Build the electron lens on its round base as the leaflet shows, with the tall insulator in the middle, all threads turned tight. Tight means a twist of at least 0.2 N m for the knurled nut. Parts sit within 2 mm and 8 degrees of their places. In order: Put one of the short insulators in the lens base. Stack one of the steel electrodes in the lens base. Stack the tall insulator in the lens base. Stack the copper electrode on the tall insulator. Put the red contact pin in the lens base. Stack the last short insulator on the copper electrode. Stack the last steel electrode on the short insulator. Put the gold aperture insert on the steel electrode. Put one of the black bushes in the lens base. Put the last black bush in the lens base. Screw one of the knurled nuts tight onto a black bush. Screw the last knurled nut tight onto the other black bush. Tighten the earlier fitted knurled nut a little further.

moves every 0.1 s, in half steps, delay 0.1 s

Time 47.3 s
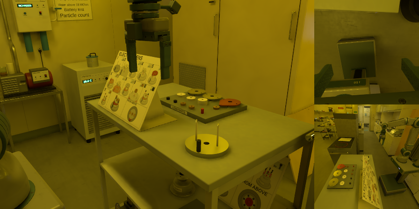C519 R493532403500600500567500426110e412459373

hold
R500494500
R500482500e500482500
R500464500e500464500
R500450500e500452500
R500446500e500454500
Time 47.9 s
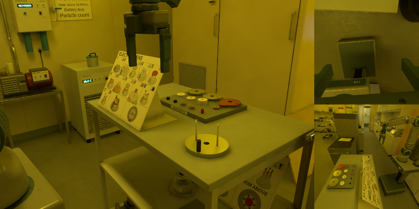C519 R493526403500600500567500426110e411453373

R500448500e500456500
R500454500e500456500
R500456500e500456500
R500460500e500456500
R500472500e502458500
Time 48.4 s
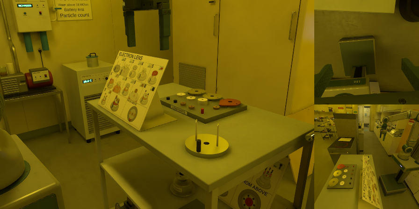C519 R493515403500600500567500426110e411445373

hold
hold
hold
hold
hold
hold
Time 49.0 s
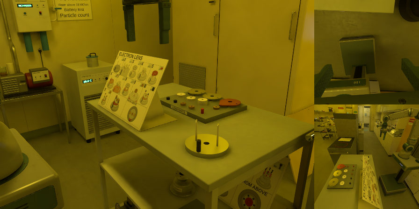C519 R493512403500600500567500426110e412439373

B500500503
B500500509
B500500518
B500500528
R498500502 B500500537
B500500544
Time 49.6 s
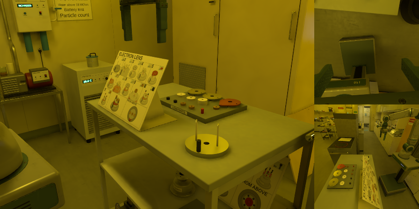C519 R490512410500600500572500430110e411439374

B500500551
B500500557
B500500564
B500500570
B500500576
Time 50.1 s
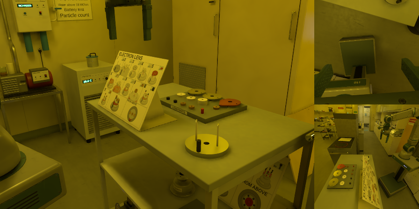C519 R477512429500600500584500446110e407439378

B500500580
B500500584
R498500502 B500500587
B500500590
B500500591
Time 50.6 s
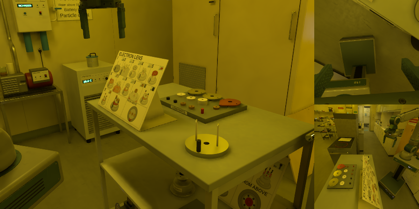C519 R457512449500600500595500470110e403439381

B500500592
B500500592
B500500591
B500500589
B500500586
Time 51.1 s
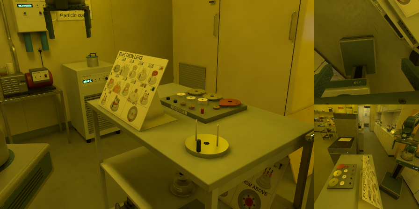C519 R426512464500600500600500501110e396439383

B500500583
R502500500 B500500579
B500500574
B500500568
B500500561
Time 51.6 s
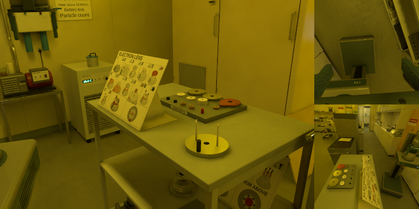C519 R394513470500600500595500530110e388439383

B500500554
B500500547
R502500500 B500500540
B500500532
B500500523
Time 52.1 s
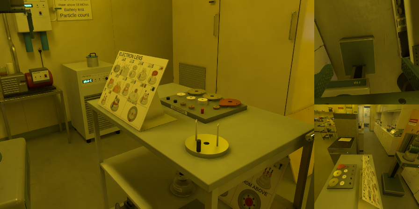C519 R376513468500600500589500545110e385439382

B500500514
R502500500
B503500495
B508500484
B514500471
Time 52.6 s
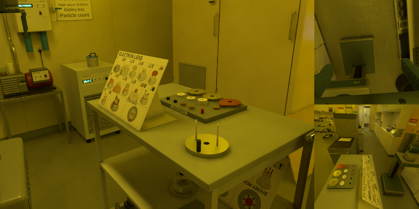C519 R375512469500600500589500546110e384439383

R500500504 B520499459
B526499448
R502500502 B531498439
B534498432
B538497424
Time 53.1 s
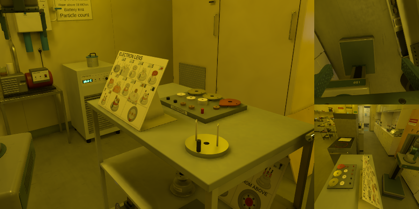C519 R390512483500600500596500529110e383439396

R502500500 B540497420
B543497416
B543496415
B544496414
R502500500 B543496416
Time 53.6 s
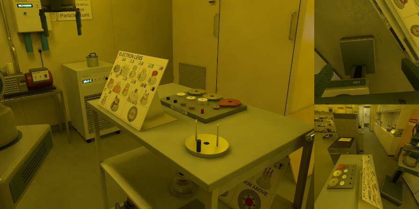C519 R418512498500600500600500500110e386439417

B541497421
B538497425
B535497432
B531498440
B526498450
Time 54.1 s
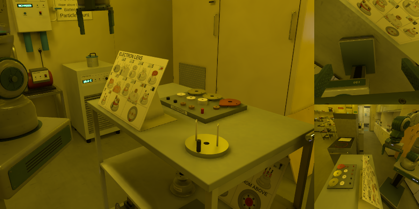C519 R446513504500600500597500475110e394439434

R498498500 B521499460
B516499470
R498500500 B509499482
hold
hold
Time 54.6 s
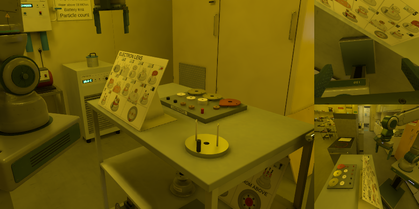C519 R456513505500600500594500466110e398439440

R498498498
hold
hold
R500500500
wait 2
B501500499
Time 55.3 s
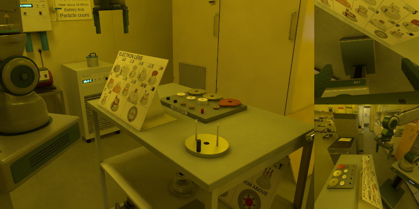C519 R456512505500600500594500466110e398439440

B504500492
B509500479
B515499463
B521499451
R502500500 B526499442
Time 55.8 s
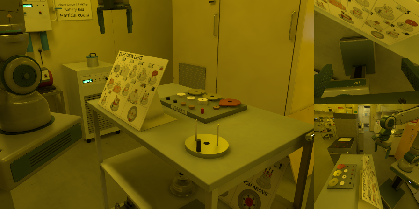C519 R464512503500600500591500459110e402439443

R502500500 B530498435
R502500498 B533498426
B535498421
B535498421
B534498420
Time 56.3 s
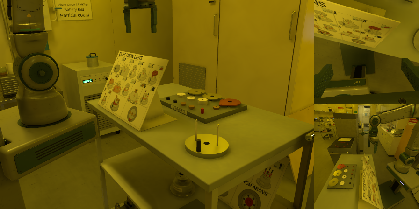C519 R487512497500600500580500440110e412439451

B532498423
B530498430
B526498440
R500500500 B521499451
B515499464
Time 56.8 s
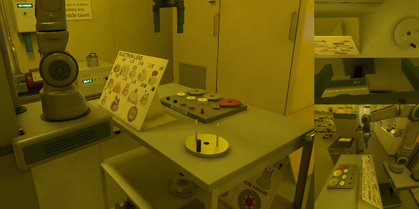C519 R512512482500600500561500421110e429439459

R498498500 B509500477
hold
R498500502
hold
hold
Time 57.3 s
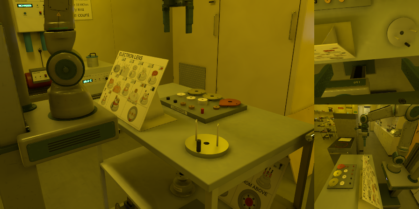C519 R516512479500600500557500417110e432439460

hold
hold
hold
hold
R506510512
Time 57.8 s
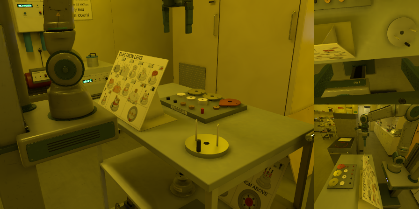C519 R516512479500600500556500417110e432439459

R513524528500500500492
R526542549
R533554565500500500488
R537562575
R537566581500500500493
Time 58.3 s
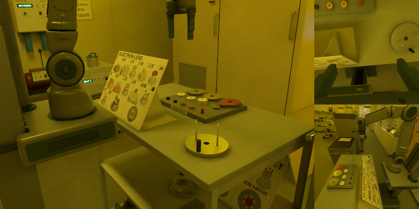C519 R521520487500600500556500417096e439440463

R535568581
R533568583502500500494
R531566583
R529566583500500498494
R525566583500500498500
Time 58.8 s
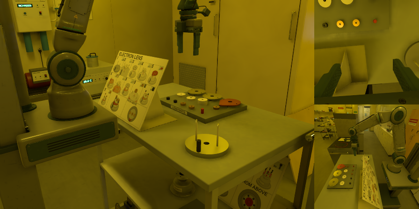C519 R530537507499600500556500417083e456446473

R523566585500500500493
R519566583502500500500
R519568585502500500494
R515568583
R513568586500500498494
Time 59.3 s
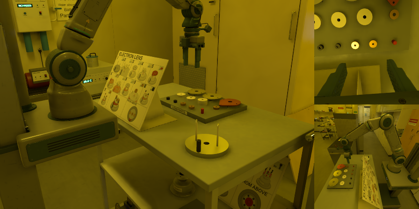C519 R536553528499600500556500417064e469456486

R509570584
R507574580
R507580566
R506584550
R503572530
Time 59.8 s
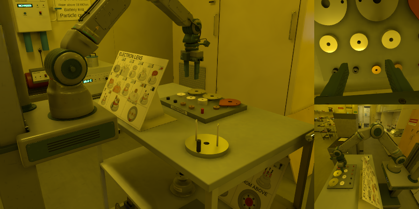C519 R539574550500600499556499417058e480473503

R501552514502500500497
R500526504
hold
hold
hold
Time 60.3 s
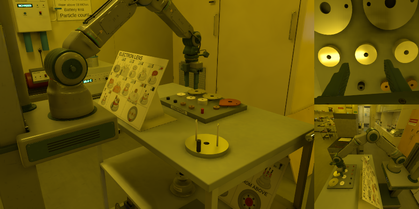C519 R539583553500600500556500417055e482477505

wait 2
R500518500
R500538502
R498558502
R500562502
R500556500
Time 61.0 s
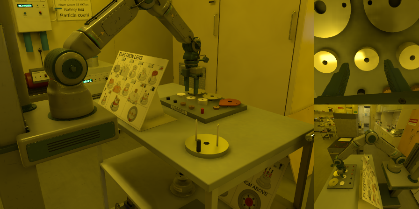C519 R539593553500600500556500417055e485481507

R500542500
R500524498
hold
hold
R500500500500500500460
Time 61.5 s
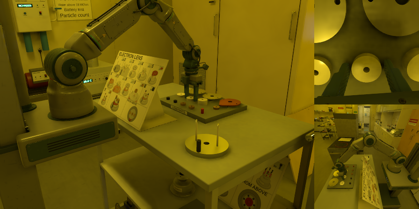C519 R539599553500600500556500417055e486485509

R500500500500500500460
R500500500500500500460
R500500498500500500490
R500500500500500500490
R500500500500500500490
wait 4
R500480498
R500456498
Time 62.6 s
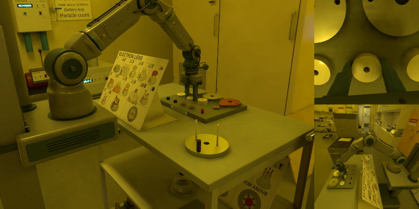C519 R539598553500600500556500417045e486484508

R502424488500504500500
R503408472500506500500
R510406442500508500500
R511422418498506500500
R514446397498506502500
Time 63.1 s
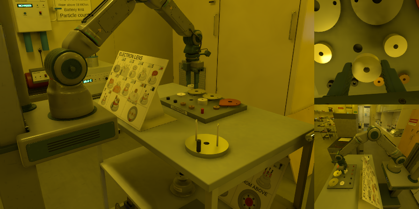C519 R540580545500600500553500415045e482473502

R516468389500506502500
R515484381500508500500
R513494379500506500500
R511498381500506500500
R507500382500506500500
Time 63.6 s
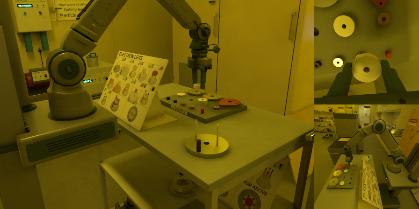C519 R543574516500600500548500412045e479463487

R503500382498506500500
R501498380498506500500
R499500380498508500500
R497500380500508500500
R491500380500506500500
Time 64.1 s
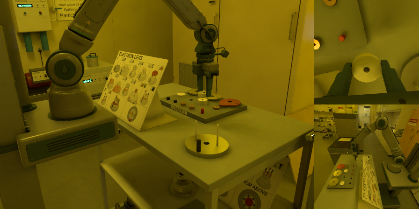C519 R543574484500600500542500409045e478457471

R489498380500506500500
R487498378500508500500
R487500380500508500500
R485502382500508500500
R486504390498506500500
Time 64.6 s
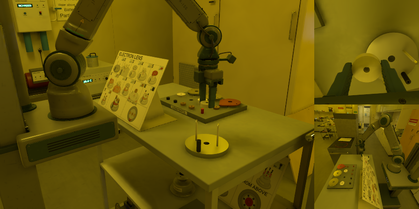C519 R540574457500600500537500407045e476455460

R489512414
R494518444
R497514476
R500506492
hold
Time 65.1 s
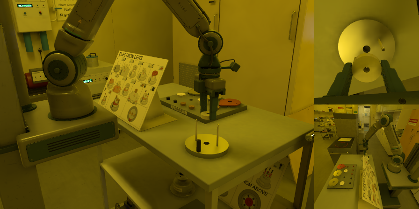C519 R538577441500600500535500406045e476455453

hold
hold
R498518500
R496540500
R496564500
R498574500502502500500
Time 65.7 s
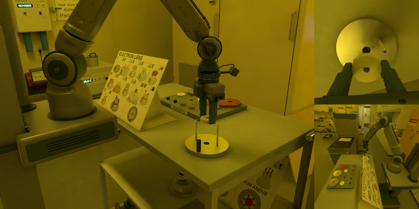C519 R537582441500600499535499406045e478457452

R500578500
R500572500500500500500
R500552500
R500532500
R500518500
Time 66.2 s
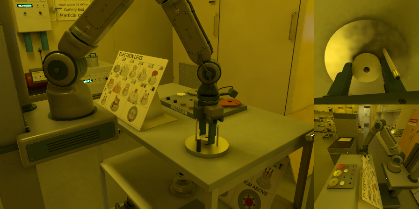C519 R537599441500600500535500406045e490466450

R500514500
hold
hold
R500500500
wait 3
R500500500500500500510
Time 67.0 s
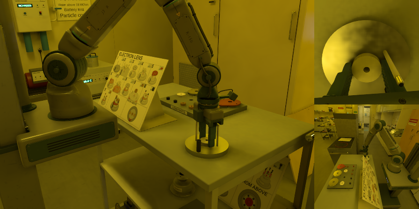C519 R537600441500600500535500406045e491467450

R500500500500500500509
hold
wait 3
R500482500
R500462502
R500430502
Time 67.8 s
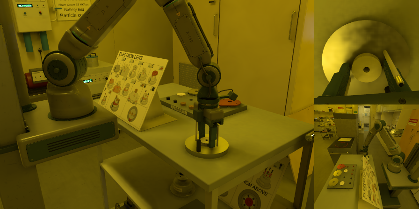C519 R537600441500600500535500406054e490467450

R498408504500500500504
R505400518500498500500
R507412538500496500505
R517444571500494500500
R524474597500494502505
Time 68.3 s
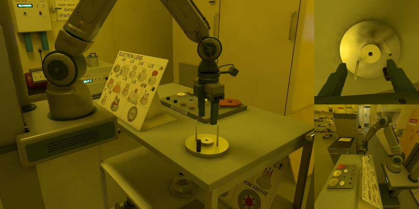C519 R538577446500600500536500407063e477455456

R528494611500494502500
R526500613500494500506
R524502613500492500500
R526500613500492500505
R528500613502494500500
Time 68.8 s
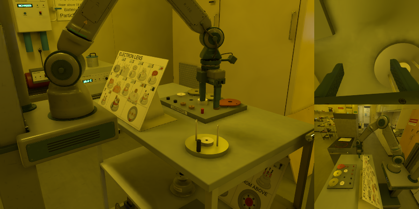C519 R545575473500600500542500409079e480459468

R526500611502494500505
R526500611500494500500
R526500613500494500505
R526502613500494500500
R526500611502492498506
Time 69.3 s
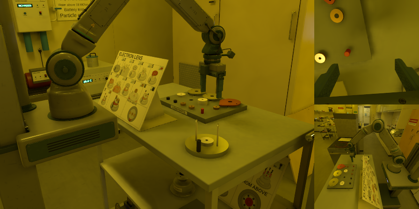C519 R552575498499600500546500411089e484464478

R526500611500492498500
R526500613500494500505
R526504613500494500500
R526506611502494500505
R526512609502492500500
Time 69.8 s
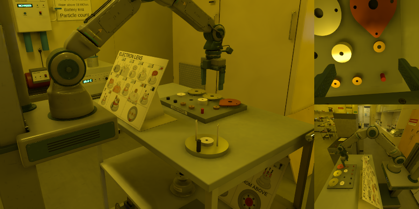C519 R559576529500600499552500414105e491478495

R524522609
R524540599500496498500
R519554585
R514558553
R507550526
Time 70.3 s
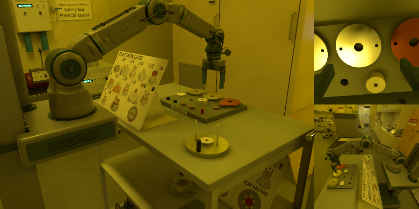C519 R565585554500600499555500416105e496500508

R502528506502500500500
hold
hold
R500500500
R500500500
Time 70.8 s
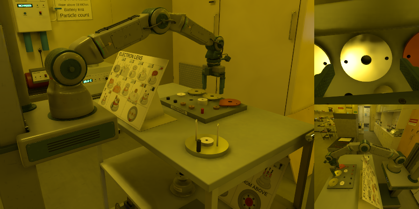C519 R566590555500600500555500416105e497502508

R500510500
R498528500500498500500
R498542502
R498544502
R500532500
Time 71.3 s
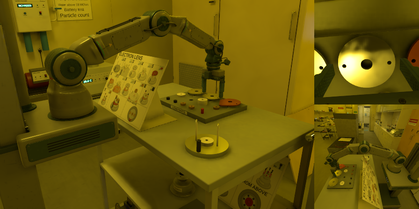C519 R566597556500600500556500417105e498506509

hold
hold
R500500500
R500500500500500500460
R500500500500500500460
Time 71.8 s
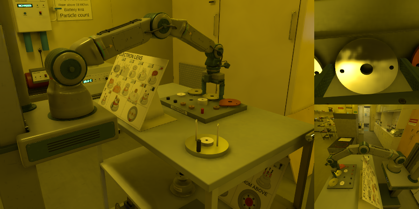C519 R566599556500600500556500417095e498507509

R500500500500500500460
R500500500500500500490
R500500500500500500490
R500500500500500500490
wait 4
R500482500
R500460496500498500500
R497430484500494500500
R491412464500492500500
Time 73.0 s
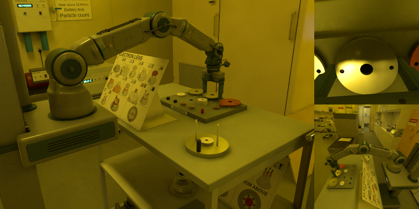C519 R566596556500600500556500417095e498505509

R486414439500490500500
R481430417500490500500
R478456401500490500500
R476472395500490500500
R474488391500490500500
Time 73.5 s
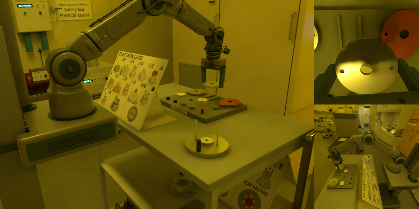C519 R562578540500600500563500422095e493483498

R474494389500490500500
R474498389498490502500
R474496389498490502500
R474498391500492500500
R474498389500492500500
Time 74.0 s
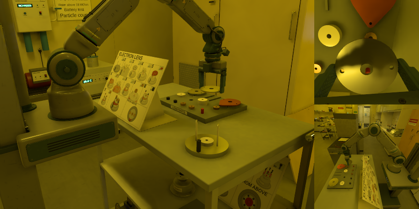C519 R554577510500600500570500429095e487467480

R474498389500490500500
R474498389498490500500
R474498391500490500500
R474498391500490500500
R476498389500490500500
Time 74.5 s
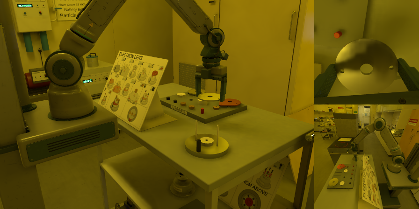C519 R547577482500600501576500435095e482460465

R474498389498492500500
R474496391498492500500
R474498391500490500500
R476500393500490500500
R476506399500492500500
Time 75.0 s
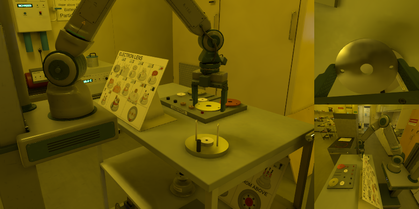C519 R541577455500600500581500441095e477456452

R483514425
R490520454498498500500
R495516480
hold
hold
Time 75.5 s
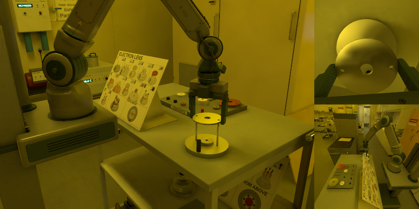C519 R537580441500600500583500444095e478457447

hold
hold
R500500502
R500504500502498500500
R500508500
R500508500
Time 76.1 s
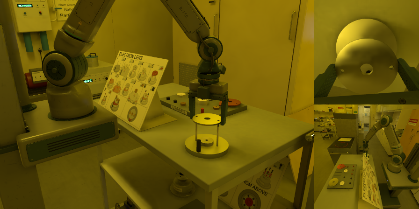C519 R537581441500600500583500444095e478457446

R498506500
R498506500
R500506500
hold
hold
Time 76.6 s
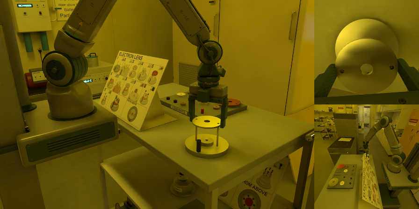C519 R537583441500600500583500444095e479458446

hold
R498514500
R500532500
R500548500
R500552500
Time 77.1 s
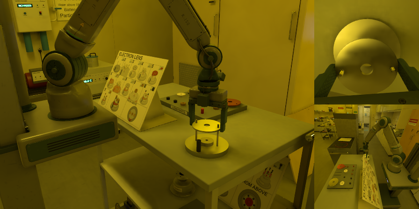C519 R537589441500600500583500444095e483461446

R498550500
R500544500
R500530500
R500518500
R500508500
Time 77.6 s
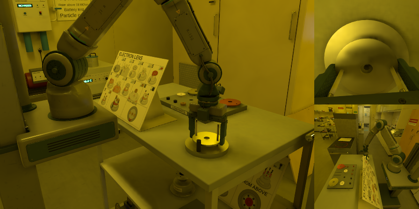C519 R537599441500600500583500444095e489466445

hold
hold
R500498500
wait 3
R500500500500500500510
R500500500500500500509
hold
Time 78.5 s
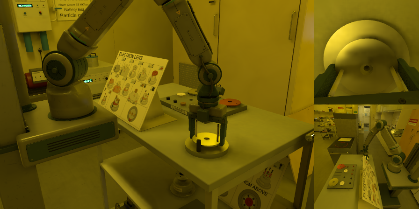C519 R537599441500600500583500444101e489466445

hold
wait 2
R500484500
R498462500
R498430500
R500408504500502500495
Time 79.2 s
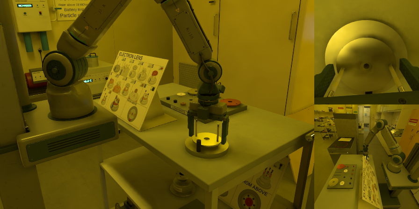C519 R537596441500600500583500444104e487465445

R505404524500506500500
R506418550500510502493
R509450582500512502500
R512480602500514500494
R514498614500516500500
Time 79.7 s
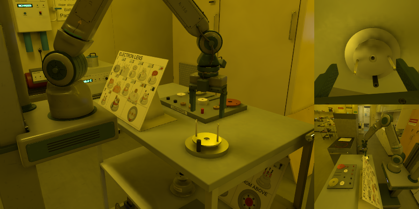C519 R539575452500600500579500439087e476455454

R515500616500516500494
R515500616500516500500
R515500616500516500494
R515502616500516500500
R515500616500516500494
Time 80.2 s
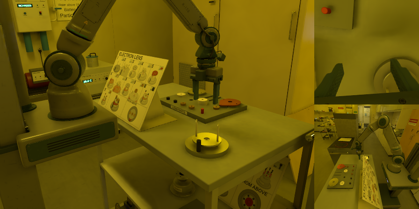C519 R542575478500600500571500429075e479457466

R514500614502516500500
R512500614502516500494
R514502614500514500500
R515504616500514500494
R514514614500516500500
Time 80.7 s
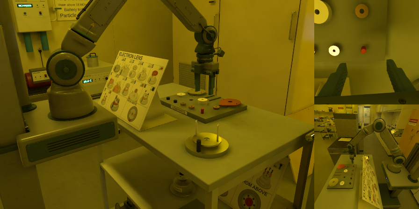C519 R546576507500600500560500420063e482463480

R514522610502516500500
R512540600500510500500
R509554586
R506558556
R503548528
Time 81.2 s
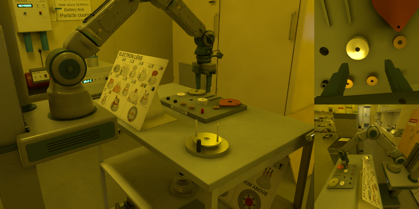C519 R550583533500600499552500415057e487475496

R502528506
hold
hold
hold
hold
R500518500
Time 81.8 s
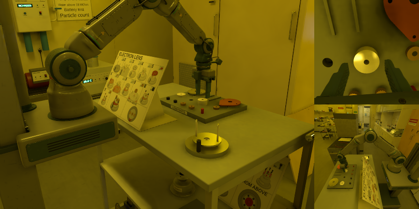C519 R550590536500600500552500415057e489480499

R500534500
R498542500
R500534500
R498522500
hold
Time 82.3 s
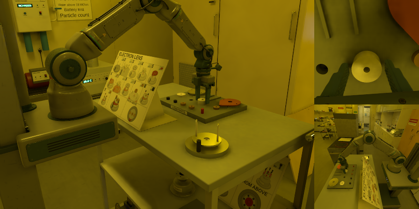C519 R550597536500600500552500415057e491483500

hold
R500498500502502500460
R500498500502502500460
R500500498500500500460
R500500500500500500490
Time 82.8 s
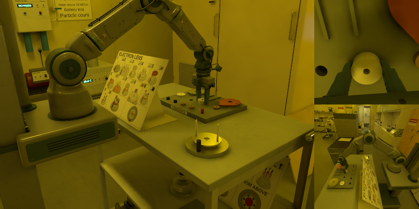C519 R550598537500600501551500414045e492484500

R500500500500500500490
R500500500500500500490
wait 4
R500482500
R500460496
R499428486500502500500
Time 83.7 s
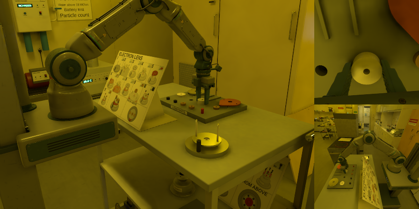C519 R550597537500600500552500414045e491483500

R497410470500504500500
R494410446500506500500
R489424420500506500500
R488448400500506500500
R488468390500506500500
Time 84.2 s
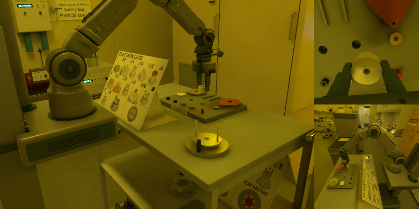C519 R548576524501600501548500412045e483467489

R486486386498506502500
R486494386498506502500
R486498386500506500500
R485500384500506500500
R485498384500506500500
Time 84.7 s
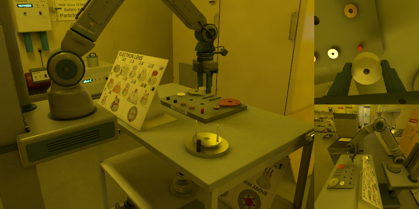C519 R545574496500600501544500410045e479459475

R488498386
R486500386500504500500
R485500384500506500500
R485500384498506500500
R485498384498506500500
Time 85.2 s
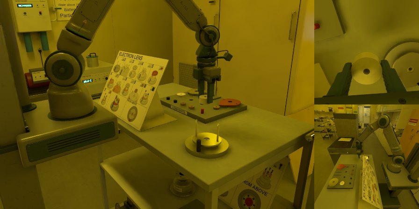C519 R541574467500600501539501408045e476455462

R486500388500506500500
R488504394500506500500
R491512418
R494518448
R497514478
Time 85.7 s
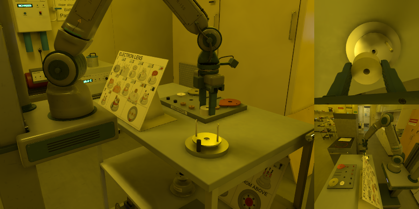C519 R538575444500600501536500407045e475454454

hold
hold
R500498500
hold
R500506500
R500522500
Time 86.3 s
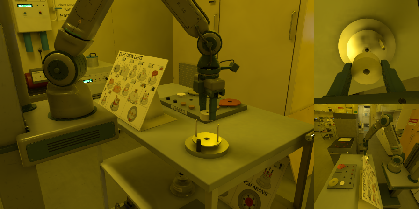C519 R537577441500600500536500407045e476455452

R500542500
R500558500
R500562500
R498558500
R500544500
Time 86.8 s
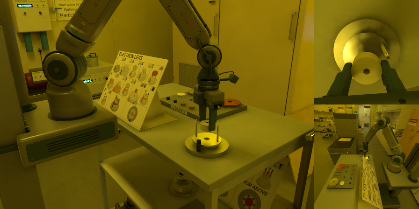C519 R537589441500600500536500407045e484462451

R500528500
R500516500
R500510500
R500508500
hold
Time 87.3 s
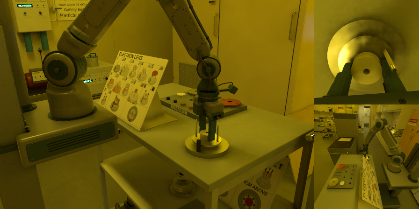C519 R537595441500600500536500407045e487464451

hold
R500500500
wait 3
R500500500500500500510
R500500500500500500509
hold
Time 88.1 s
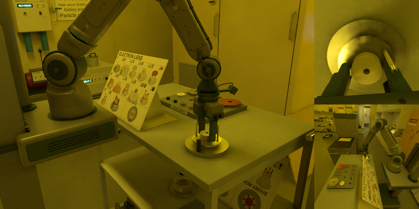C519 R537595441500600500536500407055e487464451

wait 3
R500482500
R500462500
R500430502
R502410508500500500507
R517418535500496500500
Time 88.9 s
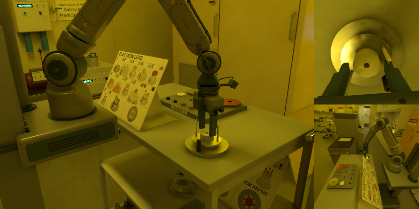C519 R537588441500600500536500407054e483460451

R533444569500494500508
R546476594500492502500
R548492602500492502506
R548500604500492500500
R550500606500492498507
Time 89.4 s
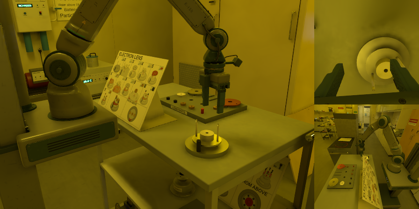C519 R545576457500600500540500408073e480458460

R550500606500492500500
R550500606500492500506
R550500604500494500500
R550500604502494500506
R550500604502492500500
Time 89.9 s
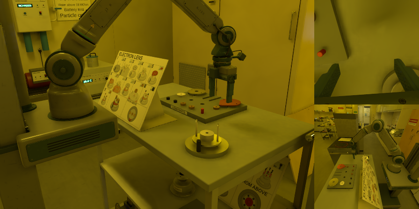C519 R560575486500600500546500411093e489468474

R550500604500492498506
R548502604500492498500
R548506604500492500507
R550514602502492500500
R550524600502492500500
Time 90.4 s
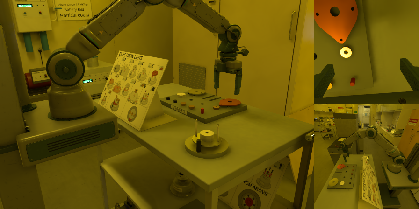C519 R572576512500600500552500415105e498483487

R544540592
R537554579
R526558549500500498500
R513548524
R504528506
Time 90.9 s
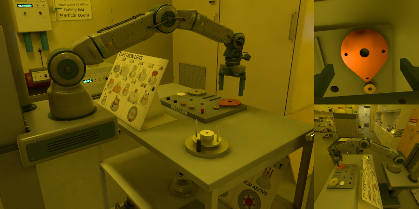C519 R582588531500600500555500416105e505504496

hold
hold
hold
hold
hold
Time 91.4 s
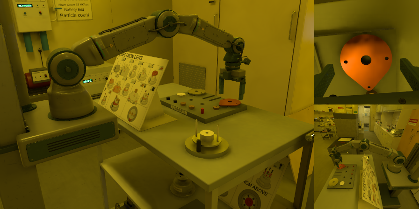C519 R582590531500600500555500416105e505505496

R498518500500498500500
R498536502
R498546502
R500540502
R500524500
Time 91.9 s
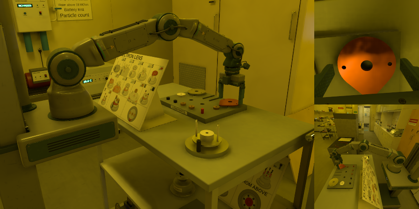C519 R582596532500600500556500417105e506508496

hold
hold
R500500498500500500460
R500500500500500500460
R500500500500500500460
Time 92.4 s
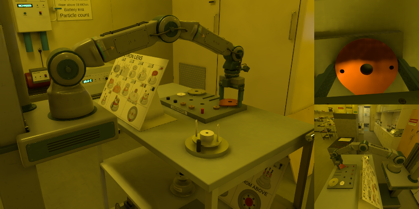C519 R582598532500600500556500417095e506509497

R500500500500500500490
R500500500500500500490
R500500500500500500490
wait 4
R500482498500498500500
R498458496500496500500
R491426482500494500500
R481406465500490500500
R469412437500488500500
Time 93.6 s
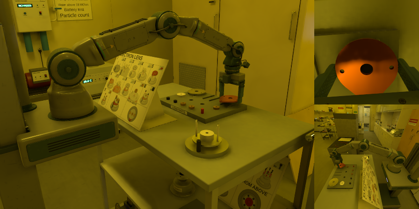C519 R581589529500600500558500419095e504499494

R461432417500488500500
R454458402500490500500
R452474396500488500500
R448488394500488502500
R448494394498488502500
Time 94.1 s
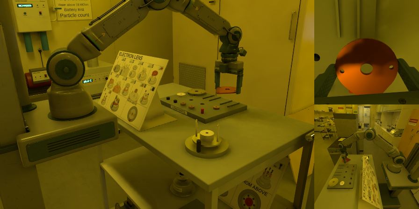C519 R571577510501600501566500424095e497479483

R450498394498488502500
R450498394500488500500
R450498392500488500500
R448496392500490500500
R450496394498490500500
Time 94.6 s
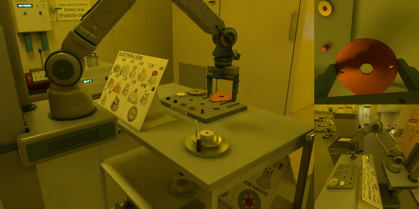C519 R558577484500600501573500432095e489466468

R450498394500488500500
R450498394500488502500
R450498392500488502500
R450500396498490500500
R452504404498490500500
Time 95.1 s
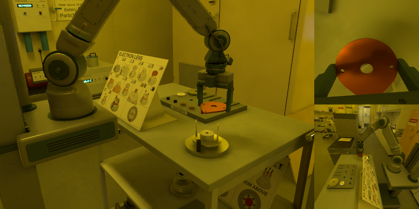C519 R544577454500600501580500441095e479457452

R465512427
R478520453500496500500
R489516478
R496506494
hold
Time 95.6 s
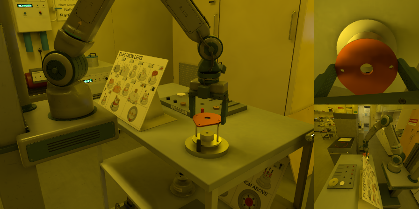C519 R537580441500600500583500444095e478457447

hold
hold
R500500500
R500502500
R500506500
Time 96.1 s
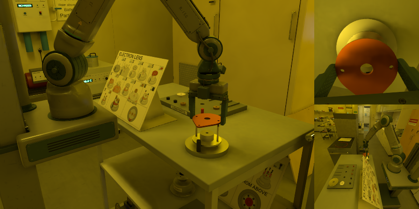C519 R537581441500600500583500444095e478457447

R500506500
R498508500
R500506500
R500506500
hold
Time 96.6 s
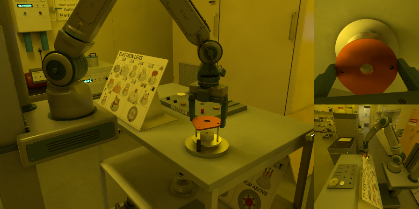C519 R537583441500600500583500444095e479458447

hold
hold
R498512500
R500528500
R500538500
R500534500
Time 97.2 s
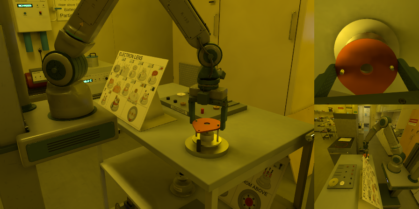C519 R537586441500600500583500444095e481459446

R498526500
R500518500
R500508500
hold
hold
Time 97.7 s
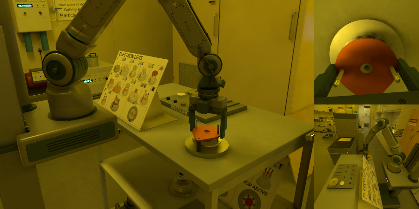C519 R537592441500600500583500444095e485463446

R500498500
hold
hold
hold
R500500500500500500510
R500500500500500500509
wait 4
R500484500
R500464502500500500495
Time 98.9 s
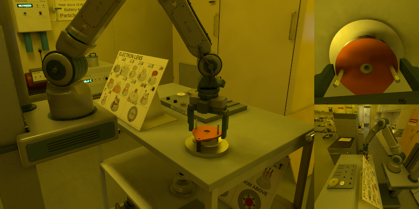C519 R537592441500600500583500444104e484462446

R500434504500502500500
R501418514500504500484
R504430548500508500500
R507460586500512502485
R512486608500514502500
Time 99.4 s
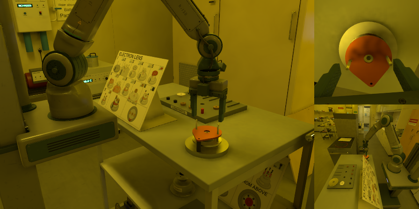C519 R538577447500600500580500441070e476455452

R512496612500514500486
R510500610500514500500
R510500612500514500485
R512502612500514500500
R512506612500514500485
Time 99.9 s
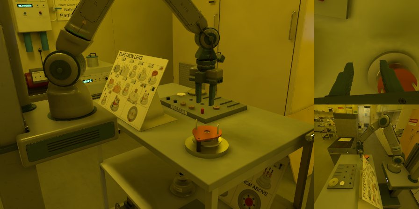C519 R541576475500600500572500431040e478457465

R510514610500514500500
R510524608502512500500
R510540596502508500500
R509554580
R506556552
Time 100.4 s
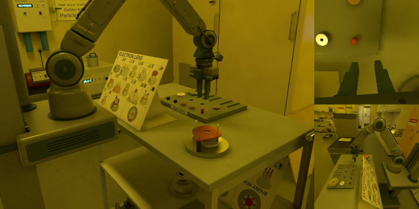C519 R544582501500600500565500424025e484464479

R503546526
R500526506
hold
hold
hold
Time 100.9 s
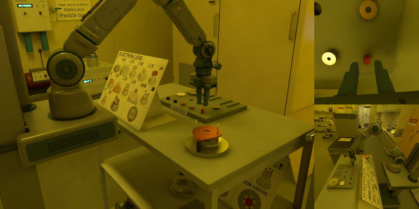C519 R545590506500600500565500424025e487468482

R500518500
R500536500
R500546500
R500538500
R500522500
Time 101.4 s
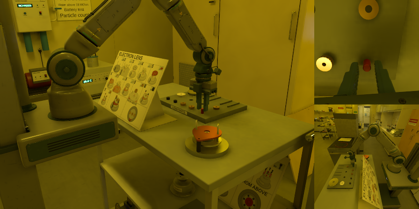C519 R545596506500600500565500424025e490471483

R500508500
hold
R500500498500500500475
hold
hold
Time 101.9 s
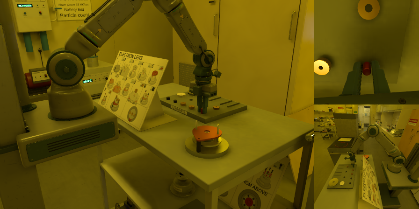C519 R545598506500600500566500424012e491473483

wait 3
R500484500
R500466500
R500444498500502500500
R498432492500506500500
R495420476500510500500
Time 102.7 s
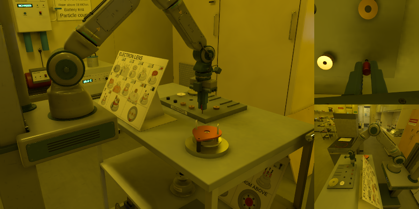C519 R545592506500600500565500424011e489470482

R490416454500512500500
R485424431500512502500
R483442413500512502500
R482466401500512500500
R480482395498512500500
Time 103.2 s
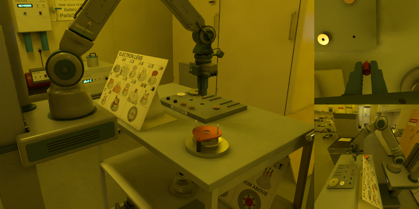C519 R542574493500600501558501418011e478458473

R478492391498512500500
R480496391500512500500
R480500391500514500500
R478500391500514502500
R478500391498512500500
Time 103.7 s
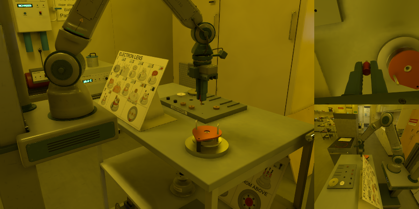C519 R536571466501600501548500412011e472452462

R480500391498512500500
R480502393500512500500
R480504395500512500500
R480522405500510500500
R483540421498508500500
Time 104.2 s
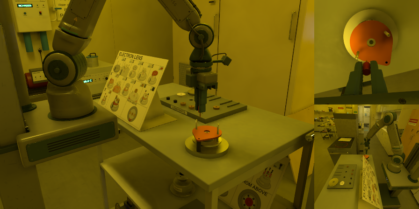C519 R530572436500600500538500407011e470451450

R492550452
R497544482
R500528500500500500500
R500510502
hold
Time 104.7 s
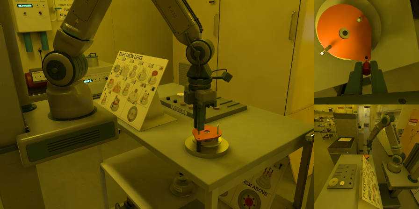C519 R528581428500600500535500406011e475455447

hold
hold
R500502500
R500508500
R500512500
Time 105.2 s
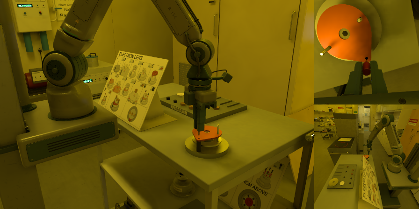C519 R528582428500600500535500406011e475455447

R500512500
R500512500
R500512500
R500512500
R500512500
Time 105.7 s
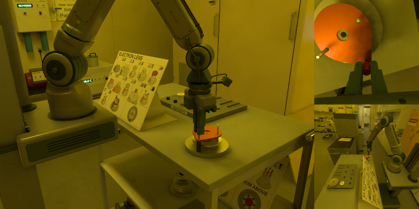C519 R529585428500600500535500406011e478457446

R500512500
R500512500
R500512500
R500512500
R500510502
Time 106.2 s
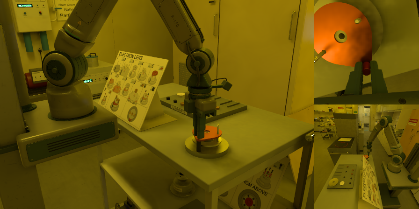C519 R529588428500600500535500406011e479458446

hold
hold
R500502500500500500510
hold
hold
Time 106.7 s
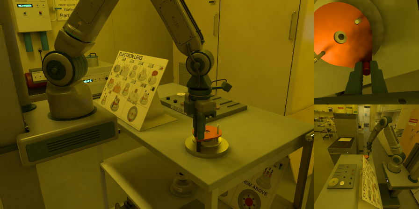C519 R529589428500600500535500406021e480459445

hold
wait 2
R500480500
R500458504
R505436520
R514432543500500500505
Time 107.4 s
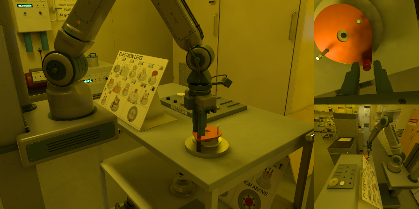C519 R529582429500600500535500406021e476455447

R527450575
R534478599
R536496613
R539500615500500500505
R536500613
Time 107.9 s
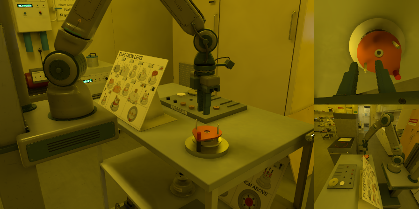C519 R536575450500600500535500406031e474454456

R536500613500500500503
R533500615
R531500617502500500503
R523500617
R517500617502500500503
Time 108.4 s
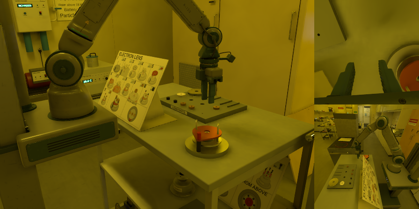C519 R545575479500600500535500406037e479458469

R509500618
R503500620500500500503
R495500618
R489500619500500500503
R483500617
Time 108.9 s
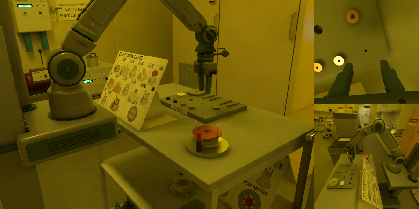C519 R546576511500600500535500406046e481464486

R477500615500498500503
R468500613
R462500614502500500503
R460502612
R458504612500500500503
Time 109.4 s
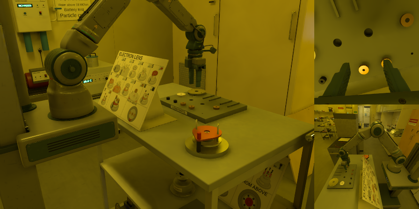C519 R539576540500600500535500406052e477468499

R458512610
R460522610
R464540600
R469554585
R478558555
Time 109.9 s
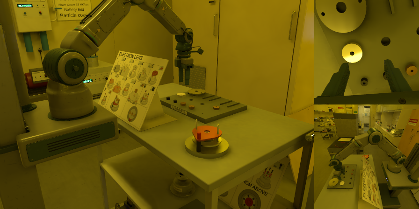C519 R529583566500600499536500407055e475478514

R489548528
R496528508
hold
hold
hold
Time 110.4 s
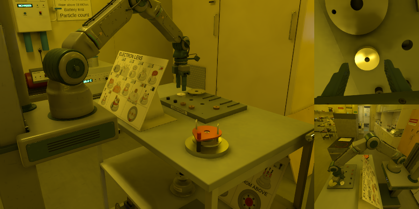C519 R528590570500600500536500407055e476483518

R502500498
hold
hold
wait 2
R500520498
R500538498
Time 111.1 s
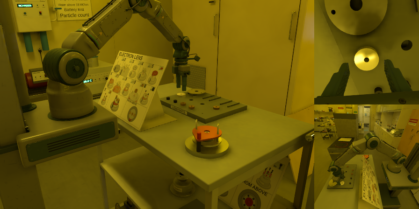C519 R528590570500600500536500407055e476482517

R500548498
R502540502
R500524500
hold
hold
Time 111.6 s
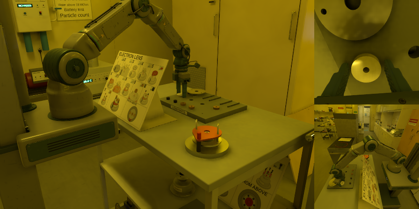C519 R528599569500600500536500407055e478487520

R500500500500500500460
R500500500500500500460
R500500500500500500460
R500500500500500500490
R500500500500500500490
R500500500500500500490
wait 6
R498500500
hold
hold
hold
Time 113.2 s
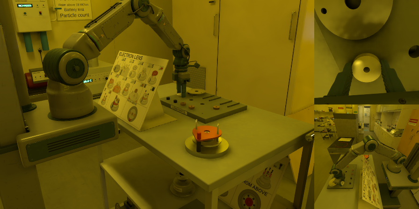C519 R528599569500600500536500407044e478487520

R500482500
R502460498
R506428488
R511410472
R520410447
R529426425500500500500
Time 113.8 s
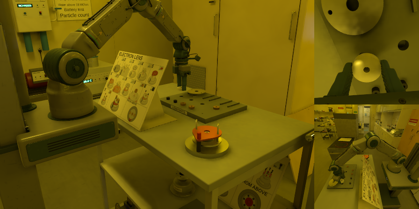C519 R529587567500600500536500407044e476480515

R536448406
R540468396
R540486392
R540494390
R538498390
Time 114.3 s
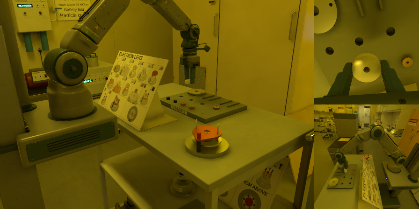C519 R538575542500600500536500407044e477467498

R534500389
R530500387
R524500387
R517498385
R511498385
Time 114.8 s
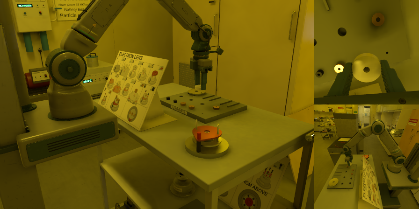C519 R545575513500600500536500407044e480463485

R507498384
R501500384
R497500384
R491500384
R485498384
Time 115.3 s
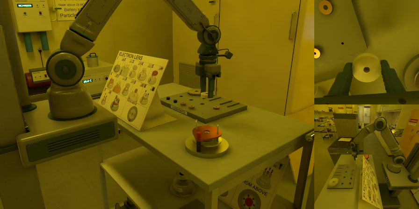C519 R546575487500600500536500407044e480459474

R481498385
R479500385
R478500387
R478502389
R478504397
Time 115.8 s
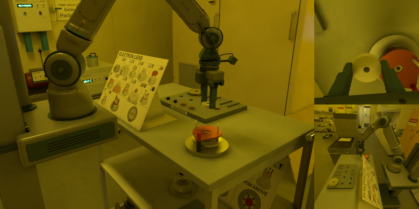C519 R540575456500600500536500407044e476455459

R485512419
R490518448
R495514476
hold
hold
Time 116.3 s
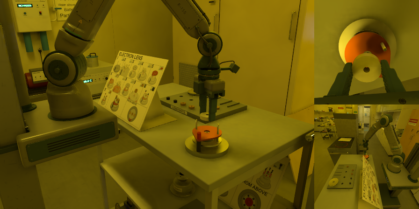C519 R537578441500600500536500407044e477456453

hold
hold
R500516500
R500532500
R500546500
R502548500
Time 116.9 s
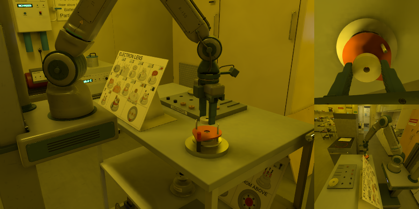C519 R537582441500600500536500407044e479457453

R500538500
R500522500500500498500
R498512500
R498510500
hold
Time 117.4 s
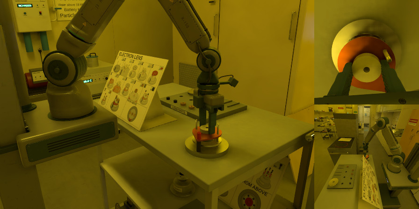C519 R537589441500600500536500407044e484461452

hold
R500500500
hold
hold
hold
R500500500500500500510
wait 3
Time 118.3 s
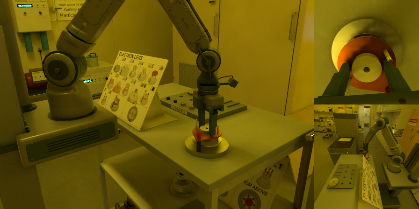C519 R537589441500600500536500407054e484461452

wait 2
R500484500
R502464504500500500503
R503438516
R503428536500498500505
R509446568500496500500
R512474596500494500504
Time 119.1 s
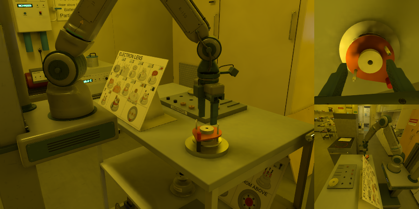C519 R538577445501600500536500407061e476455456

R516494611500494502500
R517498615500494502505
R514500614500494500500
R514500614500494500504
R512502614500496500500
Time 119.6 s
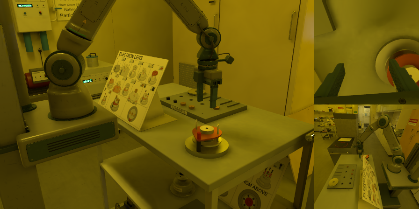C519 R542575473500600500541500409074e478457469

R512500614502496500504
R512500614502494500500
R510500614500494500505
R511500616500494500500
R511500616500494500504
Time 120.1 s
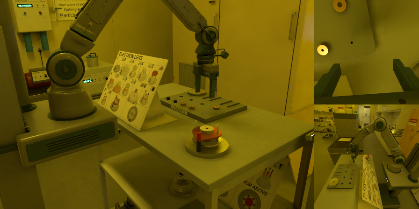C519 R545575498500600500545500410083e480461479

R508500614502494498500
R508500612500494498505
R506500614500496500500
R506500614500496500504
R504500614502494500500
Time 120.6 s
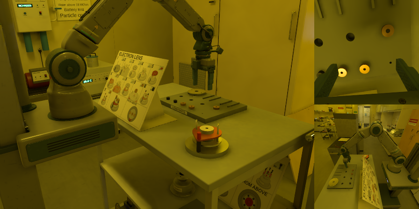C519 R548575530500600500549500413096e483471495

R502500614502494500505
R502502614500494500500
R504506614500494500504
R504514614500494500500
R502524610502494500500
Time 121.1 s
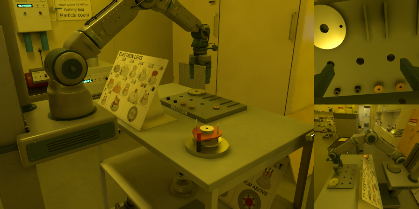C519 R549576559500600500553500415105e486485510

R502542600
R501554584
R502556554
R501548526
R502528506
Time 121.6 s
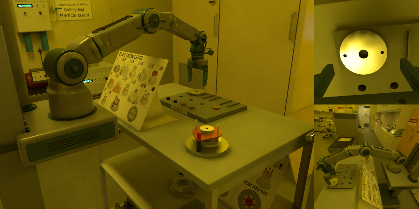C519 R549586579499600500555500417105e488504520

hold
hold
hold
R500518500
R498536500
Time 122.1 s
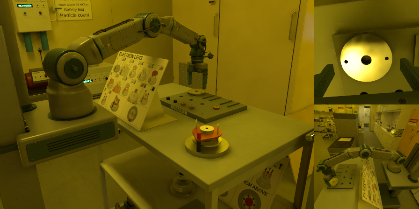C519 R550590580500600500555500417105e489507521

R498548500
R500538500
R500524500
hold
hold
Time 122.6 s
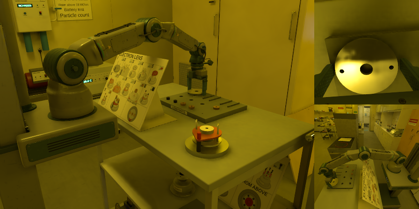C519 R550599580500600500555500417105e489511522

R500498500500498500460
R500500500500498500460
R500500500500500500460
R500500500500500500490
R500500500500500500490
R500500500500500500490
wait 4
R500480498
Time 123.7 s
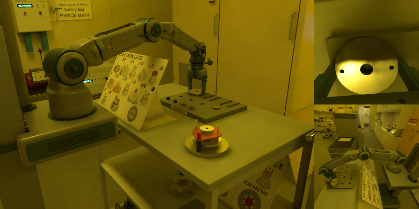C519 R550599580500600500556500417095e489511522

R500456494500498500500
R499424478500494498500
R496408456500492500500
R493412428500492500500
R492434406500492500500
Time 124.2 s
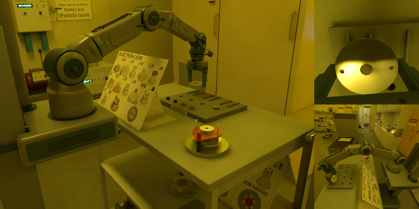C519 R549582572500600500559500420095e487494516

R490460390500492500500
R489476384500490502500
R491490380498490502500
R491496380498492500500
R491498380500492500500
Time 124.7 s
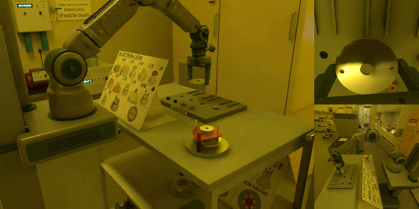C519 R546577543500600500565500424095e484474499

R489498378500492500500
R491498378500492500500
R491498380498490500500
R491496380498490500500
R491498380498492500500
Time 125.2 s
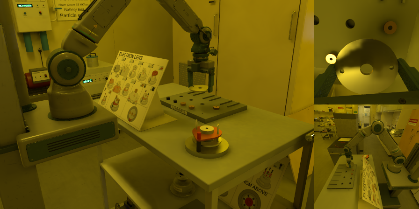C519 R544577516500600500571500429095e482465486

R491498380500492500500
R489498380500492500500
R489498380500492500500
R491498380500492500500
R491498380500492502500
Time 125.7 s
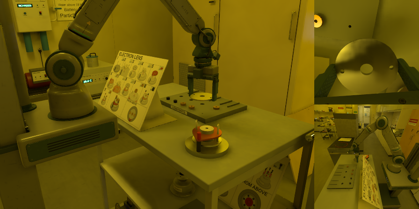C519 R541577483501600501576500435095e478457468

R491498380498492500500
R489498380498490500500
R491498380500490500500
R491500382500492500500
R492506388500494500500
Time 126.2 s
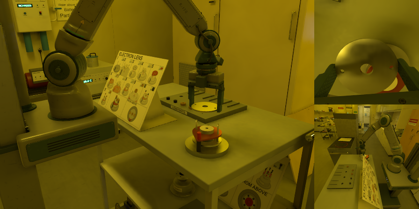C519 R539577456500600501581500441095e477455456

R493514416
R496522448500498500500
R499516478
hold
hold
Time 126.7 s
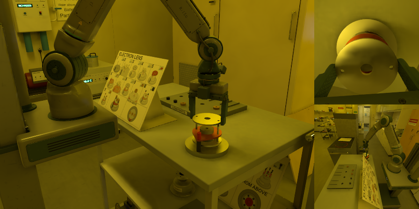C519 R537581441500600501582500443095e478457447

R498498500
hold
R500500500
R500504500500498500500
R500508500
R500510500
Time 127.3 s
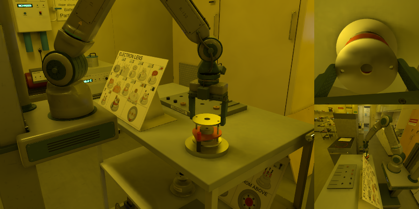C519 R537582441500600501583500444095e478457447

R500510500
R500510500
R500510500
R500510500
R498508500
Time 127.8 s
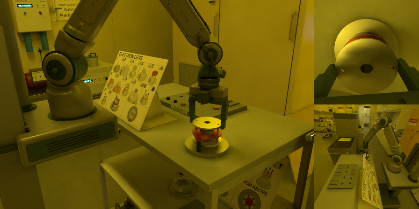C519 R537584441500600501583500444095e480458447

R498508500
R500508500
R500510500
R500510500
R500510500
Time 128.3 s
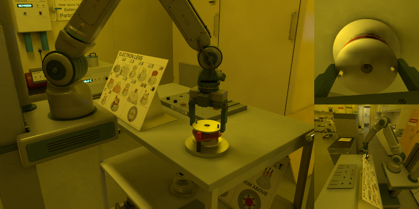C519 R537587441500600501583500444095e482460447

R500506500
R500502500
hold
hold
R500498500
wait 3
R500500500500500500510
R500500500500500500509
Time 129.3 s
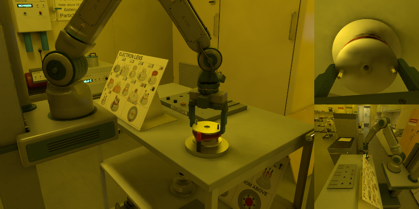C519 R537588441500600501583500444104e482460447

hold
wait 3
R500484500
R500466504500500500493
R505444518
R512436540500500500490
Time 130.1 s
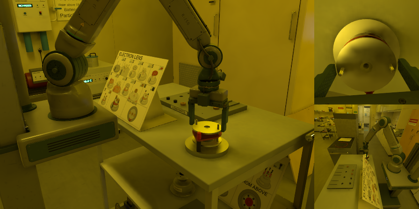C519 R537584441500600501583500444097e479458448

R523450569
R530476593500500500490
R534496607
R534500609500500500491
R532500607
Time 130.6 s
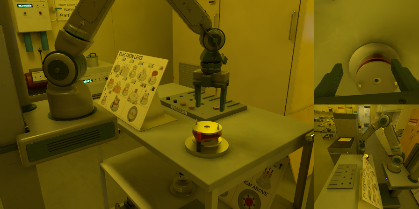C519 R543575458500600500583500444077e478457456

R532500607500500500490
R534500607
R534500607500500500490
R534502607
R534508607500500500490
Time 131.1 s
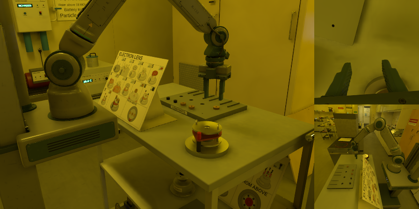C519 R553575488500600500583500444048e486464471

R534514607
R532524603
R530540593
R523554577
R516556549
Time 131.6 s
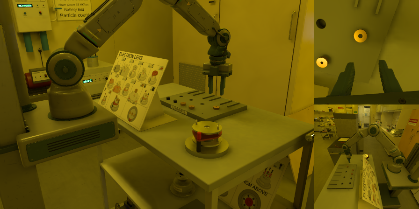C519 R561582513500600500583500444038e494477484

R509546524
R504526506
R500510500
hold
hold
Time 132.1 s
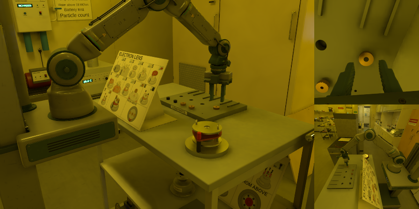C519 R563590518500600500583500444038e497481487

hold
R500518500
R500538502
R500548502
R500542500
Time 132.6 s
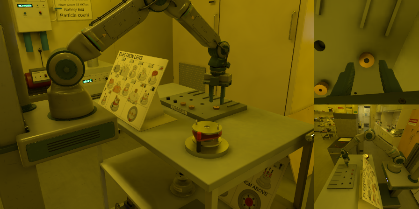C519 R563595518500600500583500444038e499484488

R500524498
hold
hold
R500498500500500500462
hold
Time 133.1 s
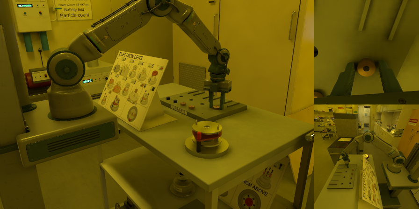C519 R563599518500600500583500444038e500486488

hold
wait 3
R500482500
R498462498500498500500
R496432490500494500500
R491416476500490500500
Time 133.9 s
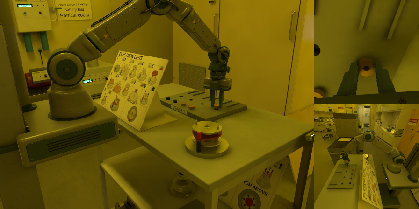C519 R562594517500600500583500444026e497482486

R486414451500488500500
R477426429500488500500
R472446409500488502500
R468464401500488502500
R466484395500488500500
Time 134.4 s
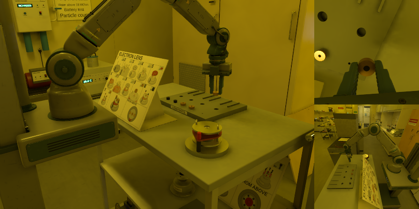C519 R557576502500600500588500453026e488467474

R466494395500488500500
R466498393500488500500
R468498393500488500500
R468500393498488500500
R466500393498488500500
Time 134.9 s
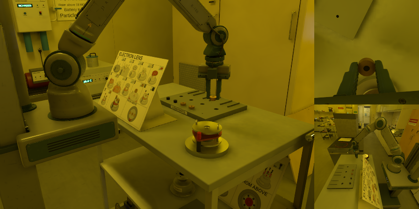C519 R549575478501600501592500462026e483460462

R466500393500488502500
R466500393500488502500
R468500397500488500500
R470504405500488500500
R477512427
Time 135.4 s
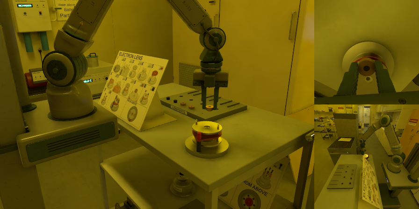C519 R541575452500600501596500472026e477456450

R486518451
R493516478498500500500
hold
hold
R500498500
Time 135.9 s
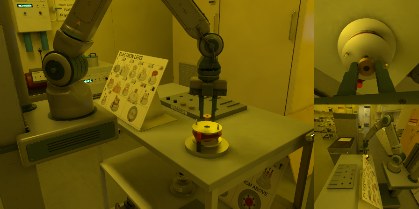C519 R537578441500600500597500475026e476456445

hold
R500508500
R500524500
R500534500
R500532500
R500522500
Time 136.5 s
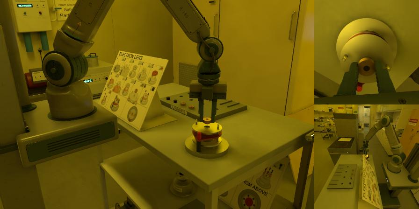C519 R537582440500600500597500475026e478458444

R498516500
R500510500
hold
hold
R500500500
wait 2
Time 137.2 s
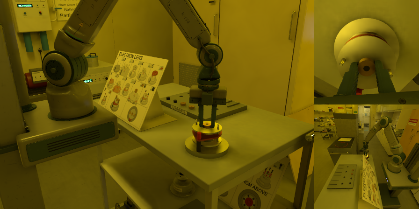C519 R537585440500600500597500475026e480459444

hold
R500500500500500500510
hold
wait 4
R500482500
R500464506
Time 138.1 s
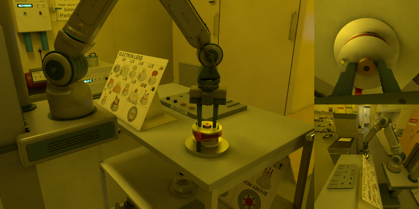C519 R537585440500600500597500475036e480459444

R499452536
R495454570
R494470600
R494488612500498500497
R495500616
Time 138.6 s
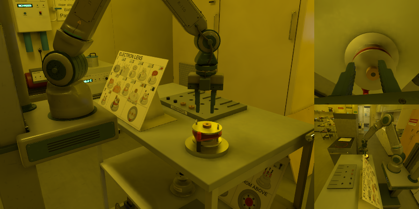C519 R536575455500600500597500475036e475454453

R495500616
R493500618
R493500618
R495500618
R495500618500500500497
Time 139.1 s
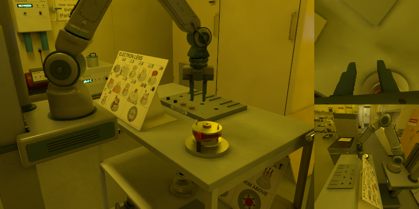C519 R535575482500600500597500476033e475455463

R493500618500500500497
R489500619
R487500617
R483500615
R476500613
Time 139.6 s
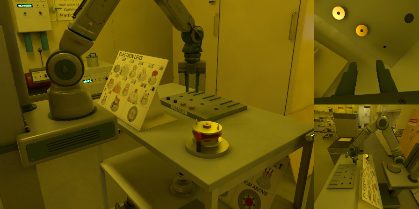C519 R533575514500600500597500476030e477459480

R468500611
R454500606
R444506596
R445534572
R456566548
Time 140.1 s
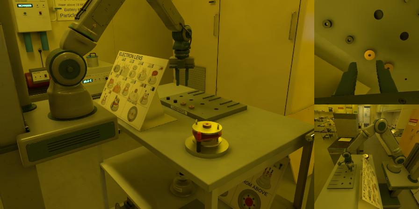C519 R523576541500600500597499476030e475463493

R473574523
R488558508
R498530500
hold
hold
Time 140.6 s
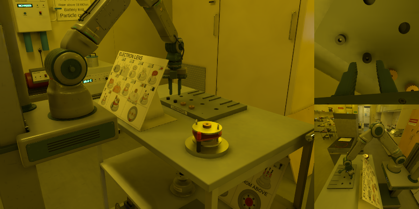C519 R518590545500600500597500476030e478468499

hold
R500518500
R500538500
R500548500
R502540500
R500524500
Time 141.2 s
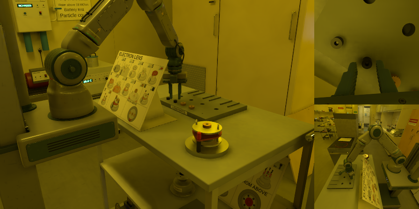C519 R518597545500600500597500476030e480472502

hold
R500500500
R500500498500502500470
hold
R500500500
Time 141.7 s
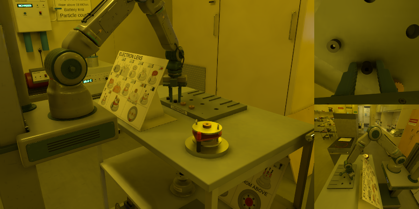C519 R518599545500600500597500476028e481473502

hold
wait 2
R500482500500498500500
R502462498500496500500
R506434488502490500500
R513418475500486500500
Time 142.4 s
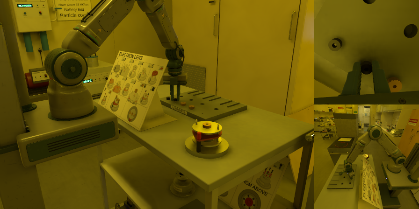C519 R519594545500600500597500477017e479469499

R524416453500482500500
R535430433500480502500
R545452414500480502500
R550470406500480500500
R548486402500480500500
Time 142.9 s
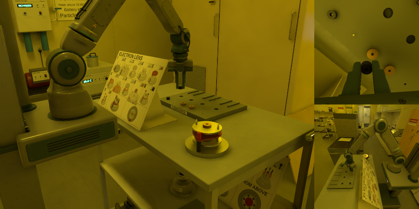C519 R525578532500600501600500491017e477461486

R546494400500480500500
R542500396498480500500
R534500395498480500500
R524500391500482500500
R516498389500482500500
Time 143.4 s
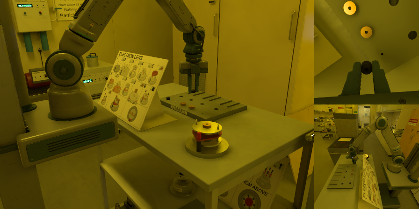C519 R536576507500600500600500509017e480459472

R508500388500480498500
R500500390498480500500
R492500390498480500500
R488500390500480500500
R480500389500480500500
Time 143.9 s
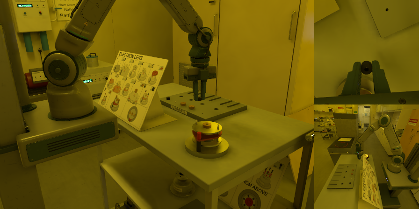C519 R536576476500600500596500527017e476455454

R476500391500482500500
R476502395500482500500
R478506403500482500500
R481512425498488500500
R488518452
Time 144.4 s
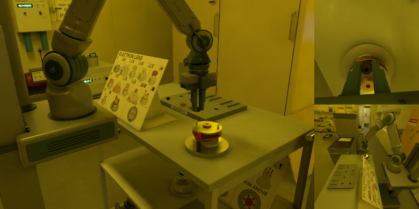C519 R531576452500600501591500541017e471453444

R493514478
R498506492500500500500
hold
hold
hold
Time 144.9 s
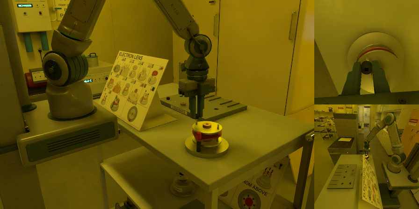C519 R529579446500600500590500543017e471454441

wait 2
R502504502
R502508502
R502512500
R500510500
R500510500
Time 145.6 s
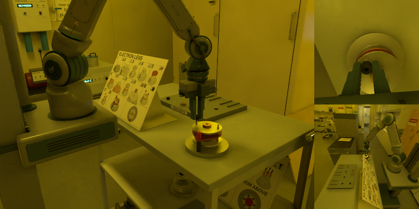C519 R530580446500600500590500543017e472454441

R500512500
R500512500
R500510500
R500510500
R500512500
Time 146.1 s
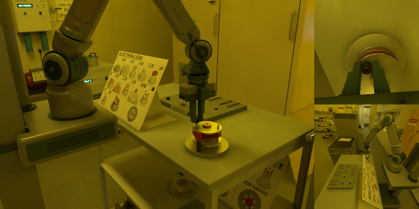C519 R530583446500600500590500543017e474456441

R500516500
R500520500
R502496500
hold
hold
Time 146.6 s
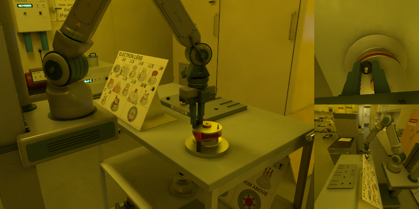C519 R530583446500600500590500543017e474456441

hold
hold
hold
R500504500
R498508500
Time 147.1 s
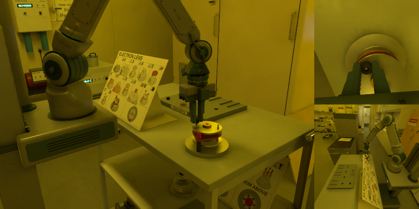C519 R530583446500600500590500543017e475456441

R498512500
R498512500
R500508500
hold
hold
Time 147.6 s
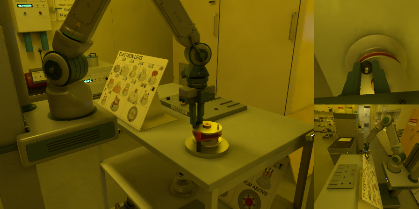C519 R529585446500600500590500543017e476457441

R500502500500500500510
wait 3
R500500500
hold
hold
R500482500
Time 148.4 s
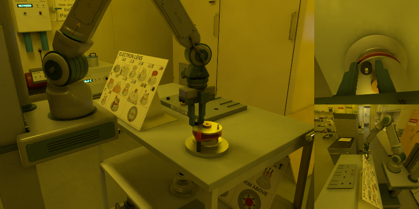C519 R529585446500600500590500543027e476457441

R500462504
R507450530
R514452561
R522468593
R524486605
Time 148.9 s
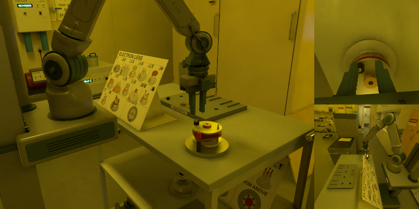C519 R532576456500600500590500543027e472453446

R524498611
R524502613
R518500613
R512500614
R506500614
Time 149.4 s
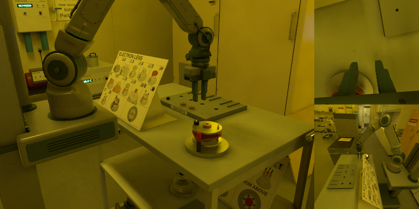C519 R537575482500600500590500543027e477456456

R499500614
R490500612
R480500613
R472500611
R466500609
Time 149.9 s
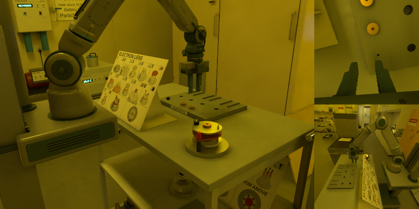C519 R535575513500600500590500543027e481460472

R458500606
R452500602
R444500598
R440502596
R438510595
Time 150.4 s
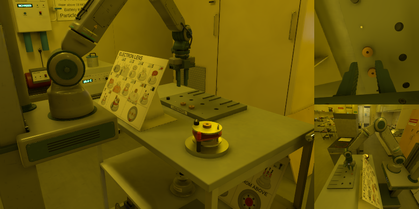C519 R524576536500600500590500543027e479462483

R440520592
R445540580
R455556566
R472560541502500502500
R487550519
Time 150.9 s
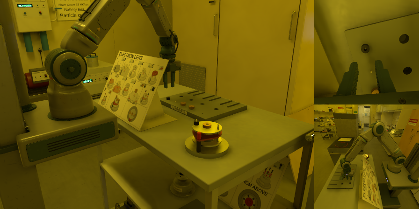C519 R510586557500600500590500543027e478469500

R496528502
R500510500
hold
R500500500
hold
R500504498
R500514498
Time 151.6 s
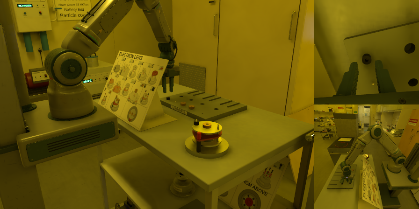C519 R510590558500600501590500543027e479471501

R500528498
R500538500
R500538500
R500530500
R500518500
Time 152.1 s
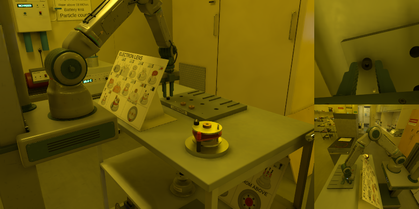C519 R510596558499600500590500543027e481474503

hold
hold
hold
R500500500500500500473
hold
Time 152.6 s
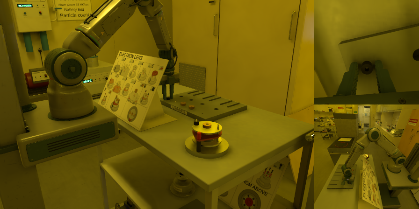C519 R510599558500600501590500543027e482476504

hold
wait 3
R502482500
R502460498
R508432490
R515416475
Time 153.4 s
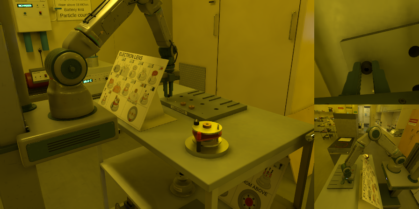C519 R511592557500600501590500543016e480472501

R530416455
R543428434
R557452420
R563470411
R560488406
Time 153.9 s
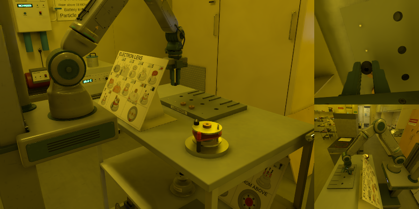C519 R522576541499600501590500543016e479463486

R556496402
R548500398
R540500394
R532500391
R528500389
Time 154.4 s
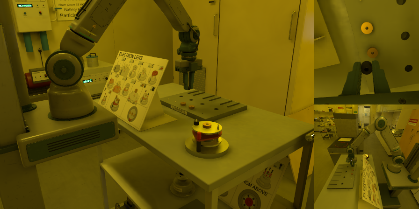C519 R532576518499600501590500543016e481460475

R526500389498500498500
R524500389
R520498387
R518500387
R518500387
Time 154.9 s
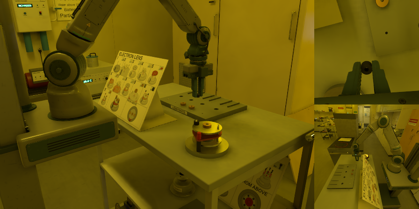C519 R538576487500600500590500543016e479457459

R518500389
R518500389
R518500387
R518500387
R518500387
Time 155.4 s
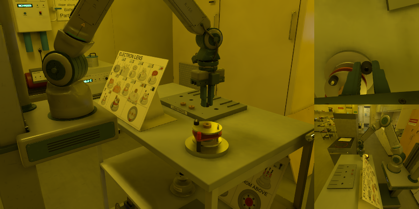C519 R542576458500600500590500543016e478457446

R516502391
R516506397
R511512422
R508518450
R503514478
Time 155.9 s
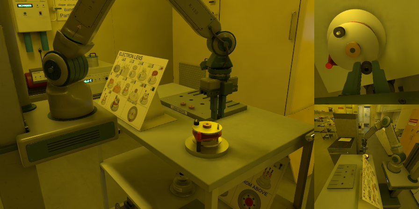C519 R545577437500600500590500543016e479460437

R502506492
hold
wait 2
R500502500
R500506500
R500510500
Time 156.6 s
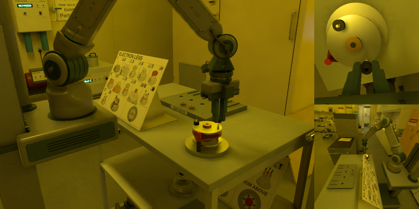C519 R545579435500600500590500543016e480461435

R500512500
R498512500
R498512500
R500512500
R500512500
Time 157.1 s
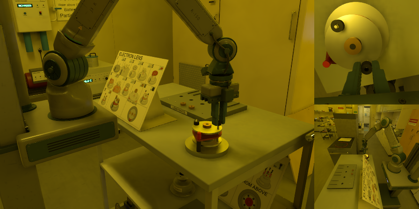C519 R545582435500600500590500543016e481462435

R500510500
R500510500
R500512500
R500516500
R500508500
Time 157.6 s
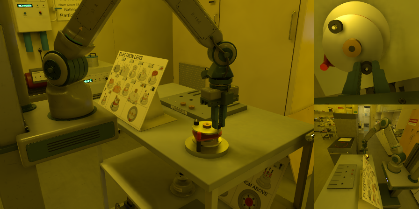C519 R545584435500600500590500543016e483464434

R500504500
hold
hold
R500502500500498500510
hold
hold
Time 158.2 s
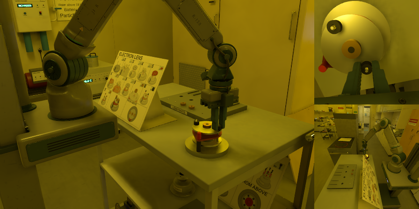C519 R545585435500600500590500544026e483464434

hold
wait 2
R500482500
R498464506
R495450532
R493452564500500500503
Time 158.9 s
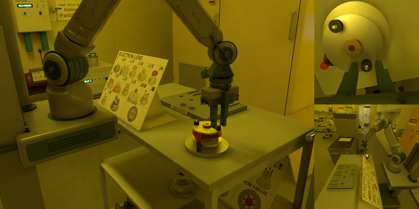C519 R545581436500600500590500544026e480461436

R490468592
R486488607
R484498611
R484500613
R484500613
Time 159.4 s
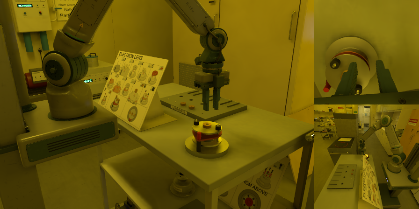C519 R542575460500600500590500544029e478457448

R484500613502500500504
R486500613
R486500613
R484502613
R484506613
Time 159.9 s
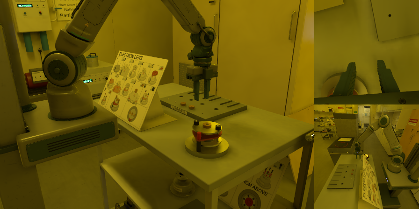C519 R539575486500600500590500544033e480458458

R484514611
R486524609500500500503
R488538599
R489552584
R492556552
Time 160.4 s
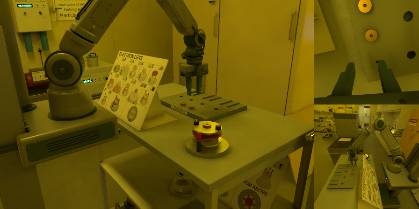C519 R536582515500600500590500544036e485464476

R497548526
R498528506
hold
hold
hold
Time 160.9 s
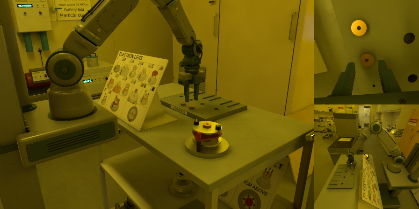C519 R535590520500600500590500544036e488468479

hold
R502518500
R502536500
R502546500
R502540500
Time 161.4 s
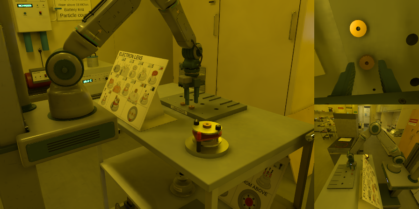C519 R535595520500600500590500544036e491471480

R500524500
hold
hold
R500500500500500500464
R500500500
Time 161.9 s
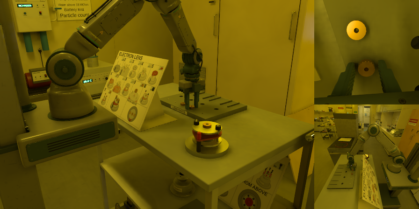C519 R535598520500600500590500544025e492473481

hold
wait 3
R500482500500498500500
R500460498500492500500
R499428486500482500500
R501412470500470500500
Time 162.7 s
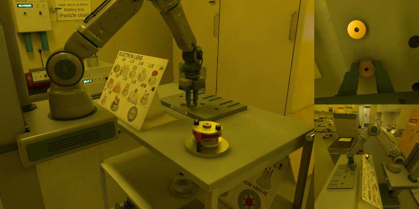C519 R535593520500600500588500547024e489469478

R502412442500464500500
R503428418500462502500
R504454398500462502500
R504474390500460500500
R501490384500460500500
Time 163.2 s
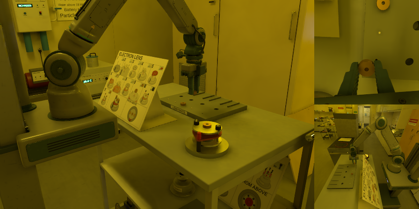C519 R536576505500600500572500570024e482460465

R497496382500460500500
R493500382500462500500
R489502384498462500500
R487500384498462500500
R485500384498460500500
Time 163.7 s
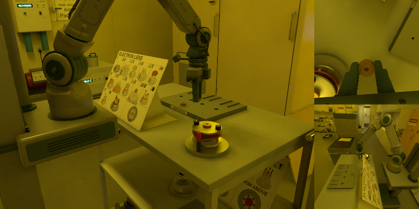C519 R534575475500600500544500590024e477456447

R484502387500462502500
R482504395500464502500
R487512418500476500500
R492518446
R495516476500496500500
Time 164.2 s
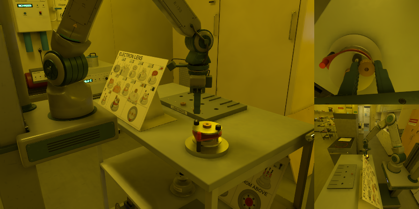C519 R530576449500600500515500599024e470455433

hold
hold
hold
hold
R502504500
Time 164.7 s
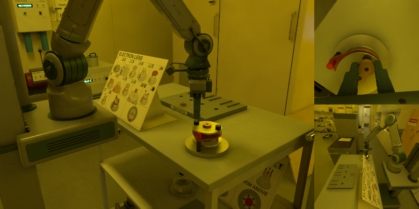C519 R529578446499600500514500599024e471456432

R502510502
R500514502
R500512500
hold
R500502500
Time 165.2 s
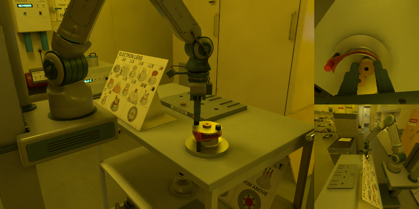C519 R530581446499600500514500599024e472457431

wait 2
R500502500500546500500
R500502500500592500500
R500502500500618500500
R498502500500620500500
R498502500500622500500
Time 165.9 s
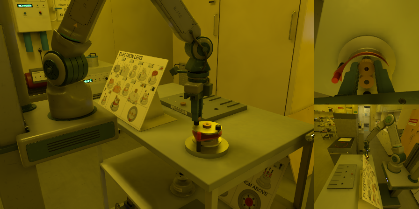C519 R530581446500600500559500581024e473456436

R498502500500622500500
R498502500500620500500
R498502500500620500500
R498502500500620500500
R498502502500620502500
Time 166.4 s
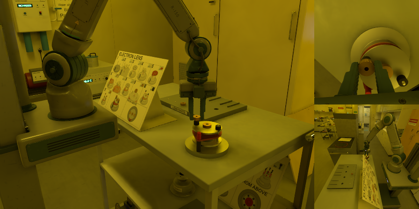C519 R529581446500600500598500480024e473454447

R498502502500620502500
R498502502500620500500
R498502502500620500500
R498502502500620500500
R498502502500620500500
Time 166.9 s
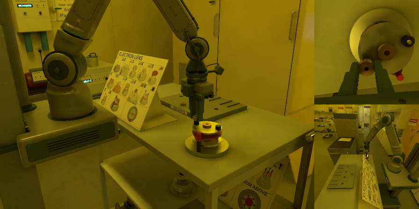C519 R529581446501600500532500405024e474454456

R498502502502620502500
R498502502502618502500
R500502502500618500500
R500502502500620500500
R500502502500620500500
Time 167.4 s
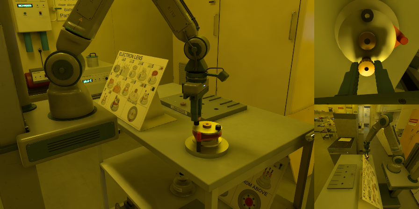C519 R529581446501600499435500424024e475455466

R500502502500620500500
R500504502500618500500
R498504500502620500500
R498504500502620500500
R498504500500620502500
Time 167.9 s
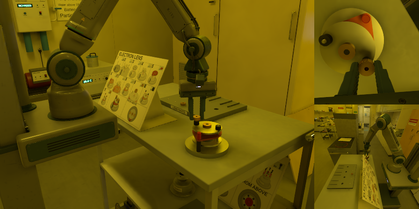C519 R529581446500600500402500517024e477457476

R498504500500618502500
R498504500500618502500
R498504500500620502500
R498504500500620502500
R498504500500612502500
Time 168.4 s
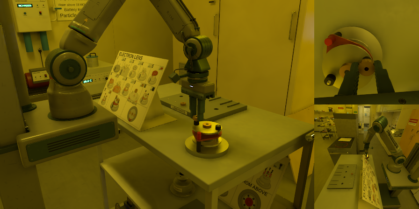C519 R530581446500600500455500589024e478461485

R498504500500572502500
R496504500500530502500
hold
hold
R500500500500500500500
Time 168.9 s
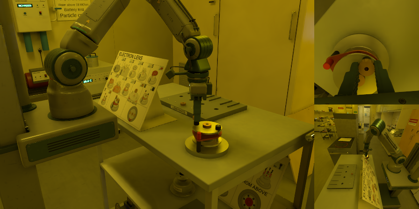C519 R530581446500600499507501600024e479465491

hold
hold
hold
R500500500500498500511
hold
R500500500500496500500
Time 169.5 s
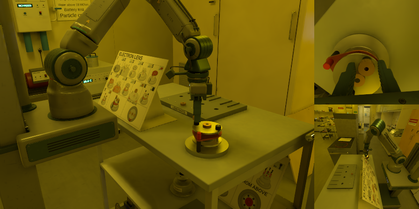C519 R530581446500600499507501600035e479465491

R498500500500462500500
R498502500500418500500
R498502500502390500500
R500502500500382500500
R500500500500380500500
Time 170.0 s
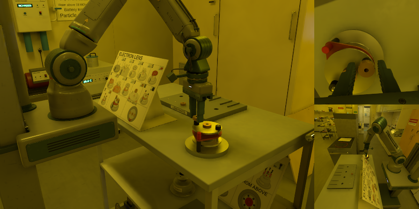C519 R529581446500600500453500588035e478462486

R500498500500380500500
R500498500500380500500
R500500500500382500500
R500500500500382500500
R500500500500382500500
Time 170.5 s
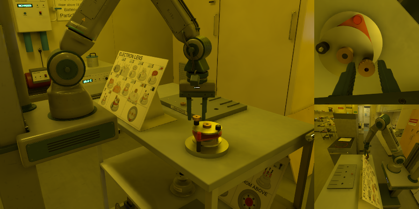C519 R529581446500600500400500504035e477457474

R500498500500380500500
R500498500500380500500
R500500500500380500500
R500500500500382500500
R500500500500382500500
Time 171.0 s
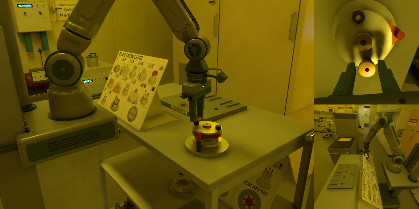C519 R529581446500600500455500411035e475454462

R500500500500382500500
R500500500500380500500
R500498500500380500500
R500498500500382500500
R500498498500382500500
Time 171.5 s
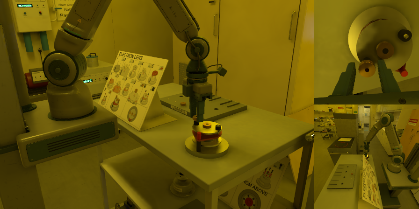C519 R529581446500600500545500411035e474454455

R500500500500382500500
R500500500500380500500
R500500500500380500500
R500500500500380500500
R500500500500382500500
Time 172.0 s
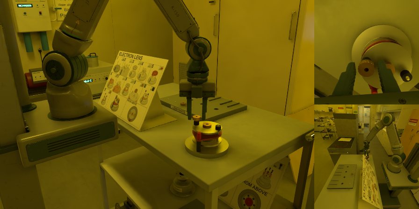C519 R529581446500600500600500503035e473454444

R500500500500382500500
R500500500500382500500
R500500500500380500500
R500500500500380500500
R500500498500384500500
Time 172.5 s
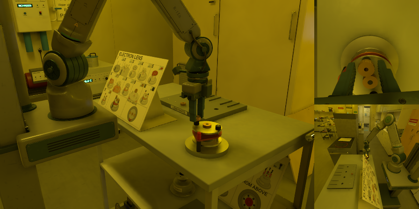C519 R529581446500600500557501582035e473455437

R498500498502420500500
R500500500502462500500
hold
hold
hold
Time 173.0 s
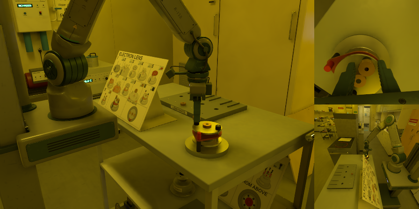C519 R529581446500600500513500599035e472457431

R500500500500502500465
hold
R500500500
hold
R500500500500518500500
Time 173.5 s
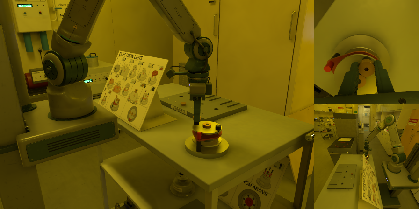C519 R529581446500600500514500599024e472457431

R500500500500560500500
R500500500500598500500
R500500500500616500500
R500500500500618500500
R500500500500618500500
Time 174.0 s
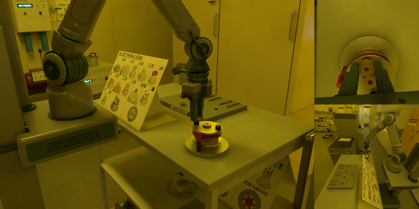C519 R529581446500600500572500569024e473456437

R500500500500620500500
R500500500500620502500
R500500500500620502500
R500500500500618502500
R500500500500618502500
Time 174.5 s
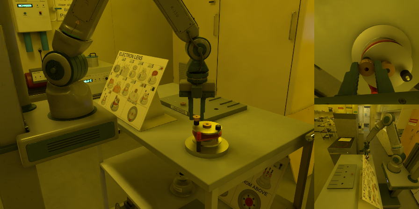C519 R529581446500600500596500473024e473454446

R500500500500618502500
R500500500500620502500
R500500500500620502500
R500500500500620500500
R500500500500620500500
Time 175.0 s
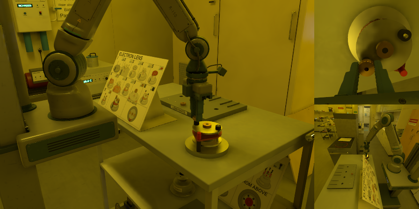C519 R529581446500600500526500404024e474454455

R500500500500620500500
R500500500500618500500
R500500500500618500500
R500500500500618500500
R500500500500620500500
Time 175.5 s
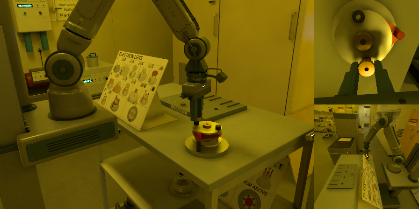C519 R529581446500600500430500428024e475455464

R500500500500620500500
R500500500500620500500
R500500500500618500500
R500500500500618500500
R500500500500620500500
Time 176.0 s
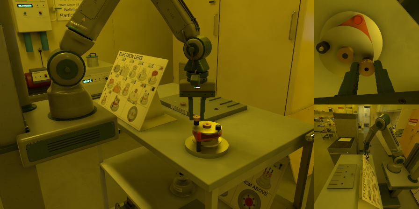C519 R529581446500600499403500523024e476457474

R500500500500620500500
R500500500500620500500
R500500500500618500500
R500500500500618500500
R500500500500602500500
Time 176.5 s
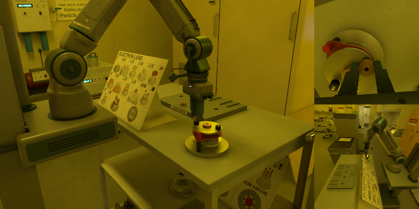C519 R529581446500600500480500598024e479463488

R500500500500560500500
hold
hold
R500500500500500500511
hold
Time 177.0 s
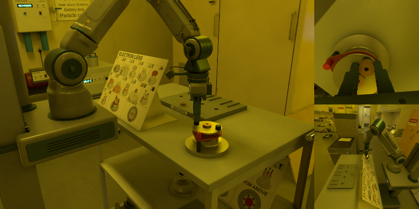C519 R529581446500600499507501600024e479465491

hold
hold
R498500500500496500500
R498500500500462500500
R500500500500418500500
R500498498502390500500
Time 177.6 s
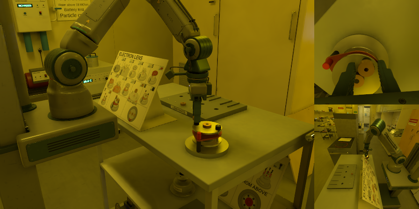C519 R529581446500600499498501600035e479464490

R500498498500382500500
R500500500500382500500
R500500502500380500500
R502500500500380500500
R500498498500380500500
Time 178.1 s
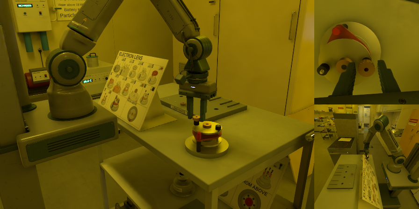C519 R529581446500600500410500544035e477458476

R500500500500382500500
R500500500500382500500
R500500500500382500500
R500498500500380500500
R500500500500380500500
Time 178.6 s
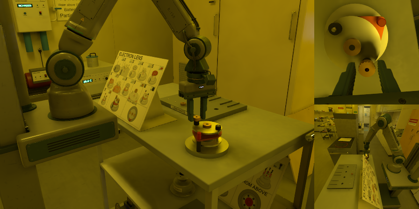C519 R529581446500600499416500445035e476455466

R500500500500380500500
R500500500500382500500
R500500500500382500500
R500500500500382500500
R500500500500380500500
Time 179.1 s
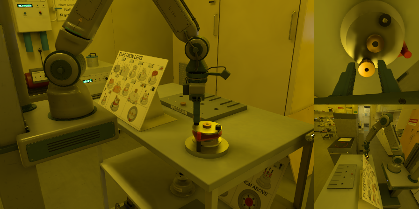C519 R529581446501600500505500400035e474454457

R500500500500380500500
R500500500500382500500
R500500500500382500500
R500500500500382500500
R500500500500380500500
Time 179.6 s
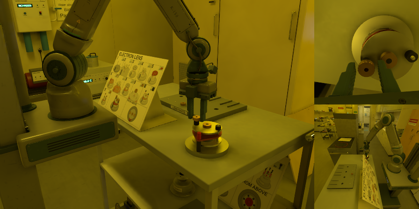C519 R529581446500600500588500453035e474454448

R500500500500380500500
R500500500500380500500
R500500500500382500500
R500500500500382500500
R500500500500382500500
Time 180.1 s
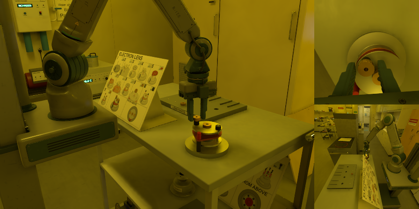C519 R530581446500600500585500552035e473455439

R500500500500382500500
R500500500500384500500
R500500500500418500500
R500500500500462500500
hold
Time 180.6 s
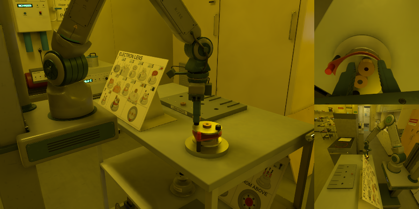C519 R530581446500600499515501599035e473457431

hold
hold
R500500500502500500465
hold
R500500500500500500500
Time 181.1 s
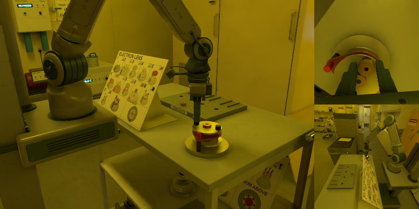C519 R529581446500600500513500599024e473457431

hold
R500500500500518500500
R500500500500560500500
R500500500500598500500
R500500500500616500500
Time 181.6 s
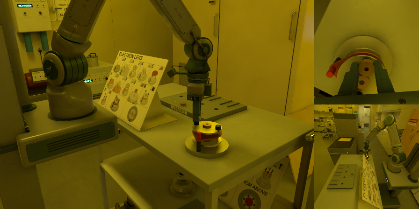C519 R529581446500600500547500588024e473456434

R500500500500620500500
R500500500500620500500
R500500500500618500500
R500500500500618500500
R500500500500620500500
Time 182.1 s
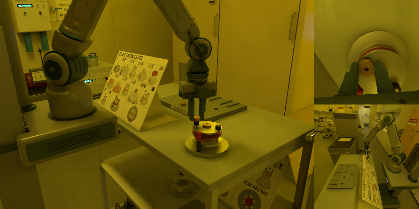C519 R529581446500600501600500504024e473454444

R500500500500620502500
R500500500500620502500
R500500500500618502500
R500500502500618502500
R500500502500620500500
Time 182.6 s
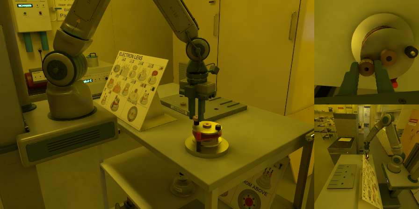C519 R529581446500600500563500422024e474454451

R500500502500620500500
R500500502500620500500
R500500500500618500500
R500500500500618500500
R500500500500620500500
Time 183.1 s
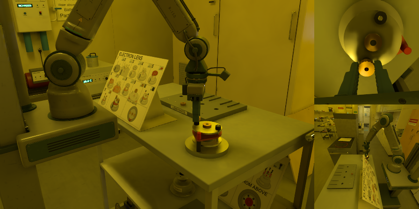C519 R529581446500600500456500410024e475454462

R500500500500620500500
R500500500500620500500
R500500500500618500500
R500500500500618500500
R500500500500618500500
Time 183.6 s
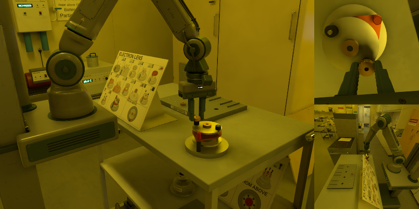C519 R529581446500600499402500482024e476456470

R500500500500620500500
R500500500500620500500
R500500500500620500500
R500500500500618500500
R500500500500618500500
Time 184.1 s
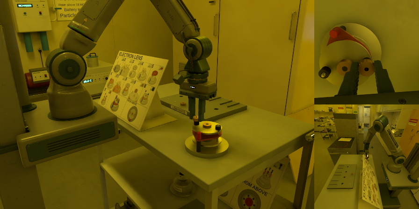C519 R529581446500600499435500576024e478460481

R500500500500620502500
R500500500500602502500
R500500500500560500500
hold
hold
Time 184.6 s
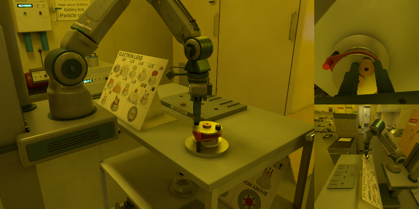C519 R529581446500600500507500600024e480465491

R500500500500500500511
hold
R500500500500496500500
R500500500500462500500
R500500500500418500500
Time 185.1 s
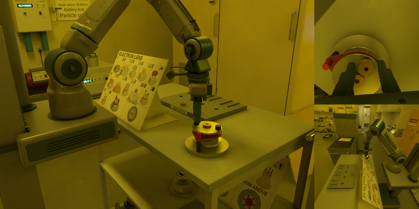C519 R530581446499600500505500600035e480465491

R500498498500388500500
R500498498500382500500
R500498500502380500500
R500500502502380500500
R500500500500380498500
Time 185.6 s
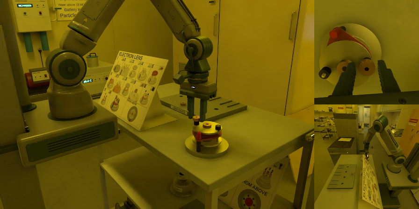C519 R530581446499600500421500561035e478460481

R498500500500382498500
R500500500500382500500
R500500500500382500500
R500500500500380500500
R500498500500380500500
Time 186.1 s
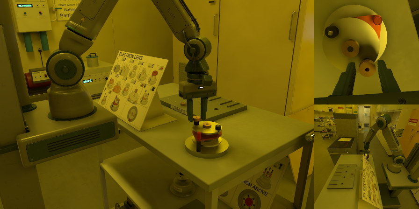C519 R530581446501600500411500454035e476456468

R500500500500380500500
R500500500500382500500
R498500500500382500500
R500500500500382500500
R500500500500382500500
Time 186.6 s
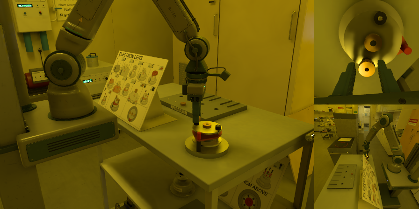C519 R529581446501600500484500401035e475454460

R502500500500380500500
R500500500500380500500
R500500500500382500500
R500500500500382500500
R500500500500380500500
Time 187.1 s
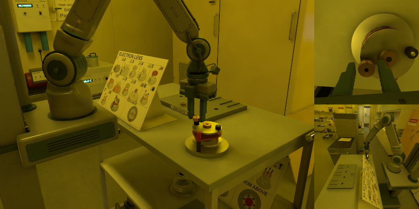C519 R530581446500600500583500444035e474454450

R500500500500380500500
R500500500500382500500
R500500500500382500500
R498500500500382500500
R498500500500380500500
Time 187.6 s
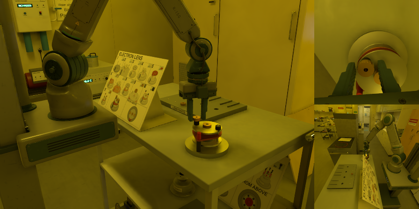C519 R530581446500600500594500533035e474455442

R500500500500380500500
R500500500502382500500
R500500498502384500500
R500500498500418500500
R500500500500462500500
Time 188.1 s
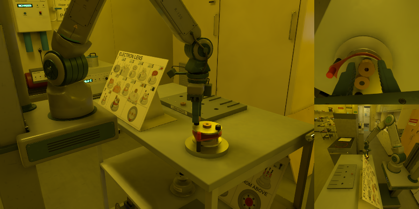C519 R529581446499600500521500598035e473457432

hold
hold
hold
R500500500500500500465
hold
hold
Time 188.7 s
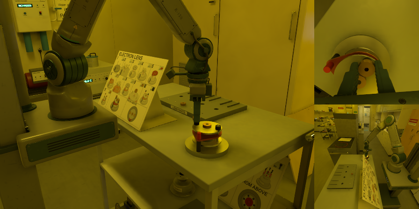C519 R529581446499600500513500599024e473457431

hold
R500500500500518500500
R500500500500558500500
R500500500500596500500
R500500500500614500500
R500500500500618500500
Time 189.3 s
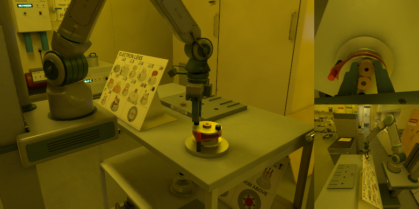C519 R529581446499600500547500589024e473456434

R500500500500618500500
R500500500500616500500
R500500500500616500500
R500500500500616500500
R500500500500616500500
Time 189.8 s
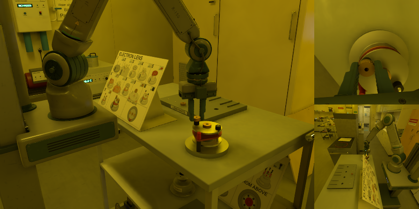C519 R529581446500600501600500507024e473455443

R500500500500616502500
R500500500500618502500
R500500500500618502500
R500500500500616502500
R500500500500616502500
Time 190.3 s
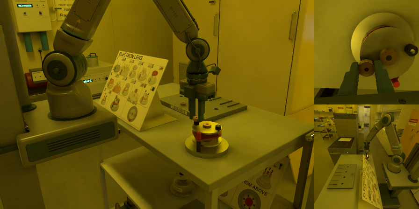C519 R529581446501600500550500413024e474454454

R500500500500616500500
R500500500500618500500
R500500500500616500500
R500500500500616500500
R500500500500616500500
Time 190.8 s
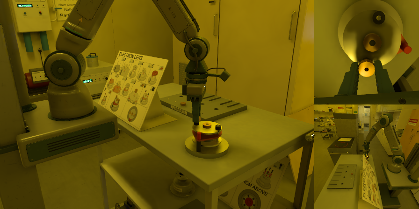C519 R529581446500600500453500412024e475455463

R500500500500618500500
R500500500500618500500
R500498500500616500500
R500500500500616500500
R500500500500616500500
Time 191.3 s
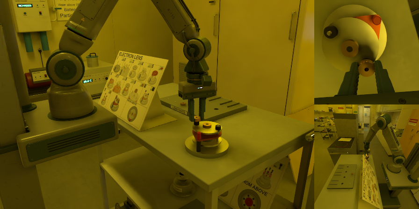C519 R529581446500600500401500483024e476456471

R500500500500616502500
R500498500500600500500
R500498500500558500500
R500498500500520500500
hold
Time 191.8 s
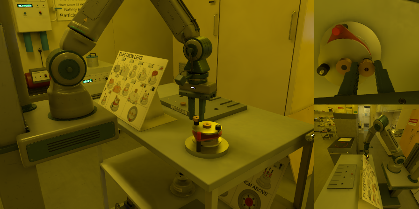C519 R529581446500600499423500564024e478460480

hold
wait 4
R500496500500500500511
hold
R500498500
hold
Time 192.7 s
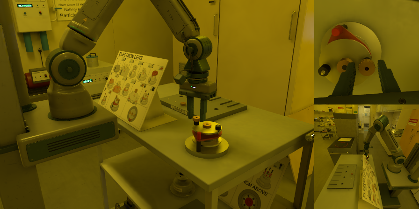C519 R529581446500600499423500564035e478459480

hold
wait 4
R500502500
hold
hold
hold
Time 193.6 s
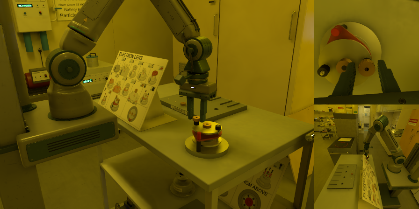C519 R529581446500600499423500564035e478460480

R500482500500494500500
R500468504500486500500
R503462518500474500500
R503468532500466500500
R506478544500462500500
R506488550500460500500
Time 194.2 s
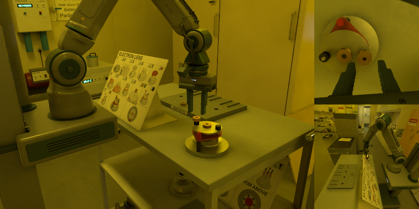C519 R530575449500600500414500551035e473456480

R506496554500460500500
R506500554500460500500
R506500554500460500500
R506498552500460500500
R504500554500462500500
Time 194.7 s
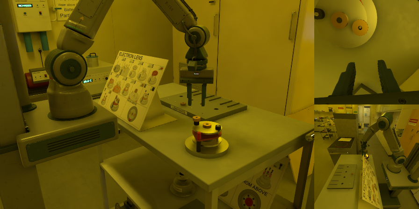C519 R532574462500600499402500519035e470455482

R504500552500462500500
R502500552500462500500
R502500552502460500500
R502500554502460500500
R502500554500460500500
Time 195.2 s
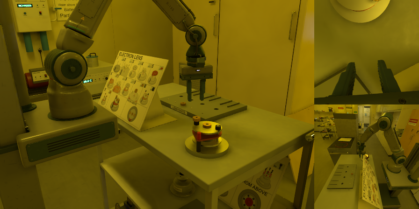C519 R533574477500600500402500481035e468455485

R500500554500462500500
R498500552500462500500
R498498552500460500500
R498500552500460500500
R498500554500460500500
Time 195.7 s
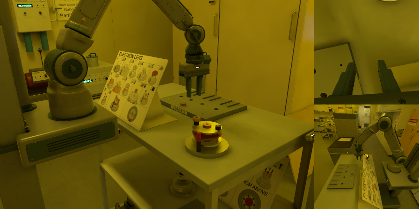C519 R533573490501600500414500449035e467455488

R496500552500462500500
R496500552500462500500
R494500552500462500500
R494500552500460500500
R492500552502460500500
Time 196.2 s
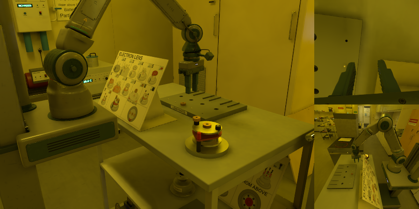C519 R532573502501600499433500426035e467456490

R492500552500460500500
R492500552500462500500
R490500552500462500500
R488500551500460500500
R488504551500460500500
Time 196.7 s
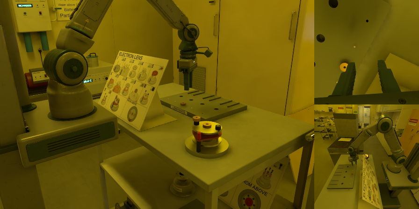C519 R530574517501600500465500406035e467458494

R490508550500460500500
R490518548500462500500
R492526544502464500500
R492546540502476500500
R491560534
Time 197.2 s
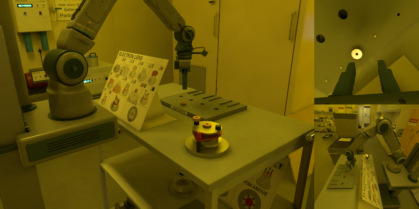C519 R528578529501600500498500400035e469462498

R495562524500498500500
R498550512
R500530502
hold
hold
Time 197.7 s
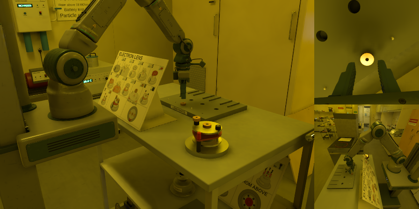C519 R527590533500600500500500400035e473467503

hold
hold
R500518500
R500536500
R500546500
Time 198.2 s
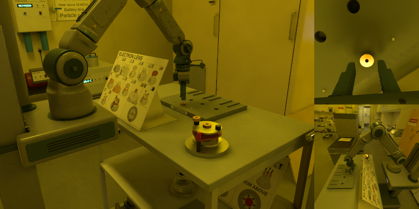C519 R527593533500600500500500400035e475469504

R502540500
R500524500
hold
hold
R500498498500500500465
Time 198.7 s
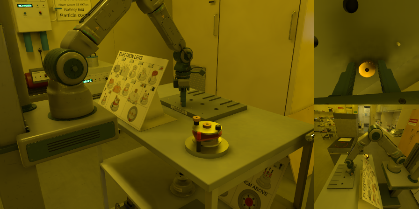C519 R527598533501600500500500400035e477472505

hold
R500500500
hold
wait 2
R500482500500498500500
R502460498500492500500
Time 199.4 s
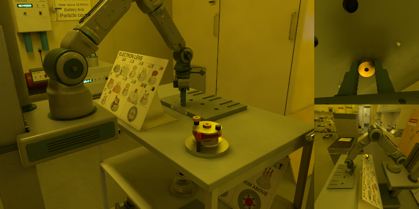C519 R527598533500600500500500400024e477472505

R508430492500482500500
R515412481500472500500
R533408465500464500500
R548422448500462500500
R565446431500462500500
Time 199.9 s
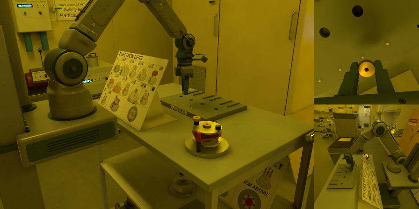C519 R530582530501600500518500402024e473463497

R573468423500462500500
R567486411500460500500
R556496404500460500500
R538500394500462500500
R524500389498462500500
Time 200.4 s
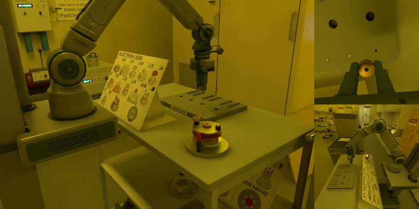C519 R545574509500600501550500413024e480462483

R511500385498462500500
R505498386500462500500
R501498386500462500500
R498500386500462500500
R494500386500462500500
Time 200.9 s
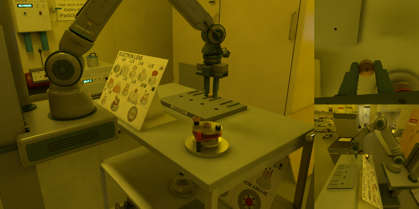C519 R549574481500600500575500434024e481459468

R493500384500462500500
R493500384500460498500
R492500386500460500500
R492504390498462500500
R494508396498466500500
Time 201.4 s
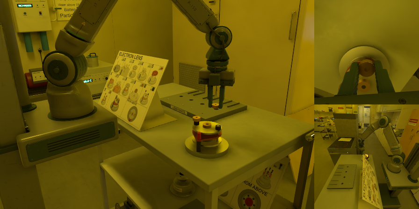C519 R546574449500600501594500466024e479458449

R495520424500478500500
R496526454
R499520482
hold
R500500500
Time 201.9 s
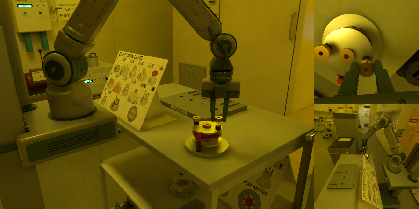C519 R545578435500600501598500479024e481460443

hold
hold
R498506500
R498512498
R498514498
R500512500
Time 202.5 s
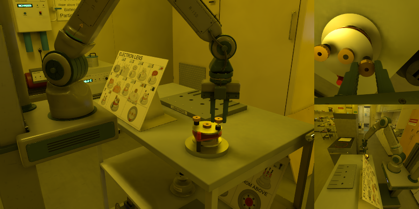C519 R545580435500600500598500479024e482461442

R500506500
hold
hold
R500504500500542500500
R500504500500586500500
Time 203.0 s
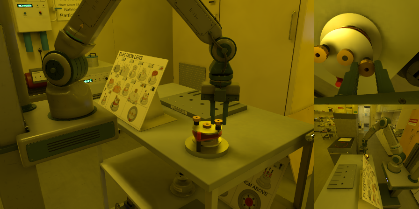C519 R545581435500600501596500470024e482461443

R500504500500610500500
R500504500500612500500
R500504500500612500500
R500504500500612500500
R500504500500614502500
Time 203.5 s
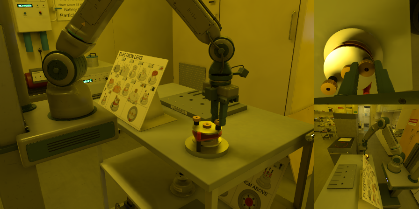C519 R545581435500600500540500409024e483461450

R500504500500614502500
R500504500500614500500
R500504500500612500500
R500504500500612502500
R500504500500612502500
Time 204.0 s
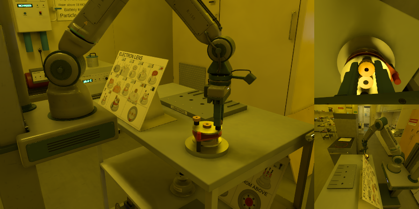C519 R545581435500600500448500415024e485462459

R500504500500614500500
R500504500500614500500
R500504500500614500500
R500504500500612500500e512520548
R500504500500612502500
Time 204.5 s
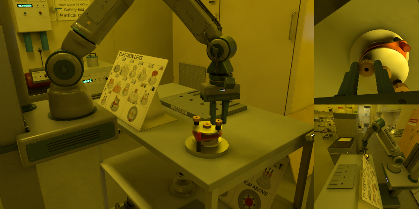C519 R545581435500600500400500495024e487464469

R500504500500612502500
R500504500500614502500
R500504500500614502500
R500504500500614502500
R500504500500612500500
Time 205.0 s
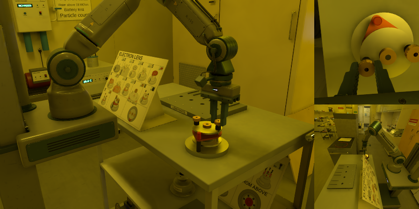C519 R545581435500600500439500580024e490470480

R500504500500612502500
R500502500500606502500
R500502500500570500500
R500502500500530500500
hold
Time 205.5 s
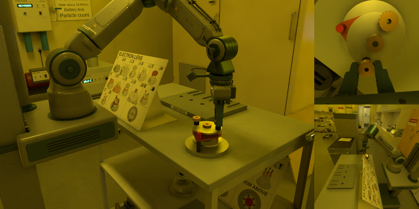C519 R545581435500600500513500599024e492476488

hold
R500500500
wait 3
R500500500500500500511
hold
R500500500500498500500
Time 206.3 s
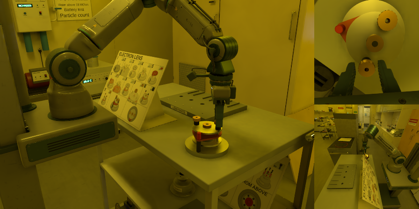C519 R545581435500600500514500599035e492476488

R500502500500464500500
R500502500500418500500
R500500498500388500500
R500500498500382500500
R500500500500382500500
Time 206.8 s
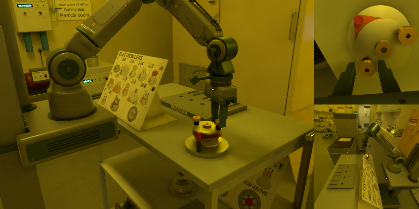C519 R545581435500600500459500591035e491472484

R500500502500380500500
R500498500500380500500
R500498500500380500500
R500500500502382500500
R498500500502382500500
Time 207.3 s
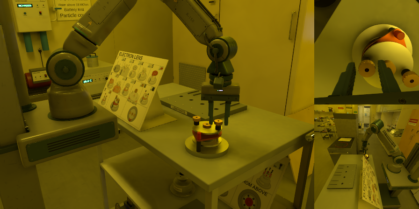C519 R545581435500600500400500501035e488465471

R498500500500382500500
R500498500500380500500
R500500500500380500500
R500500498500380500500
R500500500500382500500
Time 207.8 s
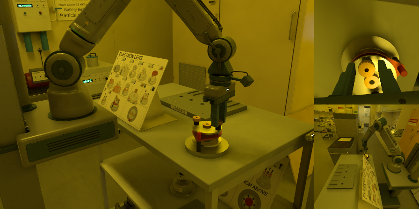C519 R545581435500600500440500420035e486463462

R500498502500382500500
R500500500500382500500
R500500500500380500500
R500500500500380500500
R500498500500380500500
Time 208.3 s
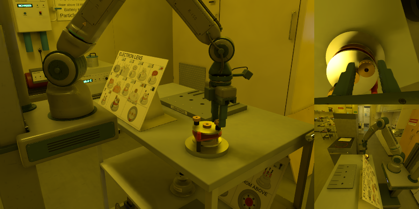C519 R545581435500600500547500412035e484461451

R500498500502382500500
R500500500502382500500
R500500500500382500500
R500500500500380500500
R500500500500380500500
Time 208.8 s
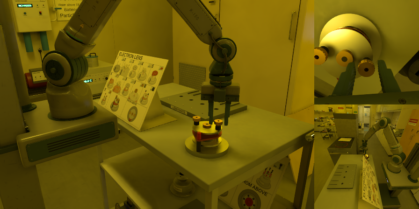C519 R545581435500600500599500485035e482461442

R500500498500382498500
R500500500500382498500
R498500502500382500500
R498500500500380502500
R500500500500384500500
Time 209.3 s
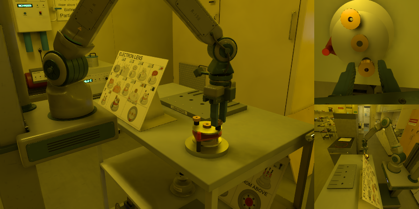C519 R545581435499600500555501584035e480463431

R500500500502418500500
R500500500500462500500
R500500500500492500500
hold
hold
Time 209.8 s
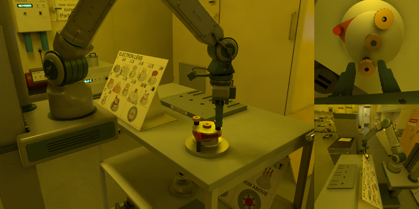C519 R545581435500600500521500598035e480464427

R500500500500500500465
hold
hold
hold
R500500500500518500500
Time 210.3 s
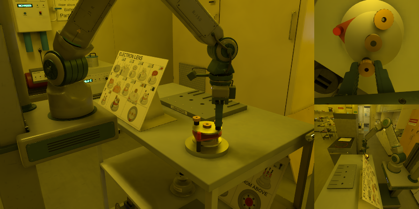C519 R545581435500600500521500598024e480464427

R500500500500560500500
R500500500500598500500
R500500500500616500500
R500500500500620500500
R500500500500620500500
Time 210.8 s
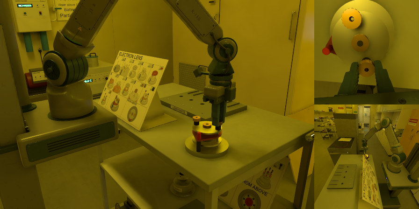C519 R545581435500600500577500564024e480462432

R500500500500620500500
R500500500500620500500
R498500500500620500500
R498500500500618500500
R498500500500618500500
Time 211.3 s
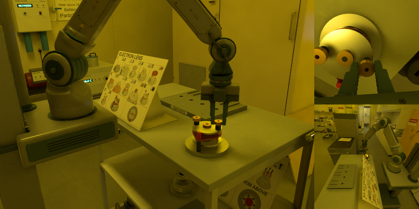C519 R545581435500600500594500466024e482461442

R498500500500618500500
R498500500500620500500
R498500500500620500500e508502546
R498500500500620500500
R498500500500618502500
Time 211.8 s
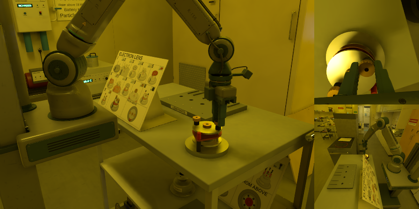C519 R545581435501600500508500400024e484461455

R498500500500618502500
R498500500500620502500
R498500500500620500500
R498500500500620500500
R498500500500618500500
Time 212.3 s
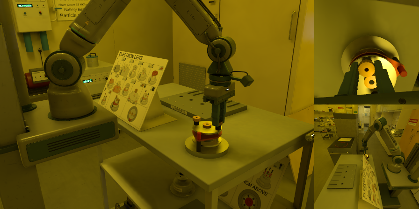C519 R545581435500600500419500442024e486463465

R498500500500618500500
R498500500500620500500
R500500500500620502500
R500500500500620502500
R500500500500618500500
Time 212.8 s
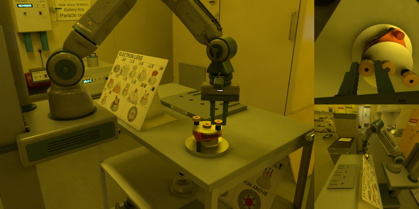C519 R545581435500600500405500531024e488466473

R500500500500618500500
R500500500500618502500
R500500500500620502500
R500500500500620502500
R500500500500602500500
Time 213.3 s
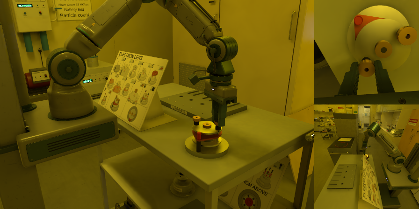C519 R545581435500600500478500598024e491472483

R500500500500560500500e507520526
hold
hold
hold
R500500500500500500511
hold
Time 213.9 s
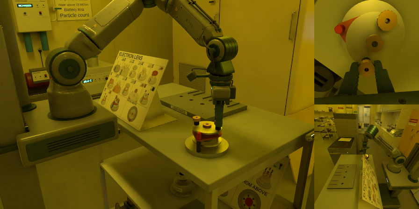C519 R545581435500600500514500599024e492476488

hold
hold
R500500500500482500500
R500500500500440500500
R500498498500402500500
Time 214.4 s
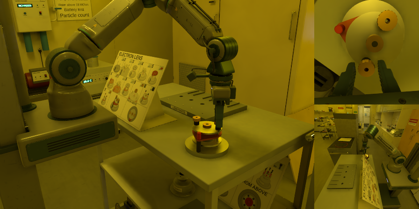C519 R545581435500600500506500600035e492475487

R500498498500384500500
R500500500500380500500
R500500502500380500500
R500500502500380500500
R498498500500380500500
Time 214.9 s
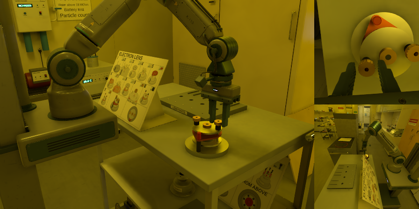C519 R545581435500600500426500567035e490469479

R500500500500382500500
R500498500502382500500
R500500500502382500500
R500500498500380498500
R500500500500380498500
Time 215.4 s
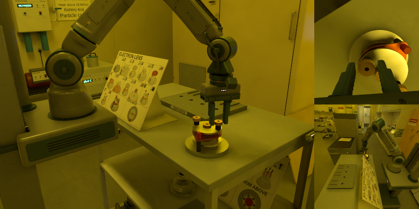C519 R545581435500600500404500471035e487464468

R500500500500380500500
R500500500500382500500
R500500500500382500500
R498498500500382500500
R500500500500380500500
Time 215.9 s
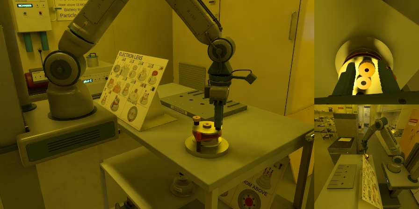C519 R545581435500600500477500403035e485461457

R500500500500380500500
R500500500500380500500
R500500500500382500500
R500500500500382500500
R500500500500382500500
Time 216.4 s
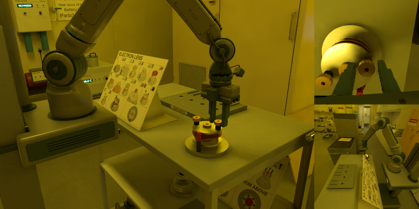C519 R545581435500600500579500438035e483461445

R500500500500380500500
R500500500500380500500
R500500500500380500500
R500500500500382500500
R500500500502382500500
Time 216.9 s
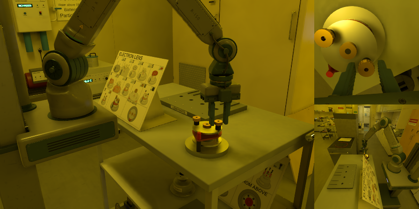C519 R545581435500600500593501537035e481462436

R500500500502382500500
R500500500500382500500
R500500500500398498500
R498500500500440500500
R498500500
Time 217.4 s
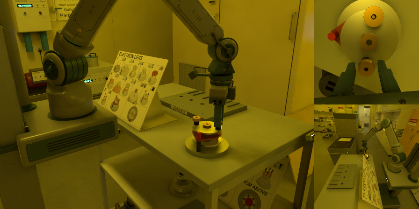C519 R545581435500600500530500595035e480464428

R500500502500498500500
hold
R500500500500500500465
hold
hold
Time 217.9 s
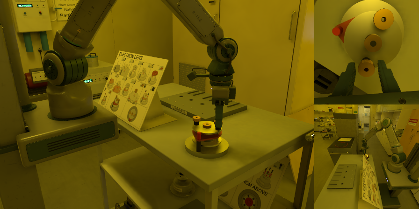C519 R545581435500600500521500598024e480464427

hold
R500500500500504500500
R500500500500538500500
R500500500500582500500
R500500500500610500500
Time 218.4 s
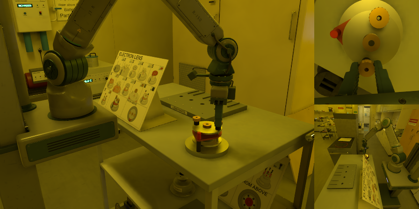C519 R545581435500600500545500589024e480463429

R500500502500618500500
R500500502500620500500
R500500502500620500500
R500500502500618500500
R500500502500618500500
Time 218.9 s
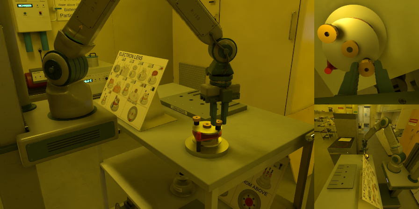C519 R545581435500600500599500517024e482462437

R500500502500620500500
R502500500500620500500
R502500500500620500500
R502500500500618500500
R502500500500618500500
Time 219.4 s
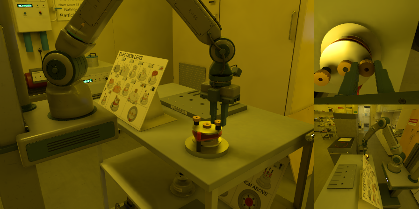C519 R545581435500600500565500424024e483461447

R502498500500620500500e508504548
R502498500500620500500
R502498500500620500500
R502500500500618500500
R502500500500620500500
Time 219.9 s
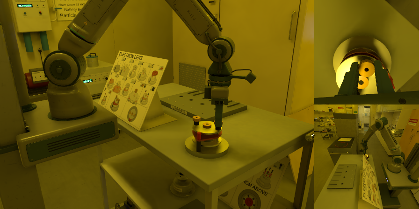C519 R545581435500600500458500409024e485462460

R502498500500620500500
R502498500500620500500
R500498500500618500500
R500498500500618500500
R500498500500620500500
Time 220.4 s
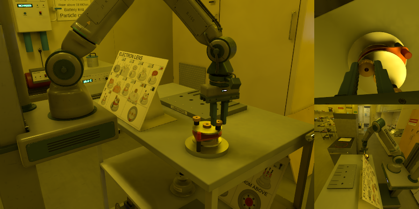C519 R545581435500600499401500489024e487465470

R500500500500620500500
R500498500500620500500
R500498500500620500500
R500498500500618500500
R500498500500618500500
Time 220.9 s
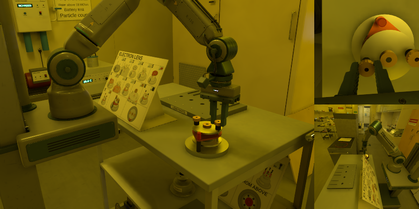C519 R545581435500600500433500574024e489469479

R500498500500620500500
R500498500500616502500
R500498500500582500500
R500498500500538500500
hold
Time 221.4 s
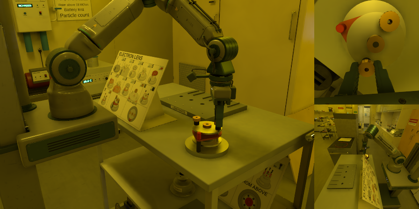C519 R545581435500600500513500599024e492476488

hold
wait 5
R500496500500500500511
hold
hold
hold
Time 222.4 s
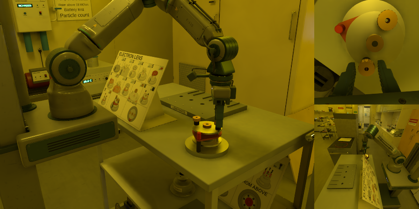C519 R545581435500600500514500599035e492476488

R500502500500482500500
R500502500500440500500
R498500500500402500500
R498498500500384500500
R500498500500382500500
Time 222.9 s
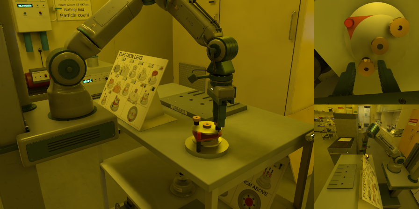C519 R545581435500600500469500595035e490471483

R500500500500380500500e493478462
R500500500500380500500
R500500500502380500500
R500500500502382500500
R500500500500382500500
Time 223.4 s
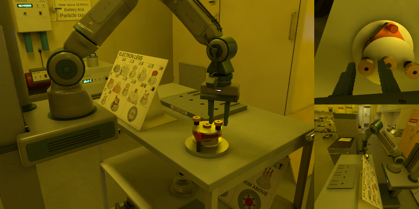C519 R545581436500600500405500531035e489467475

R500500500500380500500
R500498500500380500500
R500498498500382500500
R500500500500382500500
R500502502500380500500
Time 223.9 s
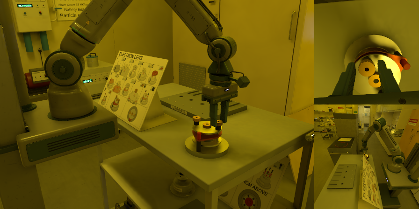C519 R545581435500600500424500435035e486463464

R500500500500380500500
R500498500500382500500
R500500500502382500500
R500500500502380500500
R500500498500380500500
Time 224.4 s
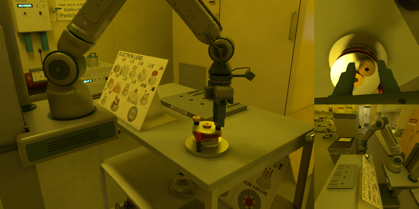C519 R545581436500600500528500404035e484461451

R500500500500382498500
R500500502500382500500
R500500500500382500500
R500500500500380500500
R500500500500380500500
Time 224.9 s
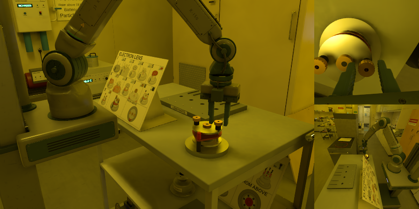C519 R545581435500600500597500475035e482461442

R500500500500380500500
R500500500500382500500
R500500500502382500500
R500500500502382500500
R500500500500382500500
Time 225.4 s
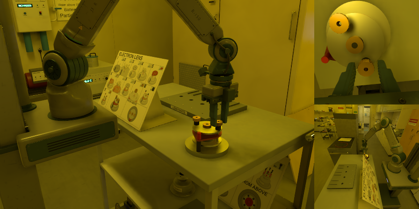C519 R545581436499600500571500571035e481463432

R500500500500398498500
R500500500500440500500
hold
R500500502500498500500
hold
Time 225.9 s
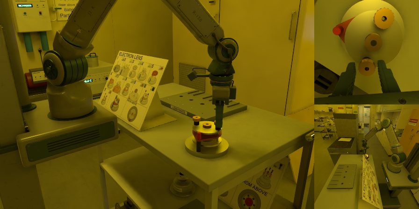C519 R545581435499600500521500598035e480464427

R498500500500500500465
hold
R500500500
hold
R500500500500504500500
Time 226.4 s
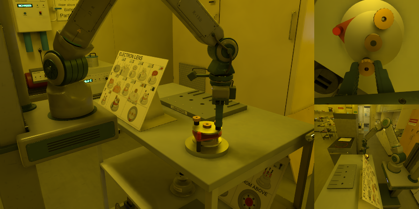C519 R545581435500600500521500598024e480464427

R500500500500538500500
R500500500500582500500
R500500500500610500500
R500500500500618500500
R498500500500620500500
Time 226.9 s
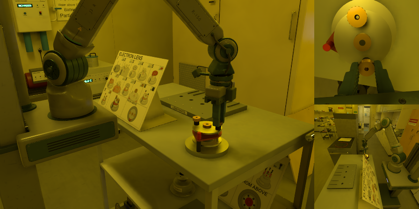C519 R545581435500600500577500564024e481462433

R498500500500620500500
R498500500500620500500
R498500500500618500500
R498500500500618500500
R498500500500620500500
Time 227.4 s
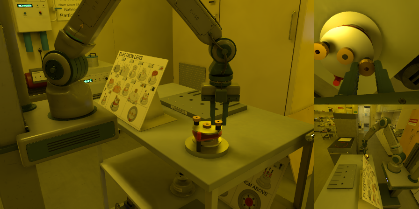C519 R545581435500600500597500476024e482461441

R498500500500620500500
R498500502500618502500
R498500502500618502500
R498500502500620502500e508504548
R498500502500620502500
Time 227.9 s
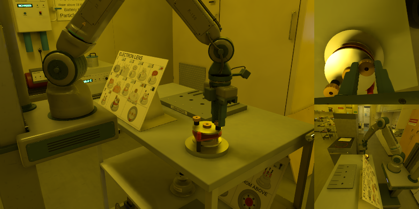C519 R545581435501600500519500402024e484461454

R498500502500620502500
R498500502500618502500
R498500502500618500500
R498500502500618500500
R498500502500620500500
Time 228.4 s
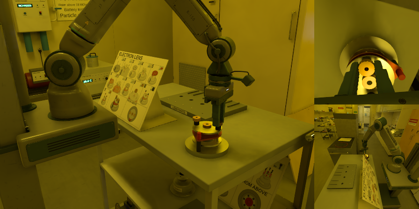C519 R545581435500600499433500426024e486462462

R500500502500620500500
R500500502502620500500
R500500502502618500500
R500500502500618500500
R500500502500620502500
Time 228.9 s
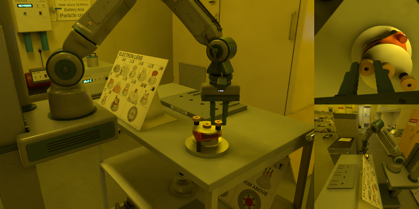C519 R545581435500600500405500530024e488467474

R500500500500620502500
R500500500500618502500
R500500500500618500500
R500500500500620500500
R500500500500616500500
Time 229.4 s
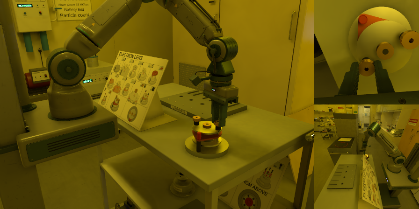C519 R545581435500600500478500597024e491473485

R500500500500582500500
R500500500500538500500
hold
hold
R500498500500500500511
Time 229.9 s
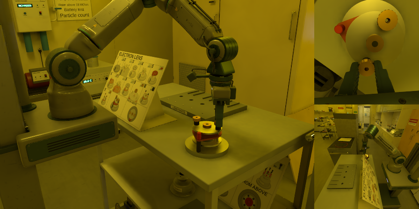C519 R545581435500600500514500599024e492476488

hold
R500500500500496500500
R500500500500462500500e500496492
R500500500500418500500
R500500500500390500500
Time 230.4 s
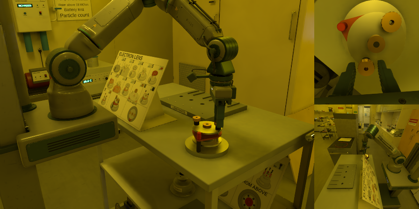C519 R545581435500600500498500600035e492475488

R498500498500382500500
R500500500500380500500
R500500500500380500500
R500498500500380500500
R500498500500382500500
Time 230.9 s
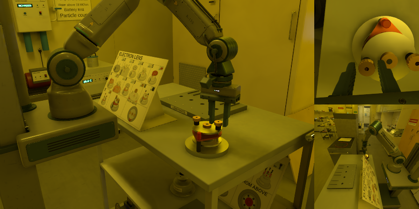C519 R545581435500600499409500541035e489468476

R500500500500382500500
R500500500500382500500
R500500500502380500500
R500500500500380500500
R500500500500380500500
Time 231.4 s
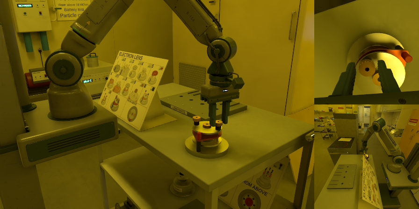C519 R545581435500600500413500451035e487464467

R500498500500382500500
R498498500500382500500
R500498500500382500500
R500500502500380500500
R500500500500380500500
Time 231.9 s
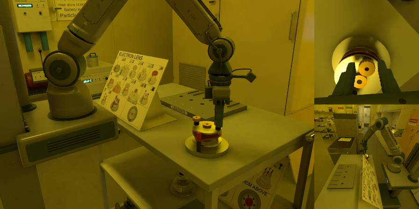C519 R545581435500600500497500400035e485461457

R500500500500380500500
R498500500500382500500
R500500500500382500500
R500500500500382500500
R500500500500380500500
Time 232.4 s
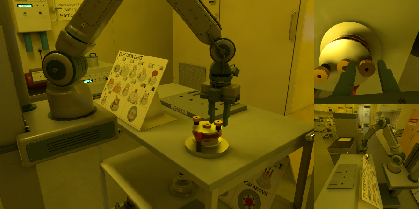C519 R545581435500600500585500447035e483461447

R500500500500380500500
R500500500500382500500
R500500500500382500500
R500500500500382500500
R500500500500380500500
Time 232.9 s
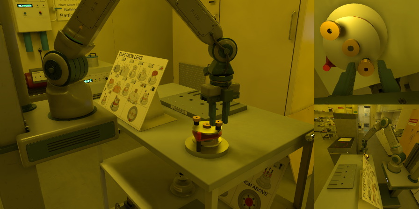C519 R545581436500600500584500554035e481462435

R500500498500380500500
R500500500502384500500
R500500500502418500500
R500500500500462500500
hold
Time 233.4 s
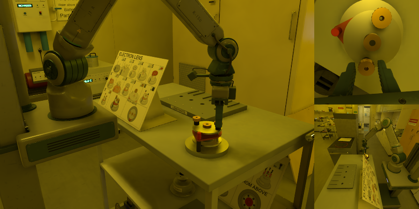C519 R545581435500600500522500598035e480464427

hold
hold
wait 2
R498502500
hold
hold
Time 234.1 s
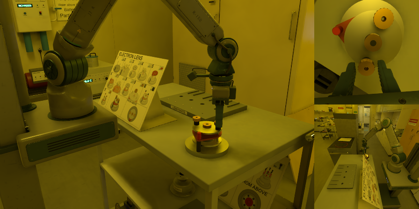C519 R545581435500600500521500598035e480464427

hold
hold
R500500500500500500465
hold
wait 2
R500500500500508500500
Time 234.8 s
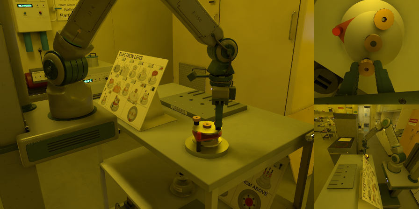C519 R545582435500600500521500598024e480464427

R500500500500546500500
R500500500500588500500
R500500500500612500500
R500500500500618500500
R500500500500618500500
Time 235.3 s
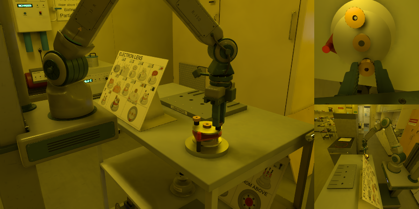C519 R545582435500600500579500561024e481462434

R500500500500618500500
R500500500500618500500e508494548
R500500500500618500500
R500500500500618500500
R500500500500618500500
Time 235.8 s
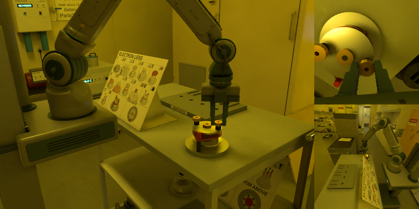C519 R545582435500600500597500474024e482461443

R500500500500618500500
R500500500500618500500
R500500500500618502500
R500500500500618502500
R500500500500618500500
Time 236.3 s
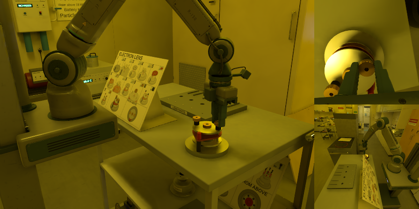C519 R545582435500600500528500404024e484461452

R500500500500618500500
R500500500500618500500
R500500500500618500500
R500500500500620500500
R500500500500620500500
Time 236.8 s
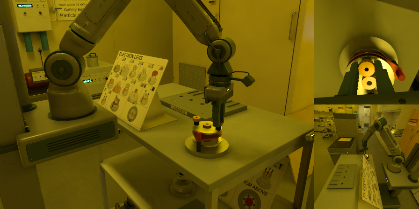C519 R545582435500600500426500433024e486463464

R500500500500620500500
R500500500500618500500
R500500500500620500500
R500500500500614500500
R500500500500590500500
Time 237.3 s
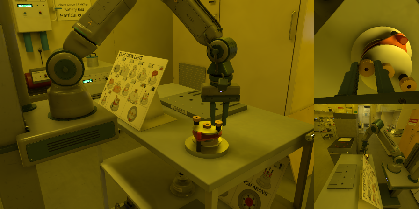C519 R545582435500600499402500518024e488466472

R500500500500562500500
R500500500500546500500
R500500500500542500500
R500500500500540500500
R500500500500540500500
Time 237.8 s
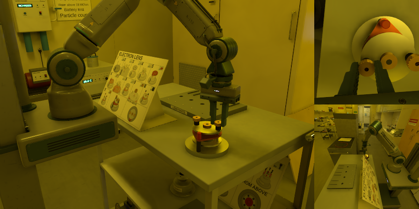C519 R545581435500600499424500565024e490469479

R500500500500536500500
R500500500500530500500
R500500500500528500500
R500500500500526500500
R500500500500526500500
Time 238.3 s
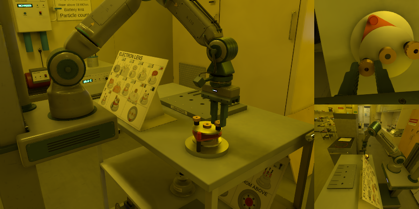C519 R545581435500600500440500580024e490471481

R500500500500526500500
R500500500500530500500
R500500500500532500500
R500500500500524500500
hold
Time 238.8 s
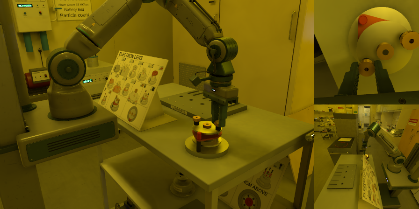C519 R545581435500600500461500592024e491472483

hold
R500500500500504500511
hold
R500500500500494500500
R498500500500456500500
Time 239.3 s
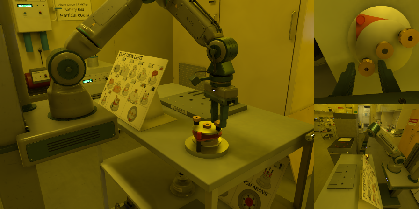C519 R545582435500600500462500593035e491472483

R498500500500414500500
R500498498500390500500
R500498498500384500500
R500498500500384500500
R500500502500384500500e491484464
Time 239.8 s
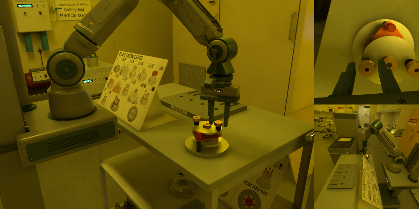C519 R545582435500600499408500539035e489468476

R500500500500382500500
R500500500500382500500
R500498500500384500500
R500500500502384500500
R500500502502384500500
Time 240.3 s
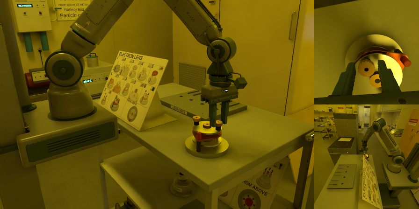C519 R545581435500600500425500434035e486463464

R500500500500392500500
R500498500500428500500
R500498500500470500500
R500500500
hold
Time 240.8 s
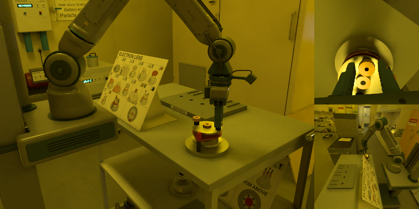C519 R545581435500600500468500405035e485462459

hold
R500484500500490500500
R496470502500478500500
R484468511500468500500
R469478519500464500500
R461490528500462500500
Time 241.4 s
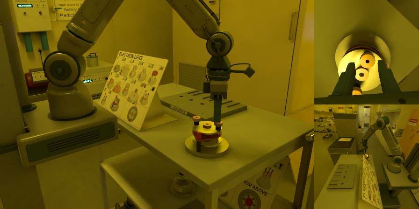C519 R543577437500600500483500401035e482459458

R457494530500462500500
R455500530500462500500
R457502528500462500500
R461510526500464500500
R469516521500466500500
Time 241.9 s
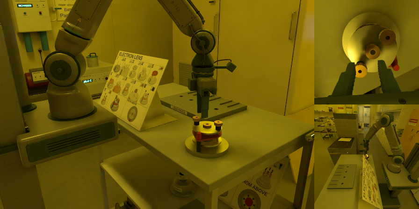C519 R532576444501600500519500402035e473453458

R480526513500470502500
R492530504500476502500
R500522500500486500500
hold
hold
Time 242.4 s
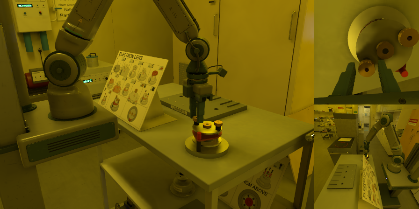C519 R529582446500600500536500407035e475454457

hold
hold
R500500500500500500465
R500500500
hold
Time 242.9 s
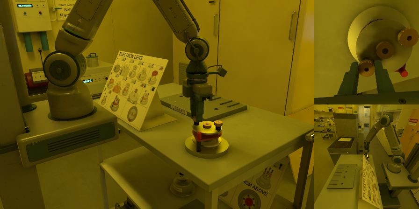C519 R529582446500600500536500407024e475454457

hold
R500500500500524500500
R500500500500566500500
R500500500500602500500
R500500500500616500500
R500500500500618500500
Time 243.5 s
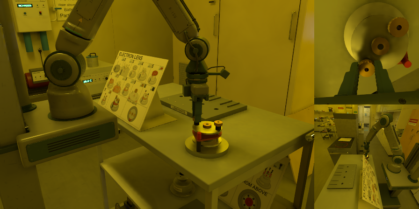C519 R529582446500600500499500400024e475455461

R500500500500618500500
R500500500500618500500
R500500502500618500500
R500500502500602500500
R500500502500574500500
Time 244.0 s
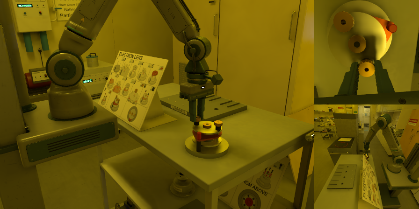C519 R529581446500600499410500456024e477457472

R500500502500552500500
R500500500500542500500
R500500500500540500500
R500500500500540500500
R500500500500540500500
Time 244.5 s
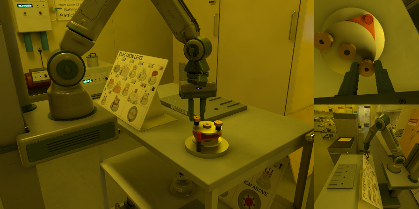C519 R529581446500600499400500497024e477458476

R500500502500542500500
R500500502500542500500e505508522
R500500502500540500500
R500500502500540500500
R500500502500540500500
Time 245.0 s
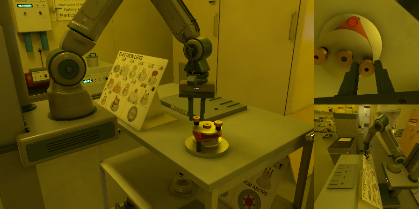C519 R529581446500600499404500530024e478460480

R500500500500538500500
R500500502500532500500
R500500500500528500500
R500500502500526500500
R500500502500526500500
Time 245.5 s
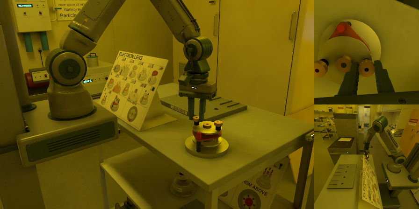C519 R529581446500600499416500554024e478461483

R500500502500526500500
R500500502500524500500
R500500500500520500500
R500500500500516500500
R500500500502514500500
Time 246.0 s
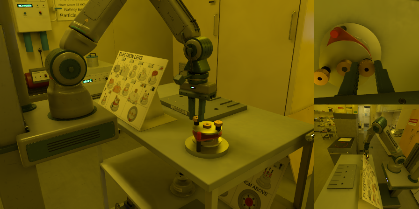C519 R529581446499600499426500567024e479462485

R500500502502514500500
R500500502500514500500
R500500502500512500500
hold
hold
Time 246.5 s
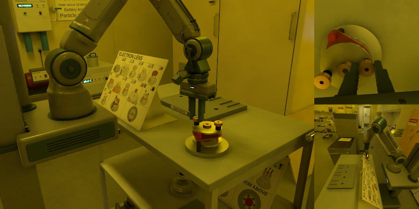C519 R529581446500600499433500574024e479462486

R500500500500504500512
hold
hold
hold
R500496500
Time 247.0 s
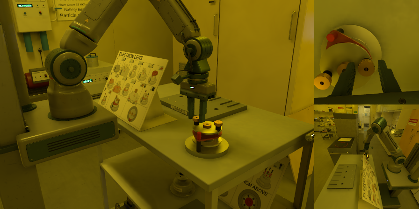C519 R529581446500600499434500575036e479462486

R500482500
R500460500500500500513
R492432500
R482410501500500500514
R464404501
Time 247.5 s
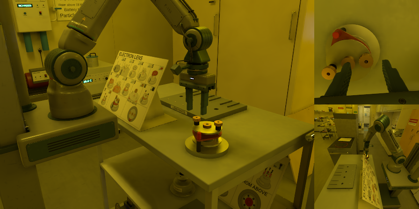C519 R528569446500600499434500575063e470456485

R450412500500500500507
R450434500
R462456500
R480478501
hold
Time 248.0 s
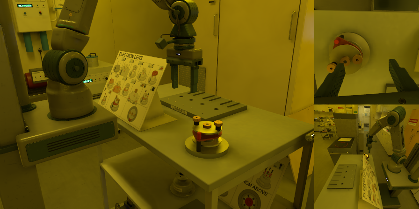C519 R518554446500600500435501576070e453447480

hold
hold
hold
hold
hold
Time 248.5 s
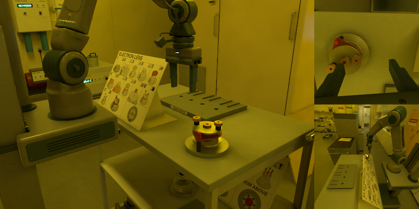C519 R518554446500600499434500576070e453447481

hold
hold
hold
hold
hold
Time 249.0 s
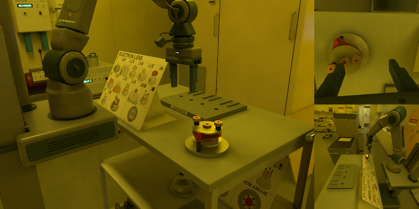C519 R518554446500600499434500576070e453447481

done
